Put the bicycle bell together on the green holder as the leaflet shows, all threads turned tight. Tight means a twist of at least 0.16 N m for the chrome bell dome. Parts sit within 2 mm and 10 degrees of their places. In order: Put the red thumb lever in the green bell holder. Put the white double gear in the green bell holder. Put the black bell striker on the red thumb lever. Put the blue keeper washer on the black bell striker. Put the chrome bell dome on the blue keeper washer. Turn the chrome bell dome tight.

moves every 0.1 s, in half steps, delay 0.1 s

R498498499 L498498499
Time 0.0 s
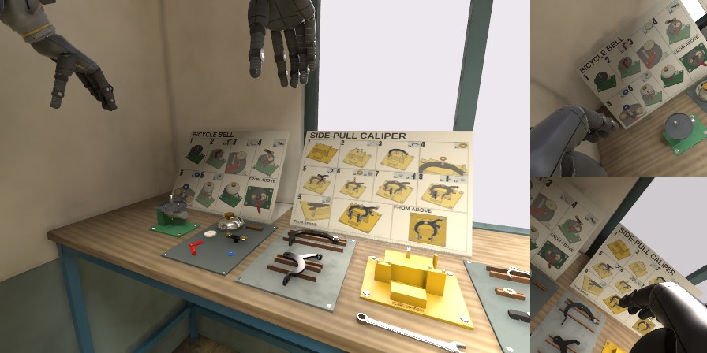C513 R506484352500600500544500590096t515488623i521606624m504606625r487607622l472604602e537469273 L402490396500600500456500410096t515512623i521394624m504394625r487393622l472396602e378505338

B502496500
L499500497 B506487500
R502500497 B512474500
B517462501
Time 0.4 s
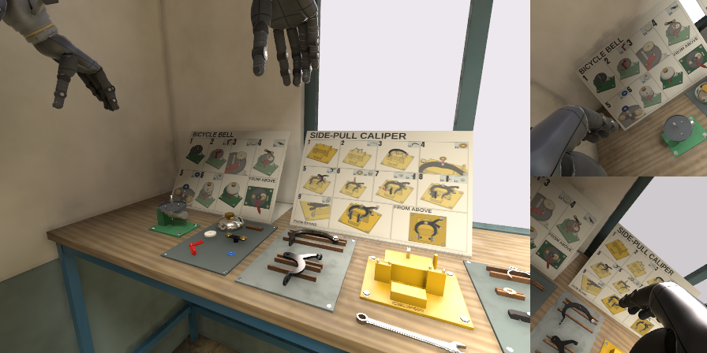C513 R508483352500600500544500590096t515488623i521606624m504606625r487607622l472604602e540469273 L404490396501600500456500410096t515512623i521394624m504394625r487393622l472396602e381505338

B521453501
B524447500
R502500497 B525445500
B524447501
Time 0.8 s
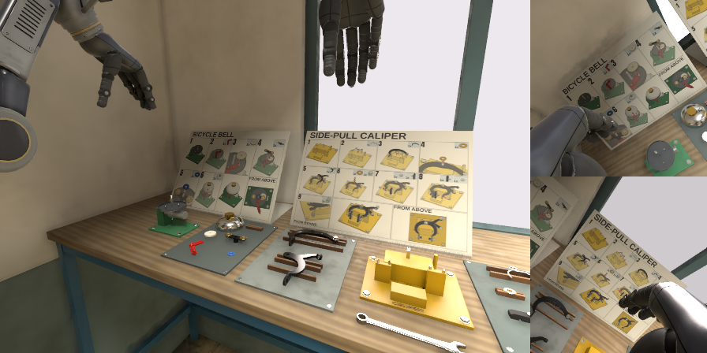C513 R533484351499600500544500590096t515488623i521606624m504606625r487607622l472604602e561469272 L430490395500600500456500410096t515512623i521394624m504394625r487393622l472396602e402505338

B521453501
B518461500
B513471500
B507483500
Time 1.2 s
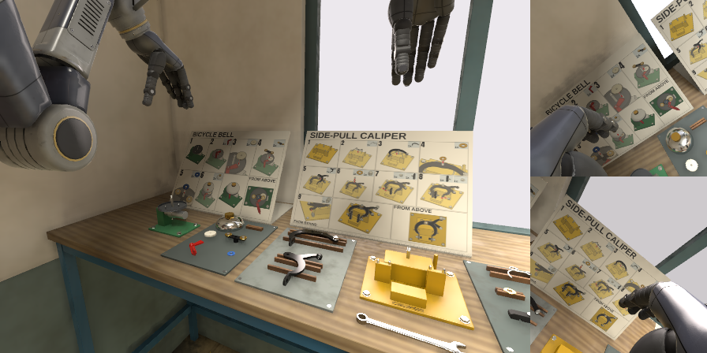C513 R556484350499600500544500590096t515488623i521606624m504606625r487607622l472604602e587469272 L453490394499600500456500410096t515512623i521394624m504394625r487393622l472396602e428505337

hold
hold
hold
hold
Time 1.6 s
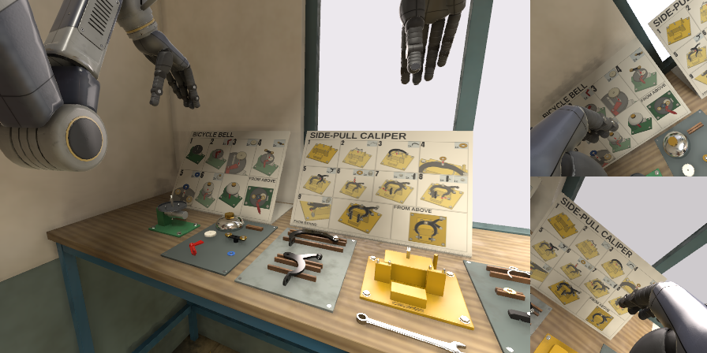C513 R556483350500600500544500590096t515488623i521606624m504606625r487607622l472604602e589469272 L453490394500600500456500410096t515512623i521394624m504394625r487393622l472396602e429505336

hold
hold
hold
L497498498
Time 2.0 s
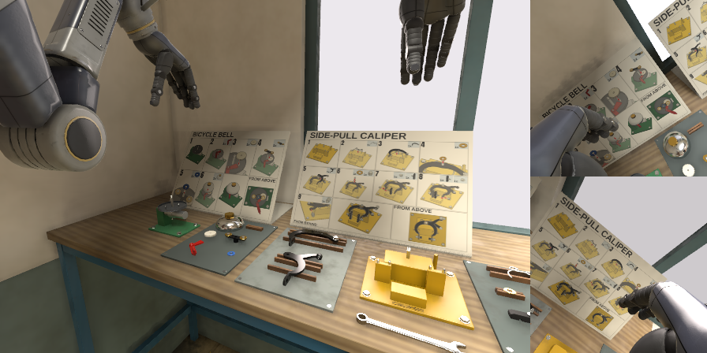C513 R557484350500600500544500590096t515488623i521606624m504606625r487607622l472604602e589469272 L454490394500600500456500410096t515512623i521394624m504394625r487393622l472396602e429505337

hold
hold
hold
Li501500500r500507501l500501501
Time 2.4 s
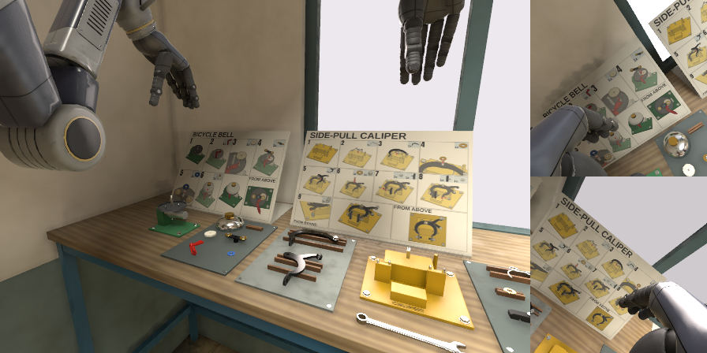C513 R557484350500600500544500590096t515488623i521606624m504606625r487607622l472604602e589469272 L453490394500600500456500410096t515512623i521394624m504394625r487393622l472396602e429505337

Li502500500m501500500r500533498l502518507
Li502500500m502500500r502561474l505549500
Lr502554453l507562474
Lr504529453l505542454
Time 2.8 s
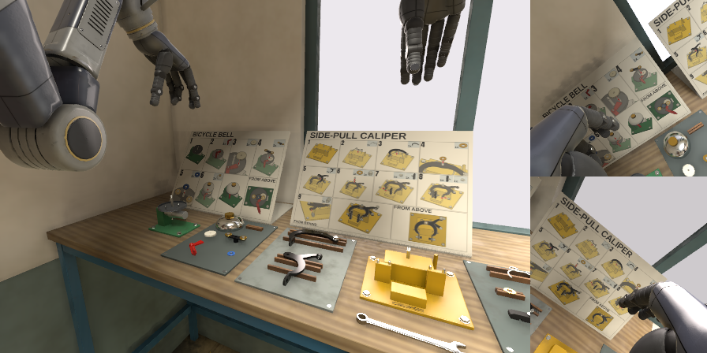C513 R557484350500600500544500590096t515488623i521606624m504606625r487607622l472604602e589469272 L453490394500600500456500410096t515512623i523394624m505394625r487446607l474434608e429505337

Ll503515462
Ll500499482
Lr500500495l501499493
L501504496500496500500t500493501i500511501m500508500r500499496
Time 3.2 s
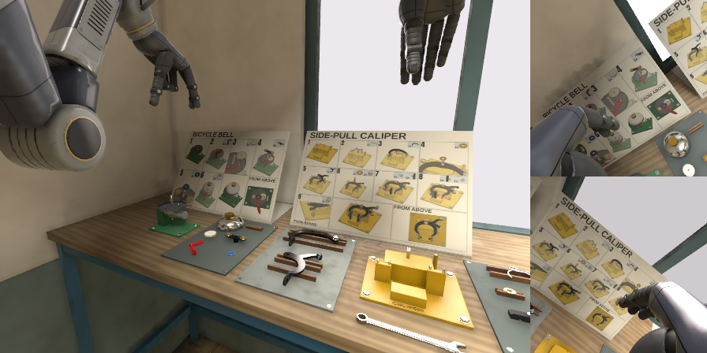C513 R557484350500600500544500590096t515488623i521606624m504606625r487607622l472604602e589469272 L453490394500600500456500410096t515512623i523394624m506394625r490461569l478461562e429505337

L502510494500486500500t500488501i500515501m500512500
L502518489500476500500t500488501i501513500m500512500
L504528486503470499500t500488500i501511500m500512500
L505536484503466499500t500487500i500512500m500512500
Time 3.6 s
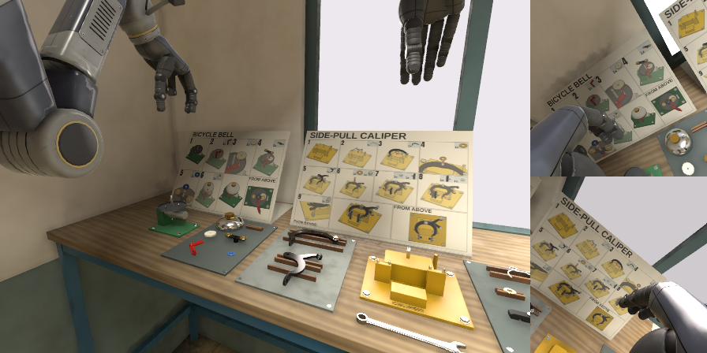C513 R557484350500600500544500590096t515488623i521606624m504606625r487607622l472604602e589469272 L454493393500600500468500405076t515500624i524410625m506406625r490460566l479461560e430506333

L506546483500462500500t500487500i500512500m500512500
L506552483500456500500t500488500i500512500m500512500
L509558482502448501500t500489500i500512500m500512500
L508562484503440499500t500490500i500512500m500512500
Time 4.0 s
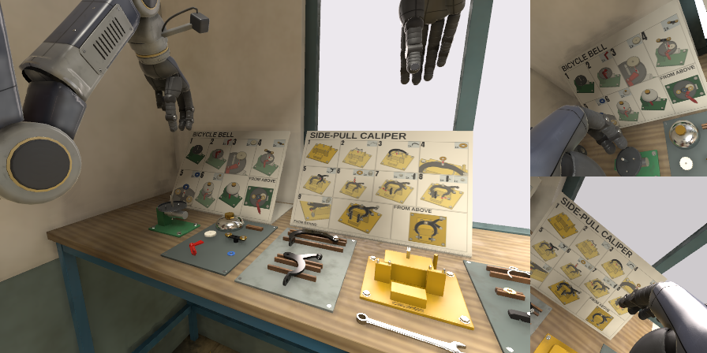C513 R557484350500600500544500590096t515488623i521606624m504606625r487607622l472604602e589469272 L455503390500600500499500400045t515484624i524426625m506422625r490460566l479461560e430510321

L506562483503434499500t500491500i500511500m500512500
L505562484502428501500t500490500i500505500m500507500
L506562487502422501500t500491500i500503500m500505500
L506562487502420501500t500496500m500504500
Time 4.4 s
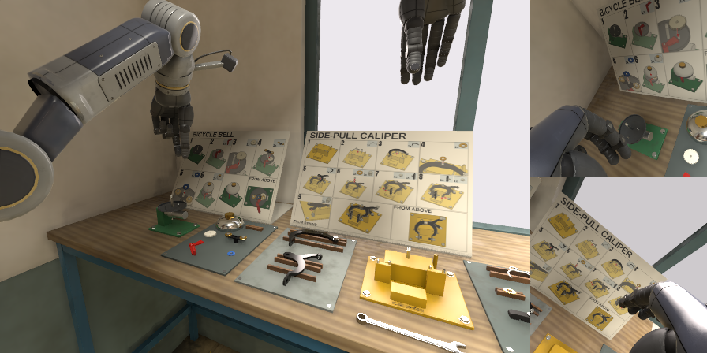C513 R557484350500600500544500590096t515488623i521606624m504606625r487607622l472604602e589469272 L457519386499600502555502417020t515471625i524437626m506435625r490460566l479461560e430512313

L506564487502420501500t500499499i500502499m500502499
L504556491502428501500t501491497i499505498m500505498r500500498l500500498e535494520
L502544494502444501500t500499500i499500500m501500500r500500499l499500500e549494501
L503536492500456500500i500498501l500500501e555494488
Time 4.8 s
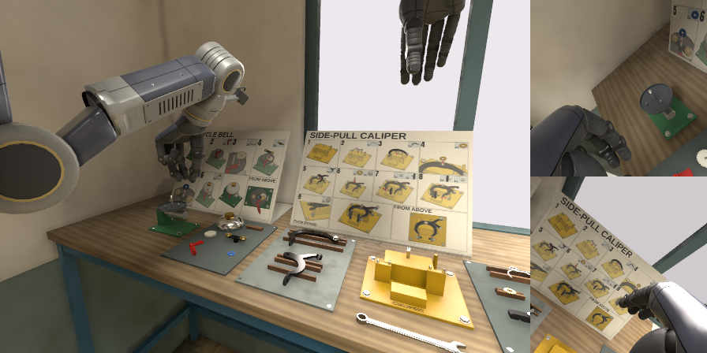C513 R557484350500600500544500590096t515488623i521606624m504606625r487607622l472604602e589469272 L459530384497600502588504452010t516465623i523441624m506440624r490460565l479461559e434511316

L501534491500460500500r500500501l500500501e553494489
L501542491500456500500e554490494
L503556492500446500500e556486503
L503564492500446500500e547484512
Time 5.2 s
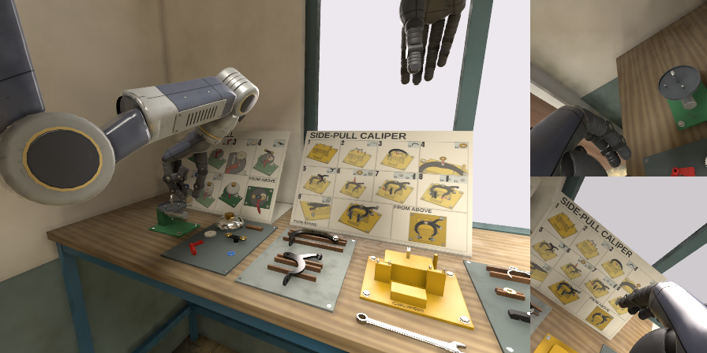C513 R557484350500600500544500590096t515488623i521606624m504606625r487607622l472604602e589469272 L459540383496600501599504484015t515468624i524438625m507438625r490460566l478461560e446510314

L502564494499452502500
L501560496500458500500
L499556494500462500500
L498550496500468500500
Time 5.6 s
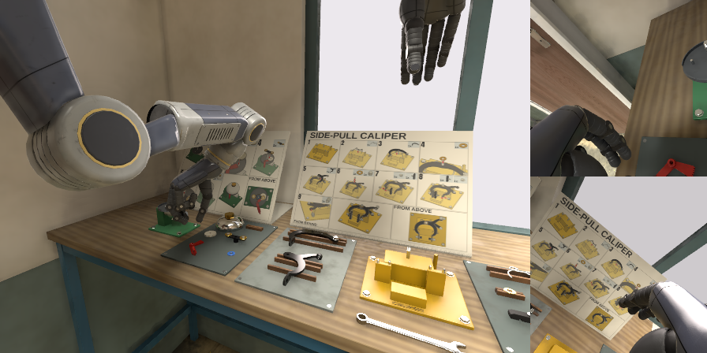C513 R557484350500600500544500590096t515488623i521606624m504606625r487607622l472604602e589469272 L460554382495600499598505520015t515468624i524438625m507438625r490460566l478461560e454506317

L499542497500474500500
L499534497500482500500
L498528499
L497516501501498498500
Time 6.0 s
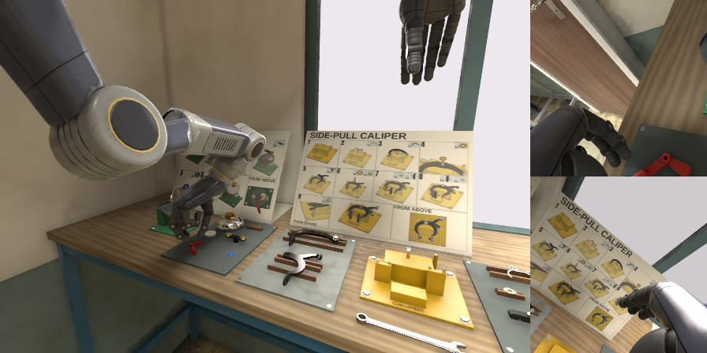C513 R557484350500600500544500590096t515488623i521606624m504606625r487607622l472604602e589469272 L460564381494600497593506536015t515468624i524438625m507438625r490460566l478461560e458504322

hold
L497500498
hold
hold
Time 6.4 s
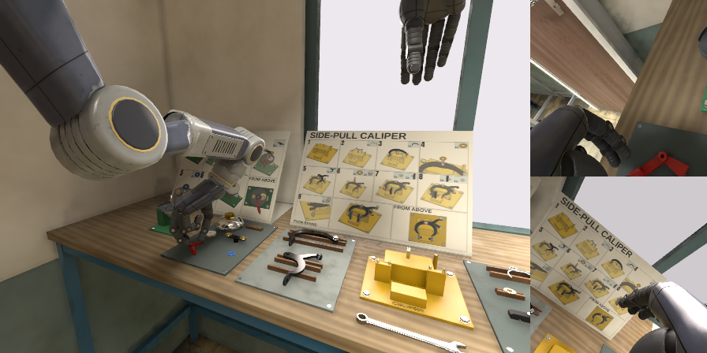C513 R557484350500600500544500590096t515488623i521606624m504606625r487607622l472604602e589469272 L460564381495600498593505537015t515468624i524438625m507438625r490460566l478461560e458504322

hold
hold
L497498498
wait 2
L497510501
L497524501
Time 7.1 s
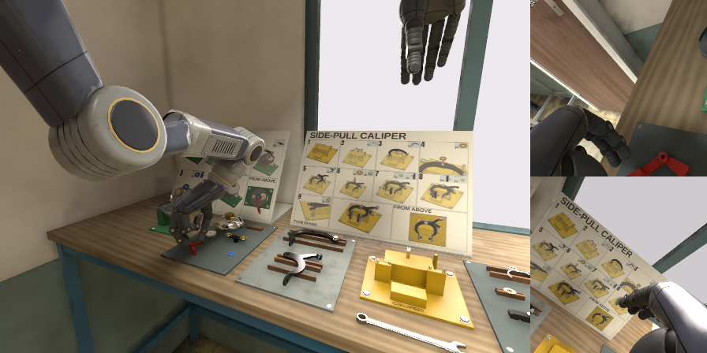C513 R557484350500600500544500590096t515488623i521606624m504606625r487607622l472604602e589469272 L460565381495600498593505537015t515468624i524438625m507438625r490460566l478461560e457504322

L496524499
L497518498
L497512498
L498508499
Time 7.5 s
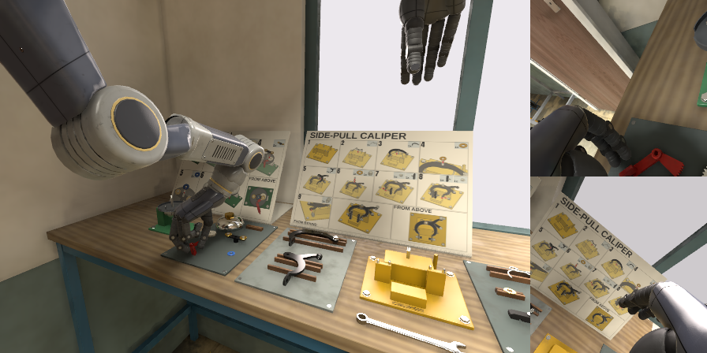C513 R557484350500600500544500590096t515488623i521606624m504606625r487607622l472604602e589469272 L460570381495600498593505537015t515468624i524438625m507438625r490460566l478461560e457504323

hold
hold
Lt500496500i500504500m500504500
Lt500495500i500505500m500505500
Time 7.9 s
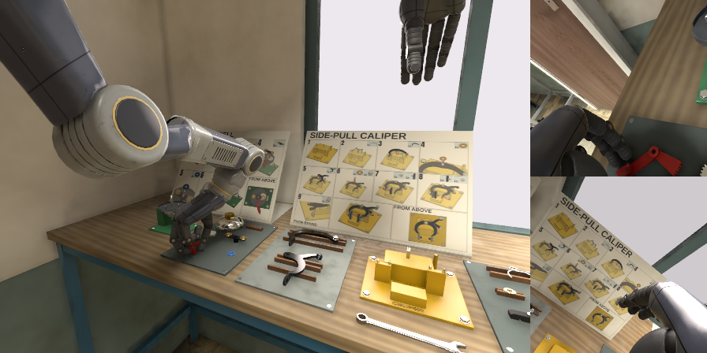C513 R557484350500600500544500590096t515488623i521606624m504606625r487607622l472604602e589469272 L460570381495600498593505537015t515468624i524438625m507438625r490460566l478461560e458504323

Lt500495500i500506500m499505500
Lt500496500i500506500m499505500
Lt500496500i500506500m500505500
Lt500496500i500506500m500505500
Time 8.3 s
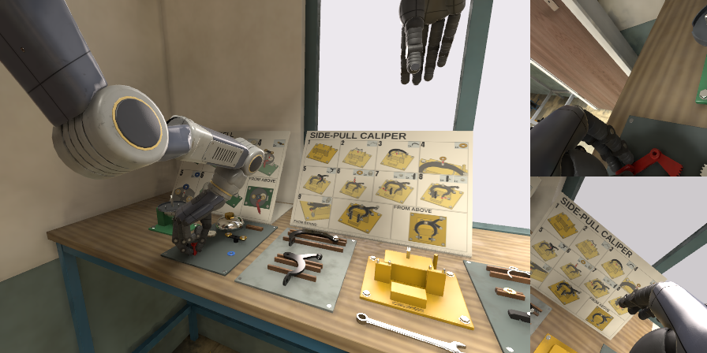C513 R557484350500600500544500590096t515488623i521606624m504606625r487607622l472604602e589469272 L460570381495600498593505537003t515463625i524445626m506444625r490460566l478461560e458504323

Lt500497499i499503499m500501499
Lt501490496i498505497m500503497r500499498l501500498
Lt502483493i498507496m499506496r500500497
Lt502482493m499508496r500500497l501500497
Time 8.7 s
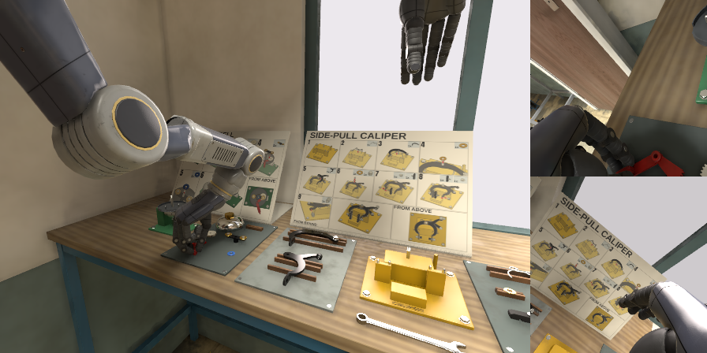C513 R557484350500600500544500590096t515488623i521606624m504606625r487607622l472604602e589469272 L460570381495600498593505537001t515462624i523447626m506445625r490460565l479461559e458504323

L497498498t502484494i498508497r500500497
L497492498r500500497l501500497
L498486499r500500497
L498482499i498509496r500500497l500500498
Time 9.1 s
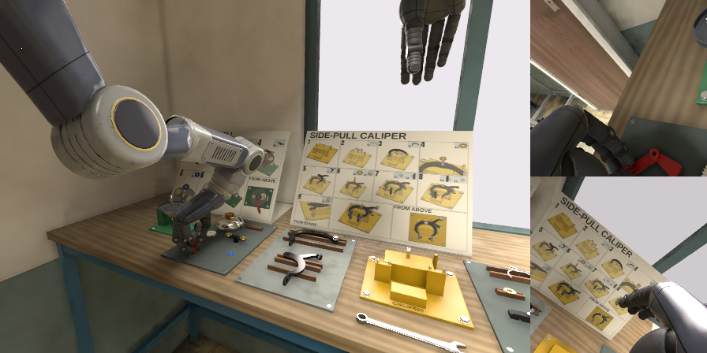C513 R557484350500600500544500590096t515488623i521606624m504606625r487607622l472604602e589469272 L460569381495600498593505537000t515461624i523446626m506446625r490460561l479461555e457504322

L498482499r500499497l500500498
L498482499
L498482499r500499498l500499498
L497488498
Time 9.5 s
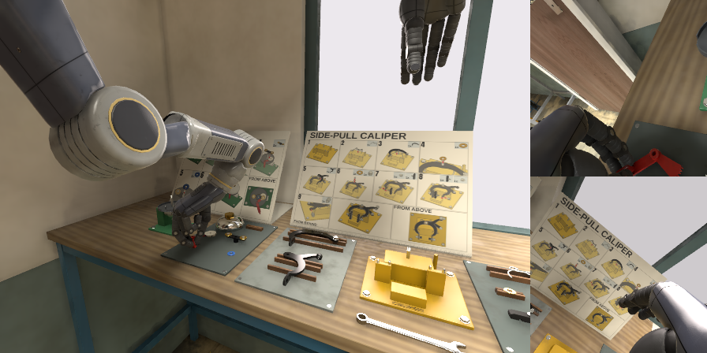C513 R557484350500600500544500590096t515488623i521606624m504606625r487607622l472604602e589469272 L460565381495600498593505537000t515461624i523447625m506446625r490459558l479461553e457504322

hold
Lr499499499l500499499
hold
L500496500
L497478501499506502500r500498499l500499499
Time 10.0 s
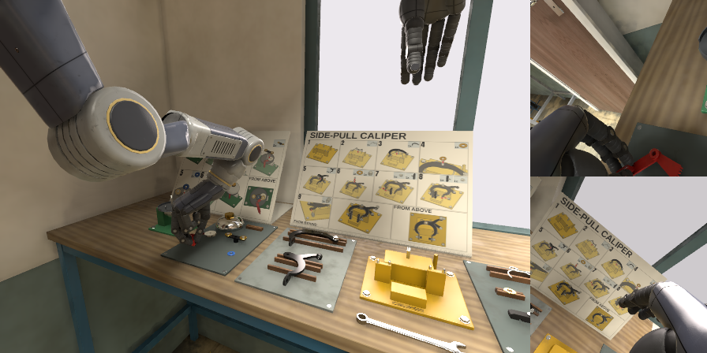C513 R557484350500600500544500590096t515488623i521606624m504606625r487607622l472604602e589469272 L460564381495600498593505537000t515461624i523447625m506446625r490458556l478459551e457504322

L492458505499512502500
L481442514500514500500
L466432526500516500500
L450432539499518502500
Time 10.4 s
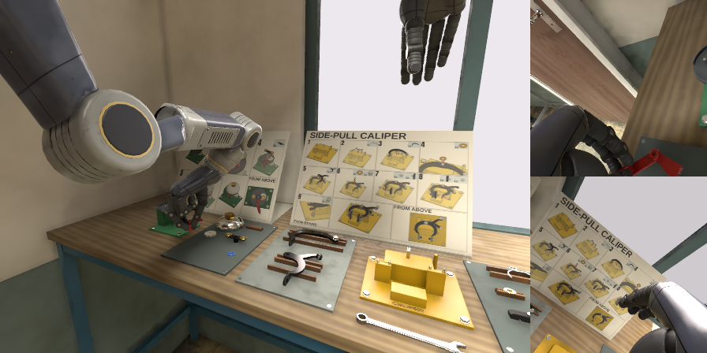C513 R557484350500600500544500590096t515488623i521606624m504606625r487607622l472604602e589469272 L457554384494600498596506529000t515461624i523447625m506446625r490457556l478458550e456505321

L440440552499520502500
L433452559499520502500
L426466562501518503500
L426486562502516501500
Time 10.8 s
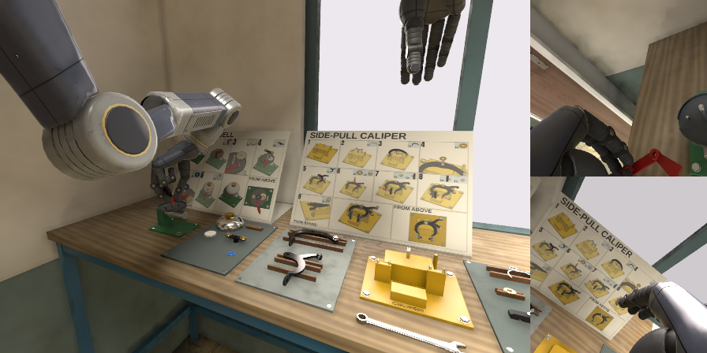C513 R557484350500600500544500590096t515488623i521606624m504606625r487607622l472604602e589469272 L444542396493600498599507514000t515461624i523447625m506446625r490457556l478458550e453505325

L434508557502514501500
L458534535
L485550512500504500500
L498546499
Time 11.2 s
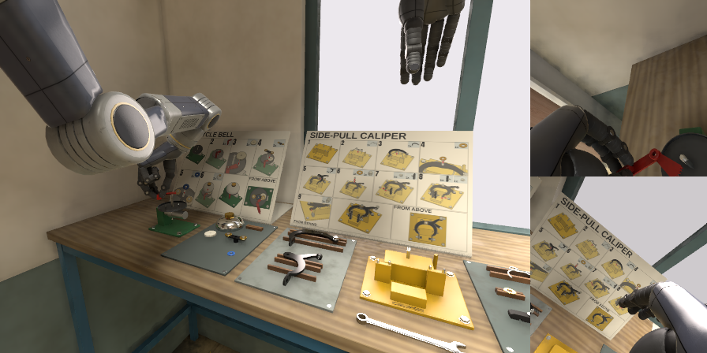C513 R557484350500600500544500590096t515488623i521606624m504606625r487607622l472604602e589469272 L432546406493600498600508506000t515461624i523447625m506446625r490457556l478458550e450504330

L501528496
L499512497
hold
L498500499
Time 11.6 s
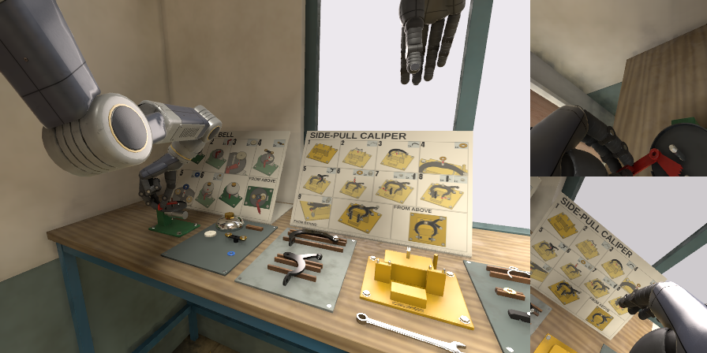C513 R557484350500600500544500590096t515488623i521606624m504606625r487607622l472604602e589469272 L432552405493600498600508506000t515461624i523447625m506446625r490457556l478458550e449504330

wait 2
L498502499
L499506502
L497504501
L497502498
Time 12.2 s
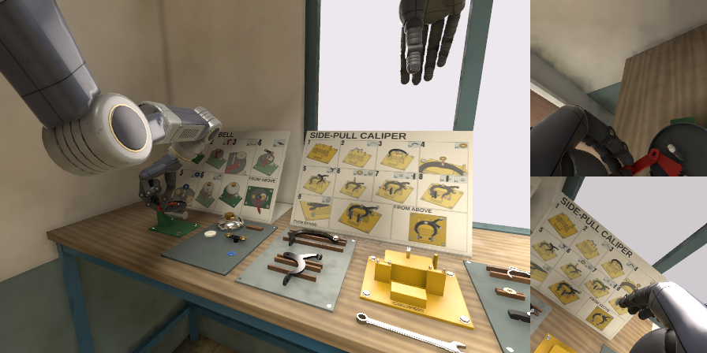C513 R557484350500600500544500590096t515488623i521606624m504606625r487607622l472604602e589469272 L432553406493600498600507505000t515461624i523447625m506446625r490457556l478458550e449504330

hold
L498502496
L498504499
L498504499
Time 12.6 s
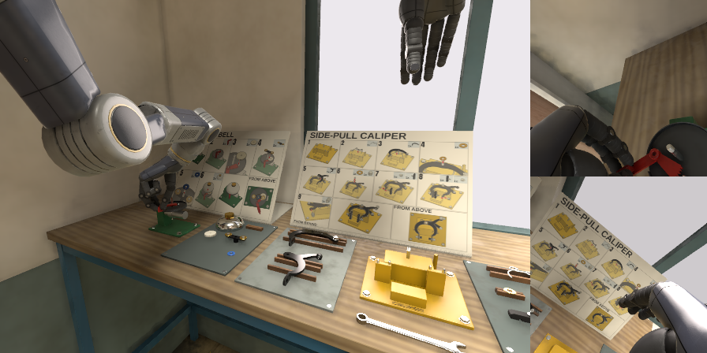C513 R557484350500600500544500590096t515488623i521606624m504606625r487607622l472604602e589469272 L432553406493600498600507505000t515461624i523447625m506446625r490457556l478458550e449504330

L498506499
L499510497
L498506499501498498500
hold
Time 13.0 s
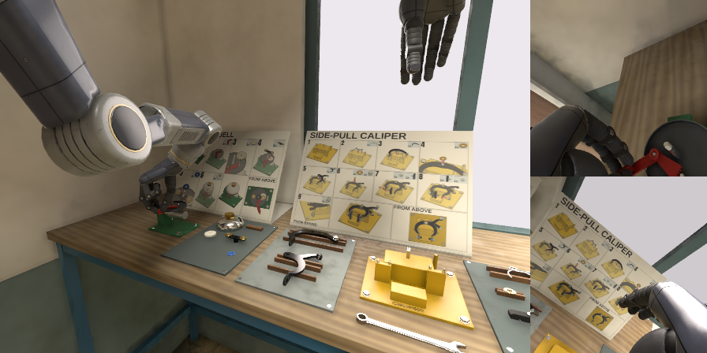C513 R557484350500600500544500590096t515488623i521606624m504606625r487607622l472604602e589469272 L432555406493600498600507506000t515461624i523447625m506446625r490457556l478458550e449504330

hold
hold
Lt501492498i499504499m500504499
Lt499500500i500501500m500501500
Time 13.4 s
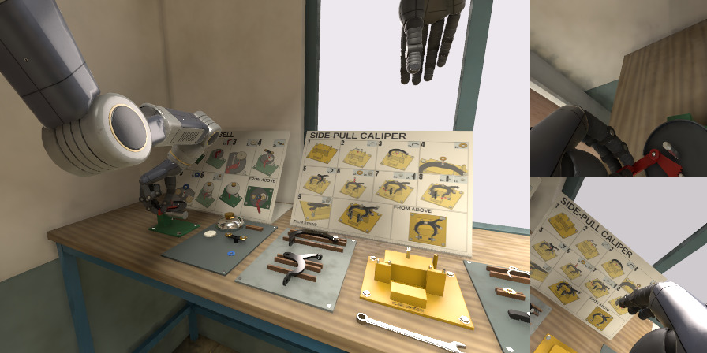C513 R557484350500600500544500590096t515488623i521606624m504606625r487607622l472604602e589469272 L432555406493600499600507506000t515461624i523446625m506446625r490457556l478458550e449504330

Lt500501500i500499500m500499500
Lt500502499i500497499m500497499
Lt500503499i500496499m500496499
L499500497t500504500i500496500m500496500
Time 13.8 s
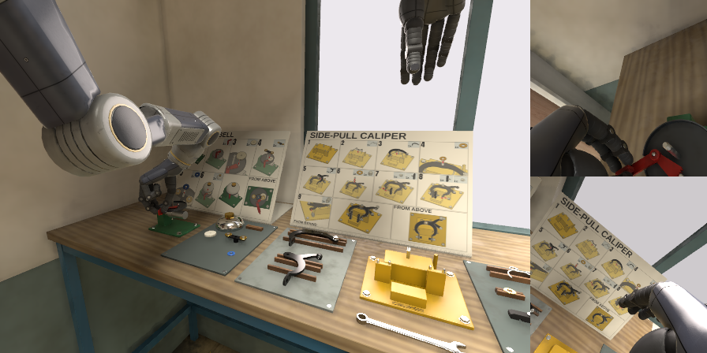C513 R557484350500600500544500590096t515488623i521606624m504606625r487607622l472604602e589469272 L432555406493600499600507506005t515464624i523444625m506443625r490457556l478458550e449504330

Lt500503501i500496501r500501502l500501501
Li500497501m500498501r500504504l501502505
Lm500498500r500501505l500501504
Lr500501503l501502504
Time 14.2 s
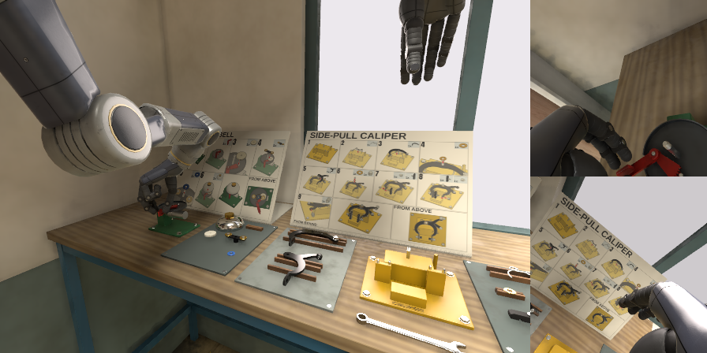C513 R557484350500600500544500590096t515488623i521606624m504606625r487607622l472604602e589469272 L432555406493600499600507506012t514467625i523440626m506440625r490459559l478460553e449504330

Lr500499504l501501504
Ll501501504
Lr500500503
L498494499r500500502
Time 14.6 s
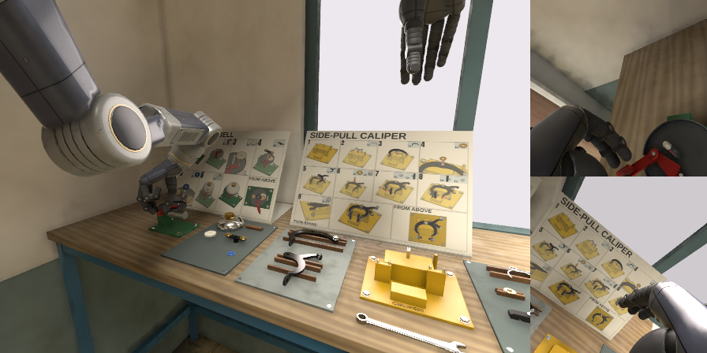C513 R557484350500600500544500590096t515488623i521606624m504606625r487607622l472604602e589469272 L432555406493600499600507506013t515467625i523439626m506439625r490459563l479461558e449504330

L498484499l500500501
L501476498500506500500r500501501
L504470498500518500500r500501501
L514472497499528497500
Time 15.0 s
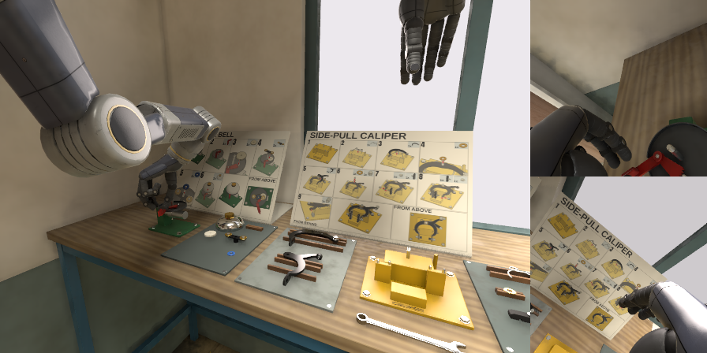C513 R557484350500600500544500590096t515488623i521606624m504606625r487607622l472604602e589469272 L432552406493600499600507503013t515467625i523439626m506439625r490459565l479461559e449505330

L527480496501532496500
L537488495501534496500
L544494495499534497500
L544498495499534497500
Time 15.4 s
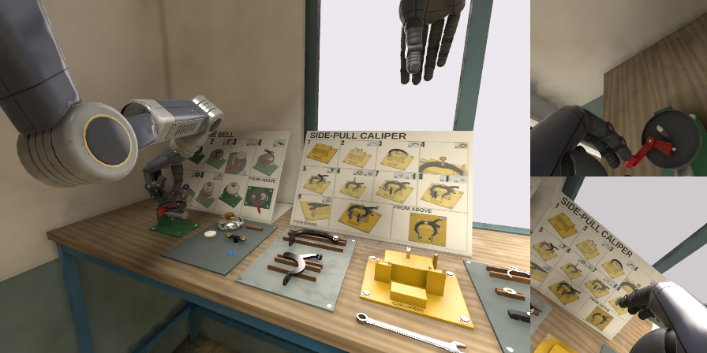C513 R557484350500600500544500590096t515488623i521606624m504606625r487607622l472604602e589469272 L439548405496600500597504478013t515467625i523439626m506439625r490460566l479461560e447507324

L539502495499534494500
L531502496499534494500
L525502498501534496500
L517502497499528497500
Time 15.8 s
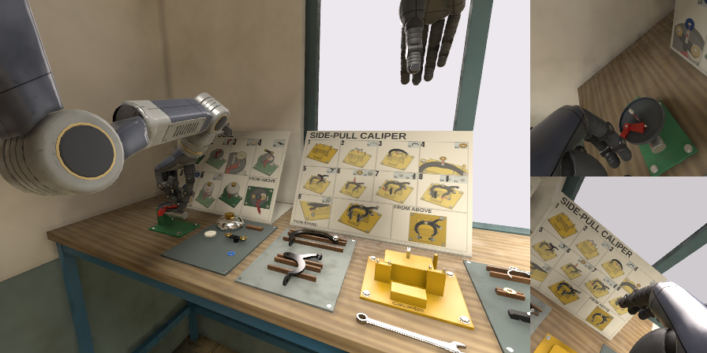C513 R557484350500600500544500590096t515488623i521606624m504606625r487607622l472604602e589469272 L448548405499600500589501454013t515467625i523439626m506439625r490460566l479461560e445509319

hold
hold
hold
Lt500502500i500497500
Lt500511502i500486503m500506496
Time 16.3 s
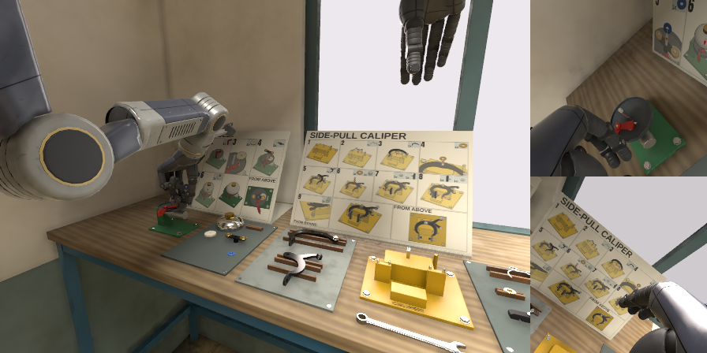C513 R557484350500600500544500590096t515488623i521606624m504606625r487607622l472604602e589469272 L449548405499600500584500446013t515467625i523439626m506439625r490460566l479461560e443510317

Lt500526502i498471502m499518476
Lt501537499i495464498m500519459
Lt501533496i495470495m500509460
Li494483496m501501478
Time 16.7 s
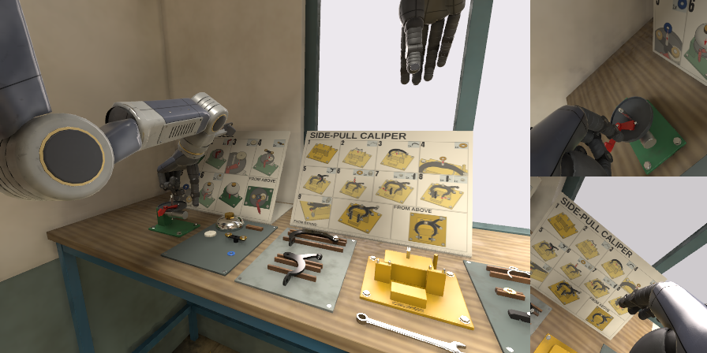C513 R557484350500600500544500590096t515488623i521606624m504606625r487607622l472604602e589469272 L449548405500600500584500446058t515503625i519401626m505459584r490460566l479461560e443510317

Lt500509498
Lm501499496
hold
hold
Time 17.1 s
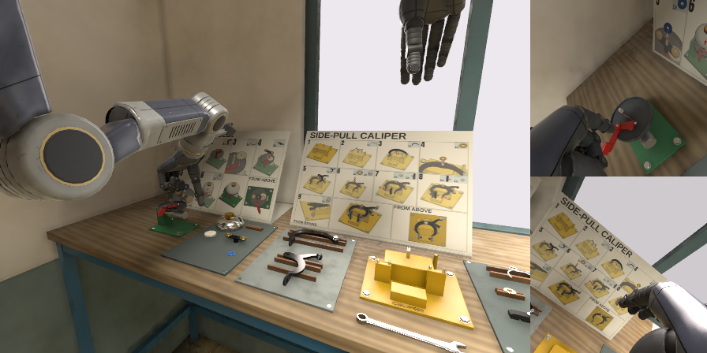C513 R557484350500600500544500590096t515488623i521606624m504606625r487607622l472604602e589469272 L449548405500600500584500446072t515512623i515394624m507457575r490460566l479461560e443510317

hold
L508500498500512500500t500492502i500514502
L518500498500524500500t500489501i500517500
L527500496500528500500t500488501i500515496
L534500496501528498500t500490498i500512486
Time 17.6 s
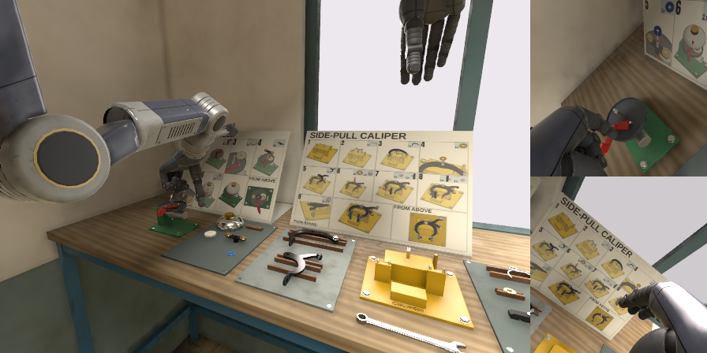C513 R557484350500600500544500590096t515488623i521606624m504606625r487607622l472604602e589469272 L451548405499600500579500439058t515505625i515407625m507457575r490460566l479461560e442510316

L543506497501528498500t500490493i501512484
L543516497500528500500t500488485i501510488
L534536496500528500500t500490484i500503495
L521552497501526498500t501490489i500503499
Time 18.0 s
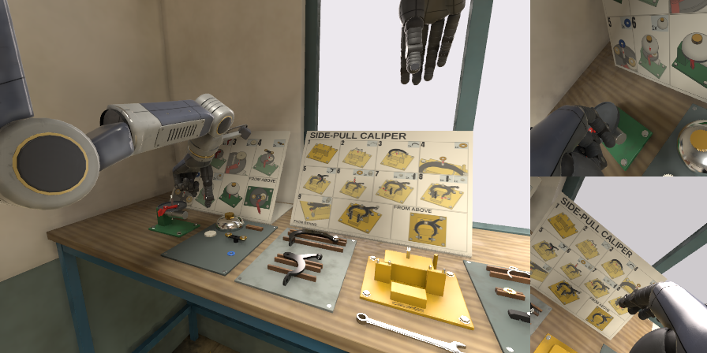C513 R557484350500600500544500590096t515488623i521606624m504606625r487607622l472604602e589469272 L460550404500600500564500423035t516490617i516424608m507457575r490460566l479461560e440511314

L511556498501526498500t499499501i500504499m500500499
L504554498500528500500t500500501i500502500m499500500
L499548497500528500500t500498498i500501500
L497540498501524498500t501492495i501503499m500500498r500500498l500499498
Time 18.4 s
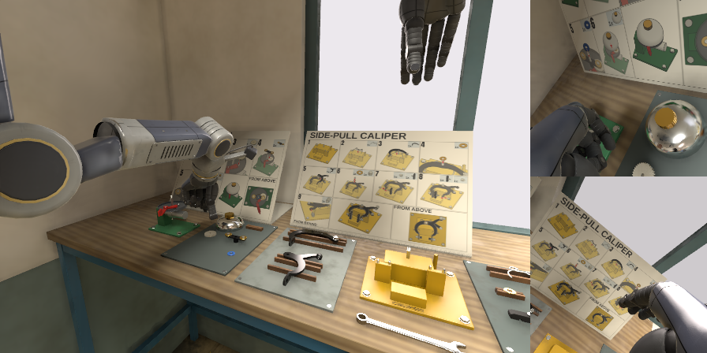C513 R557484350500600500544500590096t515488623i521606624m504606625r487607622l472604602e589469272 L464562404500600500547500412027t515484610i517427607m506457574r490460566l479461560e437512311

L498530499501516498500t500498498i500500501m501500500r500500501l501500500
L498522499t501499500i500499501r500500501l500500501
L498510499m500500501
L498502499
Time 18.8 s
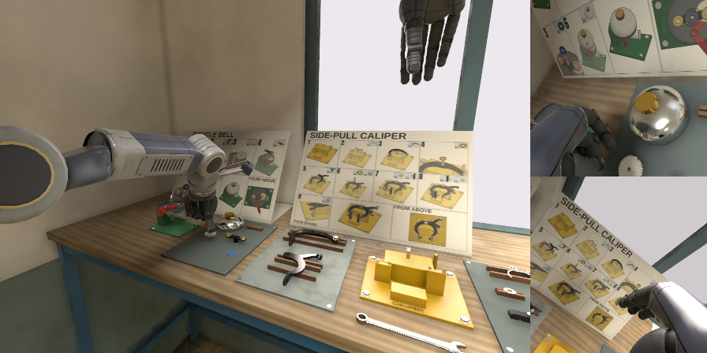C513 R557484350500600500544500590096t515488623i521606624m504606625r487607622l472604602e589469272 L464569404500600500536500407022t516480606i517428608m507457574r490460566l479461559e435512309

hold
hold
L497512501
L497524501
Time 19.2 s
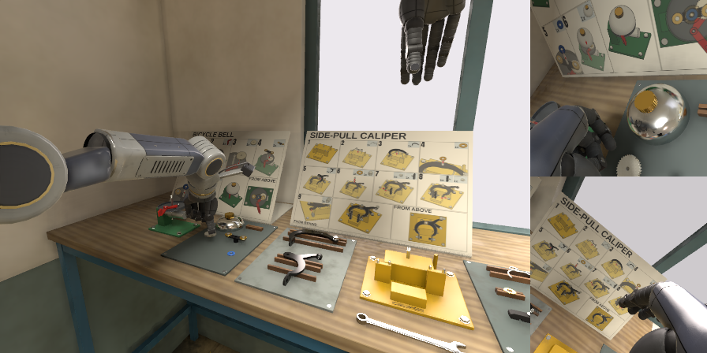C513 R557484350500600500544500590096t515488623i521606624m504606625r487607622l472604602e589469272 L464571404500600500536500407022t517479607i517427608m506457574r490460566l478461560e435512309

L497524501498498499500
L498518499
L498512499
L498508499
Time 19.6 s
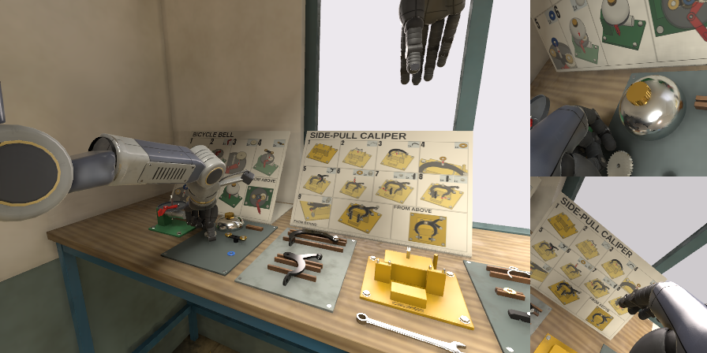C513 R557484350500600500544500590096t515488623i521606624m504606625r487607622l472604602e589469272 L464576404500600499536499407022t517479607i517427608m506457574r490460566l478461560e436512310

hold
hold
Lt500495499i500504500
Li500505500
Lt500495500
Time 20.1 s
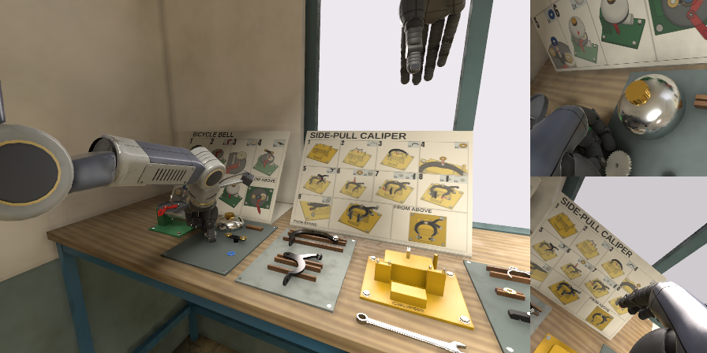C513 R557484350500600500544500590096t515488623i521606624m504606625r487607622l472604602e589469272 L464576404500600500537500407019t517477606i517429607m506457574r490460566l478461560e436512310

Li500504500
Lt500503500i501504500
Li501504501
Lt500500499i500501500l501500499
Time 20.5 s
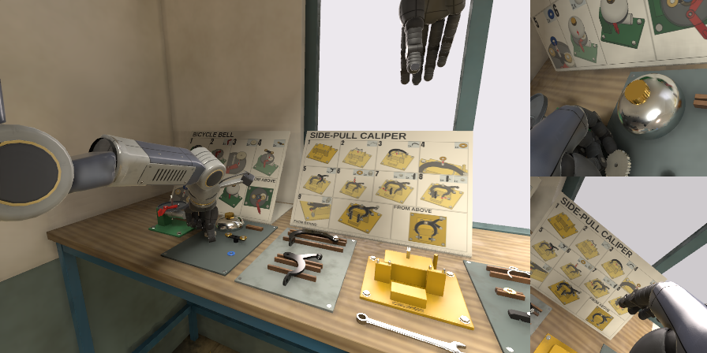C513 R557484350500600500544500590096t515488623i521606624m504606625r487607622l472604602e589469272 L464576404500600500536499407015t517475607i517433607m506457574r490460566l478461560e436512310

Lt500496499i500502499m500500498r500500498l501500498
Lt500493499i500504498m500500497r500500497l501500497
Lm500500497r500500497
Lt501494499i501506499m500500497r500500497l501500497
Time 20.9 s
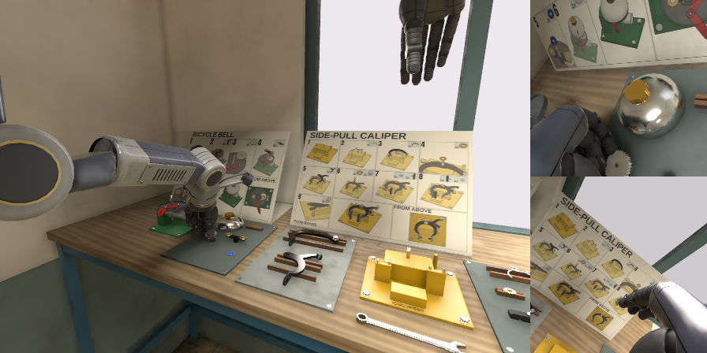C513 R557484350500600500544500590096t515488623i521606624m504606625r487607622l472604602e589469272 L463576404500600499537499407014t517474606i518434607m506457572r490460564l479461558e436512310

L498492499m500500497r500500497
L498486499i501506498m500500497r500500497l500500498
L500482500i501507497m500500497r500500497l500500498
L498480499m500500497l500500498
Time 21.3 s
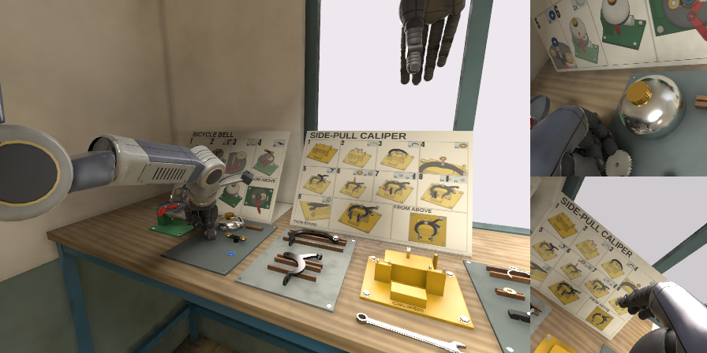C513 R557484350500600500544500590096t515488623i521606624m504606625r487607622l472604602e589469272 L463575404500600499536499407012t518473606i518435608m506456568r490460561l479461555e435512310

L498480499m500500497r500499497l500499498
L498482499
Li501506498m500499498l500499499
L498496499t499495498m500499498r499499499l500499499
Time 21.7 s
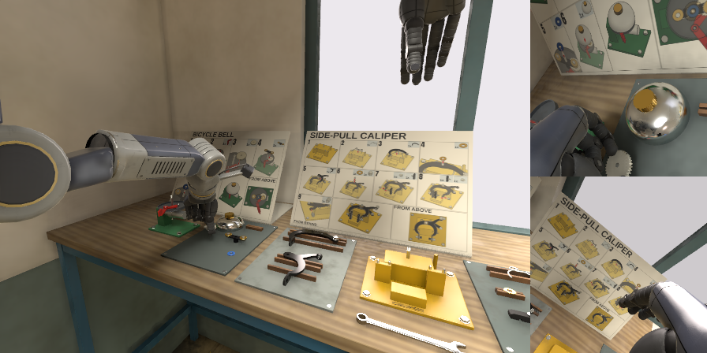C513 R557484350500600500544500590096t515488623i521606624m504606625r487607622l472604602e589469272 L464570404500600499536499407012t518473607i518435607m506456565r490459557l479460552e435512310

hold
hold
L498488499503510499500r500499499l500499499
L497476501503522499500
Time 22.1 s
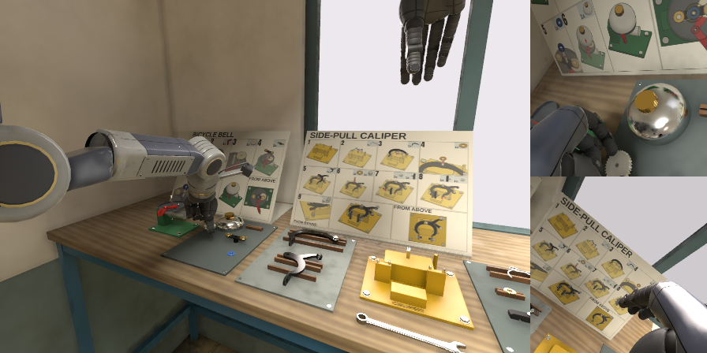C513 R557484350500600500544500590096t515488623i521606624m504606625r487607622l472604602e589469272 L463570404500600499536499407012t517473607i517435608m506455563r490458557l478459552e435512310

L494472501500530500500
L492472502500534500500
L488470504503536499500
L486468507503538499500
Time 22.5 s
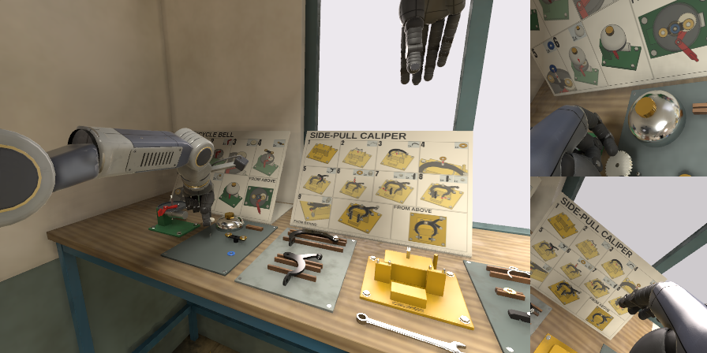C513 R557484350500600500544500590096t515488623i521606624m504606625r487607622l472604602e589469272 L463565405500600500516500401012t517473607i517435608m506455563r490458556l478458551e432512307

L482466510501538498500
L478464512501538498500
L473466516503538499500
L469470518503538499500
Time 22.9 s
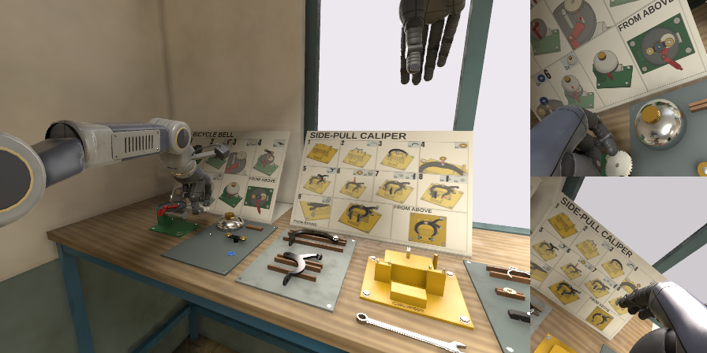C513 R557484350500600500544500590096t515488623i521606624m504606625r487607622l472604602e589469272 L459558407501600501488501401012t517473607i517435608m506455563r490458556l478458551e431512306

L466472519501538498500
L466476519500538500500
L464480522502538501500
L464482522501538498500
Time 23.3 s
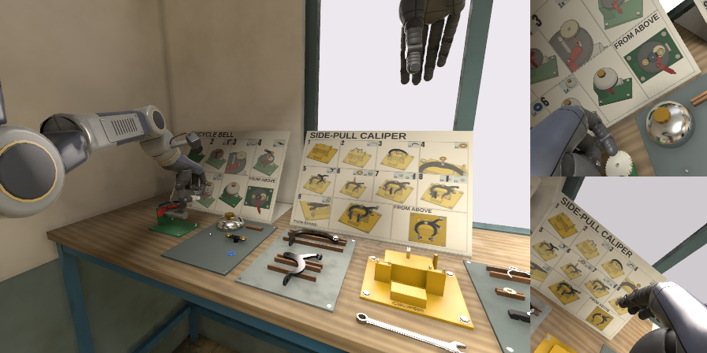C513 R557484350500600500544500590096t515488623i521606624m504606625r487607622l472604602e589469272 L452552411502600502461503408012t517473607i517435608m506455563r490458556l478458551e433512311

L461486523501536498500e516488556
L461490523501536498500
L465498520501538498500
L466506519500536500500
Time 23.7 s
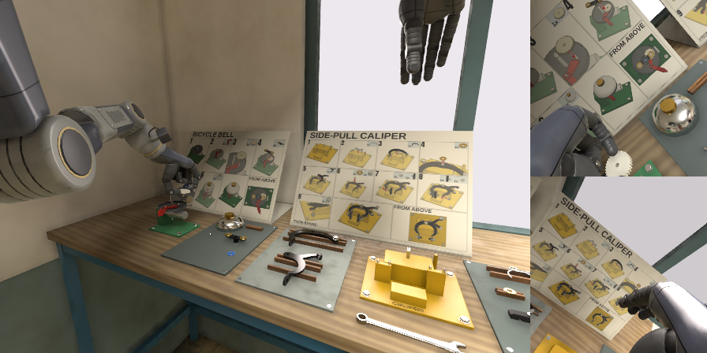C513 R557484350500600500544500590096t515488623i521606624m504606625r487607622l472604602e589469272 L445549417504600502437504423012t517473607i517435608m506455563r490458556l478458551e436510323

L475522512502528501500
L486536507502516501500
L494536501500508500500
L498524499
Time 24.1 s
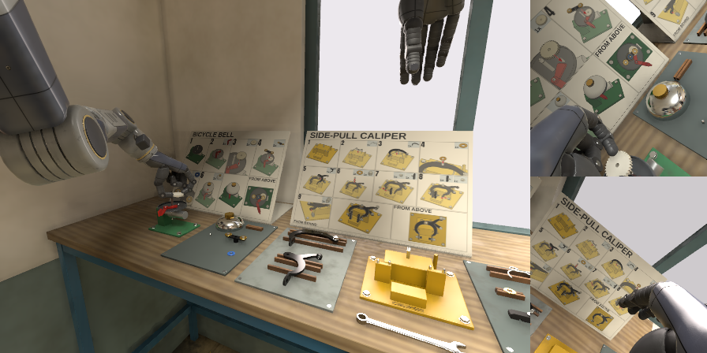C513 R557484350500600500544500590096t515488623i521606624m504606625r487607622l472604602e589469272 L439555420505600501422504438012t517473607i517435608m506455563r490458556l478458551e434507332

L499512497
hold
hold
hold
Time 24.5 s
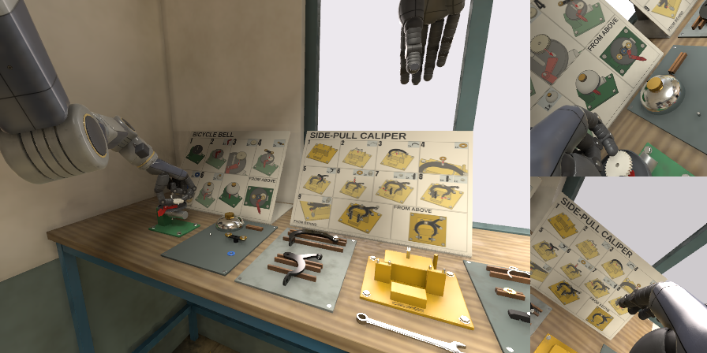C513 R557484350500600500544500590096t515488623i521606624m504606625r487607622l472604602e589469272 L439557420505600501421505438012t517473607i517435608m506455563r490458556l478458551e434507332

hold
hold
L501498498
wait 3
L499500497498500489500
L498500496496500481500
L497500498497500486500
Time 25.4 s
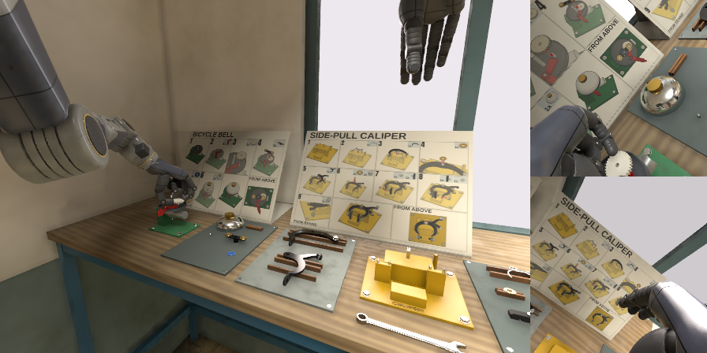C513 R557484350500600500544500590096t515488623i521606624m504606625r487607622l472604602e589469272 L440557420510600500422508438012t517473607i517435608m506455563r490458556l478458551e433506334

L498502499
L500502500
L500502500
L501502498
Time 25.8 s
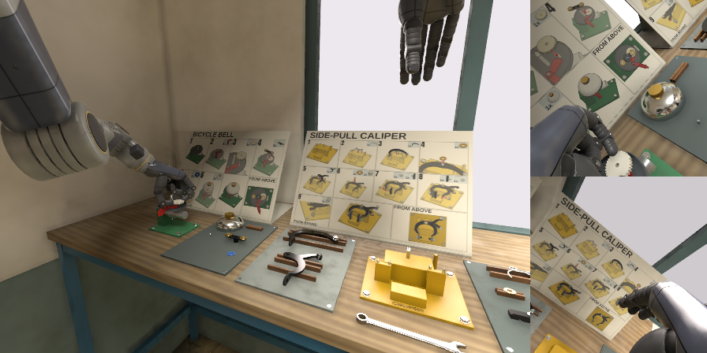C513 R557484350500600500544500590096t515488623i521606624m504606625r487607622l472604602e589469272 L440558420514599499422511438012t517473607i517435608m506455563r490458556l478458551e433506334

L499504497
hold
hold
hold
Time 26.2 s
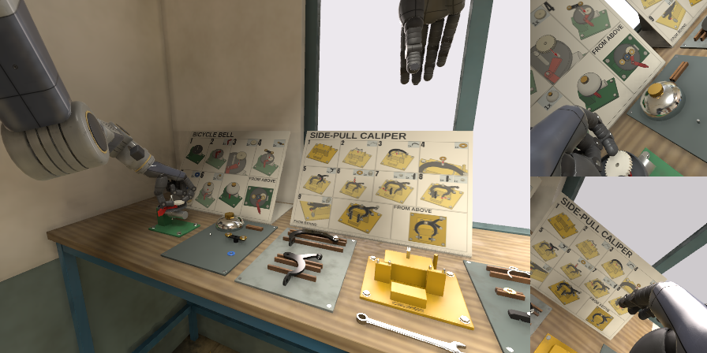C513 R557484350500600500544500590096t515488623i521606624m504606625r487607622l472604602e589469272 L440558420514599499422511438012t517472606i517435608m506455563r490458556l478458551e433506334

L498500499498500499500
L498496499
L498494499
L499492497501500498500
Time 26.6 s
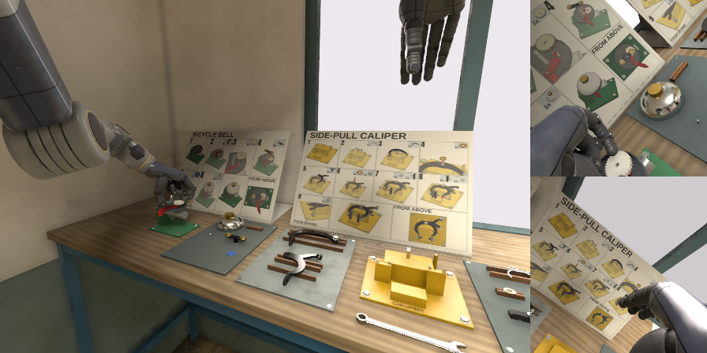C513 R557484350500600500544500590096t515488623i521606624m504606625r487607622l472604602e589469272 L440558420514599498422510438012t517472606i517435608m506455563r490458556l478458551e433506335

hold
hold
hold
L498498499499500497500
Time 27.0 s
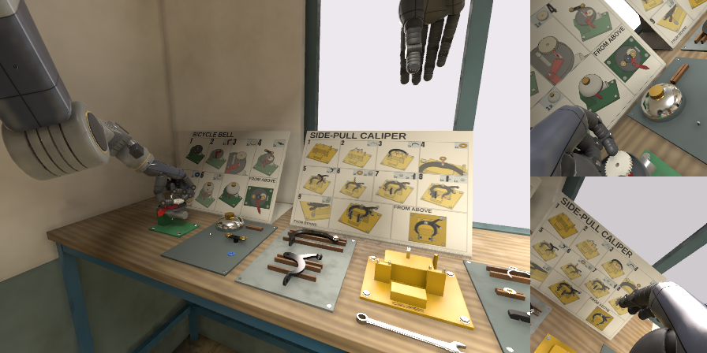C513 R557484350500600500544500590096t515488623i521606624m504606625r487607622l472604602e589469272 L440557420515599499422511438012t517472606i517435608m506455563r490458556l478458551e433506334

L498498499499500494500
L498500499
hold
L501502498
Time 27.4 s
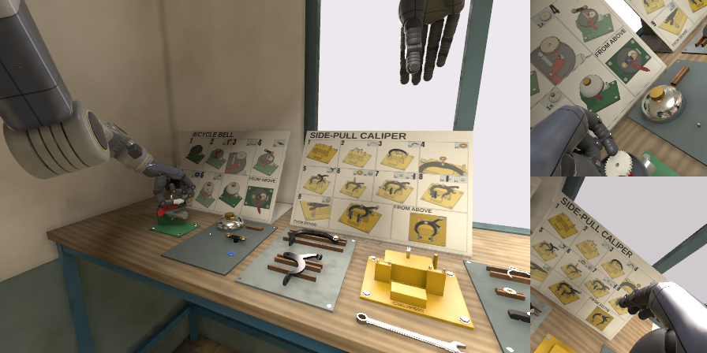C513 R557484350500600500544500590096t515488623i521606624m504606625r487607622l472604602e589469272 L440557420517599498422512438012t517472606i517435608m506455563r490458556l478458551e433505335

L501502498
L501502498
L498504499
hold
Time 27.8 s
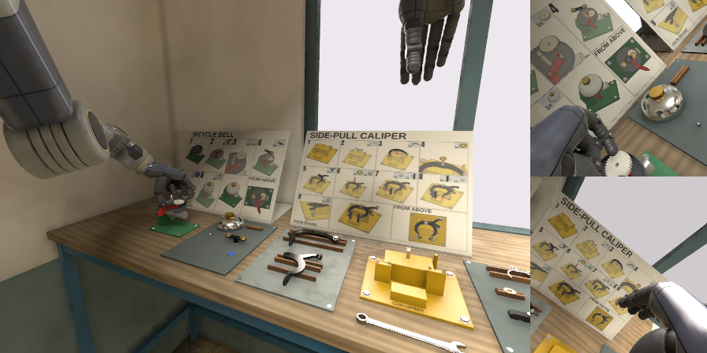C513 R557484350500600500544500590096t515488623i521606624m504606625r487607622l472604602e589469272 L440558420517599498422512438012t517472606i517435608m506455563r490458556l478458551e433505335

L499504497
hold
hold
L499500497
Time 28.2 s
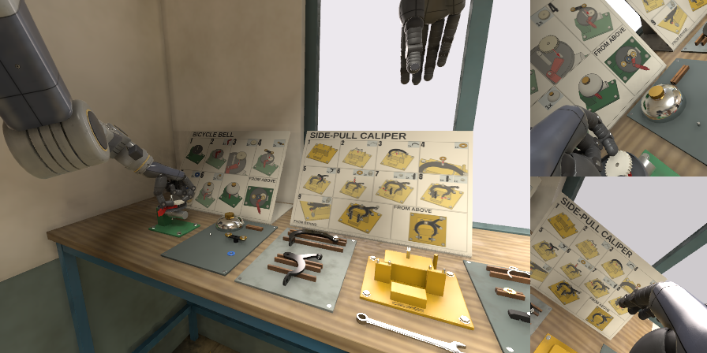C513 R557484350500600500544500590096t515488623i521606624m504606625r487607622l472604602e589469272 L440558420517599498422512438012t517472606i517435608m506455563r490458556l478458551e433505335

L499498497
L499496497
L499494497
L499494497
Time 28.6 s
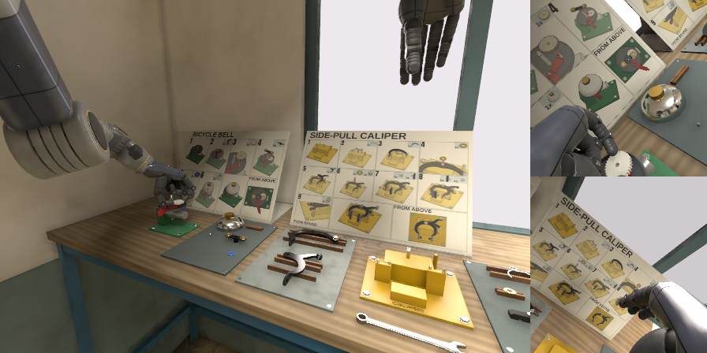C513 R557484350500600500544500590096t515488623i521606624m504606625r487607622l472604602e589469272 L440558420517599498422512438012t517472606i517435608m506455563r490458556l478458551e433505335

hold
hold
hold
L498498499498500499500
hold
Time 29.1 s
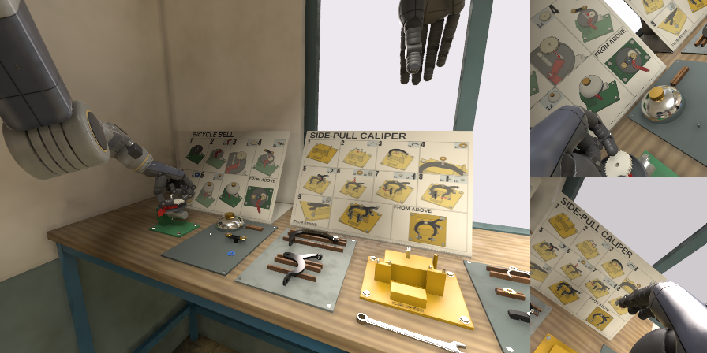C513 R557484350500600500544500590096t515488623i521606624m504606625r487607622l472604602e589469272 L440557420517599498422512438012t517472606i517435608m506455563r490458556l478458551e433505335

L498500499
hold
L500500500
L500502500
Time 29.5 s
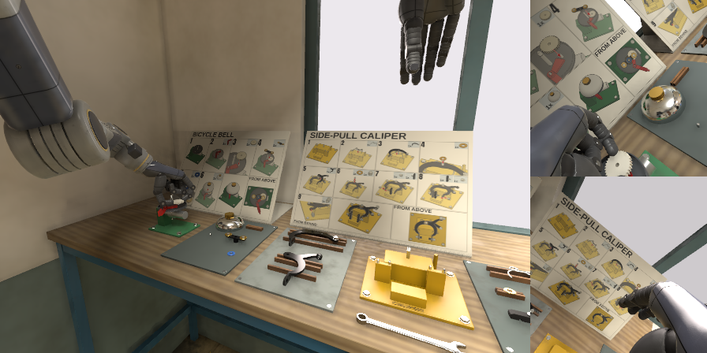C513 R557484350500600500544500590096t515488623i521606624m504606625r487607622l472604602e589469272 L440558420518598497422512438012t517472606i517435608m506455563r490458556l478458551e432505336

L498504499
L498504496
hold
L499504497
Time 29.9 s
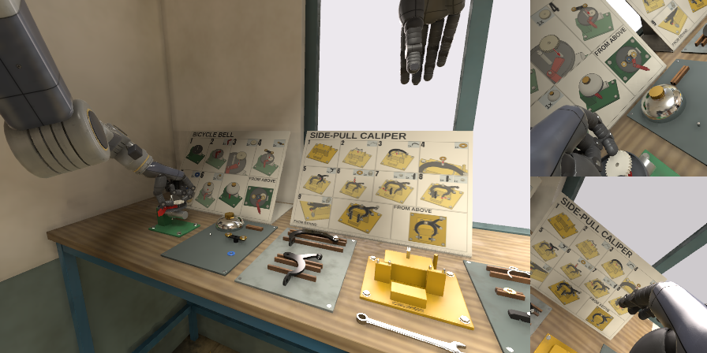C513 R557484350500600500544500590096t515488623i521606624m504606625r487607622l472604602e589469272 L440558420517598498423512438012t517472606i517435608m506455563r490458556l478458551e432505336

hold
hold
L499502497499500497500
L499498497
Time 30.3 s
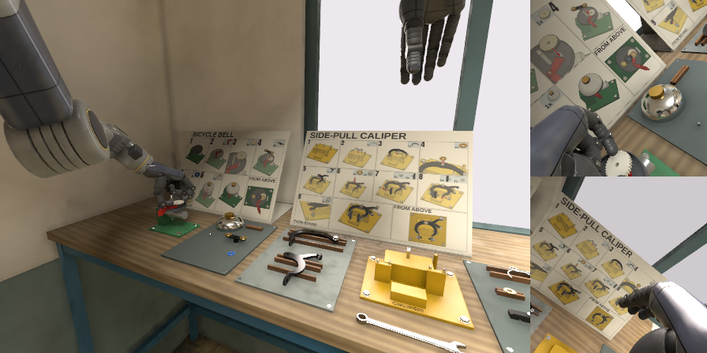C513 R557484350500600500544500590096t515488623i521606624m504606625r487607622l472604602e589469272 L440558420518598497423512438012t517472606i517435608m506455563r490458556l478458551e432505336

L501496496
L501494496501498498500
hold
hold
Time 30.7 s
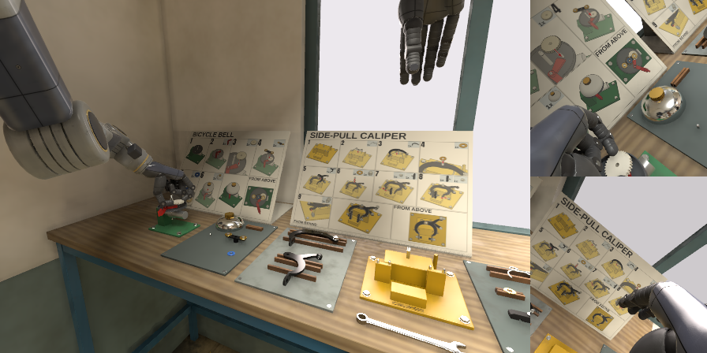C513 R557484350500600500544500590096t515488623i521606624m504606625r487607622l472604602e589469272 L440558419519598498423513437012t517472606i517435608m506455563r490458556l478458551e432505335

hold
hold
L498498499501502498500
L497498501499502497500
hold
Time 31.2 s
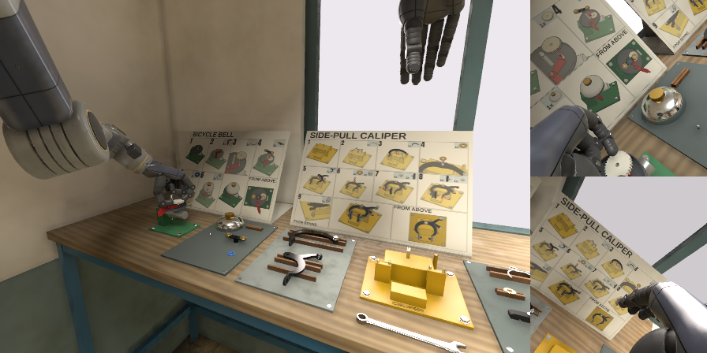C513 R557484350500600500544500590096t515488623i521606624m504606625r487607622l472604602e589469272 L440557419519598498423514438012t517472606i517435608m506455563r490458556l478458551e432505335

L498500499
L501502498
L500502500
L501502498
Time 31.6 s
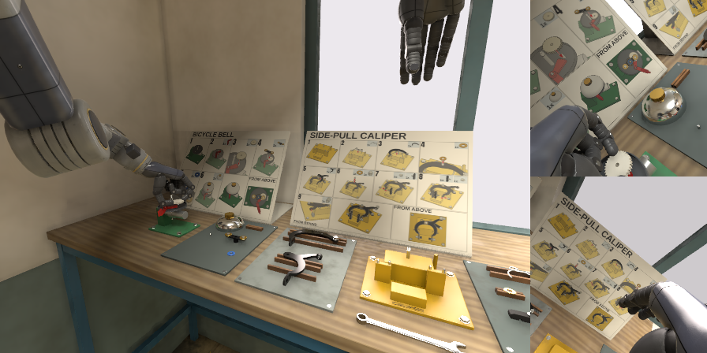C513 R557484350500600500544500590096t515488623i521606624m504606625r487607622l472604602e589469272 L440558420520598497423514438012t517472606i517435608m506455563r490458556l478458551e432505336

L499504497
L499504497
L499506497
hold
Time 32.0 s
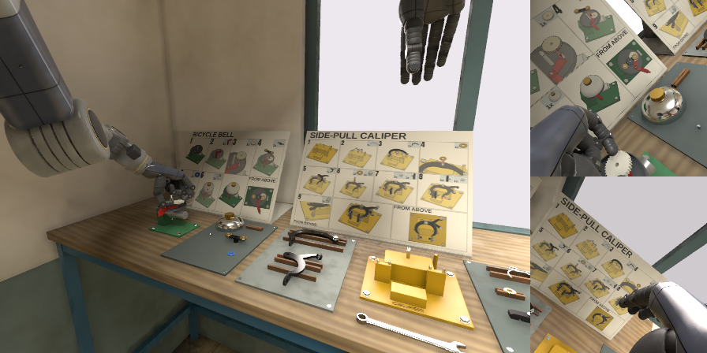C513 R557484350500600500544500590096t515488623i521606624m504606625r487607622l472604602e589469272 L440558420520598497423514438012t517472606i517435608m506455563r490458556l478458551e432505336

hold
L499500497
L501496496
hold
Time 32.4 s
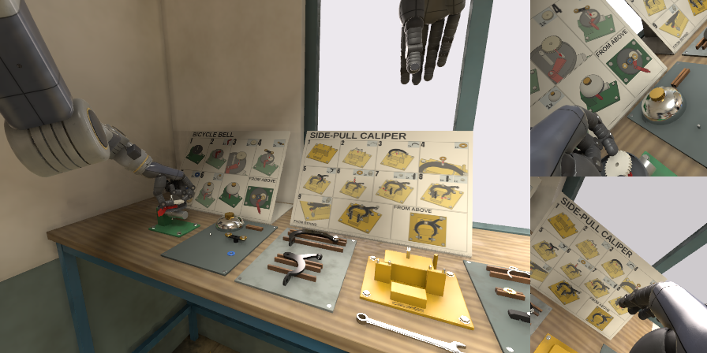C513 R557484350500600500544500590096t515488623i521606624m504606625r487607622l472604602e589469272 L440558420519598497423513438012t517472606i517435608m506455563r490458556l478458551e432505336

hold
hold
hold
L499496497
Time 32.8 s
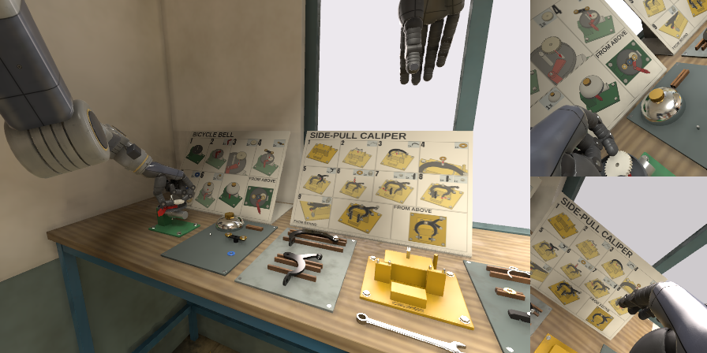C513 R557484350500600500544500590096t515488623i521606624m504606625r487607622l472604602e589469272 L440558420520598497423514438012t517472606i517435608m506455563r490458556l478458551e432505336

L498494496
L499496497
L500500500
L500502500
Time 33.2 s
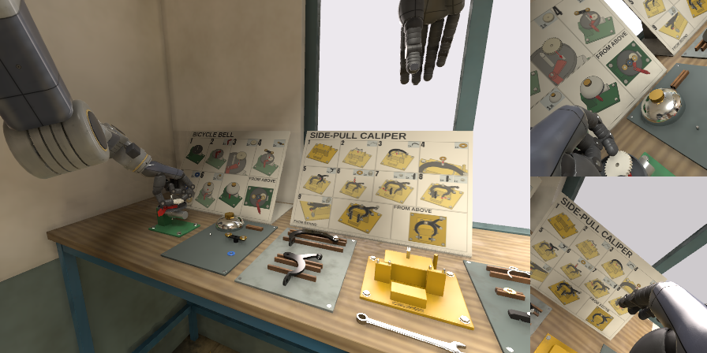C513 R557484350500600500544500590096t515488623i521606624m504606625r487607622l472604602e589469272 L440557419520598497423514438012t517472606i517435608m506455563r490458556l478458551e432505336

L500502500
L498502499
L498504499
hold
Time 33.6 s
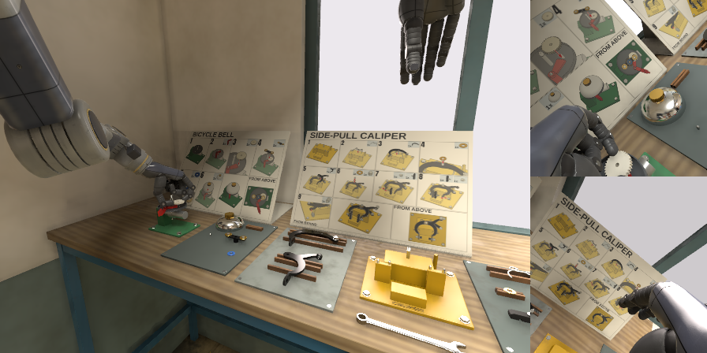C513 R557484350500600500544500590096t515488623i521606624m504606625r487607622l472604602e589469272 L440558420520598497423514438012t517472606i517435608m506455563r490458556l478458551e432505336

hold
hold
L499498497
L499494497
hold
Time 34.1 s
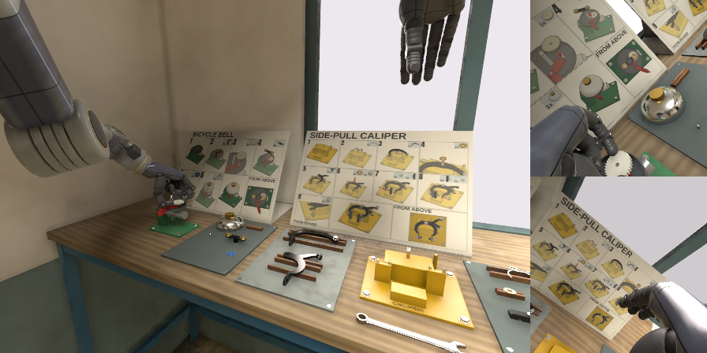C513 R557484350500600500544500590096t515488623i521606624m504606625r487607622l472604602e589469272 L440558420520598497423514438012t517472606i517435608m506455563r490458556l478458551e432505336

L499496497
hold
hold
L498500499498500499500
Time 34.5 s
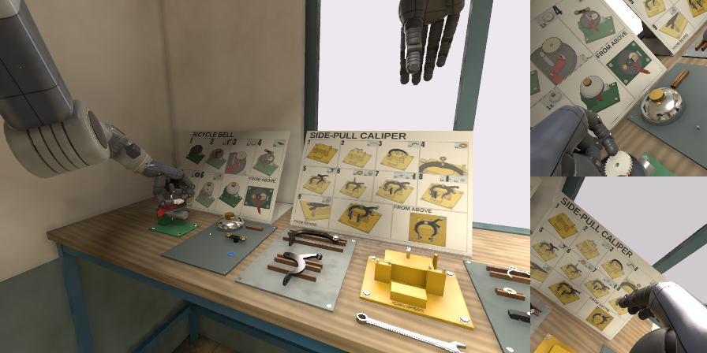C513 R557484350500600500544500590096t515488623i521606624m504606625r487607622l472604602e589469272 L440557419520598497423514438012t517472606i517435608m506455563r490458556l478458551e432505336

hold
L500500500
L501500498502500501500
L499500497501500506500
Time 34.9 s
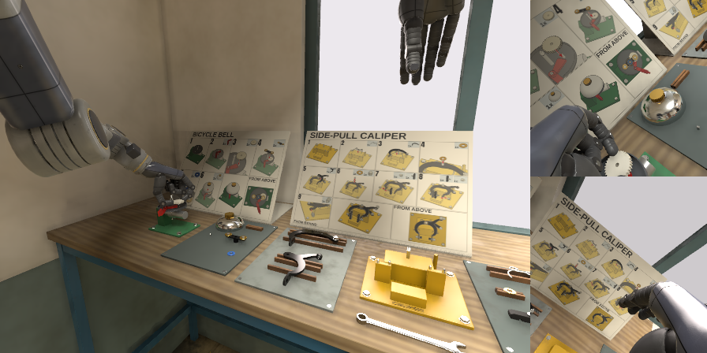C513 R557484350500600500544500590096t515488623i521606624m504606625r487607622l472604602e589469272 L440558420520598496423514438012t517472606i517435608m506455563r490458556l478458551e432505336

L499502497502498508500i501507496r500499500
L501502498501496510500
L501502498502496511500
L501500498502498511500
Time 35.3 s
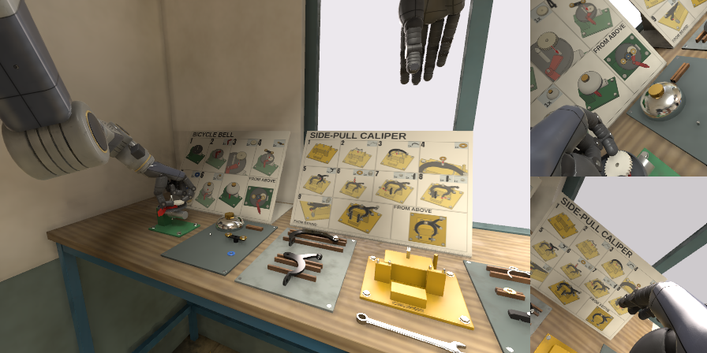C513 R557484350500600500544500590096t515488623i521606624m504606625r487607622l472604602e589469272 L440558420514599497423509437012t517472606i517435607m506455563r490457556l478458551e433506335

L499500497501498510500
L499500497501498506500
hold
hold
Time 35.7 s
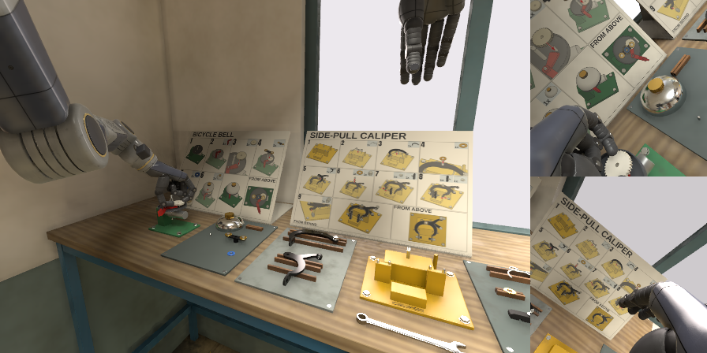C513 R557484350500600500544500590096t515488623i521606624m504606625r487607622l472604602e589469272 L440559420508600499424505435012t517472606i517435607m506455563r490457556l478458551e433506333

Lt500497499i501505498
Lt500499500i500502500
Lt500501500i500499500
Lt500502500i500498500
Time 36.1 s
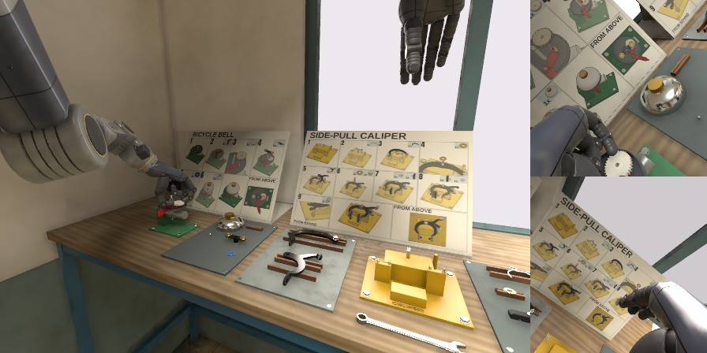C513 R557484350500600500544500590096t515488623i521606624m504606625r487607622l472604602e589469272 L440559420508600499424506435013t517472607i517434608m506455563r490457556l478458551e433506332

Lt500504500i500497500
Lt499505500i499496500
Lm500501503r500501502l500501502
Lt500501500i500498500m500500506r500503504l500501503
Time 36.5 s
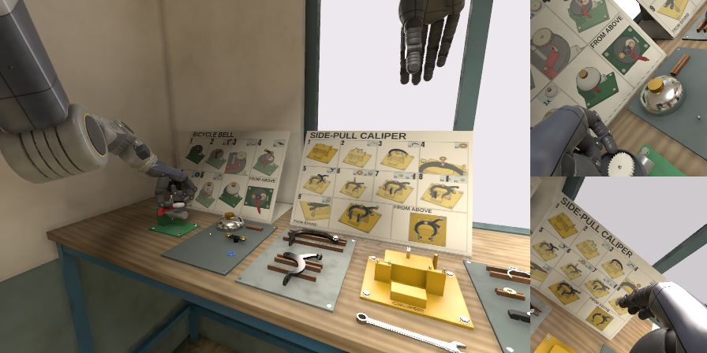C513 R557484350500600500544500590096t515488623i521606624m504606625r487607622l472604602e589469272 L440559420508600499424505436019t516477607i517430608m506455563r490457556l478458551e433506332

Li500499500m500500506l500501503
Lm500500504r500501503l500500502
hold
Ll501500501
Lr500500501
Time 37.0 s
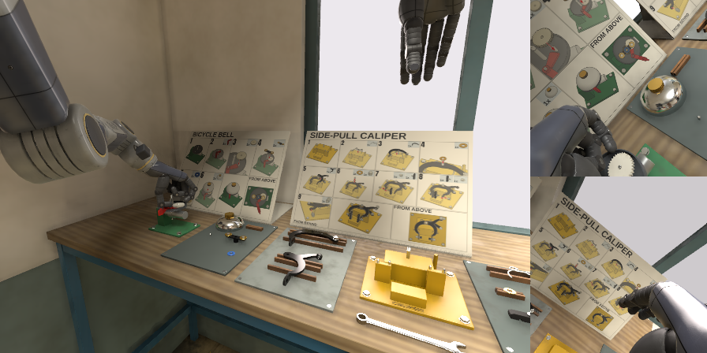C513 R557484350500600500544500590096t515488623i521606624m504606625r487607622l472604602e589469272 L440559420508600499424505435020t516477607i517429608m506456570r490460561l478459555e433506332

L500498500
L500488500l500501501
L503480495t501496500i501504500m500500504r500500505l500502505
L520476484500494500500t501495500i501505500
L542480472502486501500i501505500r500500503
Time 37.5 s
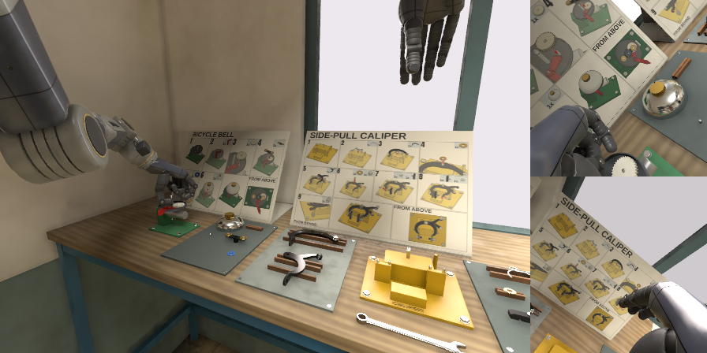C513 R557484350500600500544500590096t515488623i521606624m504606625r487607622l472604602e589469272 L440556419508600499424506435017t517476607i517431608m506456572r490460564l478461558e434507332

L565490459502482501500i500503500
L580500450502480501500t500498500
L587508447502480504500t500502499
L587516447502480504500t500499499i500504499m500500499r500500499l501499498
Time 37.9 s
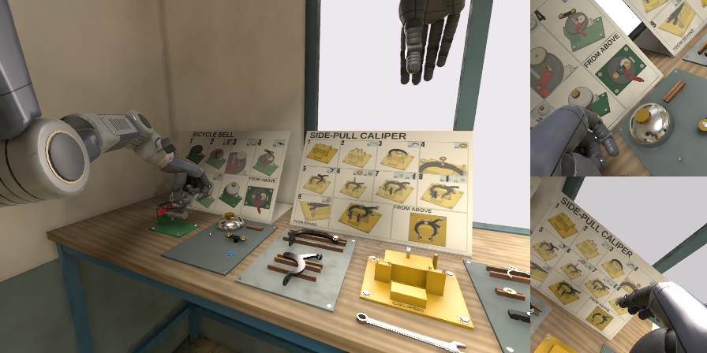C513 R557484350500600500544500590096t515488623i521606624m504606625r487607622l472604602e589469272 L458555409506600501435505424011t517472606i518435608m506456574r490460566l478461560e434511314

L587526447502480501500t500500499i500501500m500500501r499500500l501500500
L583532449502478501500t500497500i500503499m500500499r500500499l500500499
L573538454502478501500t500499500i500498500m500500501r500500501l500500501
L559542464502480501500
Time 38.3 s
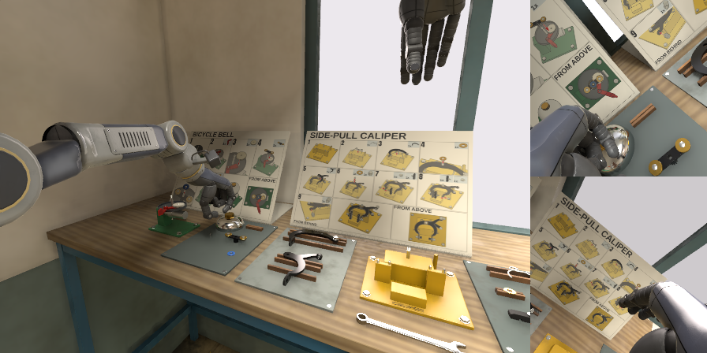C513 R557484350500600500544500590096t515488623i521606624m504606625r487607622l472604602e589469272 L474561400504600503446505416009t517471606i518437607m506456573r490460565l479461559e430512305

L537540476502486501500t500501501
L518532488500490500500
L506518494
hold
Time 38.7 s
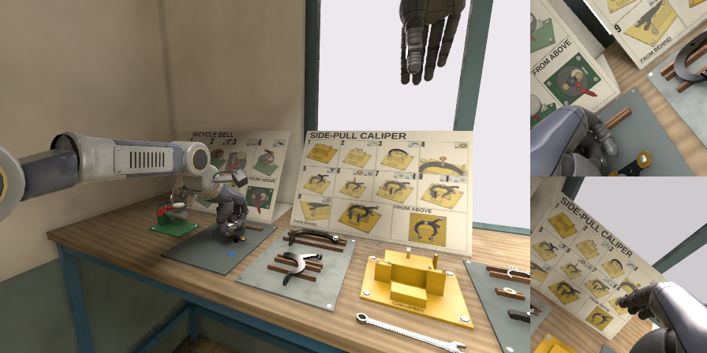C513 R557484350500600500544500590096t515488623i521606624m504606625r487607622l472604602e589469272 L482569395502600504455505411011t517471607i518435607m506456574r490460566l479461560e429512303

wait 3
L497500498
hold
hold
L497498501
hold
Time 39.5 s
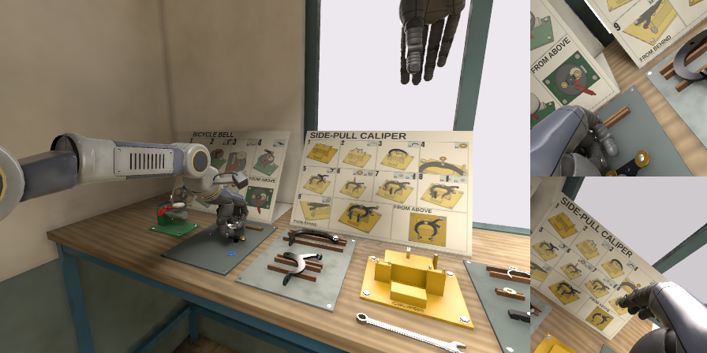C513 R557484350500600500544500590096t515488623i521606624m504606625r487607622l472604602e589469272 L481569395503600504455505411011t517471607i518435607m506456574r490460566l479461560e429512303

hold
L498512499
L498526499503500499500
L500526500
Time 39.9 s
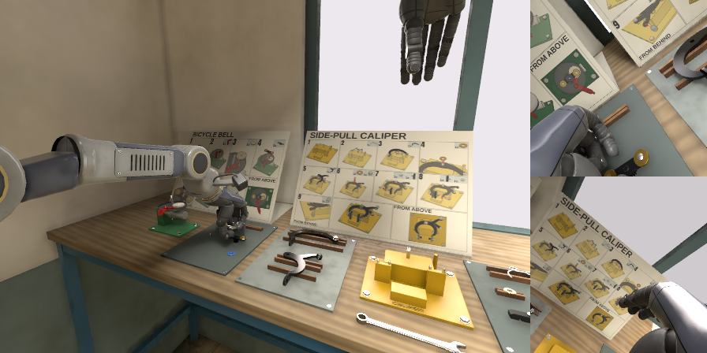C513 R557484350500600500544500590096t515488623i521606624m504606625r487607622l472604602e589469272 L481571396503600504455505411011t517471607i518435607m506456574r490460566l479461560e429512303

L501520498
L500512500
L498508499
hold
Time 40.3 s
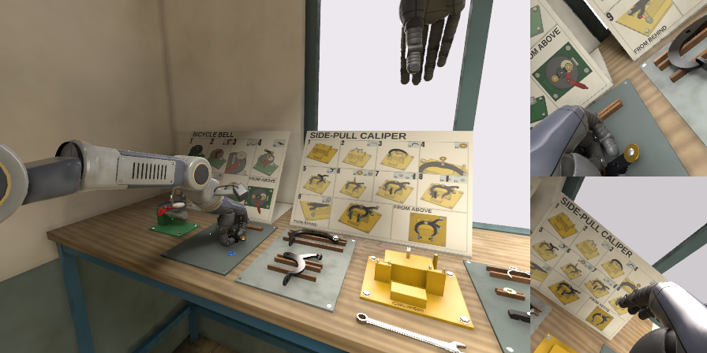C513 R557484350500600500544500590096t515488623i521606624m504606625r487607622l472604602e589469272 L482575396503600505455506411011t517471607i518435607m506456574r490460566l479461560e429512304

L498500499
Lt500496499i500504500
Lt500495499i500505500
Lt500495500
Li500505500
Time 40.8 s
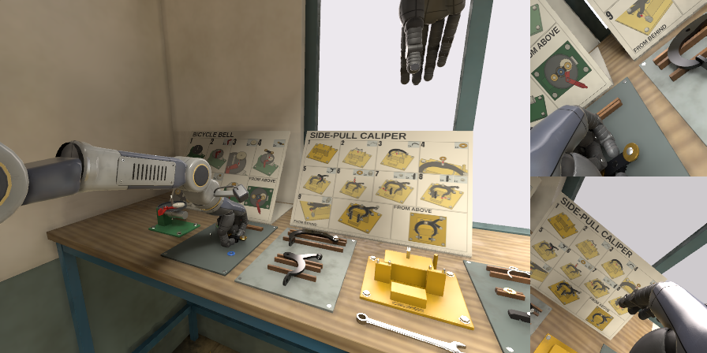C513 R557484350500600500544500590096t515488623i521606624m504606625r487607622l472604602e589469272 L482575396503600505455506411005t517468606i518439608m506456574r490460566l479461560e429512304

Li500505500
Lt500503500i500505500
Lt500501499i500501499r500500499
Lt501497498i501502498m500500497r500500497l500500498
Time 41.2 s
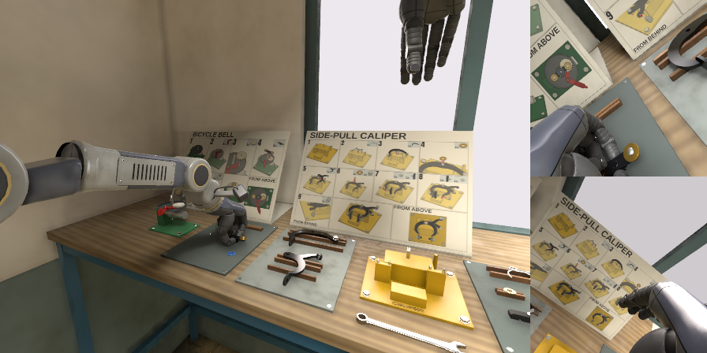C513 R557484350500600500544500590096t515488623i521606624m504606625r487607622l472604602e589469272 L482575396503600505455506411003t517468607i518443608m506456574r490460566l479461560e429512304

L498498499t501496498i501502498l501500497
L498492499t501495498i501504498m500500497r500500497
L498486499m500500497r500500497l501499497
L499482497i500504499m500500497r500500497
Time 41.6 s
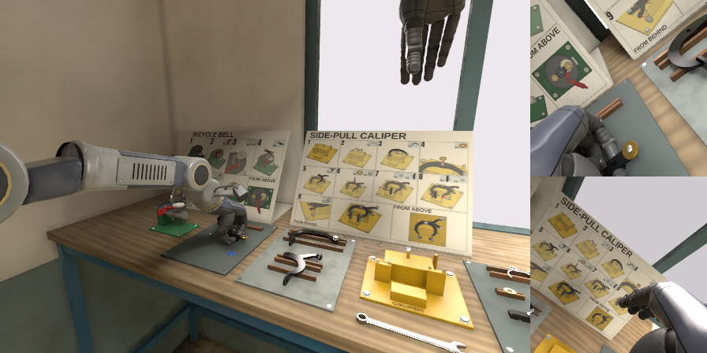C513 R557484350500600500544500590096t515488623i521606624m504606625r487607622l472604602e589469272 L481575396503600505455506411001t518466605i519443607m506456571r490460563l479461557e429512304

L499482497m500500497r500500497l500500498
L498480499t500497499m500500497r500500497l500500498
L498482499t500496499i501505498m500500497l500500498
L498488499m500500497r500499497l500499498
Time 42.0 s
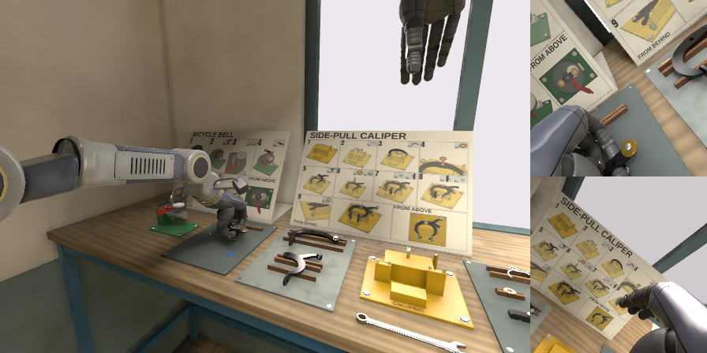C513 R557484350500600500544500590096t515488623i521606624m504606625r487607622l472604602e589469272 L482571396503600505455506411000t518465605i519444608m507456567r490460560l479460554e429512303

hold
Lm500499498l500499498
hold
L497496498m500499498r500499499l500499499
L492478502
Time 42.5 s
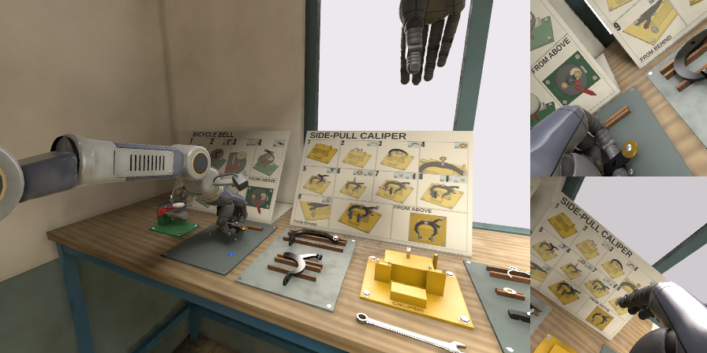C513 R557484350500600500544500590096t515488623i521606624m504606625r487607622l472604602e589469272 L482569396503600505455506411000t518465606i519445608m507455564r490459557l478459551e428512303

L484458506
L464444519499502497500r499498499
L443440529499504497500
L424444539499504497500
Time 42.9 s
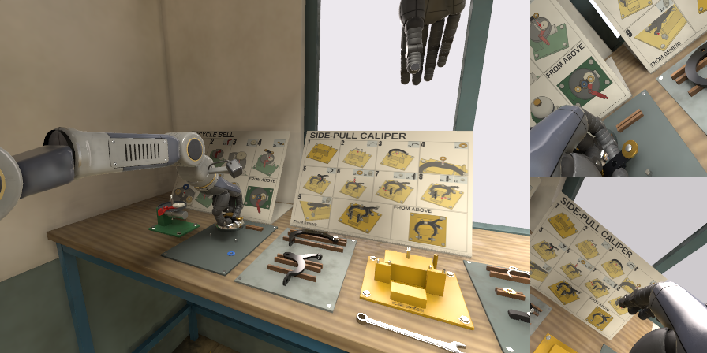C513 R557484350500600500544500590096t515488623i521606624m504606625r487607622l472604602e589469272 L477562398503600505454506411001t518465606i519445608m507455562r490458556l478458551e428512303

L414454544501504498500
L409462548501504498500
L405470550499504497500
L403480549499504497500
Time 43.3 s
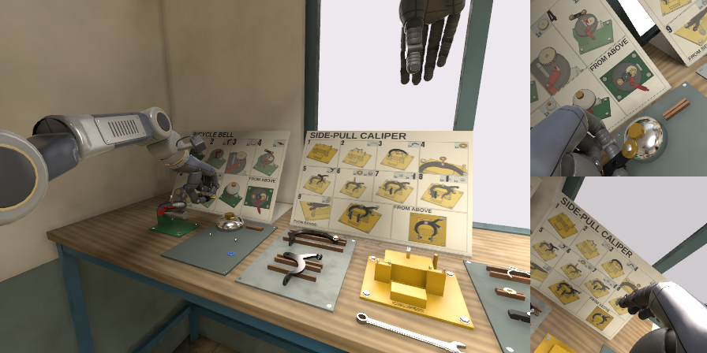C513 R557484350500600500544500590096t515488623i521606624m504606625r487607622l472604602e589469272 L460551407505600505452507413001t518465606i519445608m507455562r490457556l478458551e432512307

L406488549
L418496542501502498500
L433504533501504498500
L458510520
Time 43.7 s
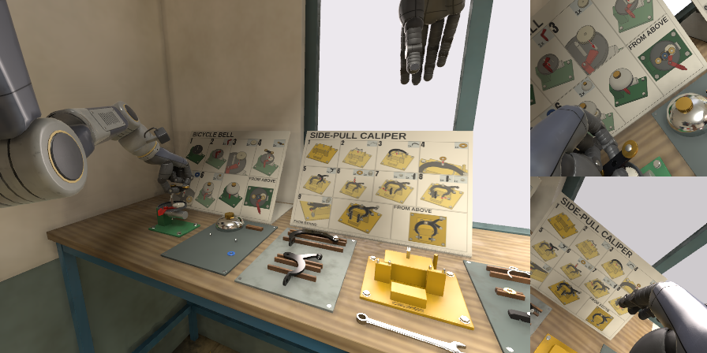C513 R557484350500600500544500590096t515488623i521606624m504606625r487607622l472604602e589469272 L440549418508600505450508414001t518465606i519445608m507455562r490457556l478458551e434510320

L477512509501500498500
L492508502
hold
hold
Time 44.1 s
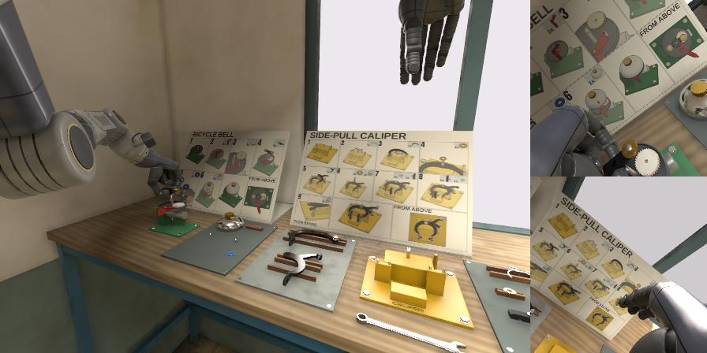C513 R557484350500600500544500590096t515488623i521606624m504606625r487607622l472604602e589469272 L434551421509599505449509414001t518465606i519445608m507455562r490457556l478458551e434509324

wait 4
L499500497
hold
hold
hold
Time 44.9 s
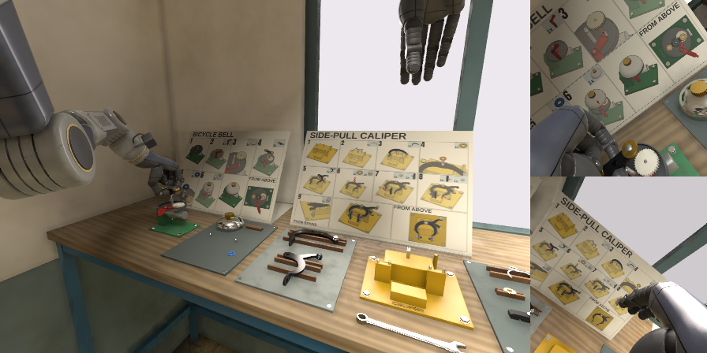C513 R557484350500600500544500590096t515488623i521606624m504606625r487607622l472604602e589469272 L434551421509599505449509414001t518465606i519445608m507455562r490457556l478458551e434509324

L500500500500502500500
L502502501
L502502501501502498500
L500502500
L497502501
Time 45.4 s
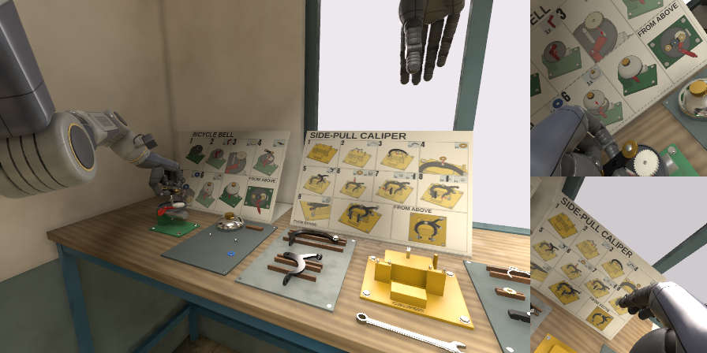C513 R557484350500600500544500590096t515488623i521606624m504606625r487607622l472604602e589469272 L435552421509599505448510415001t518465606i519445608m507455562r490457556l478458551e434509325

L498502499
L498502499
L499506497
L499514497
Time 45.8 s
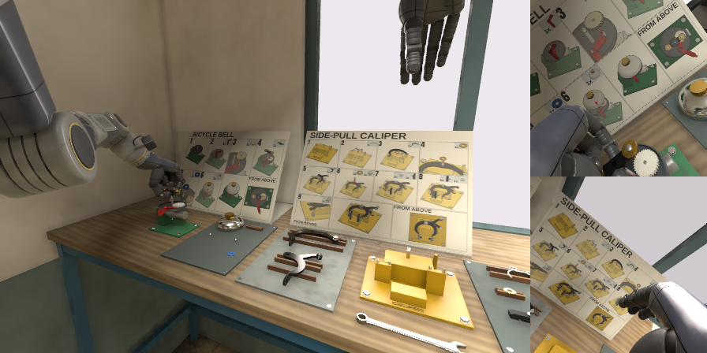C513 R557484350500600500544500590096t515488623i521606624m504606625r487607622l472604602e589469272 L434553422509599505448510415001t518465606i519445608m507455562r490457556l478458551e434509325

L499524497
L498524499
L499520497t500497499i501503498
Lt500499500i500501500
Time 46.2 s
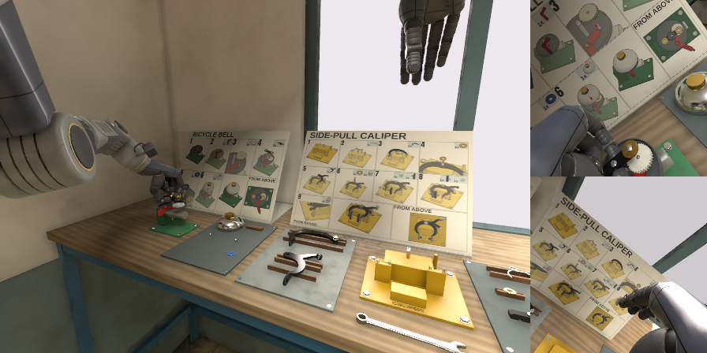C513 R557484350500600500544500590096t515488623i521606624m504606625r487607622l472604602e589469272 L434557422509599505448509415001t518465606i519445608m507455562r490457556l478458551e434509324

L499502497t500501500i500499500
Lt500502500i499498500
Lt500504501i499497499
Lt500505501i499496499
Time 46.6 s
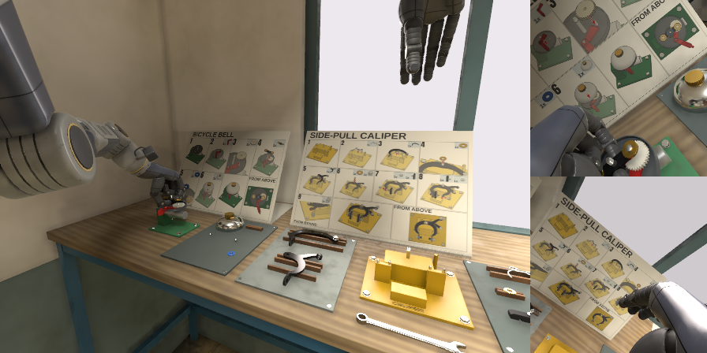C513 R557484350500600500544500590096t515488623i521606624m504606625r487607622l472604602e589469272 L434558421509599505448510415003t518467606i518443608m507455562r490457556l478458551e434509324

Lt500506500i499493500m500501505r500502504l501502503
Lt500506500m500502507l500501503
Lm500501508r500502507l501502505
Lt500504501m500500506r500500504l500501503
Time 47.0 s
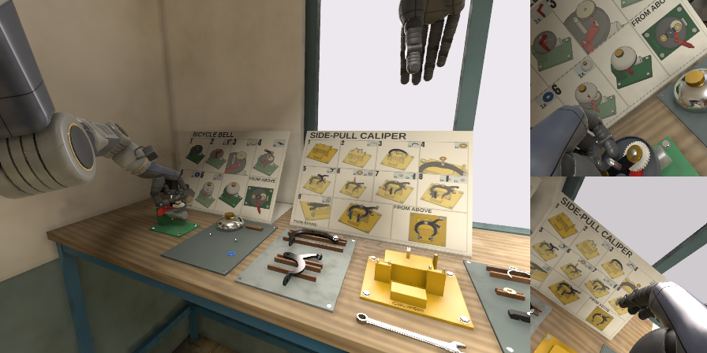C513 R557484350500600500544500590096t515488623i521606624m504606625r487607622l472604602e589469272 L435558422509599505448510415010t517472606i518436608m507456567r490459559l478459553e434509324

Lm500500504r500500504
Lt500502501m500500503l500500502
Lr500500502
Lt500501500r500500502
L499502497500500500500t500500501l501500502
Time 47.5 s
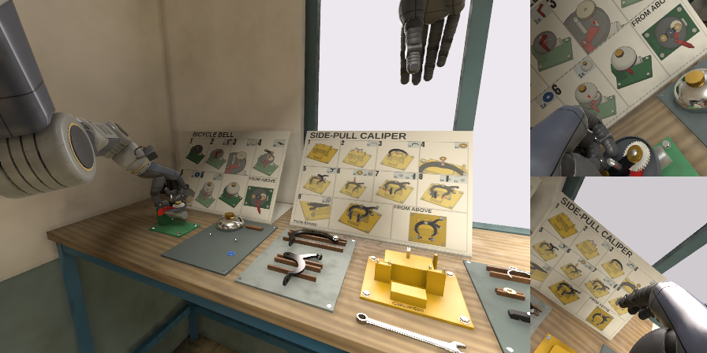C513 R557484350500600500544500590096t515488623i521606624m504606625r487607622l472604602e589469272 L435558422509599505448509415013t517474605i517435608m507457574r490459565l478461558e434509324

L499500497r500501501
L501490498e508498503
L503480495t500505501i500496500
L519476482499500502500t500503500
L537480465t500501500
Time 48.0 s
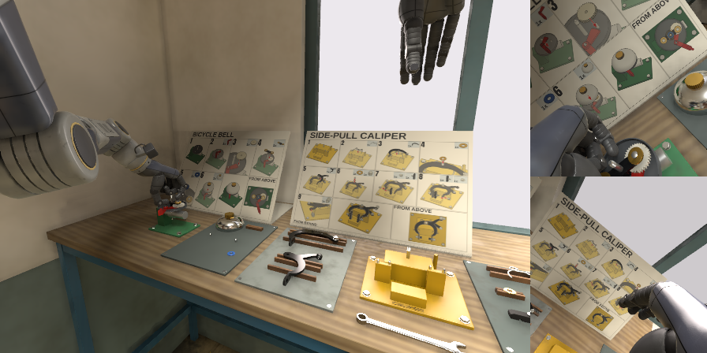C513 R557484350500600500544500590096t515488623i521606624m504606625r487607622l472604602e589469272 L435556421509599505448509415014t517475607i517434608m507457574r490460566l479461559e435509324

L558486447499498504500t500498500
L571496434499498504500
L576504430498498503500
L579510430496498502500
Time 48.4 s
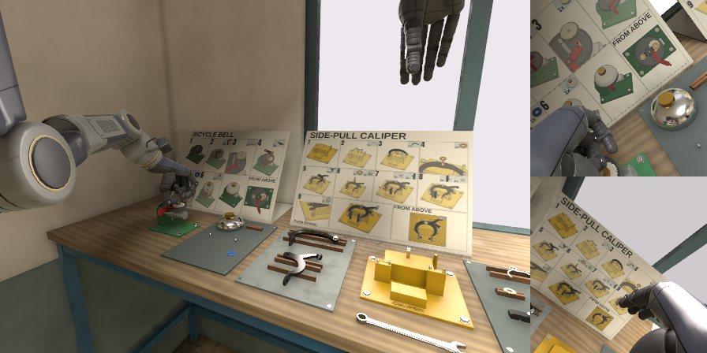C513 R557484350500600500544500590096t515488623i521606624m504606625r487607622l472604602e589469272 L449554409506600504449506414016t517475607i517431608m507457574r490460566l479461559e432512307

L579516430498500503500
L578522429498500503500
L576526430498498503500
L574532434
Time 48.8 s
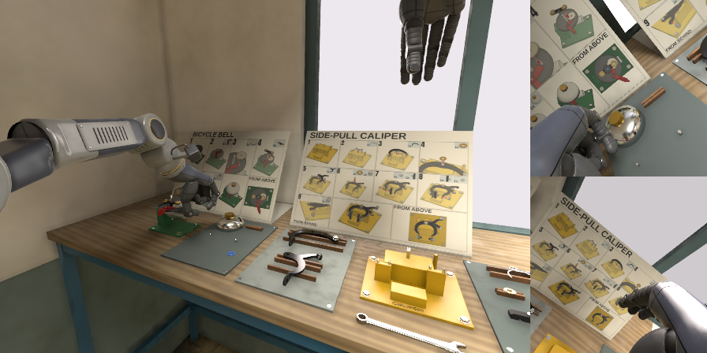C513 R557484350500600500544500590096t515488623i521606624m504606625r487607622l472604602e589469272 L466558394503600502449503414016t517475607i517431608m507457574r490460566l479461559e424512297

L564538442496498502500
L552542450
L534538467499500502500
L515534484499500502500
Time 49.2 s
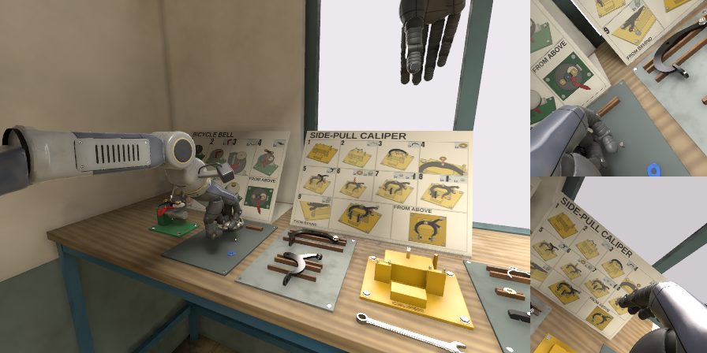C513 R557484350500600500544500590096t515488623i521606624m504606625r487607622l472604602e589469272 L479565383501600500450501413016t517475607i517431608m507457574r490460566l479461559e421512295

L506518494
L501504498
hold
hold
L497512498
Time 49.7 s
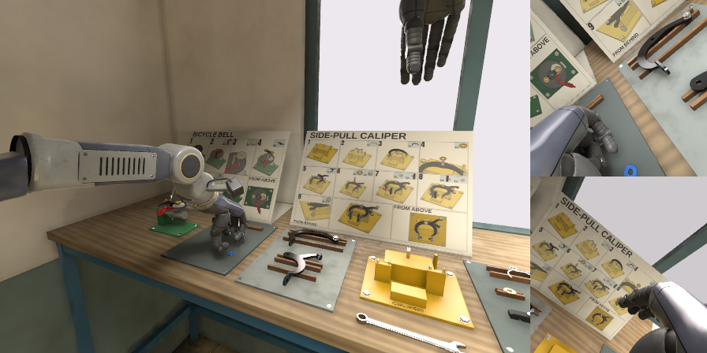C513 R557484350500600500544500590096t515488623i521606624m504606625r487607622l472604602e589469272 L481570381500600500450500413016t517475607i517431608m507457574r490460566l479461559e421512296

L497524498
L497524498
L498518499
L498514499
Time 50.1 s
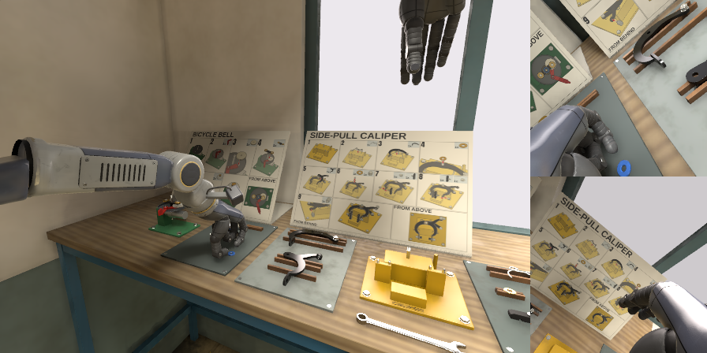C513 R557484350500600500544500590096t515488623i521606624m504606625r487607622l472604602e589469272 L481574380500600500450500413016t517475607i517431608m507457574r490460566l479461559e421512296

L498508499
hold
hold
Lt500496500i500504501
hold
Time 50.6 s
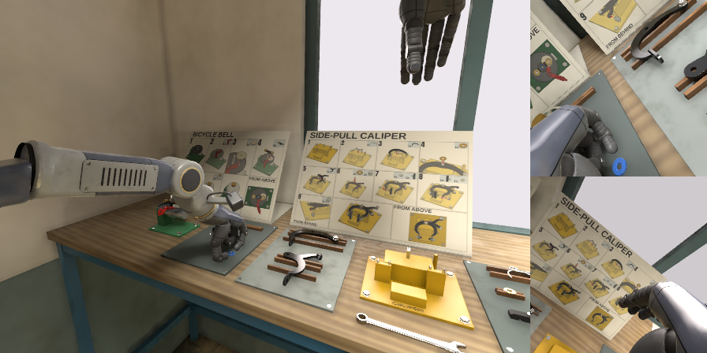C513 R557484350500600500544500590096t515488623i521606624m504606625r487607622l472604602e589469272 L481576381500600500450500413015t517475607i518431607m507457574r490460566l479461559e422512296

Lt500496500i500505500
Li500505500
Lt500498500i500505500
Li500505500
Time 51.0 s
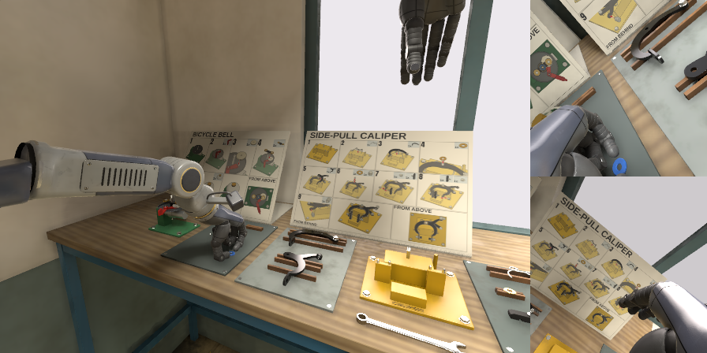C513 R557484350500600500544500590096t515488623i521606624m504606625r487607622l472604602e589469272 L481576381500600500450500413008t517470607i518438608m507457574r490460566l479461559e422512296

Lt500497499i500505500
Li500505500
Lt500500499i500501500
Lt501498498i501502498m500500498r500500499l500500499
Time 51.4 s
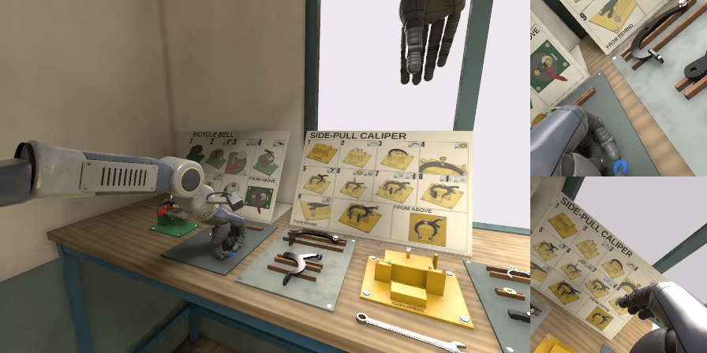C513 R557484350500600500544500590096t515488623i521606624m504606625r487607622l472604602e589469272 L481576381500600500450500413005t517469607i518441608m507457574r490460566l479461559e422512296

Lt501497498i501503498m500500497r500500497l500500497
L499494497t500496499i500504498m500500497
L499488497m500500497r500500497l501500497
L500482500i501505498m500500497r500500497
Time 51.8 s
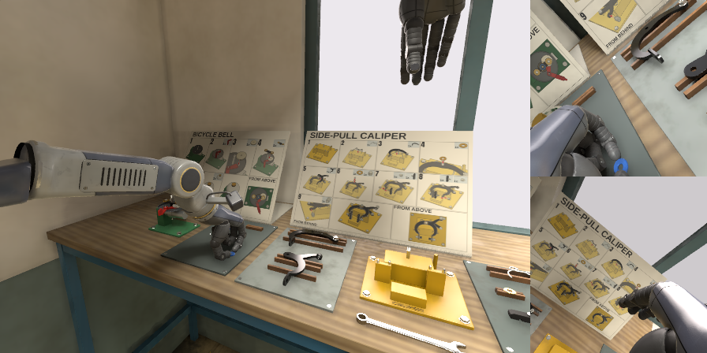C513 R557484350500600500544500590096t515488623i521606624m504606625r487607622l472604602e589469272 L481575380500600500450500413004t518468607i518441608m507456571r490460563l479461557e421512296

L500480500m500500497l501499498
L498480499m500500497r500500497l500499498
L498482499
L498488499m500500497r500499498l500499498
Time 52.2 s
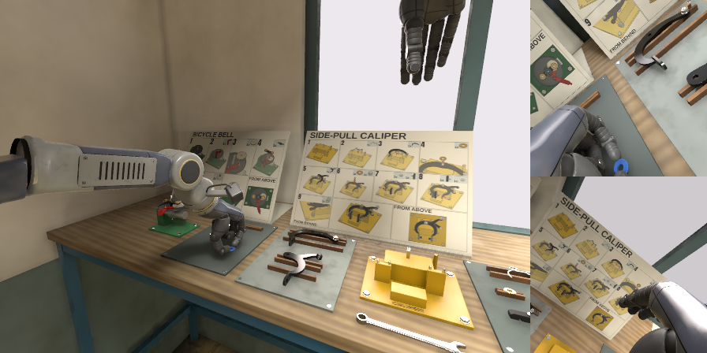C513 R557484350500600500544500590096t515488623i521606624m504606625r487607622l472604602e589469272 L481572380500600500450500413004t518468607i519441608m507456568r490460560l479460554e421512295

hold
hold
Lm500499499r500499499
L497496501
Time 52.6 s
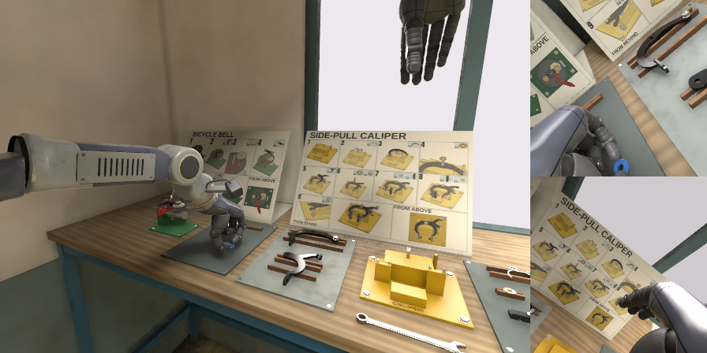C513 R557484350500600500544500590096t515488623i521606624m504606625r487607622l472604602e589469272 L481570380500600500450500413004t518468607i519441608m507456565r490459558l479459553e421511295

L495480504500498500500
L487460508
L470446524500498500500
L453442539
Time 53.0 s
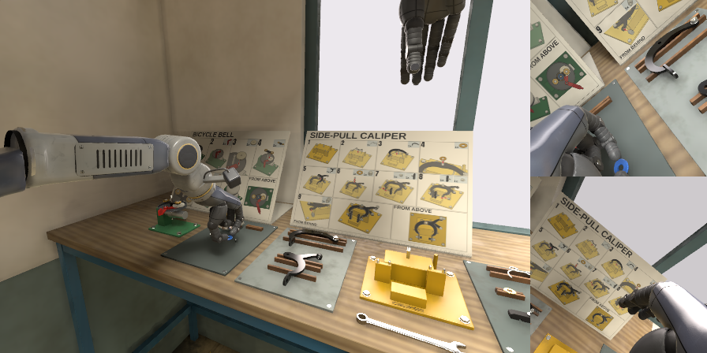C513 R557484350500600500544500590096t515488623i521606624m504606625r487607622l472604602e589469272 L479565382500600500451500413005t518468607i519441608m507455564r490458558l479459552e421511295

L440446552500498500500
L431454558
L425462563498498499500
L423468567500498500500
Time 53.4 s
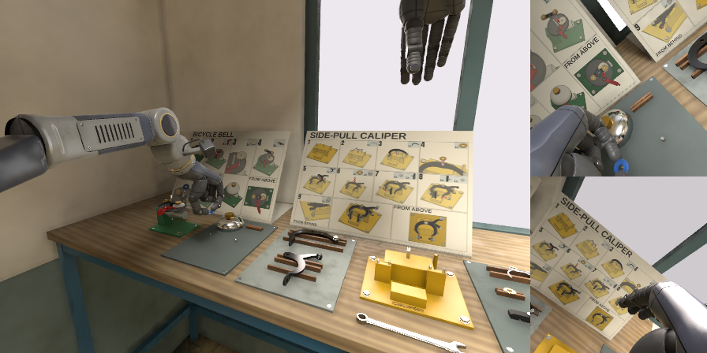C513 R557484350500600500544500590096t515488623i521606624m504606625r487607622l472604602e589469272 L465554394500600500452500412005t518468607i519441608m507455564r490458558l479459552e425512298

L423476567500498500500
L421482566500498500500
L421488566
L425492563502496501500
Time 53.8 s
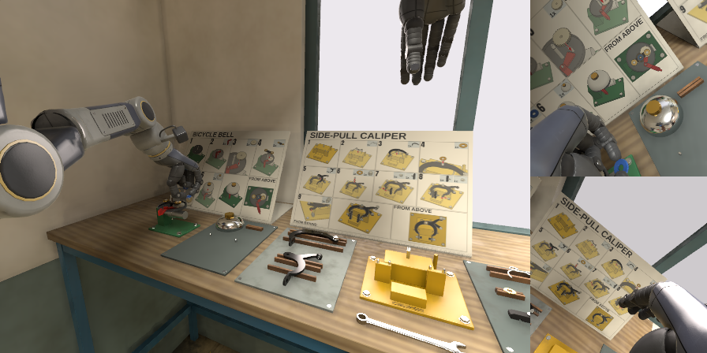C513 R557484350500600500544500590096t515488623i521606624m504606625r487607622l472604602e589469272 L448549409500600499453500412005t518468607i519441608m507455564r490458558l479459552e433512310

L436500554
L448506543
L466510526500498500500
L482512512
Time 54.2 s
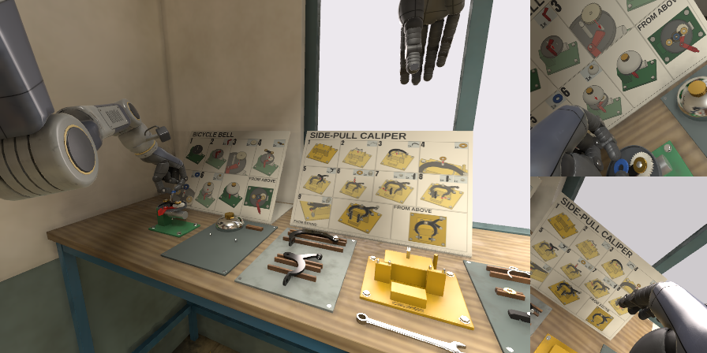C513 R557484350500600500544500590096t515488623i521606624m504606625r487607622l472604602e589469272 L435549420500600500455500411005t518468607i519441608m507455564r490458558l479459552e435510323

L493508503
hold
hold
L498500499502500501500
L500502500
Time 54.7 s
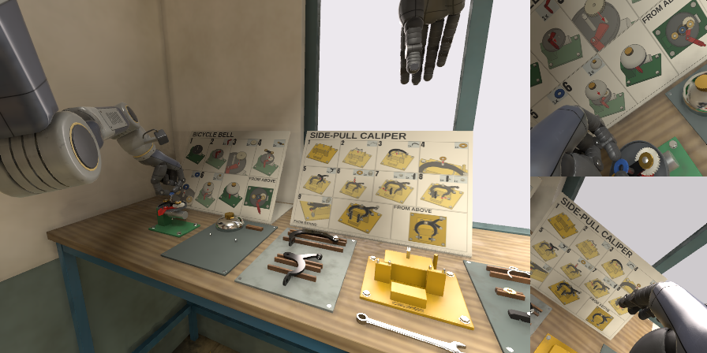C513 R557484350500600500544500590096t515488623i521606624m504606625r487607622l472604602e589469272 L434551421500600500456500410005t518468607i519441608m507455564r490458558l479459552e435509324

L500504500
L498502499500502500500
L498500499
L498502499
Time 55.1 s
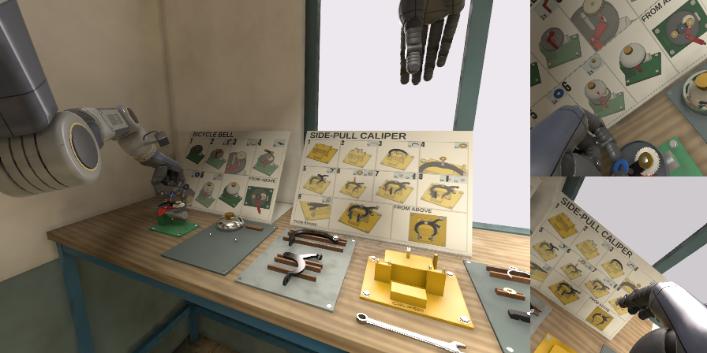C513 R557484350500600500544500590096t515488623i521606624m504606625r487607622l472604602e589469272 L434552421500600500455500411005t518468607i519441608m507455564r490458558l479459552e435509325

L500504500
L499504497
L499510497
L499518497
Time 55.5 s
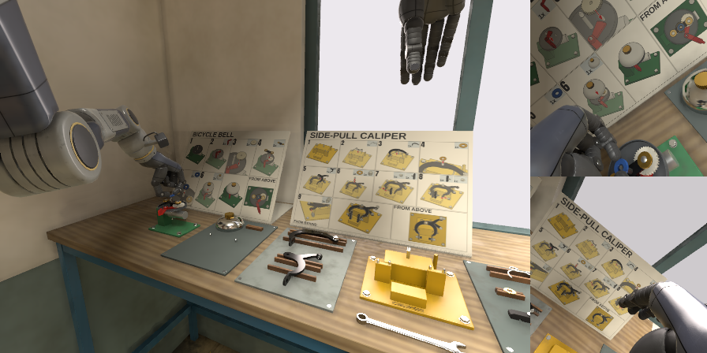C513 R557484350500600500544500590096t515488623i521606624m504606625r487607622l472604602e589469272 L434553421500600500455500411005t518468607i519441608m507455564r490458558l479459552e435509325

L498518499
L498514499t500498498i501504498
Lt500499499i500501499
L499502497t500501500i500499500
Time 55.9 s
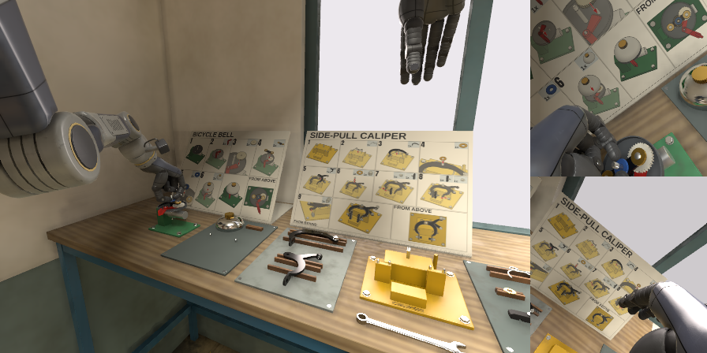C513 R557484350500600500544500590096t515488623i521606624m504606625r487607622l472604602e589469272 L434556421500600500455500411005t518468607i519441608m507455564r490458558l479459552e435509324

Lt500503500i500498500
Lt500505502i500496500
Lt500504500i499493500m500501504r500500502l500501502
Lm500500506l500502503
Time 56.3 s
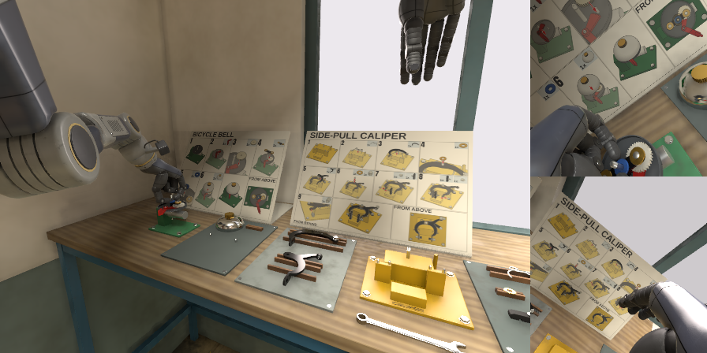C513 R557484350500600500544500590096t515488623i521606624m504606625r487607622l472604602e589469272 L434557421500600500455500411010t518472608i519438608m507455564r490458558l479459552e435509324

Li499497500m500500506r500501506l501502503
Lt499500499m499500506l501502503
Lr500501505l501501503
Lr500500502l500500502
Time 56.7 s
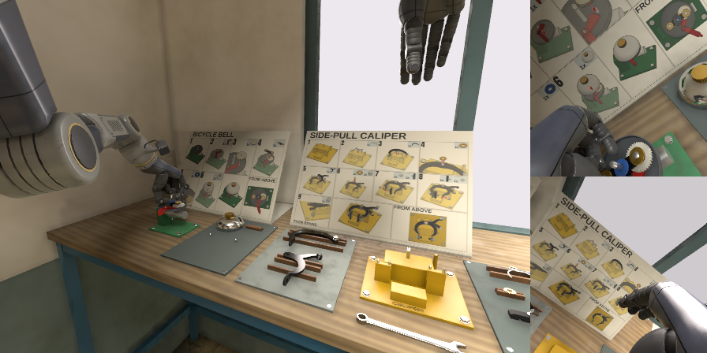C513 R557484350500600500544500590096t515488623i521606624m504606625r487607622l472604602e589469272 L434557421500600500455500411013t517473606i517433608m506456572r490460564l479462557e435509324

Lm500500501r500500502
Ll500500501
L498496499l500500501
L499488497
L504478498500498500500t500504500i499496499
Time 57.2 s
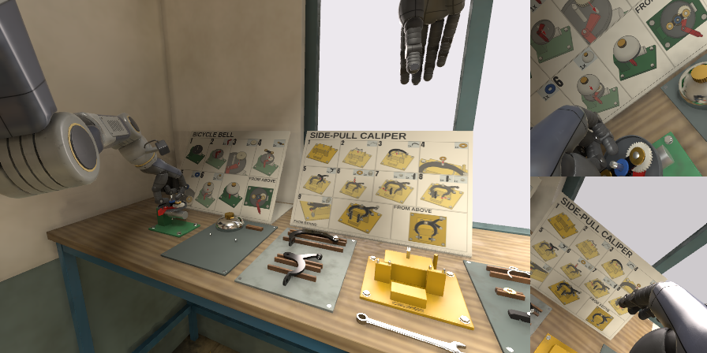C513 R557484350500600500544500590096t515488623i521606624m504606625r487607622l472604602e589469272 L434556421500600500455500411013t517473606i517433608m506456574r490460566l479462559e435509324

L518476498500486500500t500506501i499494500
L538480496500472500500t499505500
L558488495500454500500
L572496497500438500500t500501500e525502473
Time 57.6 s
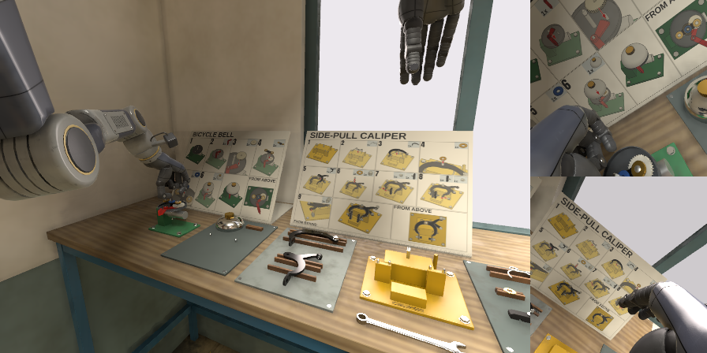C513 R557484350500600500544500590096t515488623i521606624m504606625r487607622l472604602e589469272 L438552421500600500465500406021t517478607i517428608m506456574r490460566l479461559e436510322

L572502497500432500500e534498484
L565506495500430500500
L563510496500428500500
L567516496500422500500
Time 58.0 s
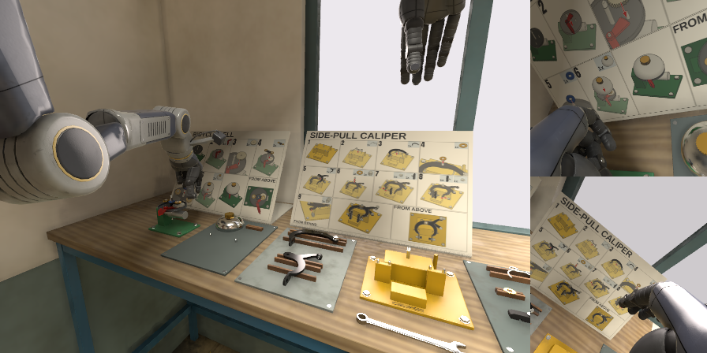C513 R557484350500600500544500590096t515488623i521606624m504606625r487607622l472604602e589469272 L455553420500600499519499402022t517479607i517427608m506456574r490460566l479461559e444509319

L572520497500420500500
L564522497502432501500
L552522498502448501500
L535524497502468501500
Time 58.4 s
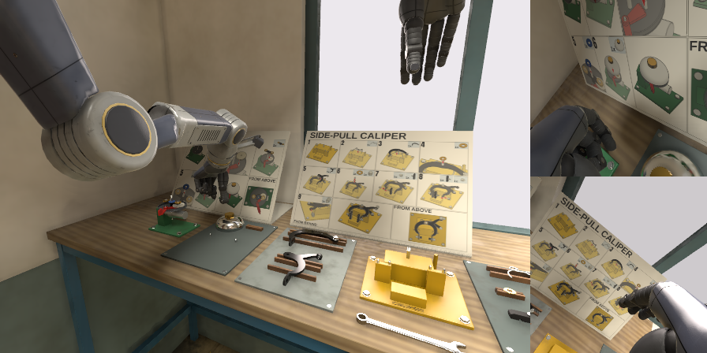C513 R557484350500600500544500590096t515488623i521606624m504606625r487607622l472604602e589469272 L469557420500600500563500422022t517479607i517427608m506456574r490460566l479461559e455504325

L518522498500484500500
L506512499
L498502499501498498500
hold
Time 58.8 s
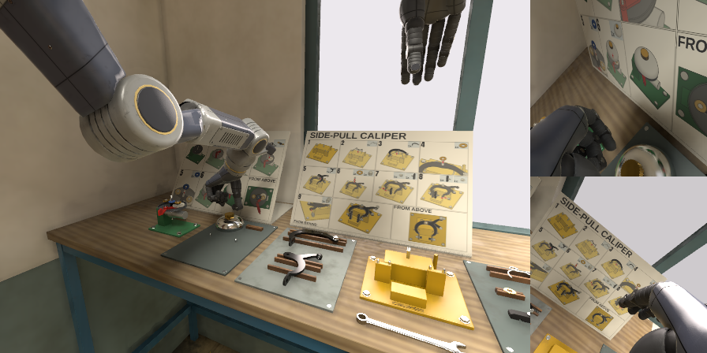C513 R557484350500600500544500590096t515488623i521606624m504606625r487607622l472604602e589469272 L474562420500600500574500433022t517479607i517427608m506456574r490460566l479461559e460500330

L499500497
L499502497
L499514497
L499524497498500499500
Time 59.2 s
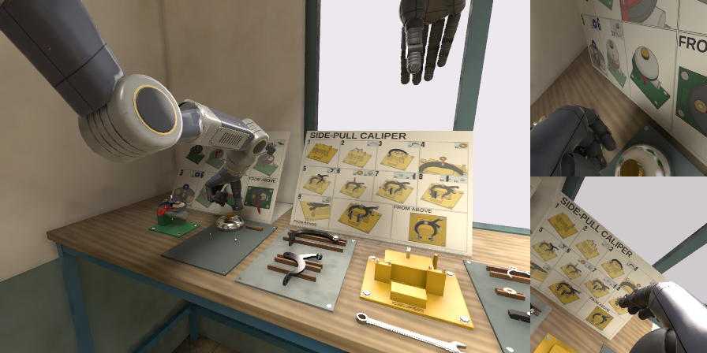C513 R557484350500600500544500590096t515488623i521606624m504606625r487607622l472604602e589469272 L474562420500600500575500433022t517479607i517427608m506456574r490460566l479461559e460500330

L499524497
L498520499
L497514498
L498506499
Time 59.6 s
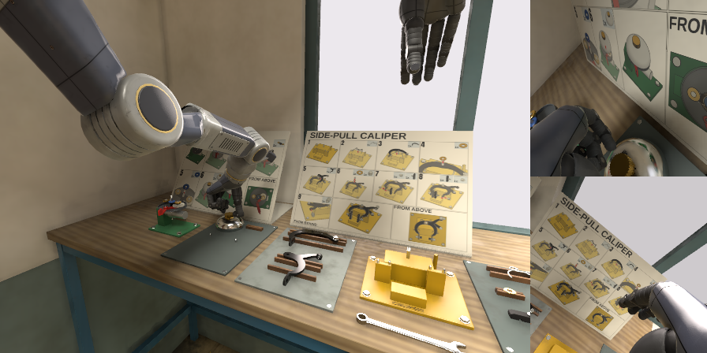C513 R557484350500600500544500590096t515488623i521606624m504606625r487607622l472604602e589469272 L475567419500600500575499433022t517479607i517427608m506456574r490460566l479461559e460499332

L498502499
hold
hold
Lt501495500i501505500
hold
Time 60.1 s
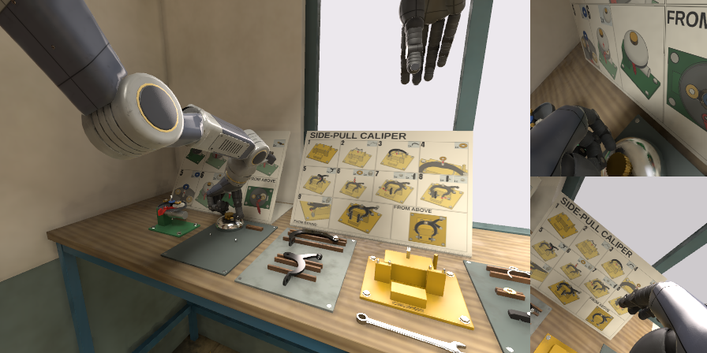C513 R557484350500600500544500590096t515488623i521606624m504606625r487607622l472604602e589469272 L475568419500600500575499433020t517478607i517429608m506456574r490460566l479461559e460499332

Li500505500
Lt500498500i501505500
Li501505500
Lt500498500i501505500
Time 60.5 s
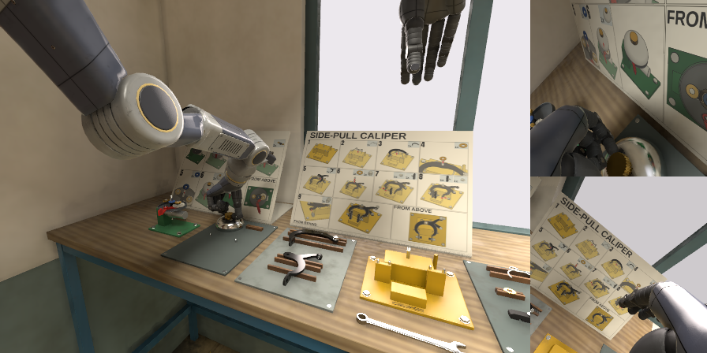C513 R557484350500600500544500590096t515488623i521606624m504606625r487607622l472604602e589469272 L475568419500600500575499433013t517474607i518434608m506456574r490460566l479461559e460499332

Lt500497500i499500500
Lt500498499i500503499r500500499
Lt500495498i501506497m500500497r500500497l500499498
Lt501492496i502510495l501500497
Lm500500497r500500497l501499497
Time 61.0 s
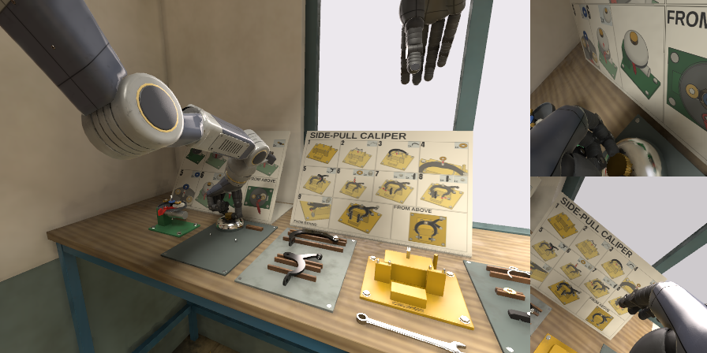C513 R557484350500600500544500590096t515488623i521606624m504606625r487607622l472604602e589469272 L475568419500600500575499433011t517472607i518436608m506456572r490460564l478461558e460499332

L497492498t501491496i502511495m500500497r500500497l501499498
L498484496m500500497r500500497l501499498
L499480497m500500497r500500497l500500498
L498480499
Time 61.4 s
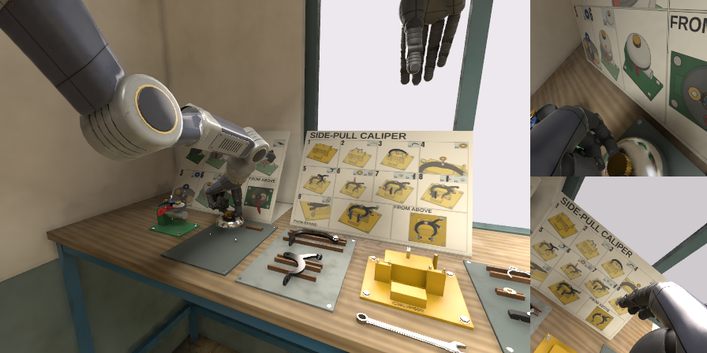C513 R557484350500600500544500590096t515488623i521606624m504606625r487607622l472604602e589469272 L475567419500600500575499433010t518472607i518436608m506456568r490460561l479460555e460499331

L498480499t500491496m500500497r500500497l500500498
L498480499
Lm500500497r499499498l500499498
hold
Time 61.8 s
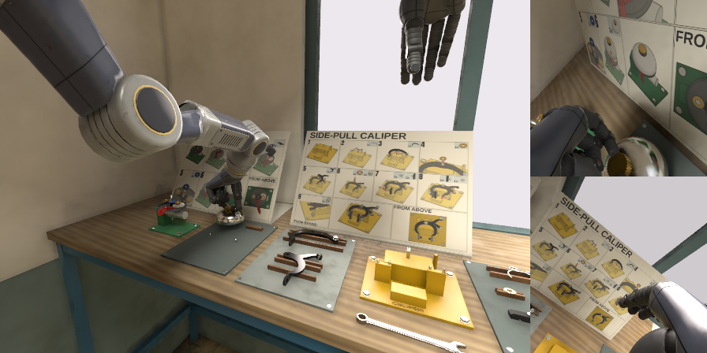C513 R557484350500600500544500590096t515488623i521606624m504606625r487607622l472604602e589469272 L475563419500600500575499433010t518472607i518436608m506456565r491460558l479460552e460500330

L498498499
Lm500499499r500499499l500499499
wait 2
L498490499500494500500r500498499
L496478499500486500500
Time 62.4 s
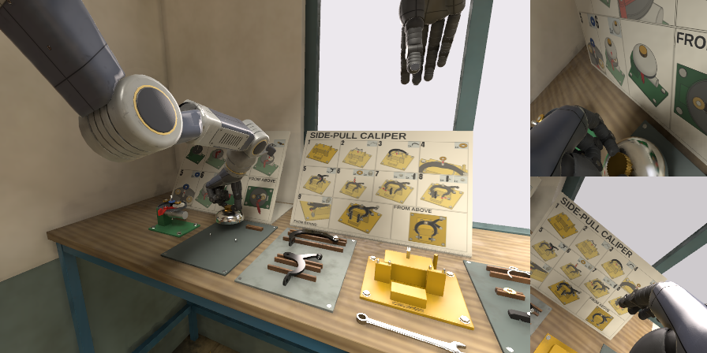C513 R557484350500600500544500590096t515488623i521606624m504606625r487607622l472604602e589469272 L475563419500600499575499434011t518472607i518436608m506455563r490458556l478458551e460500330

L491470499500476500500
L487466498500468500500
L482464498500466500500
L473462497500464500500
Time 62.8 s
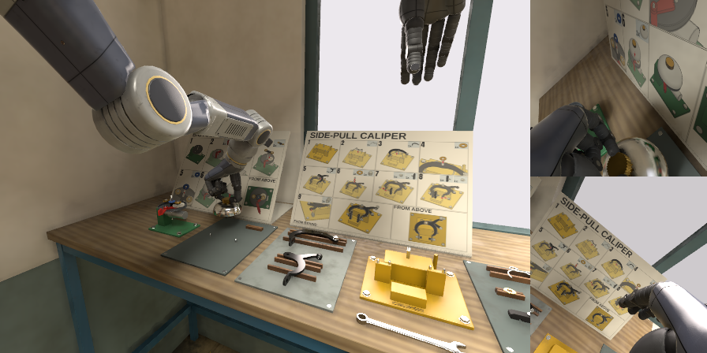C513 R557484350500600500544500590096t515488623i521606624m504606625r487607622l472604602e589469272 L473556419501600500586499450011t518472607i518436608m506455563r490457556l478458551e462497333

L465460499500464500500
L460462500500466500500
L454466501500466500500
L450470500500464500500
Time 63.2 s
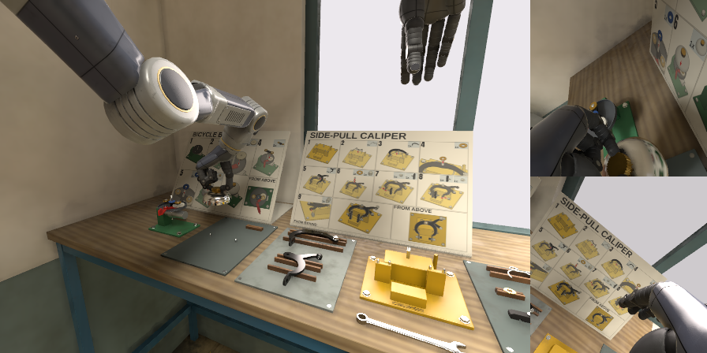C513 R557484350500600500544500590096t515488623i521606624m504606625r487607622l472604602e589469272 L465548419501600500597499474011t518472607i518436608m506455563r490457556l478458551e464494337

L448474499499464502500
L446478498499466502500
L446480498500466500500
L446482498500466500500e497482527
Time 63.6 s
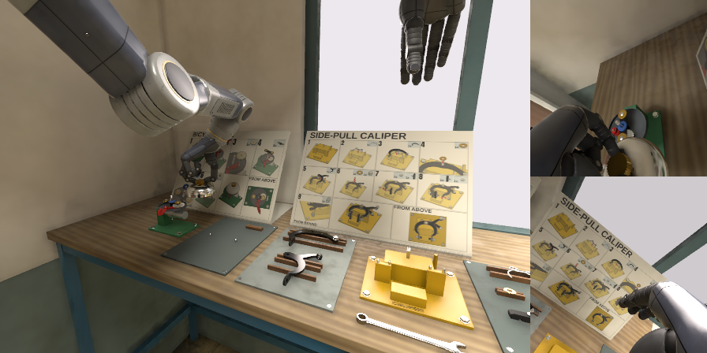C513 R557484350500600500544500590096t515488623i521606624m504606625r487607622l472604602e589469272 L454543420500600500600500501011t518472607i518436608m506455563r490457556l478458551e463491342

L446486498500466500500
L448490499500464500500
L451494499500464500500
L457498500500466500500
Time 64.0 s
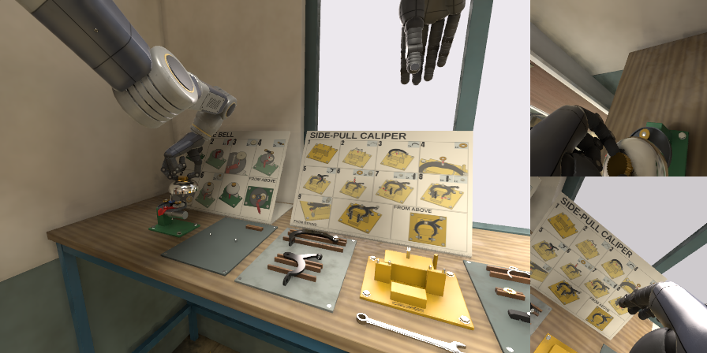C513 R557484350500600500544500590096t515488623i521606624m504606625r487607622l472604602e589469272 L443541420500600500596500528011t518472607i518436608m506455563r490457556l478458551e461488348

L463502498499466502500
L471504498499464502500
L479508499500472500500
L487510498501482498500
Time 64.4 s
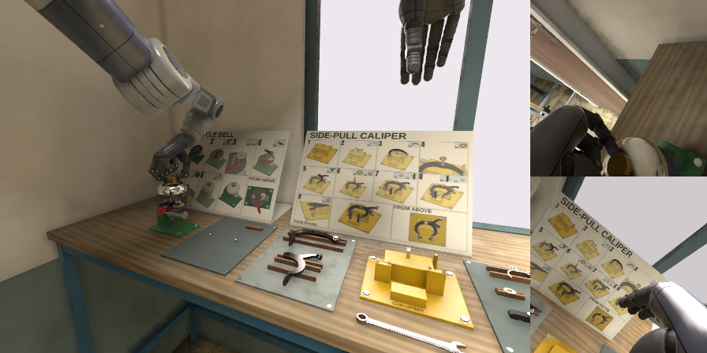C513 R557484350500600500544500590096t515488623i521606624m504606625r487607622l472604602e589469272 L436542420500600500586501552011t518472607i518436608m506455563r490457556l478458551e458483355

L493508496
L498502496500498500500
hold
hold
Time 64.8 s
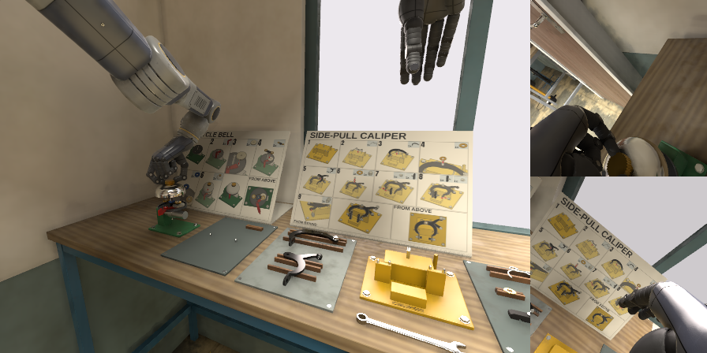C513 R557484350500600500544500590096t515488623i521606624m504606625r487607622l472604602e589469272 L435543420500600500583500556011t518472607i518436608m506455563r490457556l478458551e456482357

hold
L498500499
L500502500
L499508497
L499516497
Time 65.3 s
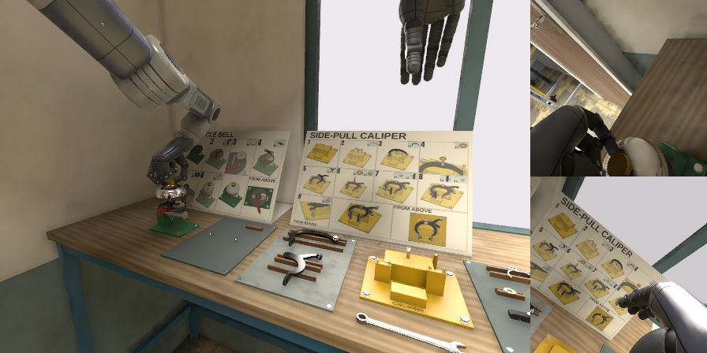C513 R557484350500600500544500590096t515488623i521606624m504606625r487607622l472604602e589469272 L435544420500600500583500556011t518472607i518436608m506455563r490457556l478458551e455481358

L499522497
L499524497
L498520499
L498512499502504501500
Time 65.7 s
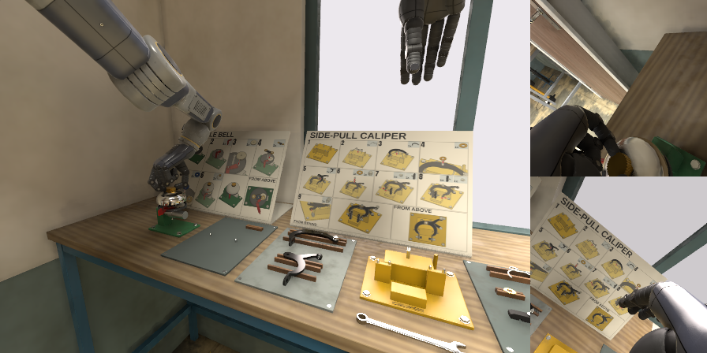C513 R557484350500600500544500590096t515488623i521606624m504606625r487607622l472604602e589469272 L435549420500600500583500556011t518472607i518436608m506455563r490457556l478458551e454481359

L498506496502536501500
L497502498501570498500
L497502498500590500500
L497502498500602500500e495578399
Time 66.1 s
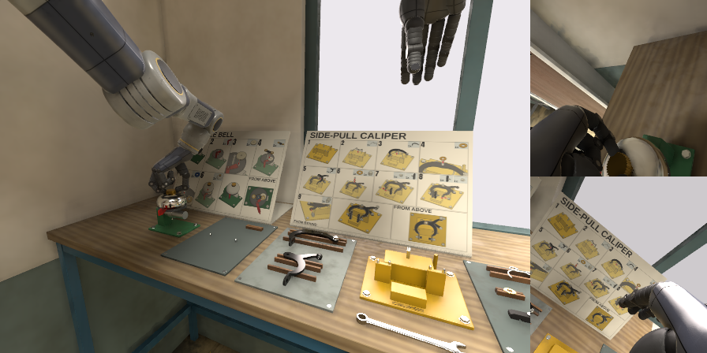C513 R557484350500600500544500590096t515488623i521606624m504606625r487607622l472604602e589469272 L435550420500600500597500525011t518472607i518436608m506455563r490457556l478458551e456489351

L496502499500610500500
L496502499500612500500
L497502501499612502500
L497502501499612502500
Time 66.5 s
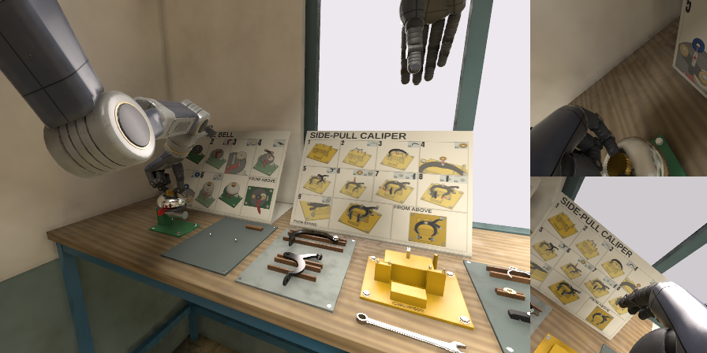C513 R557484350500600500544500590096t515488623i521606624m504606625r487607622l472604602e589469272 L434550420501600500585500447011t518472607i518436608m506455563r490457556l478458551e451504329

L497502501502608501500
L497500501503602499500e443518467
L499500502500598500500e441510488
L499502502500598500500e448504507
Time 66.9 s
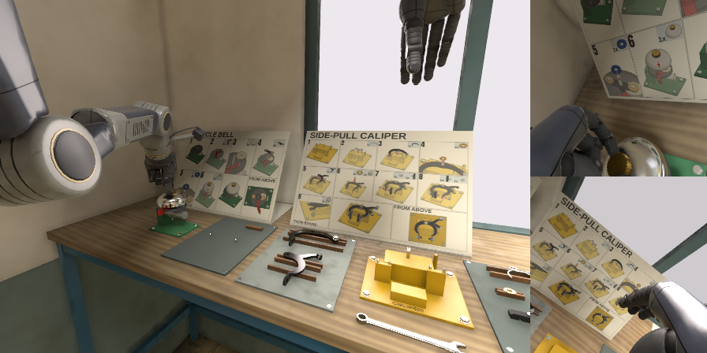C513 R557484350500600500544500590096t515488623i521606624m504606625r487607622l472604602e589469272 L434550421500600500523500403011t518472607i518436608m506455563r490457556l478458551e439510318

L500502500501598498500e454498523
L502502501501602498500e451492542
L500502500500608500500
L500502500500612500500
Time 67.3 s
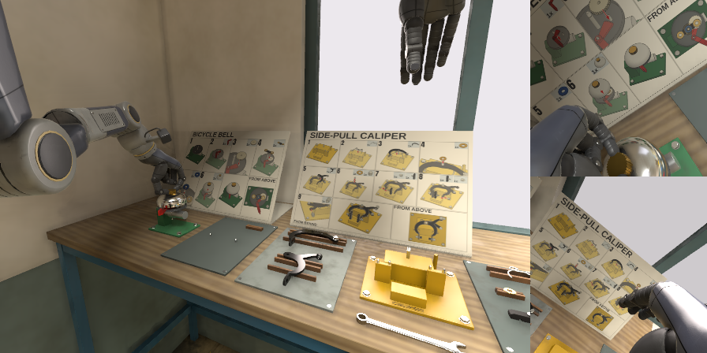C513 R557484350500600500544500590096t515488623i521606624m504606625r487607622l472604602e589469272 L434550421499600500441499419011t519472607i518436608m506455563r490457556l478458551e426509327

L503502499501612498500
L501502498501612498500t498492496
L501502498500610500500
L501502498500600500500
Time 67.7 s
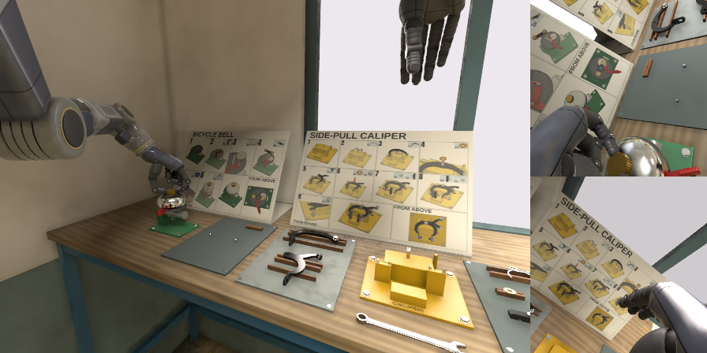C513 R557484350500600500544500590096t515488623i521606624m504606625r487607622l472604602e589469272 L435550421499600501402500479011t519472607i518436608m506455563r490457556l478458551e420502342

L501500498498588499500
L499502497498574499500t499494498i501508497
L499502497500546500500t500499499i500502499
L499500497502520501500t500501500i500499500
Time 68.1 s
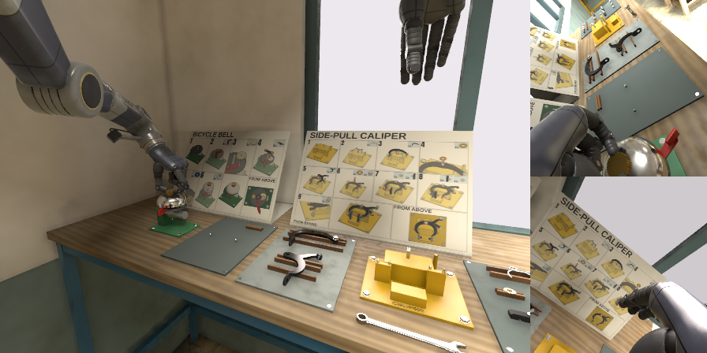C513 R557484350500600500544500590096t515488623i521606624m504606625r487607622l472604602e589469272 L435550421500600500408500538011t518472607i518436608m506455563r490457556l478458551e417486360

Lt500503500i500498500
L498500496500502500500t499505501i500497500
Lt499505500i500495500m500500501r500501501l500500501
Lt499502500i499495500m500501505r500502504l500501504
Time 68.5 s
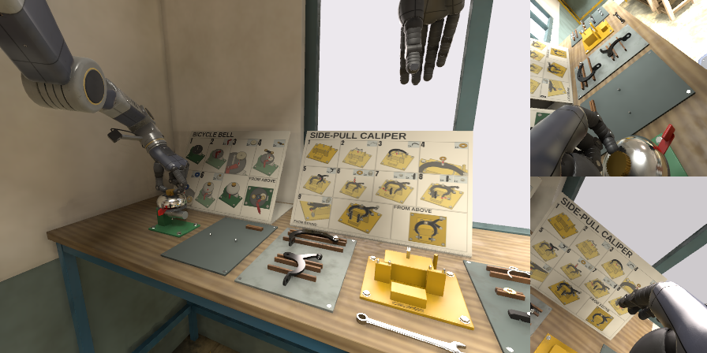C513 R557484350500600500544500590096t515488623i521606624m504606625r487607622l472604602e589469272 L435551421500600500410500543016t518476607i518433608m506455563r490457556l478458551e418483363

Li499495500m500502507r500501503l501503504
Lt499500500i499498500m500501507r500502506l500501504
L502498497i499500500m500500506r500501504
L503498495i500501500r500500504l500500502
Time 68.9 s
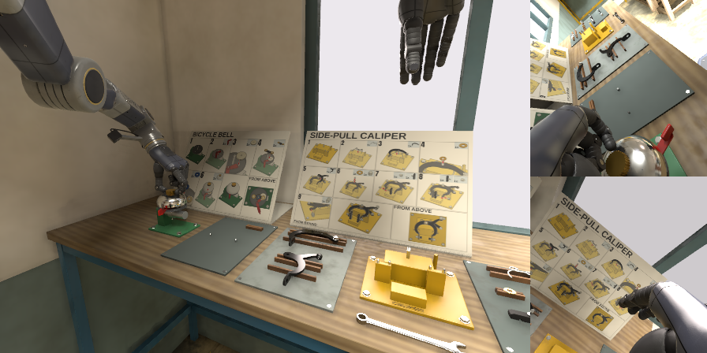C513 R557484350500600500544500590096t515488623i521606624m504606625r487607622l472604602e589469272 L435551421500600500410500543019t517477607i517428608m506457572r490460562l478460556e418483363

Li500501500r500500502
Lm500500501r500500502l501500502
Lr500500502
Lr500500502l500500502
L499498497500476500500
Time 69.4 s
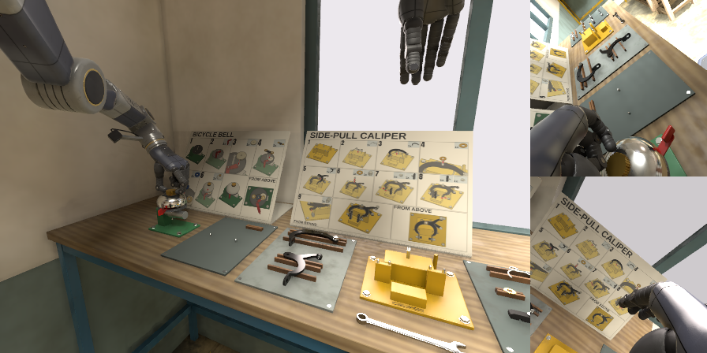C513 R557484350500600500544500590096t515488623i521606624m504606625r487607622l472604602e589469272 L435551421500600500410500543019t517477607i517429608m506457574r490459565l479460558e418484362

L498496499500442500500
L497496498501422498500
L498496496501408498500
L498496496500396500500
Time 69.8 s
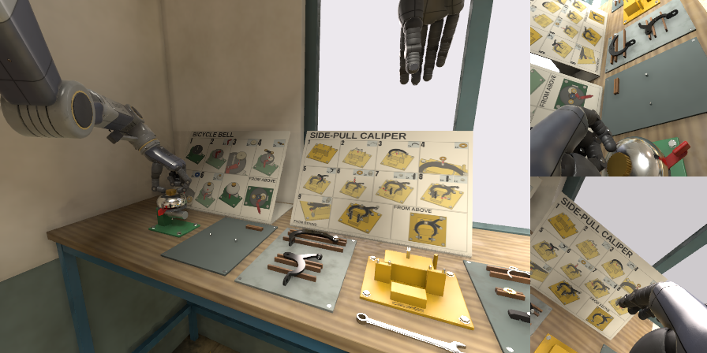C513 R557484350500600500544500590096t515488623i521606624m504606625r487607622l472604602e589469272 L435550421500600500400500499019t517477607i517429608m506457574r490459566l478461559e418494352

L498496496500392500500
L499496497500392500500
L498496499500394500500
L498496499502396501500
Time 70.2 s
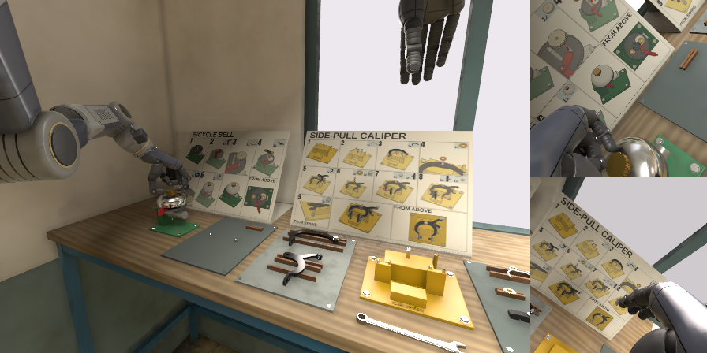C513 R557484350500600500544500590096t515488623i521606624m504606625r487607622l472604602e589469272 L434550421500600499440499420019t517477607i517429608m506457574r490459566l478460559e426509327

L499498497502400501500e534514441
L499498497502402501500e542506461
L501498498502404501500e545502479
L501498498502406501500e550496500
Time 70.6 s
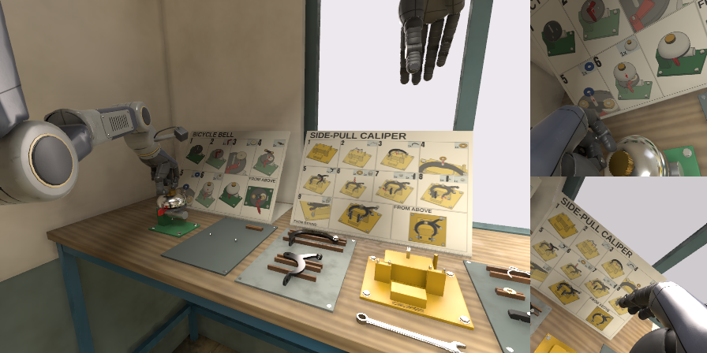C513 R557484350500600500544500590096t515488623i521606624m504606625r487607622l472604602e589469272 L434550420500600500510500401019t517477607i517429608m506457574r490459566l478460559e434511317

L502500497500404500500e558490517
L505502496498400499500
L505500496497396501500
L504498498499392502500
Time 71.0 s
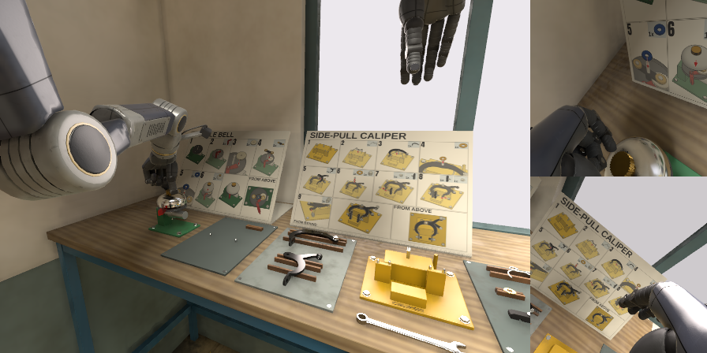C513 R557484350500600500544500590096t515488623i521606624m504606625r487607622l472604602e589469272 L434550420501600501568500427019t517477607i517429608m506457574r490459566l478460559e442509320

L504500498499390502500
L504500498497392501500
L504498498497392501500e544418608
L506498499497398501500
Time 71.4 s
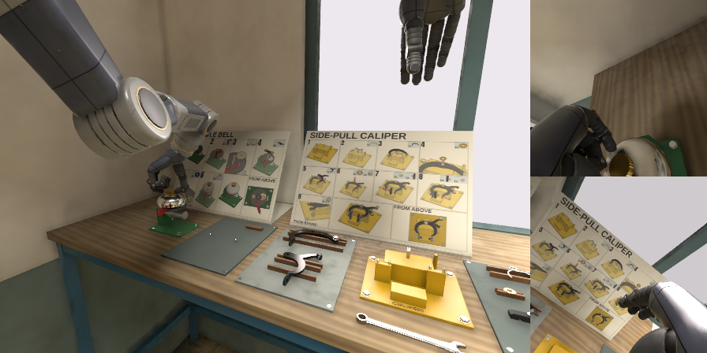C513 R557484350500600500544500590096t515488623i521606624m504606625r487607622l472604602e589469272 L434550420500600501600500501019t517477607i517429608m506457574r490459566l478460559e454499337

L506498499498408499500t500497500i500503500
L501496498500436500500t500489499i501510500
L499496497500470500500t500497499i500502499l501500500
L499496494500490500500t501496498i501504498m500500497r500500497l501500498
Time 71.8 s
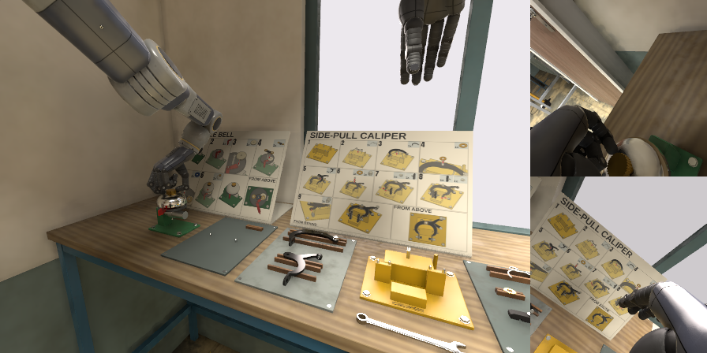C513 R557484350500600500544500590096t515488623i521606624m504606625r487607622l472604602e589469272 L435550420500600500583500556011t517472607i517435608m506457574r490459566l478460559e454482358

Lt501494497i501505497
Lt501492497m500500497r500500497l501500497
Lt501490497i501507498m500500497r500500497
L497498498m500500497l500500498
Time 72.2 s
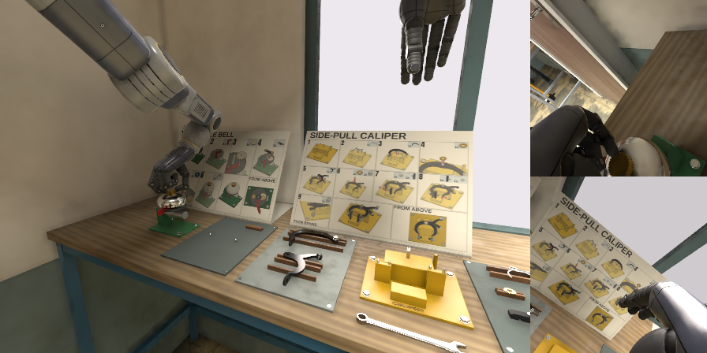C513 R557484350500600500544500590096t515488623i521606624m504606625r487607622l472604602e589469272 L435550420500600500582500557011t518472606i518436606m506457571r490460563l479460556e454482359

L497498498500506500500t500490496m500500497r500500497l500500498
L497502498500536500500m500500497r500500497l500500498
L495502497500570500500m500500497l500499498
L495500497500592500500m500500497r500499497l500499498
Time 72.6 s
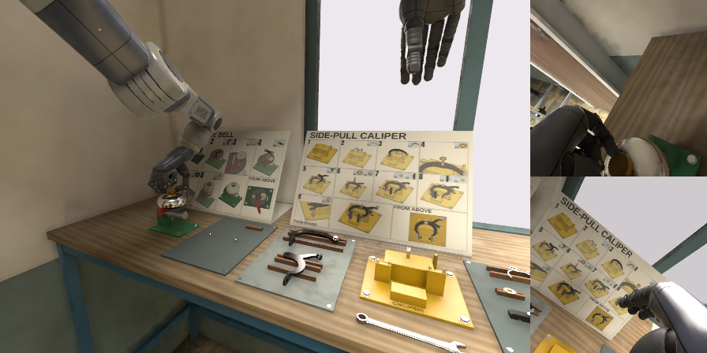C513 R557484350500600500544500590096t515488623i521606624m504606625r487607622l472604602e589469272 L435550420500600500591500541010t518471606i518436607m506457567r491460559l479460554e455485355

L495502497500604500500
L494502498500610500500i501508497m500499498l500499498e472570396
L496502499500614500500r499499499
L496502499499614502500
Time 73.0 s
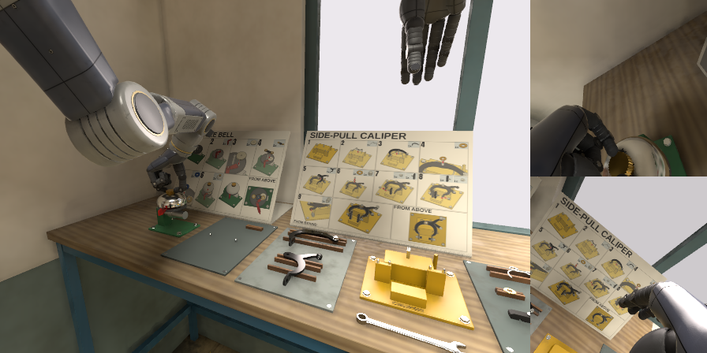C513 R557484350500600500544500590096t515488623i521606624m504606625r487607622l472604602e589469272 L434550420501600500594500466010t518471607i518436607m506456564r491459557l478459551e454501334

L498502499499612502500
L497500501500608500500m500499499r500499499
L497500501502604501500e441518466
L500500500503600499500e440512485
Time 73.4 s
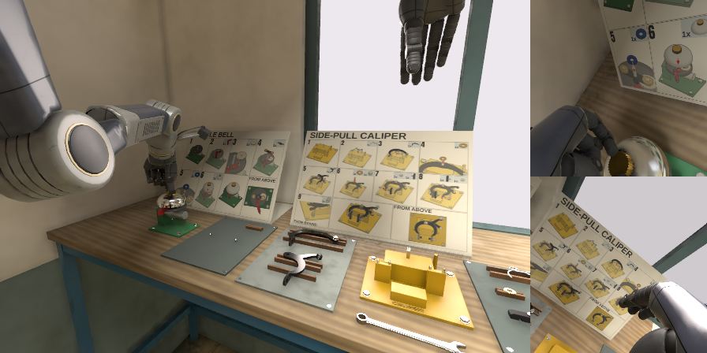C513 R557484350500600500544500590096t515488623i521606624m504606625r487607622l472604602e589469272 L434550420500600499531500405011t518471606i518435607m506455562r490458556l478459551e439510318

L501500498501598498500e449506505
L503500499500598500500e454500523
L504500498502604501500e451492542
L504502498500610500500
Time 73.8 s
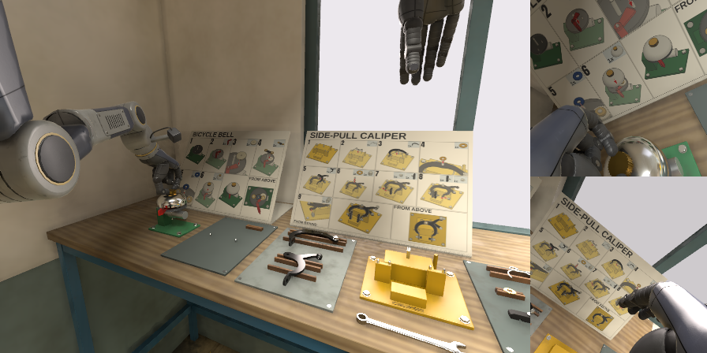C513 R557484350500600500544500590096t515488623i521606624m504606625r487607622l472604602e589469272 L434550421499600500459500409011t517471606i518435607m506455562r490457556l478459551e428510322

L502502497500610500500
L505502496501610498500
L503502495500610500500
L503500495500610500500
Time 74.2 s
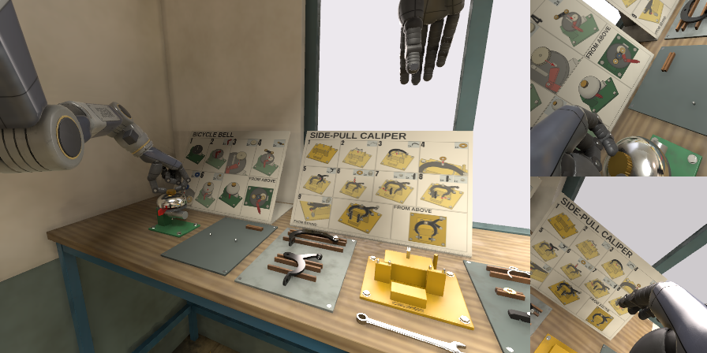C513 R557484350500600500544500590096t515488623i521606624m504606625r487607622l472604602e589469272 L434550421500600501409500459011t517471606i518435607m506455562r490457556l478459551e422505336

L503500495500602500500
L503500492500594500500
L503500492499574502500t501495498i501505498
L500500493499542502500t500499500i500501500
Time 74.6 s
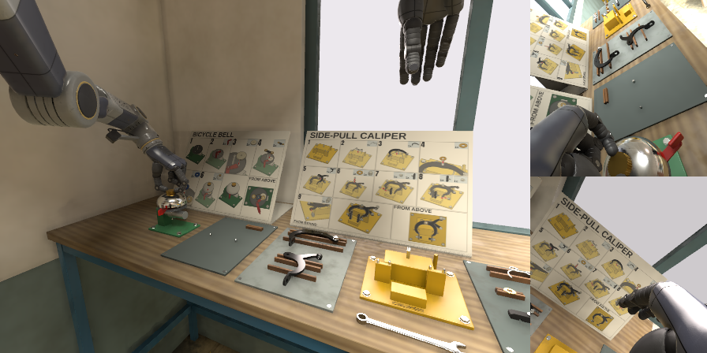C513 R557484350500600500544500590096t515488623i521606624m504606625r487607622l472604602e589469272 L435550421500600501405500531011t517471606i518435607m506455562r490457556l478459551e417490357

L500500493500516500500t500501500i500499500
Lt500503500i500497500
L501500496502500501500t500505501i500496500
Lt500504500
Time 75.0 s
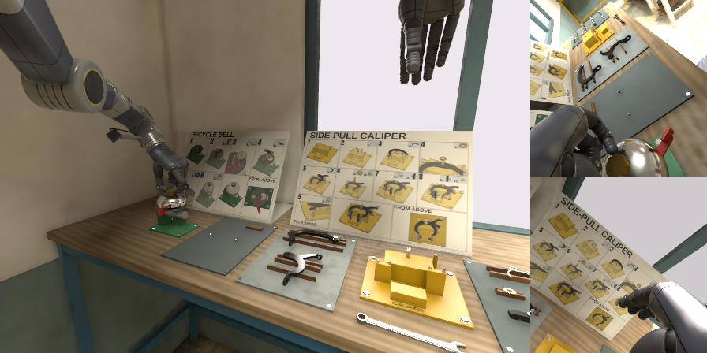C513 R557484350500600500544500590096t515488623i521606624m504606625r487607622l472604602e589469272 L435550420500600500410500543014t517473607i517433607m506455562r490457556l478459551e418484362

Lm500501503r500501502l500501501
Lm500502507r500503503l500502505
Li499499500m500502507r500502506l500501504
L500498500m500501507r500501504
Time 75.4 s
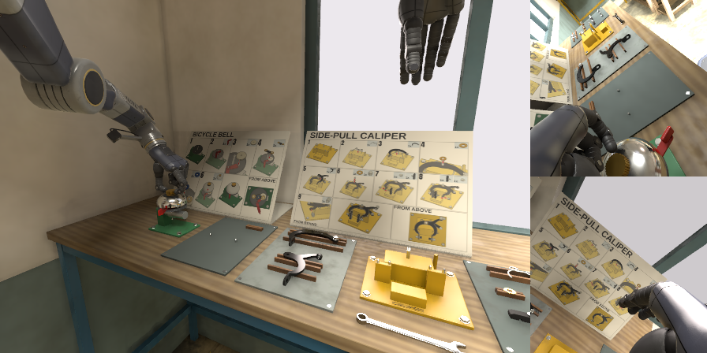C513 R557484350500600500544500590096t515488623i521606624m504606625r487607622l472604602e589469272 L435551421500600500410500543018t517476607i517430608m506456567r490460559l478460554e418484362

Lm500500505r500500503l501501504
Lr500500502l501501504
Lm500499502r500500502
Lr500500502l500500502
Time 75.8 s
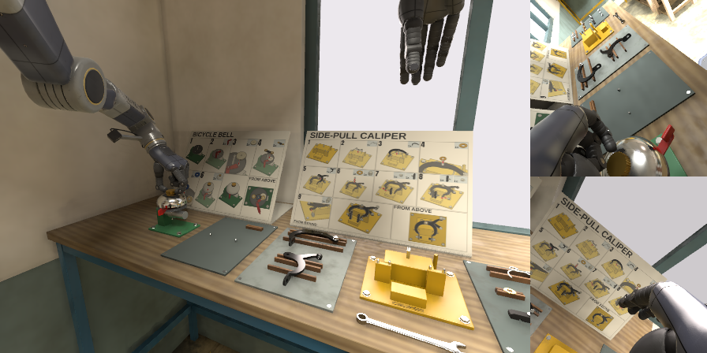C513 R557484350500600500544500590096t515488623i521606624m504606625r487607622l472604602e589469272 L435551421500600500410500543018t517476607i517430608m506457573r490460563l479461558e418483362

L499498497500496500500m500500501r500500502
L499496497500470500500r500500502
L499496497500438500500
L498496496500418500500
L497496498500406500500
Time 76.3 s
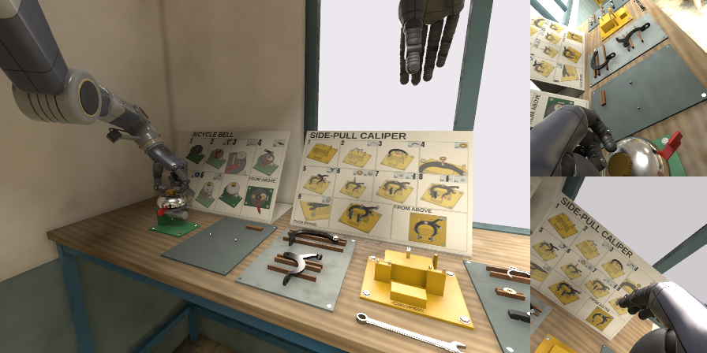C513 R557484350500600500544500590096t515488623i521606624m504606625r487607622l472604602e589469272 L435550421500600500402500520018t517477607i517430608m506457574r490460566l478461560e417491356

L497496498500396500500
L499496497501392498500
L499498497502392501500
L499498497502394501500
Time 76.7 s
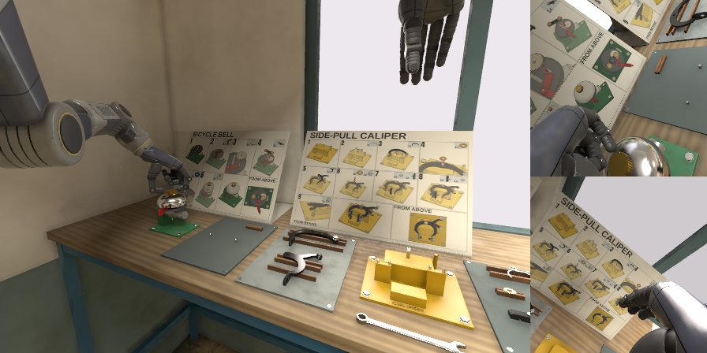C513 R557484350500600500544500590096t515488623i521606624m504606625r487607622l472604602e589469272 L434550421500600500415500447018t517477607i517430608m506457574r490460566l478461560e423505335

L501498498503396499500
L501498498501400498500e534512448
L499498497500404500500e544506469
L499498497501404503500e548500486
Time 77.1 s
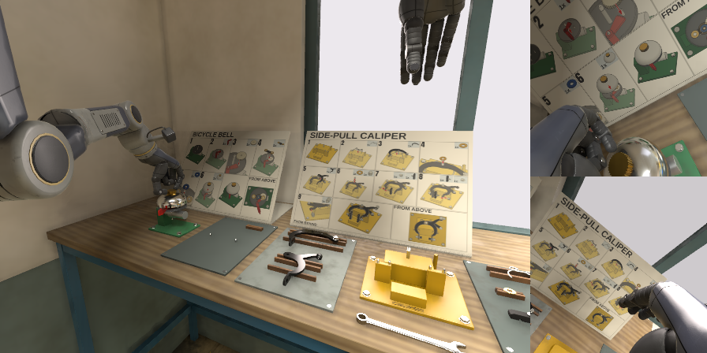C513 R557484350500600500544500590096t515488623i521606624m504606625r487607622l472604602e589469272 L434550421501600500487500401018t517477607i517430608m506457574r490460566l478461560e432511318

L501498498501404503500e554494502
L503500499500404500500e560486522
L505502496500400500500
L505500496499396502500
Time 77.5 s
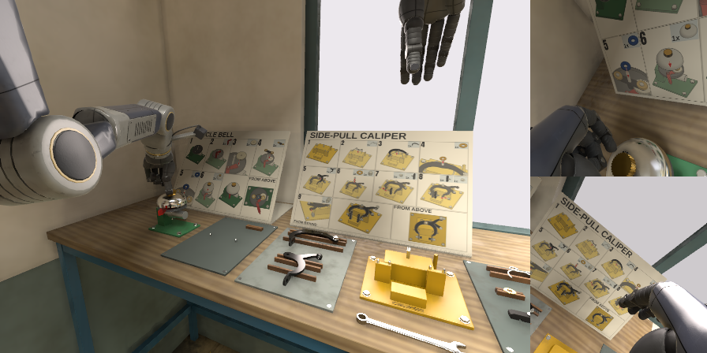C513 R557484350500600500544500590096t515488623i521606624m504606625r487607622l472604602e589469272 L433550420501600501548500412018t517477607i517430608m506457574r490460566l478461560e440510319

L504498498497392501500
L506498499497390501500
L506500499499390502500
L506500499499394502500e539416609
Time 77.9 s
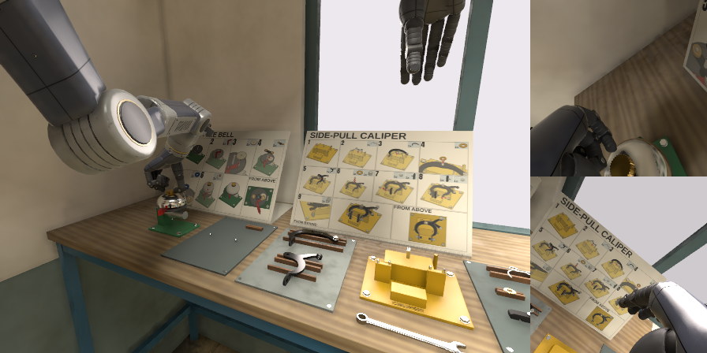C513 R557484350500600500544500590096t515488623i521606624m504606625r487607622l472604602e589469272 L434550420501600501597500474018t517477607i517430608m506457574r490460566l478461560e452502333

L504500498498402499500
L506498499498414499500t501496500i501504500
L501496498500442500500t501495500i501510500
L499494497500474500500i501505500
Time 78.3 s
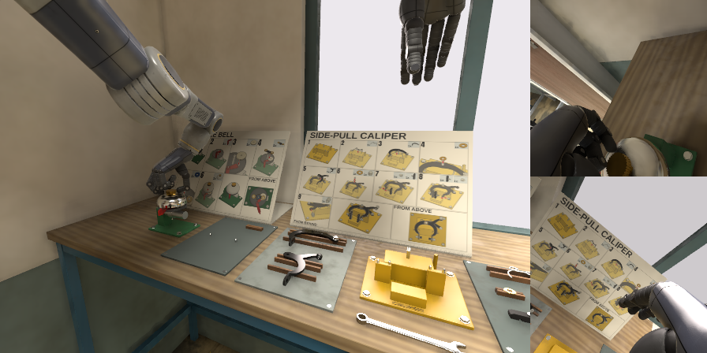C513 R557484350500600500544500590096t515488623i521606624m504606625r487607622l472604602e589469272 L435551420500600501586500551015t517475607i517432608m506457574r490460566l478461560e454482358

L499496494498492499500i500502500
Lt499501499i500502499
L499498497500500500500t500497498i501506498m500500497r500499498l501499498
Lt500493497i501509496r500500497
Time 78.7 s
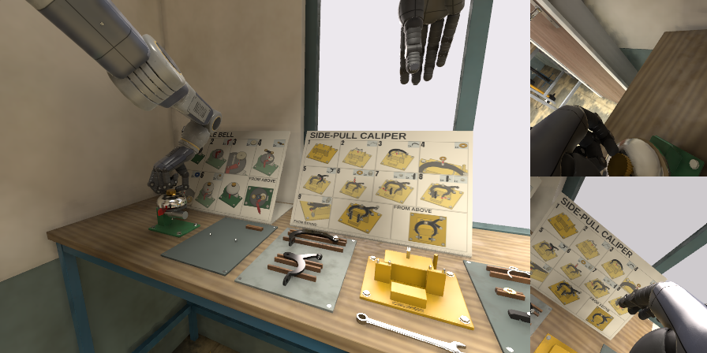C513 R557484350500600500544500590096t515488623i521606624m504606625r487607622l472604602e589469272 L435550420500600500582500557012t517474607i517435608m506457574r490460566l478461560e453481359

Lt501492497i502508496m500500497r500500497l501500497
L499498497500506500500t501491497i502510496m500500497r500500497l500500498
L498500499500536500500m500500497r500500497l500500498
L497500498500570500500m500500497r500500497l500500498
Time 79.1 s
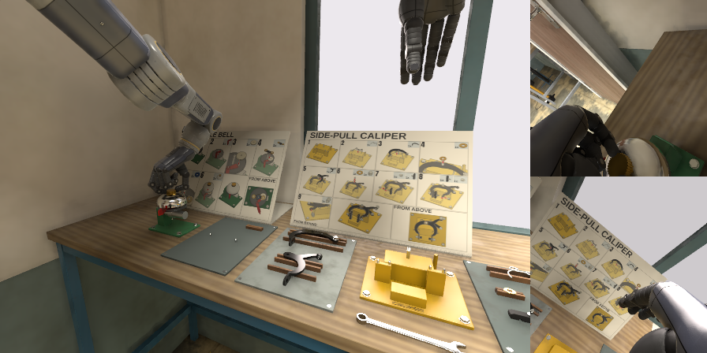C513 R557484350500600500544500590096t515488623i521606624m504606625r487607622l472604602e589469272 L435550420500600500583500556010t518472606i518436608m506457570r490460562l479461557e454481359

L497500498500592500500m500500497r500500497l501499498
L497502498500602500500
L496502499500608500500i502511495m500500497r500499497l500499498e474572397
L496502499500612500500
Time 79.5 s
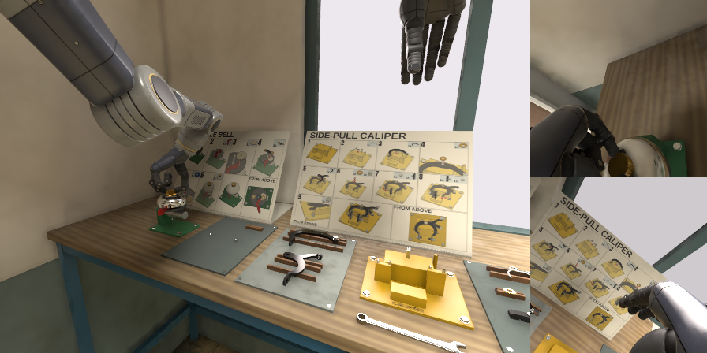C513 R557484350500600500544500590096t515488623i521606624m504606625r487607622l472604602e589469272 L435550420500600500600500496010t518472607i518436608m506457567r490460559l479460554e456497340

L497502501502612501500
L497502501502610501500m500499498r499499499l500499498
L499502502500606500500
L499500502500600500500e445516471
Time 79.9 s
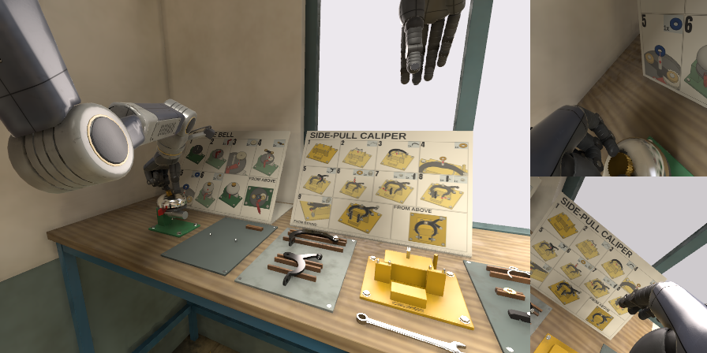C513 R557484350500600500544500590096t515488623i521606624m504606625r487607622l472604602e589469272 L434550420500600500564500423010t518472607i518436608m506456564r490459557l478459552e445508321

L500500500502598501500m500499499r500498499e441510488
L500502500502596501500e449504505
L500502500501596498500e455498525
L503502499499602497500e452492545
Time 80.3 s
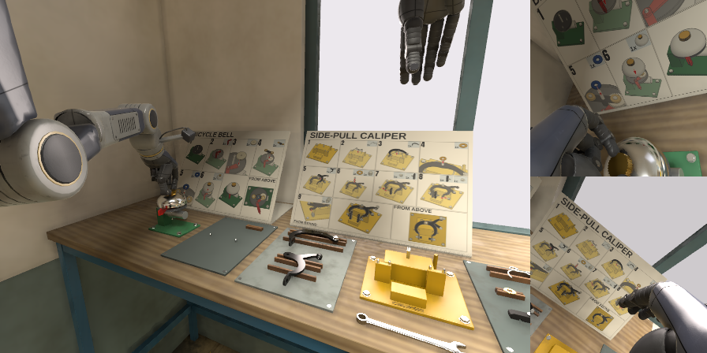C513 R557484350500600500544500590096t515488623i521606624m504606625r487607622l472604602e589469272 L434550421499600500495500400011t518472607i518436608m506455562r490457556l478458551e433511318

L503502499500608500500
L501502498500610500500
L501502498500610500500
L504502498500610500500
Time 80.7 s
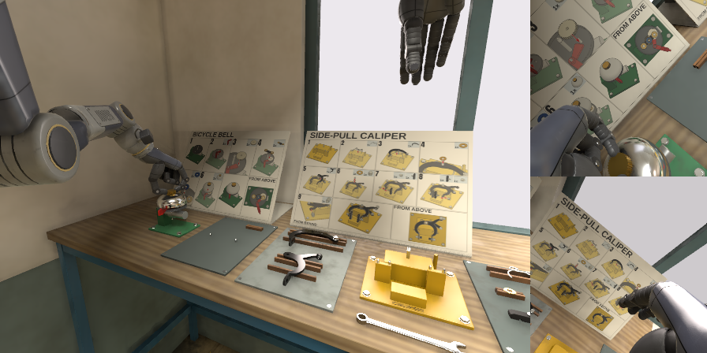C513 R557484350500600500544500590096t515488623i521606624m504606625r487607622l472604602e589469272 L434550421499600500419500441011t518472607i518436608m506455562r490457556l478458551e423505336

L502502497500610500500
L502502497498602499500
L502500497498590499500
L501500496500574500500t500495498i501507497
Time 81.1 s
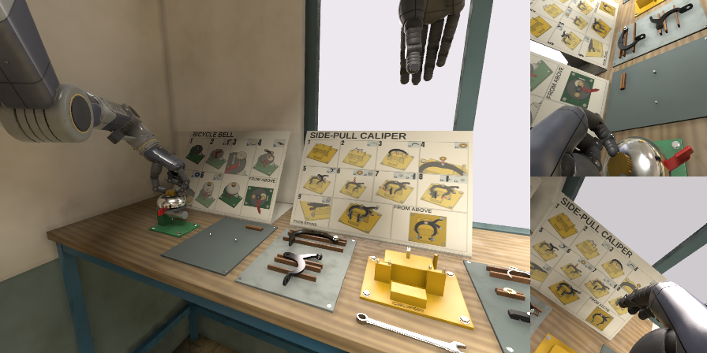C513 R557484350500600500544500590096t515488623i521606624m504606625r487607622l472604602e589469272 L435550421500600500400500508011t518472607i518436608m506455562r490457556l478458551e418494352

L501500496500544500500t500499500i500501500
L499500497500518500500t500501500i500499500
Lt500503501i500498500
Lt499505500i500497499
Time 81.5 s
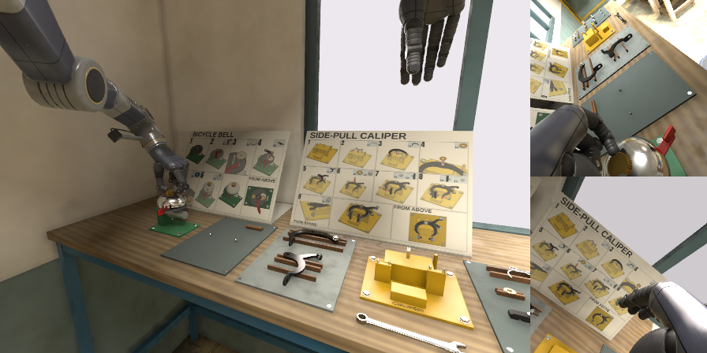C513 R557484350500600500544500590096t515488623i521606624m504606625r487607622l472604602e589469272 L435551421500600500410500543013t518472607i518434609m506455562r490457556l478458551e418482363

Lt499506500i499495499m500501502r500501501l500501501
Lt499502499i499495499m500501506r500501502
Li499497500r500502506l501502505
L502498497502484501500i499500500m500500506r500501504l500501504
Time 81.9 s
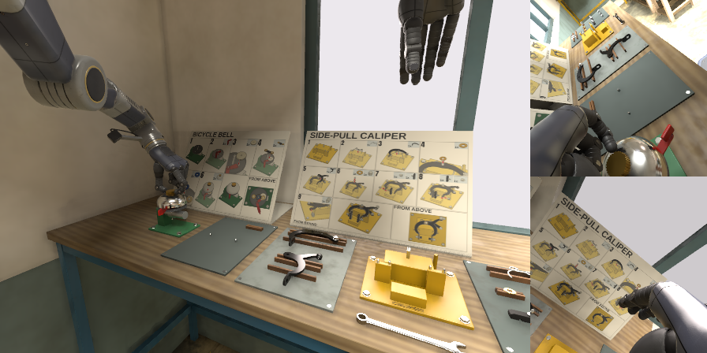C513 R557484350500600500544500590096t515488623i521606624m504606625r487607622l472604602e589469272 L435551421500600500410500543020t517477607i517429607m506456566r490458557l478459552e418483363

L499496497502452501500i500501500m500500506r500501507
L498496496500428500500m500501505r500501505l500501504
L497496498501412498500r500501503l501501504
L498496496501400498500r500500502
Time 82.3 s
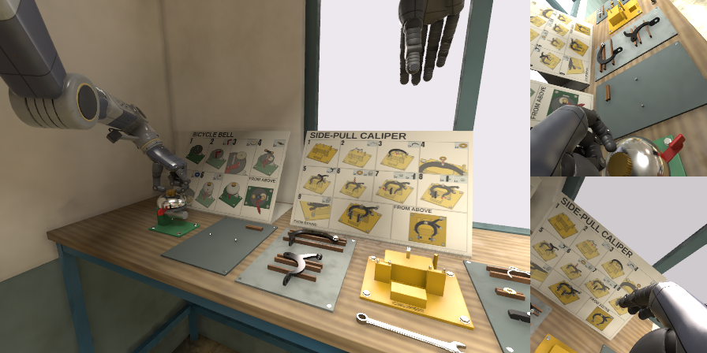C513 R557484350500600500544500590096t515488623i521606624m504606625r487607622l472604602e589469272 L435550421499600500401499513019t517477606i517429608m506456573r490460564l478460556e418493354

L498496496500392500500m500500501r500500501
L498498499500390500500
L498498499500392500500
L499498497500396500500
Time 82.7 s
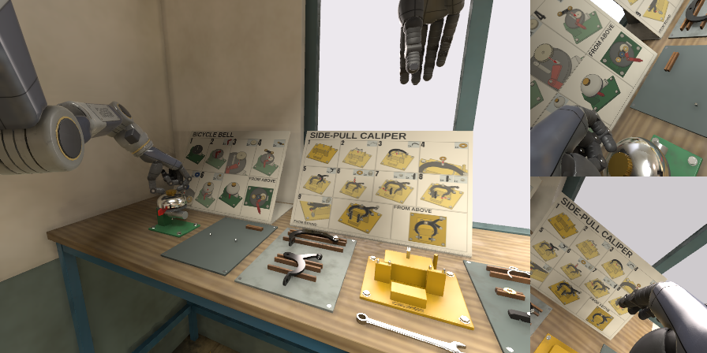C513 R557484350500600500544500590096t515488623i521606624m504606625r487607622l472604602e589469272 L434550421500600500428500430018t517476606i517429608m506457574r490460566l479461559e426508328

L499498497502400501500
L499498497502402501500e538510456
L501498498502404501500e550502475
L501500498502406501500e552496493
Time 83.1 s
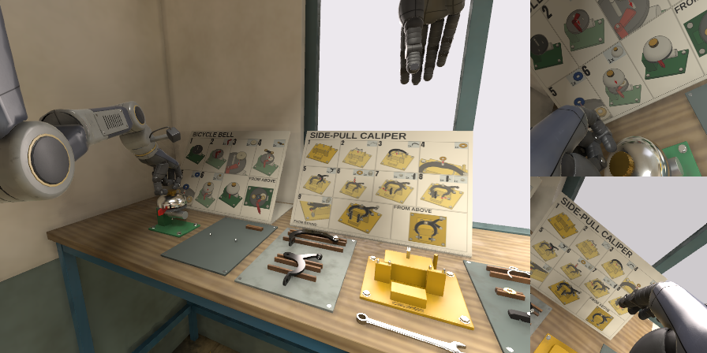C513 R557484350500600500544500590096t515488623i521606624m504606625r487607622l472604602e589469272 L434550421500600500487500401018t517476606i517429608m506457574r490460566l479461559e431511319

L501500498502404501500e557490511
L505500496499400502500
L505500496497398501500
L504500498499394502500
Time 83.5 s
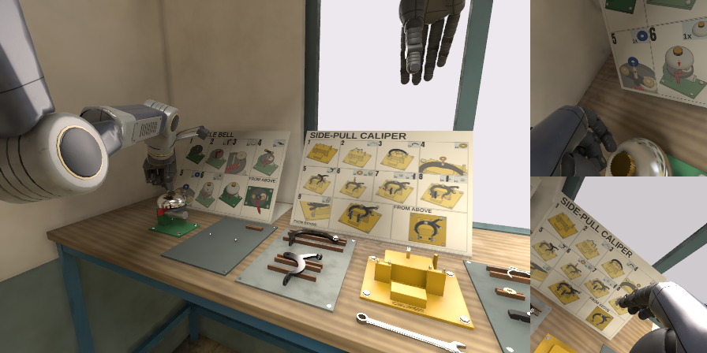C513 R557484350500600500544500590096t515488623i521606624m504606625r487607622l472604602e589469272 L434550420500600501564500423018t517476606i517429608m506457574r490460566l479461559e444508322

L504500498499392502500
L506498499499390502500
L504498498497390501500e552420608
L504500498498400499500
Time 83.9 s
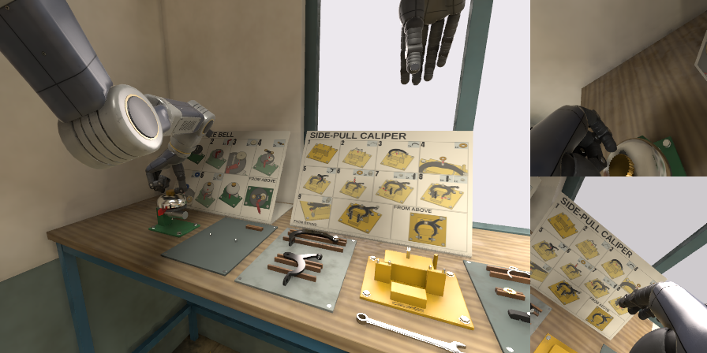C513 R557484350500600500544500590096t515488623i521606624m504606625r487607622l472604602e589469272 L434550420500600501599500484018t517477606i517429607m506457574r490460566l479461559e453500336

L506500499498408499500
L503496499499426502500t501493500i501507500
L501494498500458500500t500497500i500501500
L499496497500484500500t500496499i500503499m500500498r500500498l500500499
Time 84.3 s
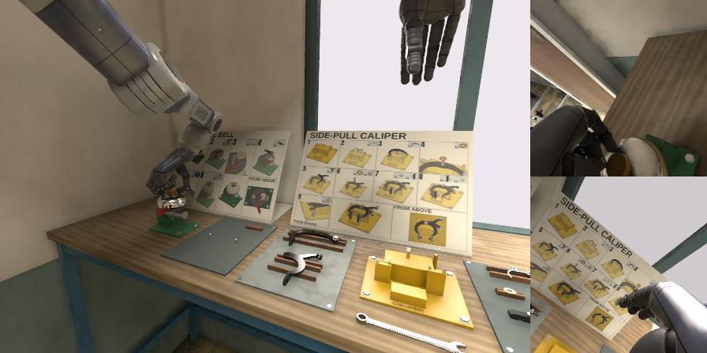C513 R557484350500600500544500590096t515488623i521606624m504606625r487607622l472604602e589469272 L435551420499600500586500550016t517475606i517431608m506457574r490460566l479461559e455483357

Lt499503500i500505500m500499500r499500500l500500501
Lt500503500i501504500r500500501
Lt500502500i500500501m500500501r500500501l500500501
Lt500496499i500502498m500500499r500500499l500500499
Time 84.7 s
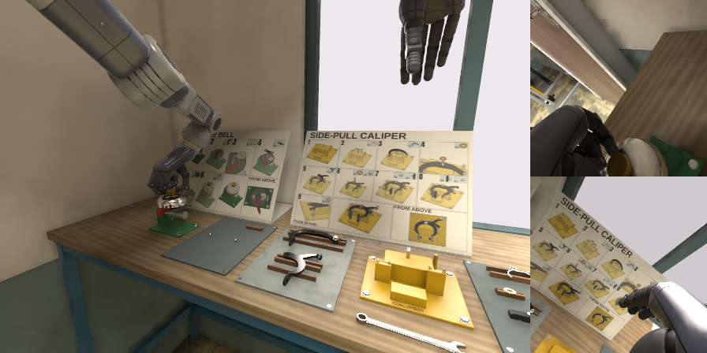C513 R557484350500600500544500590096t515488623i521606624m504606625r487607622l472604602e589469272 L435551420499600500583501557014t517475606i518435608m506456574r490460566l478461560e454481359

Lt501492498i501506497m500500497r500500497l501500497
L499500497501516498500t501491497i502508496m500500497r500500497
L498500496501550498500m500500497r500500497l501499497
L498498496500578500500t500492498i501509497m500500497r500500497
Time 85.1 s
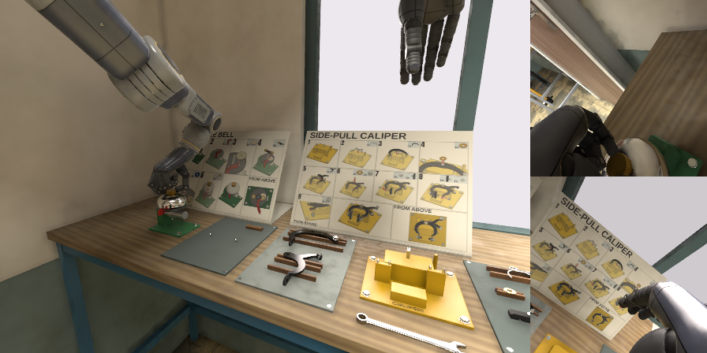C513 R557484350500600500544500590096t515488623i521606624m504606625r487607622l472604602e589469272 L435551420500600501588499548011t517472605i518435607m506456571r490460563l479461557e456486353

L497500498499596502500m500500497r500500497l501499498e507572405
L497500498499606502500t500492497m500500497r500500497l500500498
L495500497500610500500m500500497l500500498
L496502499500610500500m500500497r500499497l500500498
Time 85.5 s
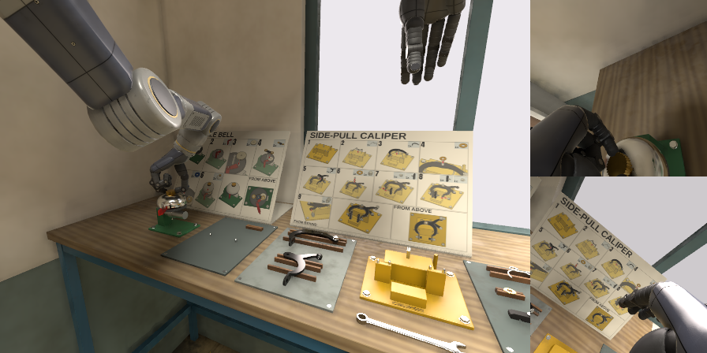C513 R557484350500600500544500590096t515488623i521606624m504606625r487607622l472604602e589469272 L435551420500600500597500477011t518471606i517435608m506456567r490460560l479460554e454502332

L496502499502610501500
L497502501502610501500m500500497r500499498l500499498
L497500501502604501500e438524460
L497500501500598500500e437516480
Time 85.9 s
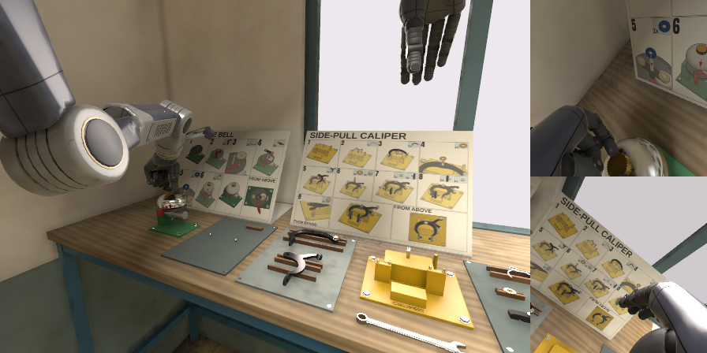C513 R557484350500600500544500590096t515488623i521606624m504606625r487607622l472604602e589469272 L434551420500600500558500418011t518471606i517435608m506456564r490459558l479460552e444509320

L497500501500596500500m500499499r500499499l500499499e444508497
L499502502501596498500e452500514
L500500500501598498500e453494532
L500502500500600500500r499499499
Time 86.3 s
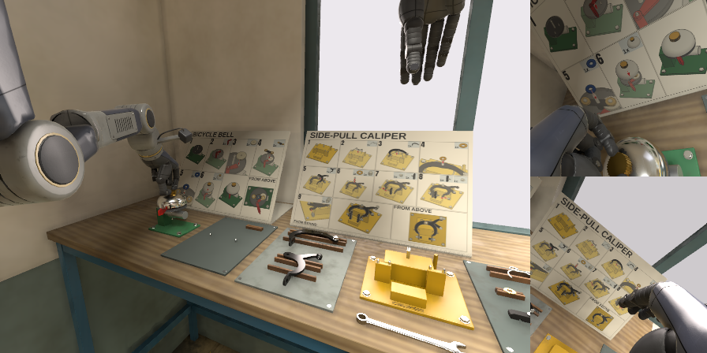C513 R557484350500600500544500590096t515488623i521606624m504606625r487607622l472604602e589469272 L434551421499600500479500402011t518471606i517435608m506455562r490458556l478458551e429510321

L500502500500604500500e464480570
L500502500498608499500
L502502501498610499500
L503502499501610498500
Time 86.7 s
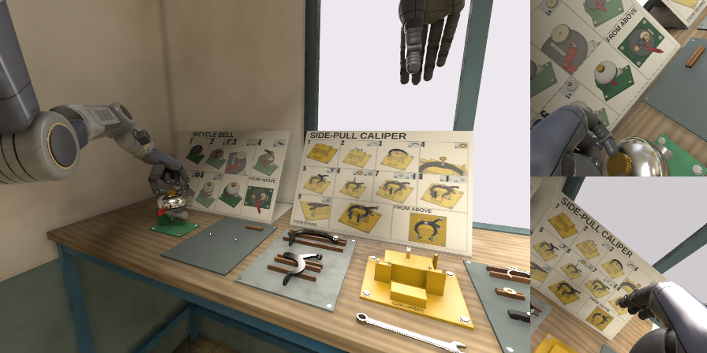C513 R557484350500600500544500590096t515488623i521606624m504606625r487607622l472604602e589469272 L434551421499600500421499438011t518471606i517435608m506455562r490457556l478458551e424506333

L501502498501606498500
L502500497498598499500
L502502497499588502500t499493497i502509496
L502500497499566502500t499496498i501505498
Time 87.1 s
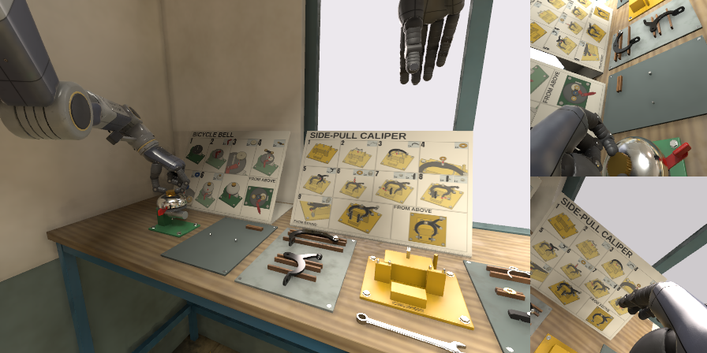C513 R557484350500600500544500590096t515488623i521606624m504606625r487607622l472604602e589469272 L435551421500600501402500520011t519471606i518435608m506455562r490457556l478458551e417488358

L501500496500534500500t500501500i500500501
L499500497500512500500t500502500i500498500
Lt500504501i500497500
Lt499504501i499496499
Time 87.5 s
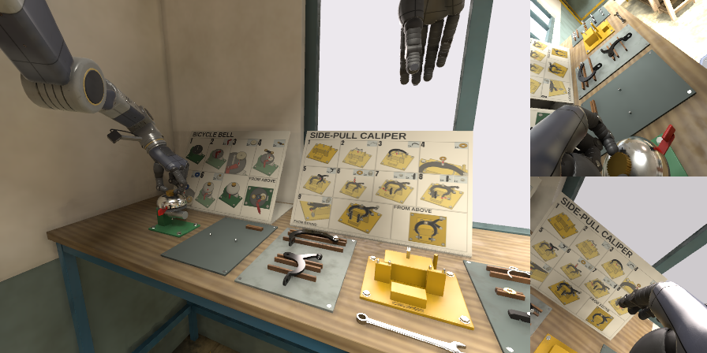C513 R557484350500600500544500590096t515488623i521606624m504606625r487607622l472604602e589469272 L435551421500600501410500543014t519473606i518434608m506455562r490457556l478458551e418483363

Lt499503500
Lm500501503r500501502l500501502
Li500499500m500502507r500501504l500501503
L501498496t499500500m500502508r501503505l501502506
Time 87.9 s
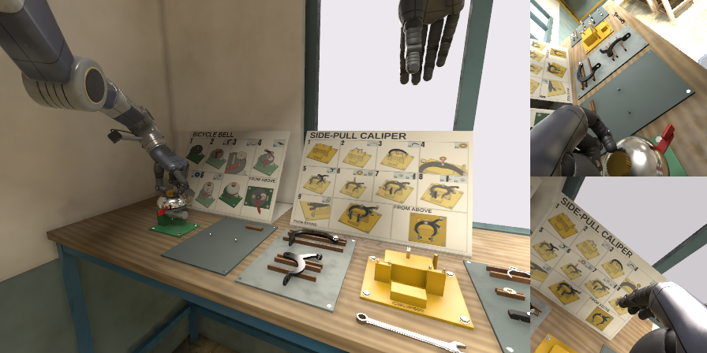C513 R557484350500600500544500590096t515488623i521606624m504606625r487607622l472604602e589469272 L435551421500600500410500543018t518477606i517430607m506456564r490458557l478459552e418483363

L500498493m500500506r500501506l501501504
Lm500499505r500500504l500500503
Lr500499503l500500502
Lr500500502
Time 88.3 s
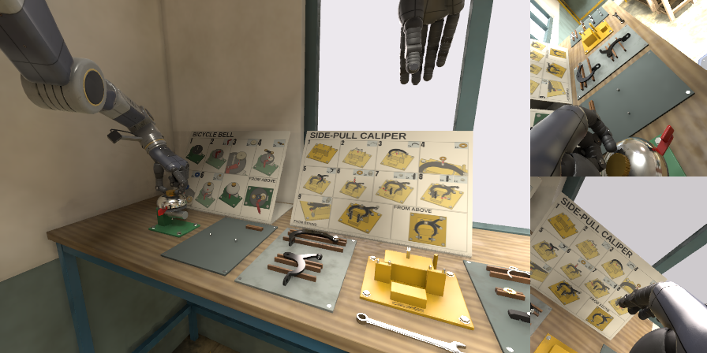C513 R557484350500600500544500590096t515488623i521606624m504606625r487607622l472604602e589469272 L435551421500600500410500543018t517477606i517430607m506457572r490460563l478460557e418484362

Lm500500501r500500502
L499498497500492500500l501500501
L499496497500462500500r500500501
L498496499500432500500
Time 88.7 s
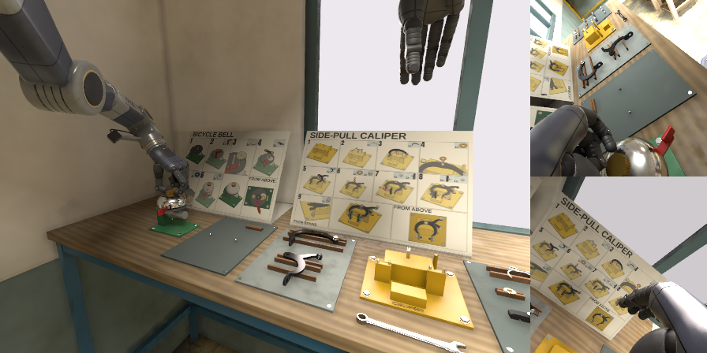C513 R557484350500600500544500590096t515488623i521606624m504606625r487607622l472604602e589469272 L435551421500600500407500537018t517477606i517430607m506456574r490459565l479460559e418484361

L497496498500412500500l500501501
L498496496500400500500
L498496496501394498500
L499496497503392499500
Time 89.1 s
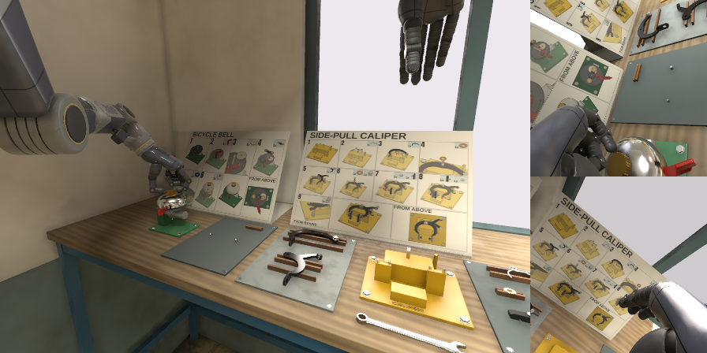C513 R556484350500600500544500590096t515488623i521606624m504606625r487607622l472604602e589469272 L434550421500600500405500470018t517477606i517430607m506456574r490460566l479461560e419500344

L499498497500392500500
L499498497500394500500
L498498499502396501500e533520435
L499498497502402501500e541512452
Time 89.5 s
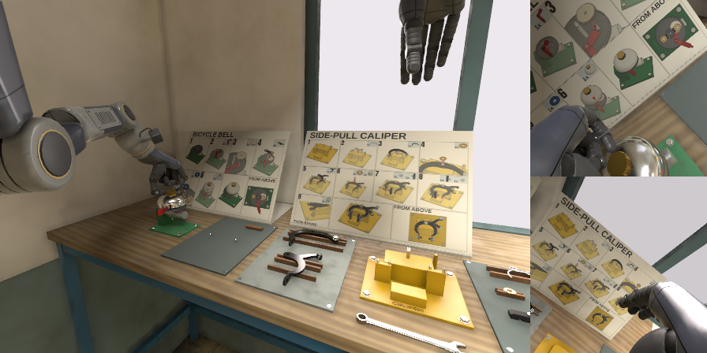C513 R557484350500600500544500590096t515488623i521606624m504606625r487607622l472604602e589469272 L434550420500600500466500406018t517477606i517430607m506456574r490460566l479461560e428510321

L499498497500404500500e543504471
L501500498500406500500e547498490
L501500498502406501500e558492507
L504500498499402502500
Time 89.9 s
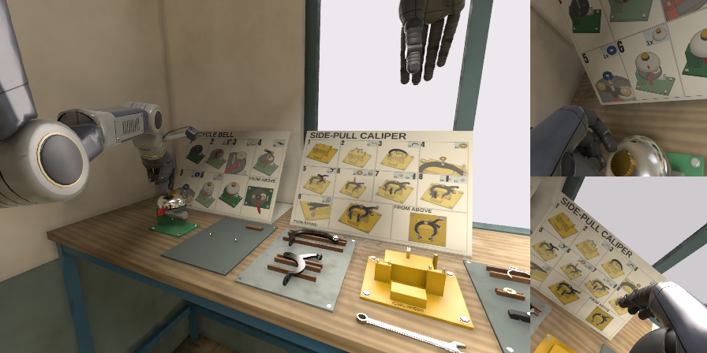C513 R557484350500600500544500590096t515488623i521606624m504606625r487607622l472604602e589469272 L433550420501600500527500404018t517477606i517430607m506456574r490460566l479461560e435511317

L507500497499398502500
L504500498499394502500
L504500498497392501500
L505498496497390501500
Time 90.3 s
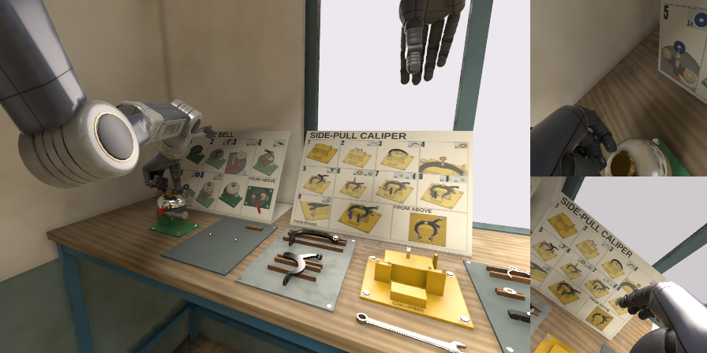C513 R557484350500600500544500590096t515488623i521606624m504606625r487607622l472604602e589469272 L434550420501600501587500451018t517477606i517430607m506456574r490460566l479461560e447507325

L504498498499390502500e553424606
L506500499499396502500
L506500499498404499500
L501498498498420499500t501495500i501506500
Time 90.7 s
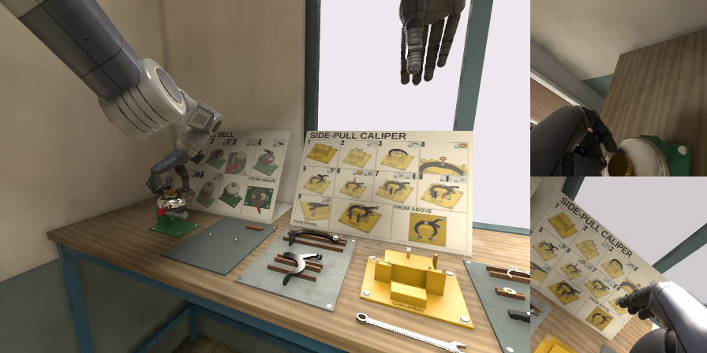C513 R557484350500600500544500590096t515488623i521606624m504606625r487607622l472604602e589469272 L435551420500600501593500537018t517477606i517430607m506456574r490460566l479461560e457488351

L501496498500452500500i501510500
L499494497500480500500i500505500
Lt500502500i499500500
Lt500498498i501502498m500500499l500500499
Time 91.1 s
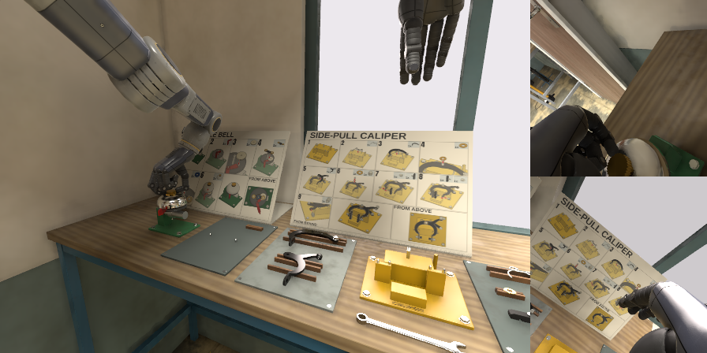C513 R557484350500600500544500590096t515488623i521606624m504606625r487607622l472604602e589469272 L435551420500600500582500557013t517474607i518436608m506456574r490460566l479461560e454482359

L499498497t500494497i501506497m500500497r500500497l501500497
Lt500492497i501508497
Lt500497499i500504499m500500497r500500497l501499497
L498498496500514500500t500499499i500503499m500500497r500500497l501499497
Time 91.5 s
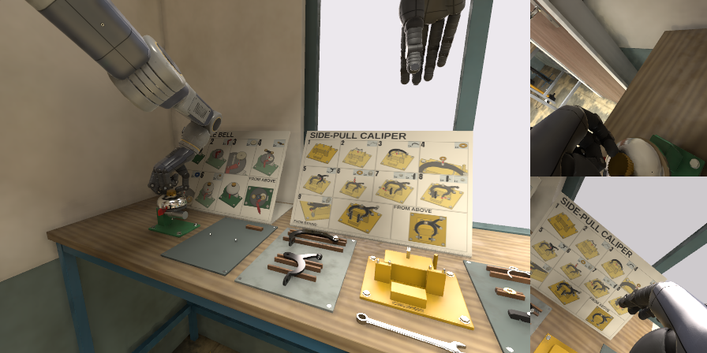C513 R557484350500600500544500590096t515488623i521606624m504606625r487607622l472604602e589469272 L435551420500600500582500557011t517473606i518436607m506456571r490460563l479461557e454481359

L497500498500550500500m500500497
L497500498500580500500m500500497r500500497l500500498e525568414
L498500496500596500500m500500497r500500497l500500498
L496500495500606500500t499497499i501504498m500500497
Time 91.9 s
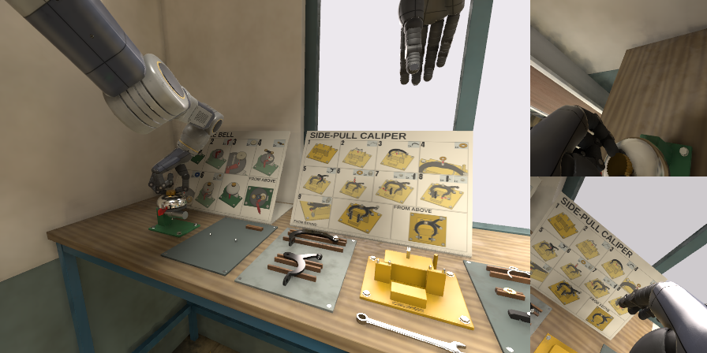C513 R557484350500600500544500590096t515488623i521606624m504606625r487607622l472604602e589469272 L435551420500600500598500518011t518473606i518436607m506456567r490460560l479460554e457490348

L497500498500610500500t499496499i501505498m500500497r500499498l500499498
L497500501500610500500i501506497
L497500501500610500500t499495498i501508497m500499498r500499498
L497500501500610500500i501509496r499499499l500499499
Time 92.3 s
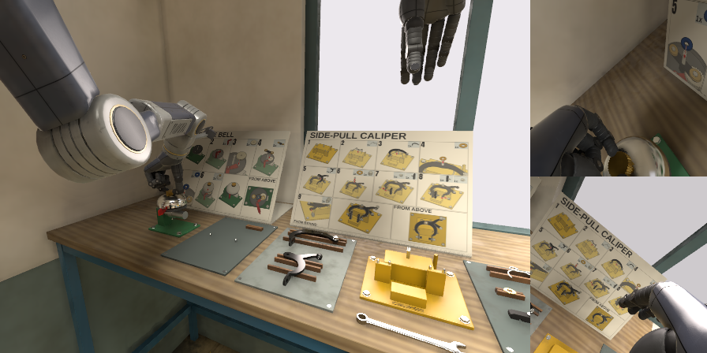C513 R557484350500600500544500590096t515488623i521606624m504606625r487607622l472604602e589469272 L434551420500600499580500440010t518472606i518436607m506456564r490459558l479459552e450505327

L497500501503604499500i502509496r499499499e437522457
L500500500503598499500r500499499e437514476
L500500500501596498500r500498499e444508497
L501500498499596497500e454502515
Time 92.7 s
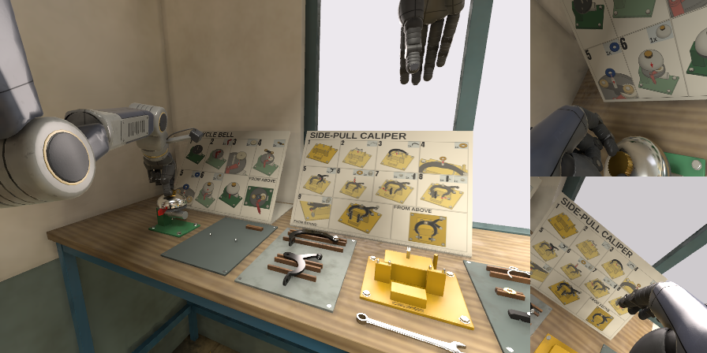C513 R557484350500600500544500590096t515488623i521606624m504606625r487607622l472604602e589469272 L434551420499600500515500401011t518471606i518436608m506455563r490458556l478458551e437511317

L503500499498598499500e455496533
L502502497500600500500
L502502497501604498500e463480567
L502502497498608499500
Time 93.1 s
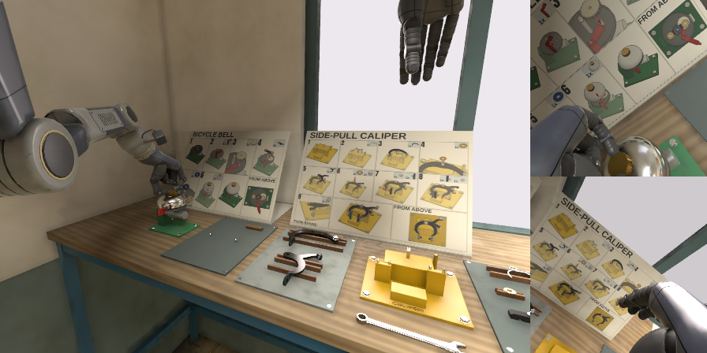C513 R557484350500600500544500590096t515488623i521606624m504606625r487607622l472604602e589469272 L434551421499600501444500417011t517471606i518435608m506455563r490457556l478458551e428510323

L502502497498610499500
L503502495498610499500
L502500494498608499500
L502500494500598500500
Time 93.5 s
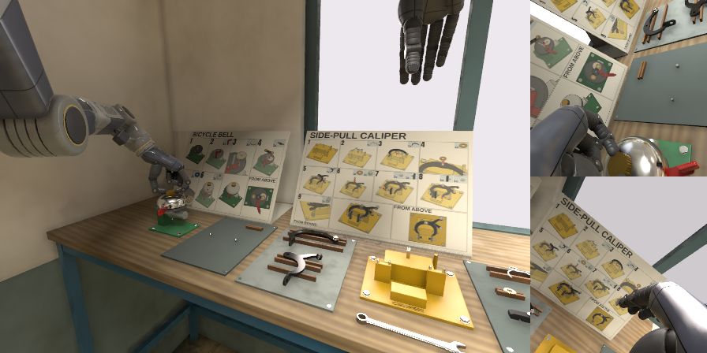C513 R557484350500600500544500590096t515488623i521606624m504606625r487607622l472604602e589469272 L435551421500600501401500485011t517471606i518436608m506455563r490457556l478458551e420501343

L502500494500588500500t501495499
L500500493499564502500t500498499i500504498
L500500493500534500500t499500500i500499500
L497500493500512500500t500502500i500498500
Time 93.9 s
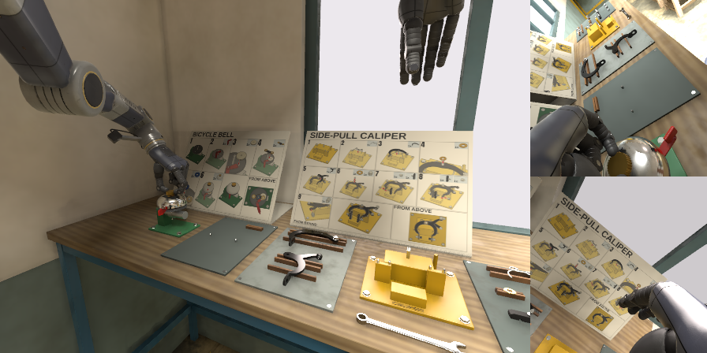C513 R557484350500600500544500590096t515488623i521606624m504606625r487607622l472604602e589469272 L435551421500600500409500542011t517472606i518435608m506455563r490457556l478458551e418484362

Lt499503500i500497500
Lt500504500i500497500
L501498498t500504500i500497500
Lt500502500i500497500m500501504r500502503l500500502
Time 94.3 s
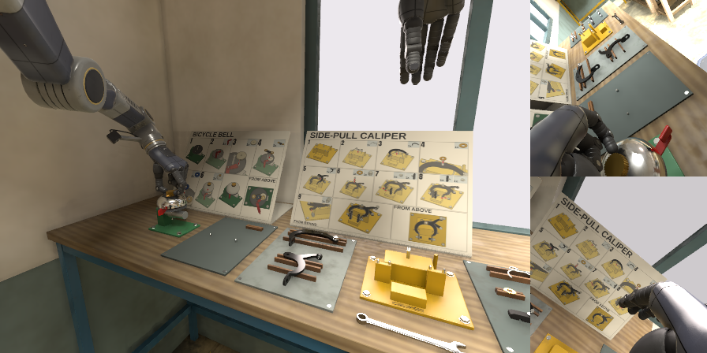C513 R557484350500600500544500590096t515488623i521606624m504606625r487607622l472604602e589469272 L435551421500600500410500543017t517475606i518432608m506455563r490457556l478458551e418483362

Li499498500m500502507r500501503l500501503
Lm500502507r500502506l501502506
Lm500500506r500501504
L501498498m500499504l500500503
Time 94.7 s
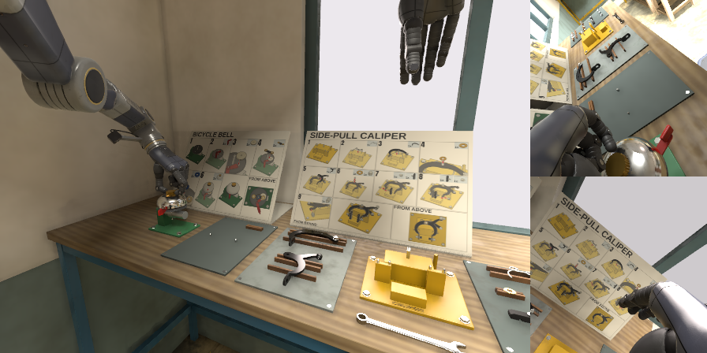C513 R557484350500600500544500590096t515488623i521606624m504606625r487607622l472604602e589469272 L435551421500600500410500543018t517477606i517429608m506457571r490459562l479460556e418483362

Lm500499503r500500502l500500502
Lr500500502
L499498497r500500502l501501502
L499498497500492500500r500500502l500500501
L499496497500464500500l500500501
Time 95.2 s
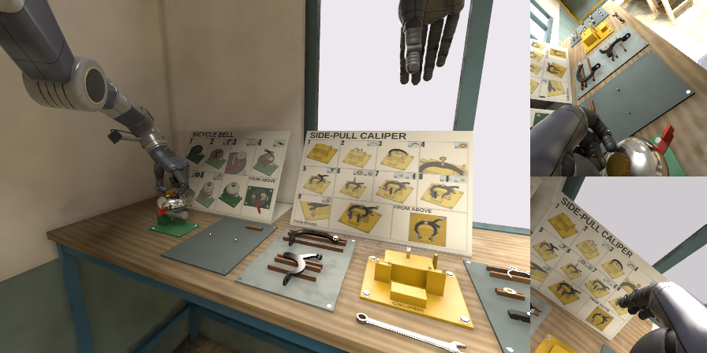C513 R557484350500600500544500590096t515488623i521606624m504606625r487607622l472604602e589469272 L435551421500600500410500543018t517477606i517429608m506456574r490459564l479461559e418483363

L498496496500434500500r500501501
L495496497500416500500r500501501
L497496498502402501500
L497496498502394501500
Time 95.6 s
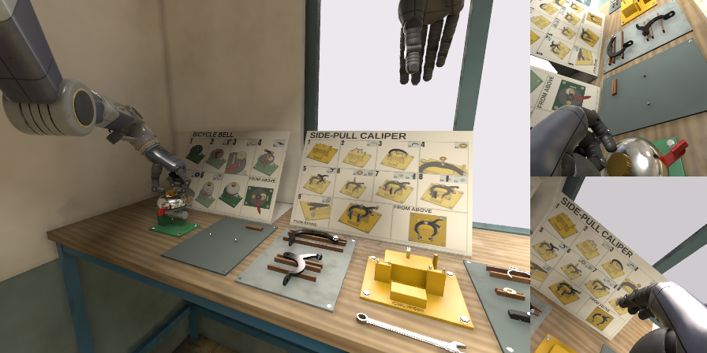C513 R557484350500600500544500590096t515488623i521606624m504606625r487607622l472604602e589469272 L435551421500600500400500501019t517477606i517429608m506456574r490460566l478461560e418495350

L499496497501392498500
L499498497501392498500
L499500497500394500500
L499498497502396501500e534520434
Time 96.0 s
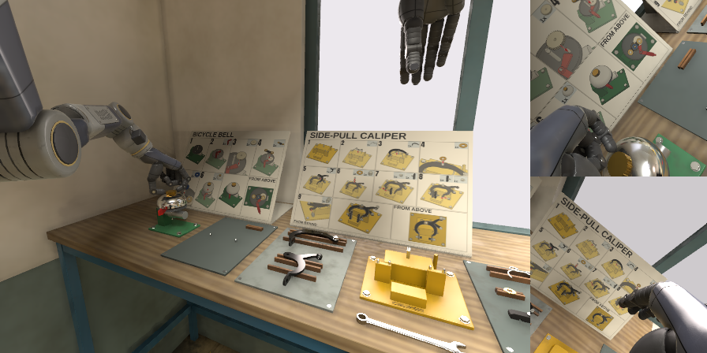C513 R557484350500600500544500590096t515488623i521606624m504606625r487607622l472604602e589469272 L434551421500600500438500421019t517477606i517429608m506456574r490460566l478461560e426509325

L501498498502400501500e542512451
L501498498502404501500e544504469
L501498498500406500500e546498487
L501500498500406500500e556492506
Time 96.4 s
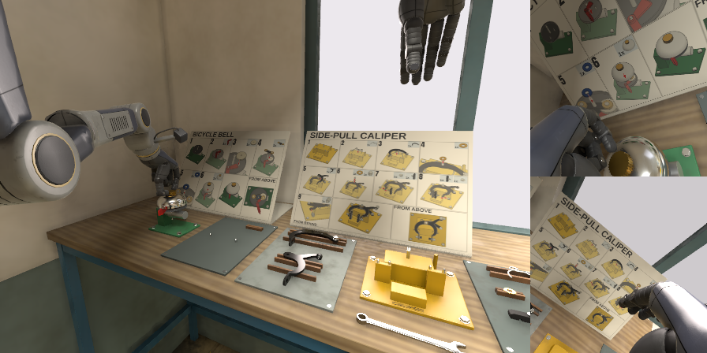C513 R557484350500600500544500590096t515488623i521606624m504606625r487607622l472604602e589469272 L434550420500600500500500400019t517477606i517429608m506456574r490460566l478461560e433511317

L502502497499402502500
L505500496499398502500e563478543
L504498498499394502500
L507500497497392501500
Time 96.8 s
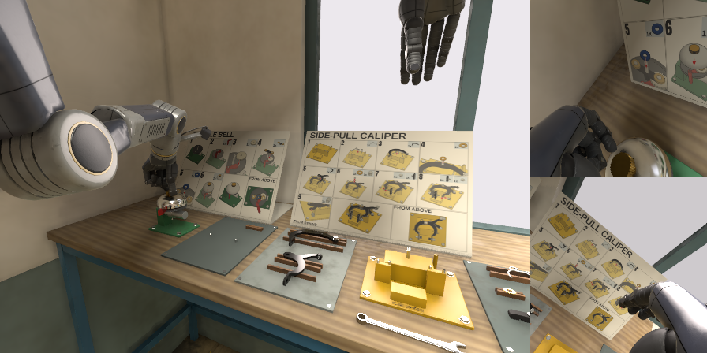C513 R557484350500600500544500590096t515488623i521606624m504606625r487607622l472604602e589469272 L433550420500600501567500426019t517477606i517429608m506456574r490460566l478461560e444508321

L505500496497392501500
L504500498499390502500
L504500498499396502500
L504498498498406499500
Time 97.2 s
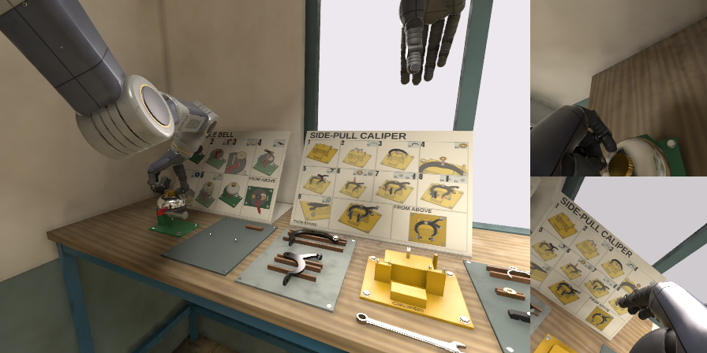C513 R557484350500600500544500590096t515488623i521606624m504606625r487607622l472604602e589469272 L434551420500600501600500509019t517477606i517429608m506456574r490460566l478461560e457493345

L501498498498418499500t501495500i501505500
L501496498500448500500
L499496497500476500500i501505500
Lt500503500i501505500
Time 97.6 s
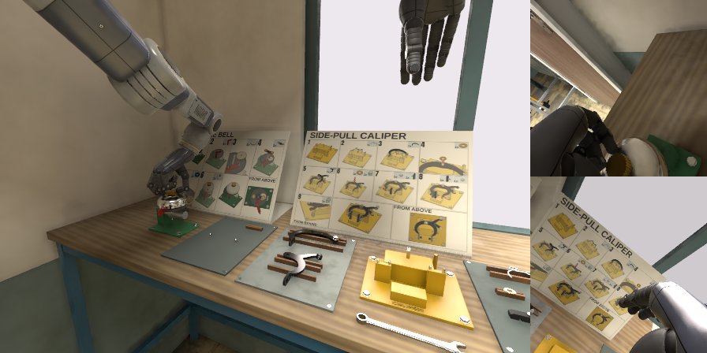C513 R557484350500600500544500590096t515488623i521606624m504606625r487607622l472604602e589469272 L435551420500600500583500555013t517473607i518434608m506456574r490460566l478461560e454481359

Li500505500
L499498497t500499499i500502499
Lt500494498i500504497m500500497r500500498l500500498
Lt500490497i501507496r500500497l501500497
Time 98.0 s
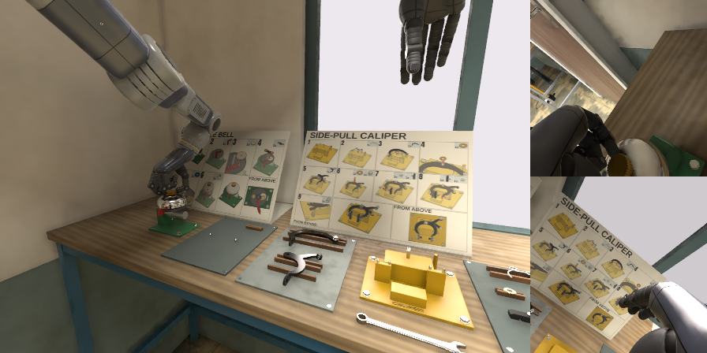C513 R557484350500600500544500590096t515488623i521606624m504606625r487607622l472604602e589469272 L435551420500600500582500557013t517474606i518437608m506456574r490460566l478461559e453481360

L499498497500508500500m500500497r500500497
L498498496500540500500t501491497i502510496m500500497r500500497l501499497e526534457
L497498498500572500500m500500497r500500497
L497500498500592500500m500500497r500500497l500500498
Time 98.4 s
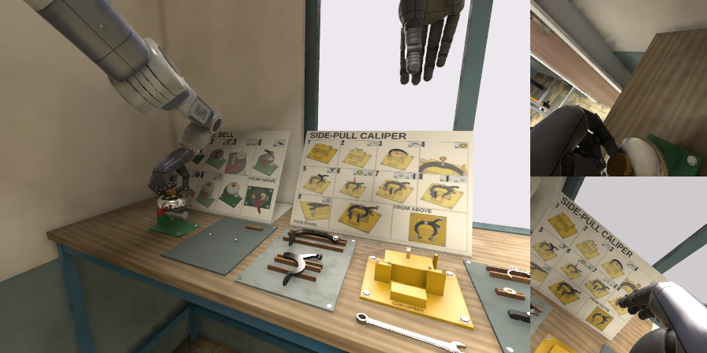C513 R557484350500600500544500590096t515488623i521606624m504606625r487607622l472604602e589469272 L435551420500600500592500539010t518472606i518436608m506456569r490460562l479460556e458488350

L497500498502602501500m500500497r500500497l500500498
L496500499502608501500
L496500499500610500500m500500497r500499497l500499498
L497500501500610500500
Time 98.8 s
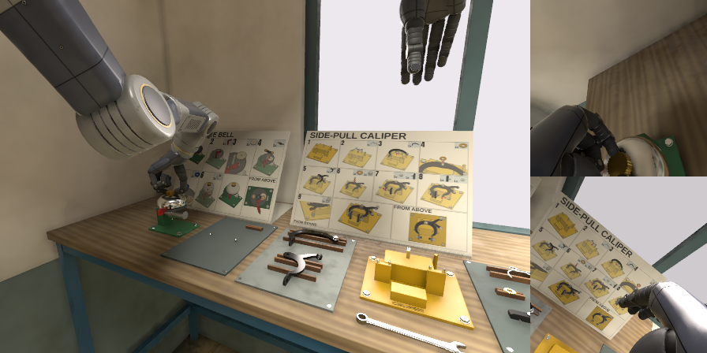C513 R557484350500600500544500590096t515488623i521606624m504606625r487607622l472604602e589469272 L434551420500600500593500464010t518472607i518436608m507456566r490460559l479460553e452504328

L497500501500610500500
L497500501502606501500m500499498r500499499l500499499
L497500501502598501500e444518473
L500500500500594500500e443512492
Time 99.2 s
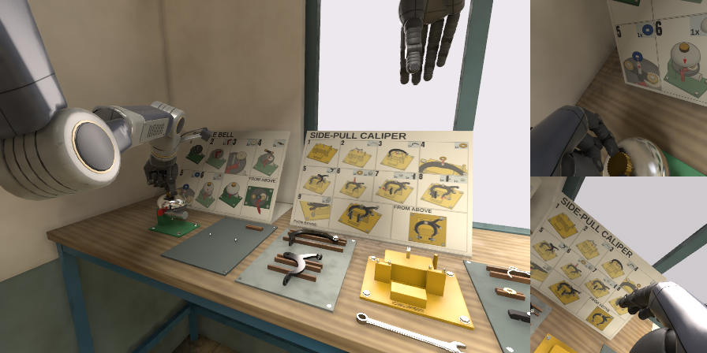C513 R557484350500600500544500590096t515488623i521606624m504606625r487607622l472604602e589469272 L434551420499600500538500408011t518472607i518436608m507456563r490459557l478459552e439510317

L500500500501594498500r499498499l500500499e450504510
L500500500499596497500e455498525
L501500498498602499500e452490548
L501502498500608500500
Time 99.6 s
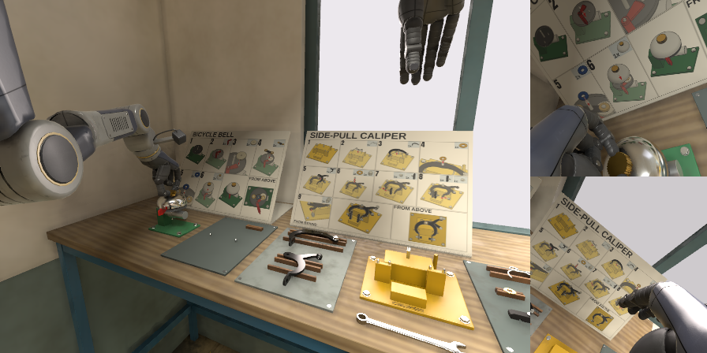C513 R557484350500600500544500590096t515488623i521606624m504606625r487607622l472604602e589469272 L434551421500600500468500405011t518471607i518436608m507455563r490457556l478458551e429510323

L501502498500610500500
L502500497500610500500
L502500497500610500500
L502500497500608500500
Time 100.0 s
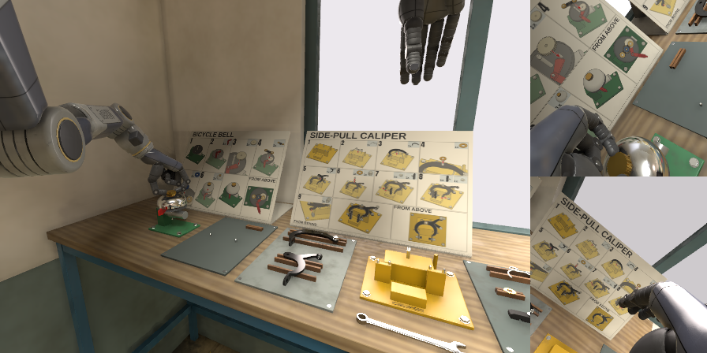C513 R557484350500600500544500590096t515488623i521606624m504606625r487607622l472604602e589469272 L434551421499600500413499451011t518471607i518436608m507455563r490457556l478458551e423505336

L501500496500598500500
L501500496500588500500
L501500496500570500500t500496498i501506498
L501500496500540500500t500499500i500501500
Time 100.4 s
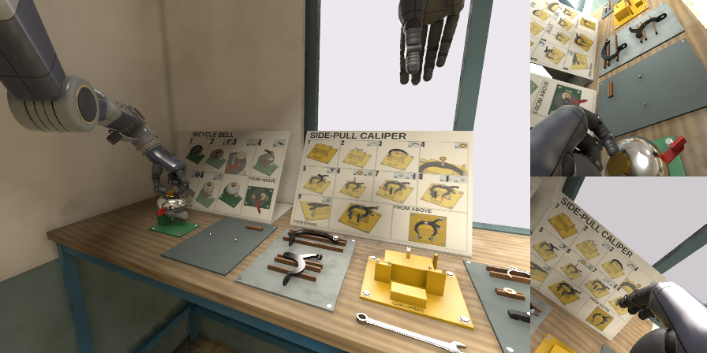C513 R557484350500600500544500590096t515488623i521606624m504606625r487607622l472604602e589469272 L435551421500600500404500530011t518471607i518436608m507455563r490457556l478458551e418486360

L499500494500516500500t500501500i500499500
Lt500503501i500497500
Lt500505501i500497499
Lt499506501i499495500m500501502r500501502l500501501
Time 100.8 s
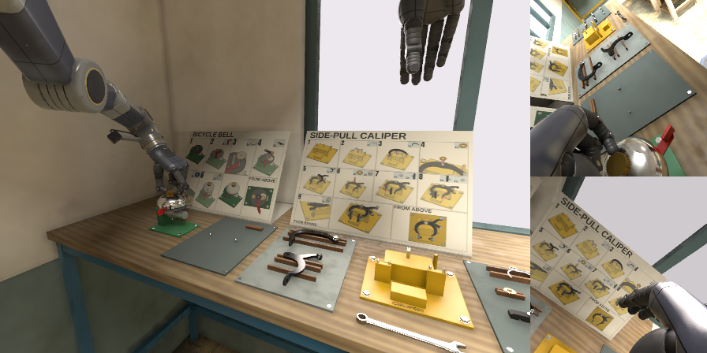C513 R557484350500600500544500590096t515488623i521606624m504606625r487607622l472604602e589469272 L435551421500600500409500541014t518473607i518433608m507455563r490457556l478458551e418484362

Li499496500m500501506r500502504l500501504
Lt499503499r500501503l501502506
L501494498500496500500i500499500m500500506r500501506
L501486498500490500500t500499499m500500506l500500503
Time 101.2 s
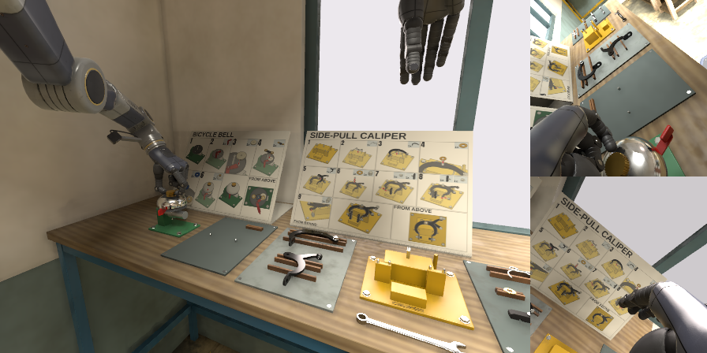C513 R557484350500600500544500590096t515488623i521606624m504606625r487607622l472604602e589469272 L435552421500600500409500541021t517479608i517429608m507456568r490459559l478460554e418484362

L499480497500476500500r500500504l500500502
L498478496500458500500r500500502
L498480496500442500500m500500501r500500502l501501502
L501482496501432498500l501500501
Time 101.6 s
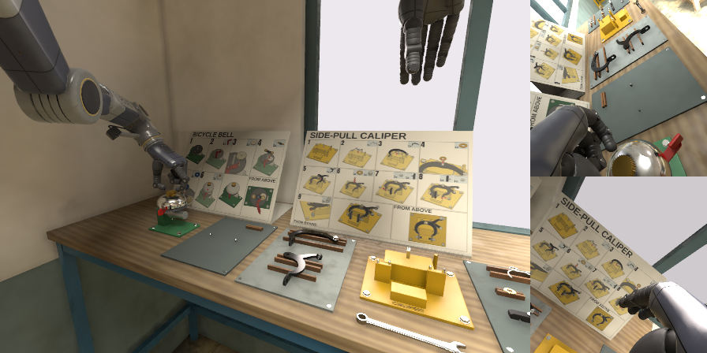C513 R557484350500600500544500590096t515488623i521606624m504606625r487607622l472604602e589469272 L435548421500600500402500518020t517478607i517429608m506456574r490459564l478461558e418493353

L501486496501436498500l501500501
L499490497500450500500
L499492497500470500500r500501501
L501496498500488500500
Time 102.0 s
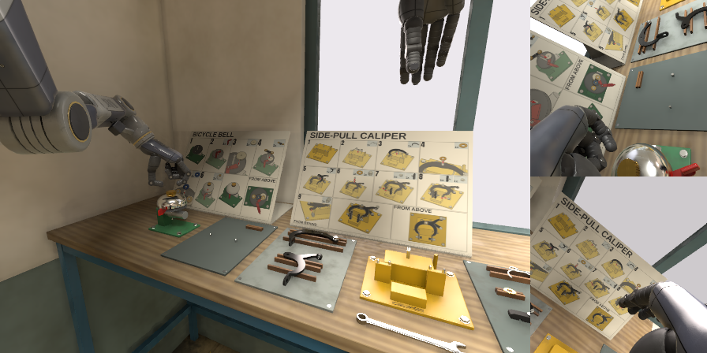C513 R557484350500600500544500590096t515488623i521606624m504606625r487607622l472604602e589469272 L435545421500600500403500475020t517478607i517429608m506456574r490459565l479461559e421501343

hold
hold
hold
Lt500501501i500499502m500500501
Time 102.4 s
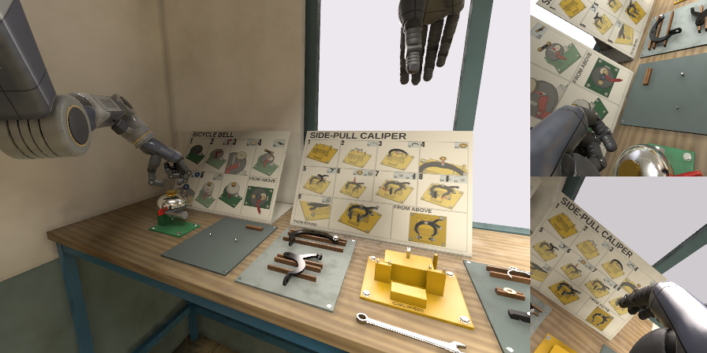C513 R557484350500600500544500590096t515488623i521606624m504606625r487607622l472604602e589469272 L435545421500600500404500473020t517478607i517429608m506456574r490460566l479461559e421501343

Lt501505508i500492510m499499512
Lt502517516i501479516m498487534
Lt500527515i504473513m499456547
Lt499528507i506477505m501443536
Lt498517501i506488500m502455515
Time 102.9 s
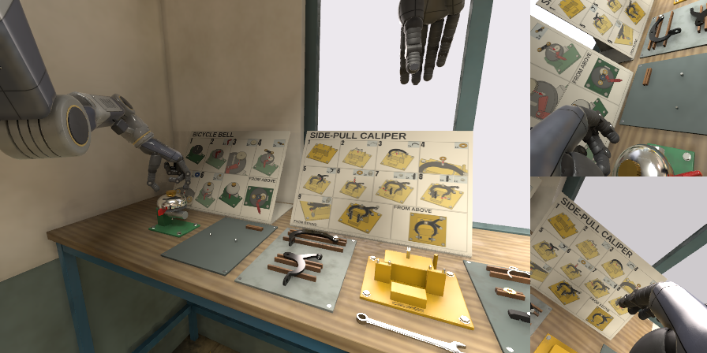C513 R557484350500600500544500590096t515488623i521606624m504606625r487607622l472604602e589469272 L435545421500600500404500473055t518494622i518407624m505442611r490460566l479461559e421501343

Lt498507499m501476501
Lt498502499
hold
Lt499498501i500502501m500502500
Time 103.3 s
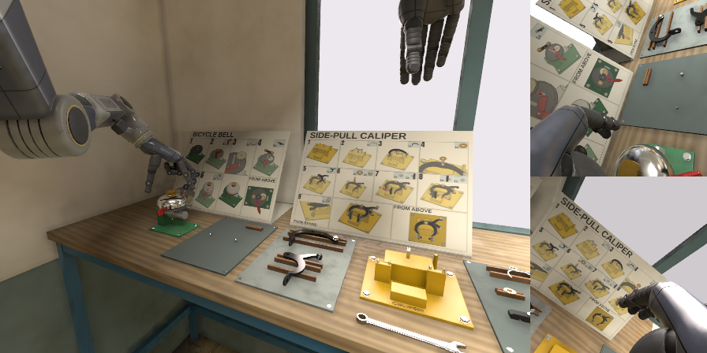C513 R557484350500600500544500590096t515488623i521606624m504606625r487607622l472604602e589469272 L435545421500600500404500473096t515511623i524395624m506394625r490460566l479461559e421501343

L498506499500490500500t500498501
L500516500500476500500
L501526498502470501500
L499534497502472501500
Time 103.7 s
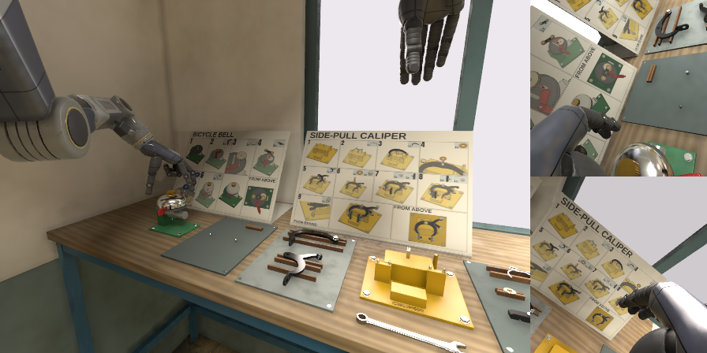C513 R557484350500600500544500590096t515488623i521606624m504606625r487607622l472604602e589469272 L435547421500600500407500462096t515510624i524396625m506397625r490460566l479461559e423503339

L499532497500480500500
L501524498
L500514500
hold
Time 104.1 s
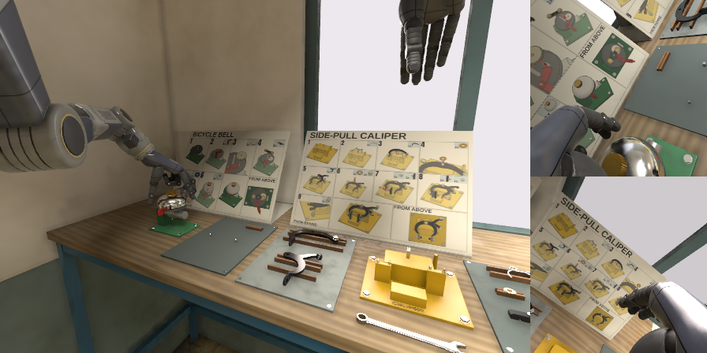C513 R557484350500600500544500590096t515488623i521606624m504606625r487607622l472604602e589469272 L435553421500600500413500451096t515509624i524397625m506397625r490460566l479461559e423505336

hold
Lt500499500i500501500m500501500
Lt500489500i500509500m500509500
Lt500486500i500512500m500512500
Li500511500m500512500
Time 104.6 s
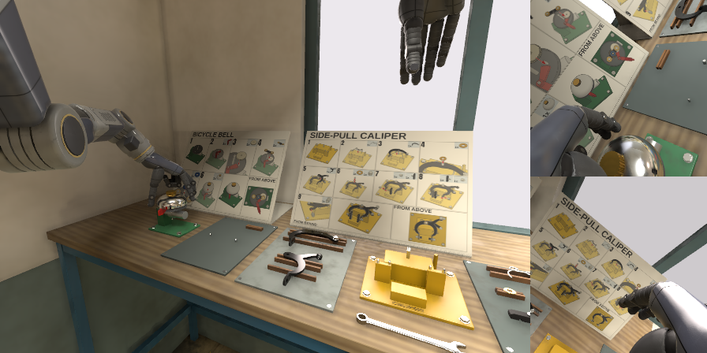C513 R557484350500600500544500590096t515488623i521606624m504606625r487607622l472604602e589469272 L435554421500600500413500452085t515503624i524403626m506402625r490460566l479461559e423505336

Lt500497501i500499500m501500500r500500499
Lt500492502i500500501m500499500r500499498l500500498
L501498498t500484501i499504501m500503500r500500497
Lt500481501i499507501m500506500r500500497l501500497
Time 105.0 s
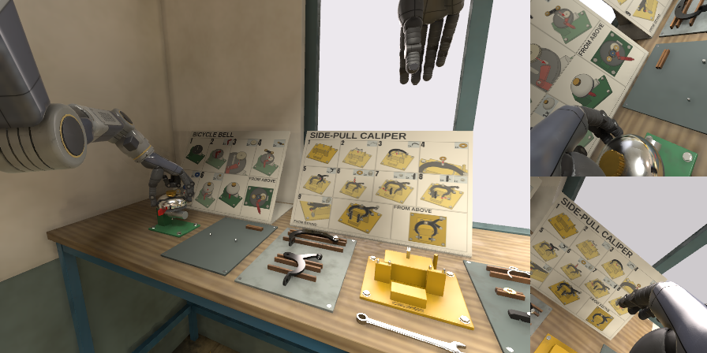C513 R557484350500600500544500590096t515488623i521606624m504606625r487607622l472604602e589469272 L435554421500600500413500452077t515499625i524407626m506407625r490460565l479461558e423505336

Lt501480500i499508501m500507500r500500497
L503498499501512498500i500508500m500507499r500500497l501499498
L503500499501530498500r500500497l500500498
L503500499500542500500r500500497l500500498
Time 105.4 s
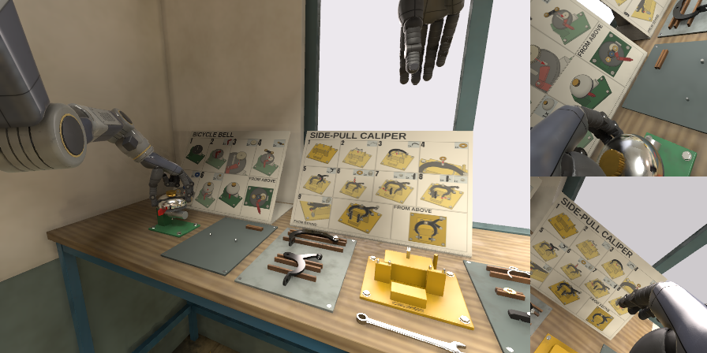C513 R557484350500600500544500590096t515488623i521606624m504606625r487607622l472604602e589469272 L434554421500600500410500457074t515498625i524409626m506409625r490460561l479460555e422503339

L501498498500548500500m500506500l500500498
L501498498500548500500r500499497l500499498
L502498497500548500500
L502498497501548498500
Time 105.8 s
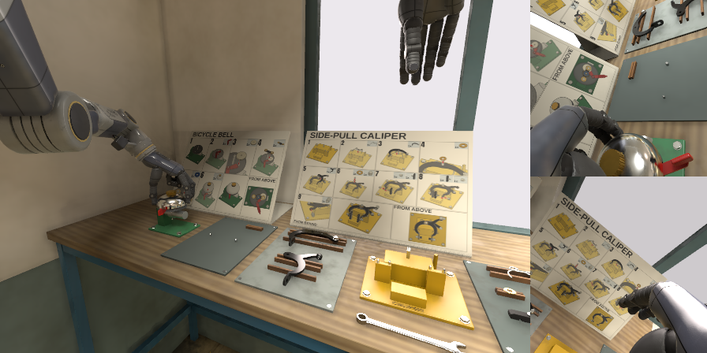C513 R557484350500600500544500590096t515488623i521606624m504606625r487607622l472604602e589469272 L435554421499600500401499486074t516498625i524409626m506409625r490460559l479460553e420499346

L502498497501548498500t498481500r500499499l500499499
L501498496500546500500
L501498496500546500500t495481500r500499499l500499499
L501498496498536499500
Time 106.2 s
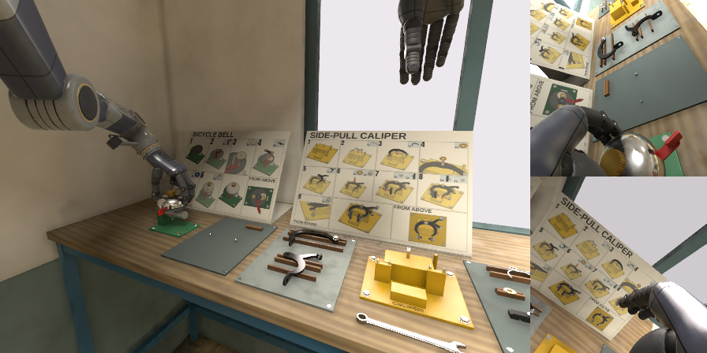C513 R557484350500600500544500590096t515488623i521606624m504606625r487607622l472604602e589469272 L435554421500600501402500521073t518497625i523408626m505410625r490459557l478459552e418490356

hold
L500498493500506500500t495482499m502506500r499499499
L500498493
Lt494483499
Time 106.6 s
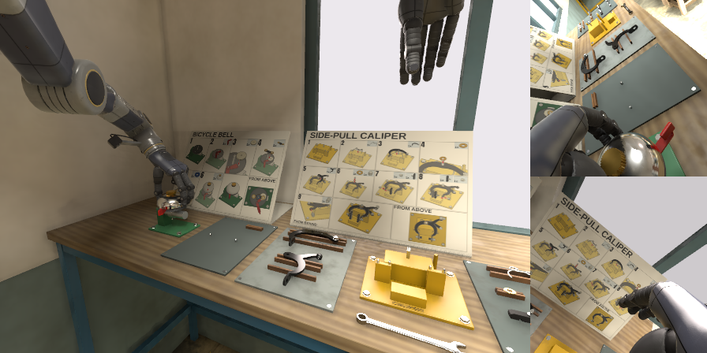C513 R557484350500600500544500590096t515488623i521606624m504606625r487607622l472604602e589469272 L435554421500600501407500536073t517497625i523408626m505409625r490458556l478458551e418485361

Lt497492500i500504500m501503499
Lt501500500i500499500m500501500r501500500
Lt501502500i500498500m500498500
Lt500502500i500497500m500497500
Lt500503501i500496500m500496500
Lt500507500i500494500m500491500r500502502l500501502
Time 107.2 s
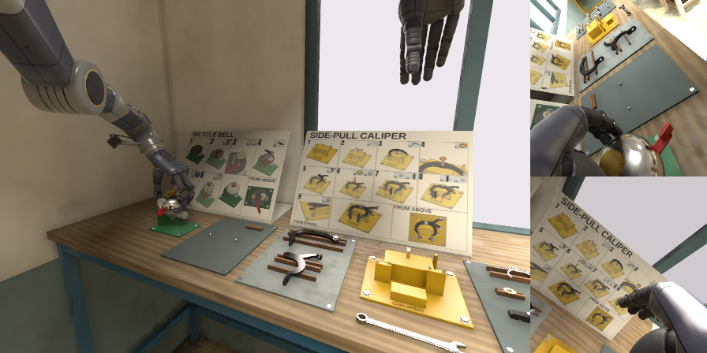C513 R557484350500600500544500590096t515488623i521606624m504606625r487607622l472604602e589469272 L435554421500600500407500537079t517500625i523405626m505407625r491458556l478458551e418485361

Lt499506500i500495500m501493500r499501503l500501503
Li500497500r499501507l501503504
Lt499502500m501499500r500501506l501502505
Lt499501500l500500503
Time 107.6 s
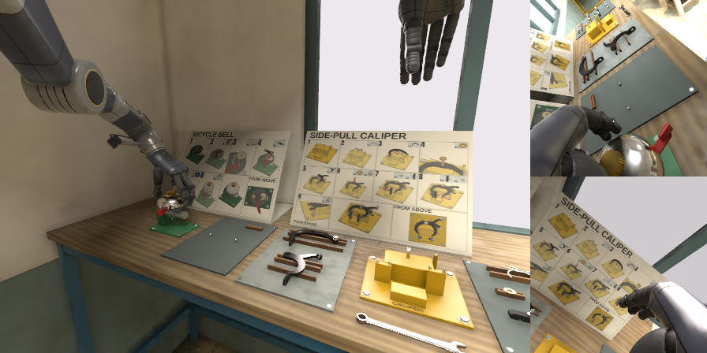C513 R557484350500600500544500590096t515488623i521606624m504606625r487607622l472604602e589469272 L435554421500600500407500537092t516507625i523399625m506399625r490459561l479461555e418484361

L501498498500476500500r500500502l500500503
L501498498500442500500r500500502
L499498494500440500500
L496498495500470500500r500500502l500500501
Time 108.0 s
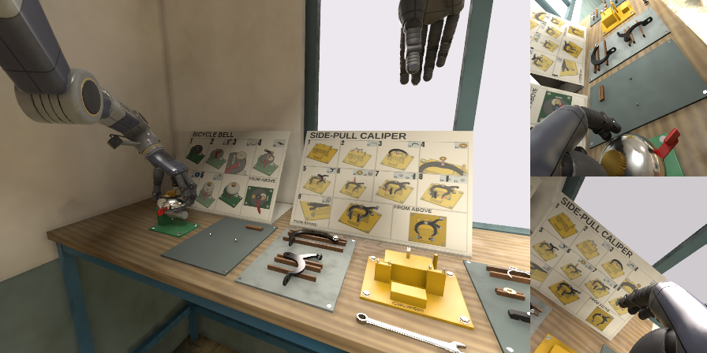C513 R557484350500600500544500590096t515488623i521606624m504606625r487607622l472604602e589469272 L435554421500600500401500511093t515507625i523399625m506399625r490460565l478461559e419494352

hold
hold
L501500498500500500500t500492500i500508500m500508500
L501498498t500489500i500512500m500512500
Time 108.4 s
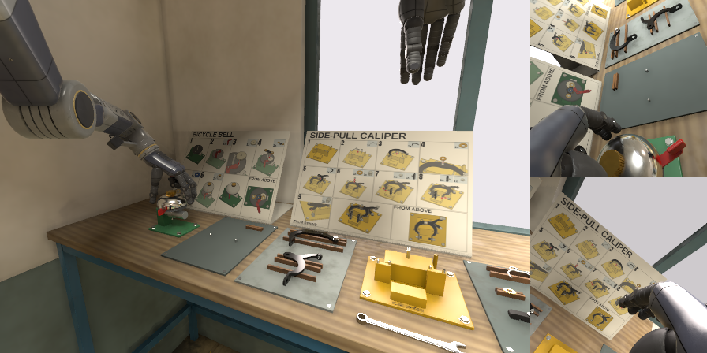C513 R557484350500600500544500590096t515488623i521606624m504606625r487607622l472604602e589469272 L435554421500600500400500504093t515507624i523399625m506399625r490460566l478461559e419495351

Lt500490500i501510500m500511500
Lt499500500i500498500m501500500r500500499l501500500
Lt500493501i500501501m501500500r500500498l501500499
Lt500485501i499506501m500504500r500500497l501500497
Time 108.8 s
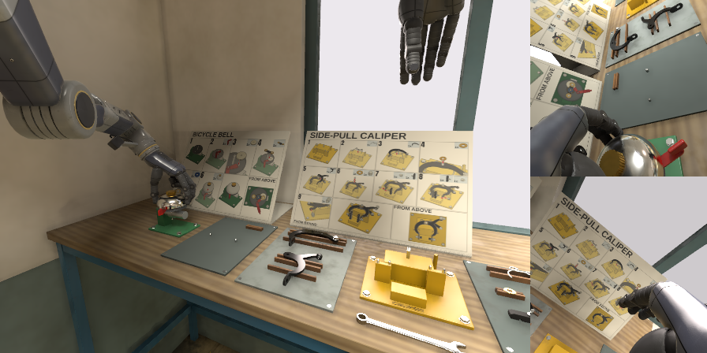C513 R557484350500600500544500590096t515488623i521606624m504606625r487607622l472604602e589469272 L435554421500600500400500504078t515500625i524406626m506408625r490460566l479461559e419495351

L499498497500510500500t500483501i500508501m500507500r500500497
L501498498500530500500t500482500i500509500m500509499r500500497l501500497
L502498497502542501500i500510500r500500497
L502498497502546501500t496483499i499508500r500500497l500500498
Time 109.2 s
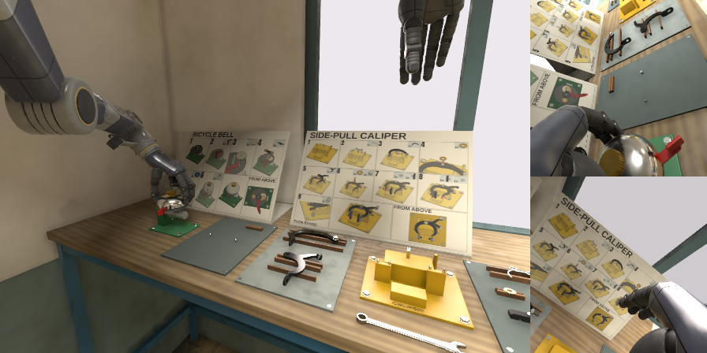C513 R557484350500600500544500590096t515488623i521606624m504606625r487607622l472604602e589469272 L435554421500600500401500514074t518497625i524408626m506409625r490460563l479461556e418492354

L499498497500538500500t491483499i500507500r500500497l500500498
Lt487483499l500500498
Lt483483500r500499497l500499498
Lt482484499m503508500
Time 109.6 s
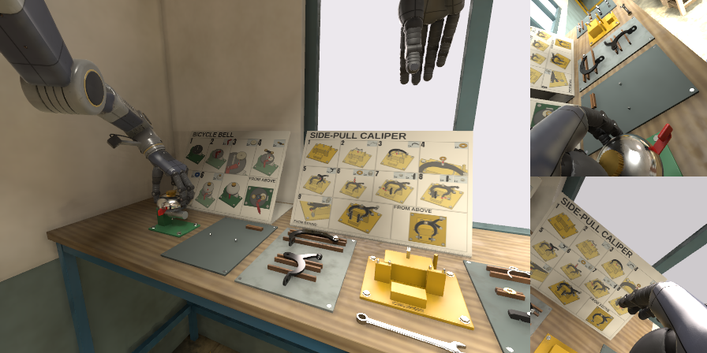C513 R557484350500600500544500590096t515488623i521606624m504606625r487607622l472604602e589469272 L435554421500600500407500536073t525497625i523409626m504409625r491460559l479461553e418485361

L501498498t481483499l500499499
Lt492492500i500504500m502504500
Lt501500500i499500500m500501500r500501501l500501501
Lt501501500i500498500m500499500l500501501
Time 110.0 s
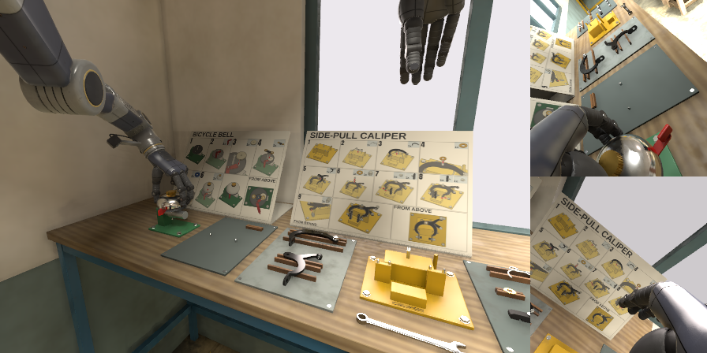C513 R557484350500600500544500590096t515488623i521606624m504606625r487607622l472604602e589469272 L435554421500600500407500536074t524497625i523408625m505408625r491459557l479460552e418485361

Lt500502500i500497500m500497500
Lt499503500i500496500m500496500
Lt497508500i500492500m500491500r500500502l501500502
Lt493509500i500495501m501492500l500500502
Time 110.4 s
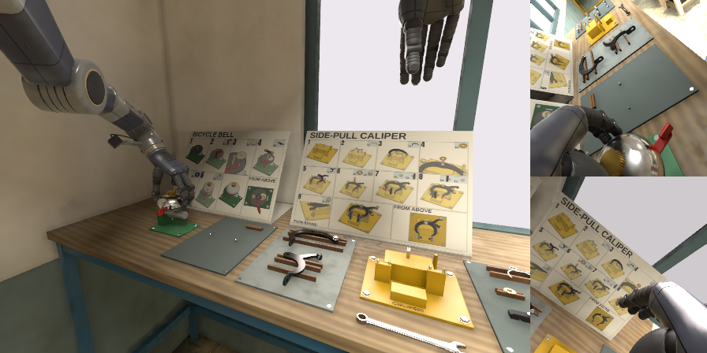C513 R557484350500600500544500590096t515488623i521606624m504606625r487607622l472604602e589469272 L435554421500600500407500537082t525501625i523404625m505405625r491460558l478461553e418484362

Lt493505499i501496500r499499504l500499504
Lt494501500r500500504l500500503
Lm501500500r500500502l500500503
L499488497t498500500r500500502
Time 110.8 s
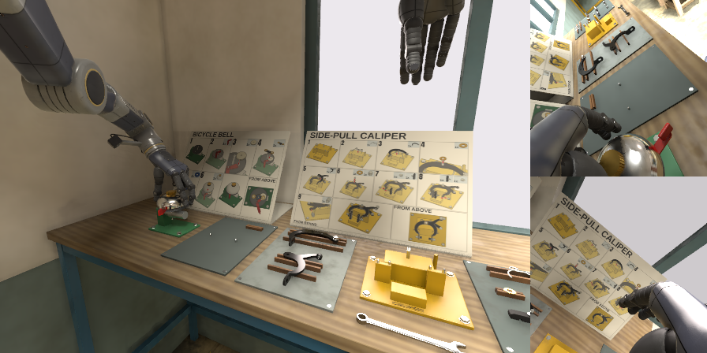C513 R557484350500600500544500590096t515488623i521606624m504606625r487607622l472604602e589469272 L435554421500600500407500537094t516508624i524398626m506398625r490460563l478460557e418484362

L501470496r500500502l500500502
L507448490t499501500
L515426484r500500502
L529416474
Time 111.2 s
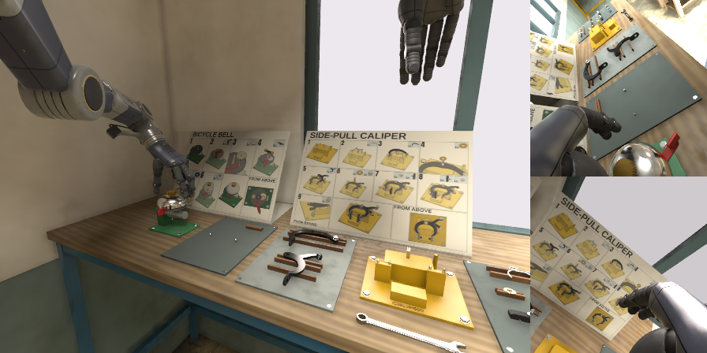C513 R557484350500600500544500590096t515488623i521606624m504606625r487607622l472604602e589469272 L436543420500600501407499537095t515509624i524398625m506398625r490460565l478460559e419489358

L543416459
L554428450
L559446446
L553464451
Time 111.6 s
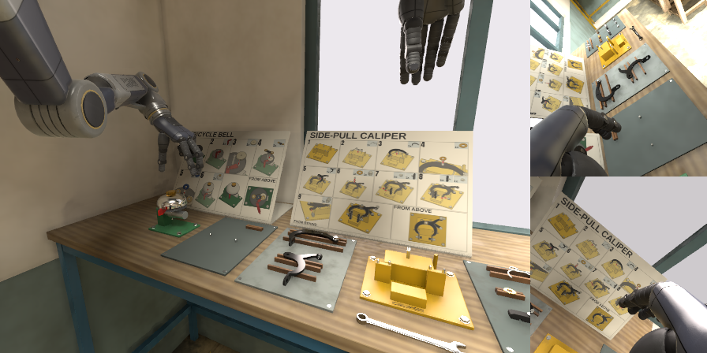C513 R557484350500600500544500590096t515488623i521606624m504606625r487607622l472604602e589469272 L446529412499600501407499537095t515509624i524398625m506398625r490460566l478460559e422494352

L538480463
L521490478
L509496489
hold
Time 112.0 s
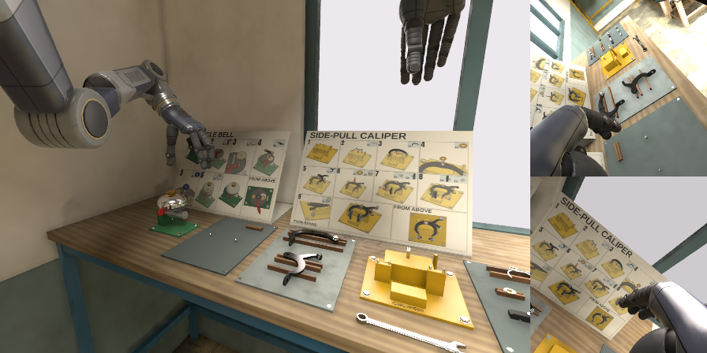C513 R557484350500600500544500590096t515488623i521606624m504606625r487607622l472604602e589469272 L453525405499600501407499537095t515509624i524398625m506398625r490460566l478460559e426498348

hold
hold
hold
hold
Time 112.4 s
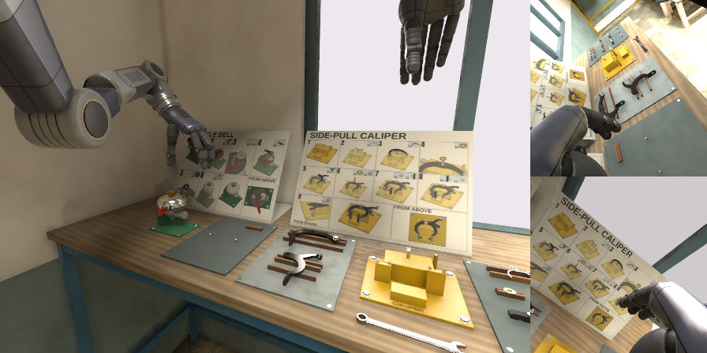C513 R557484350500600500544500590096t515488623i521606624m504606625r487607622l472604602e589469272 L453525405500600500407500537095t515509624i524398625m506398625r490460566l478460559e426498347

hold
hold
hold
hold
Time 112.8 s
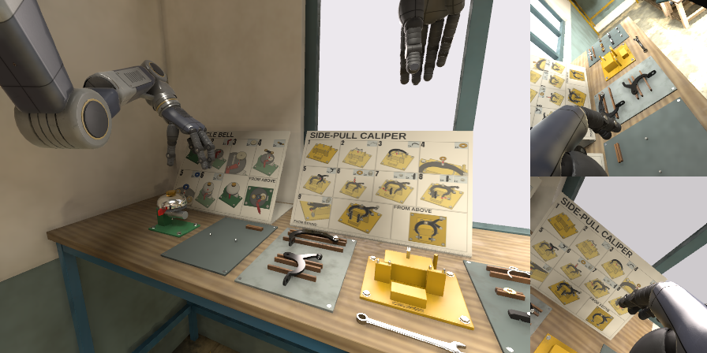C513 R557484350500600500544500590096t515488623i521606624m504606625r487607622l472604602e589469272 L453525405500600500407500537095t515509624i524398625m506398625r490460566l478460559e426498347

done
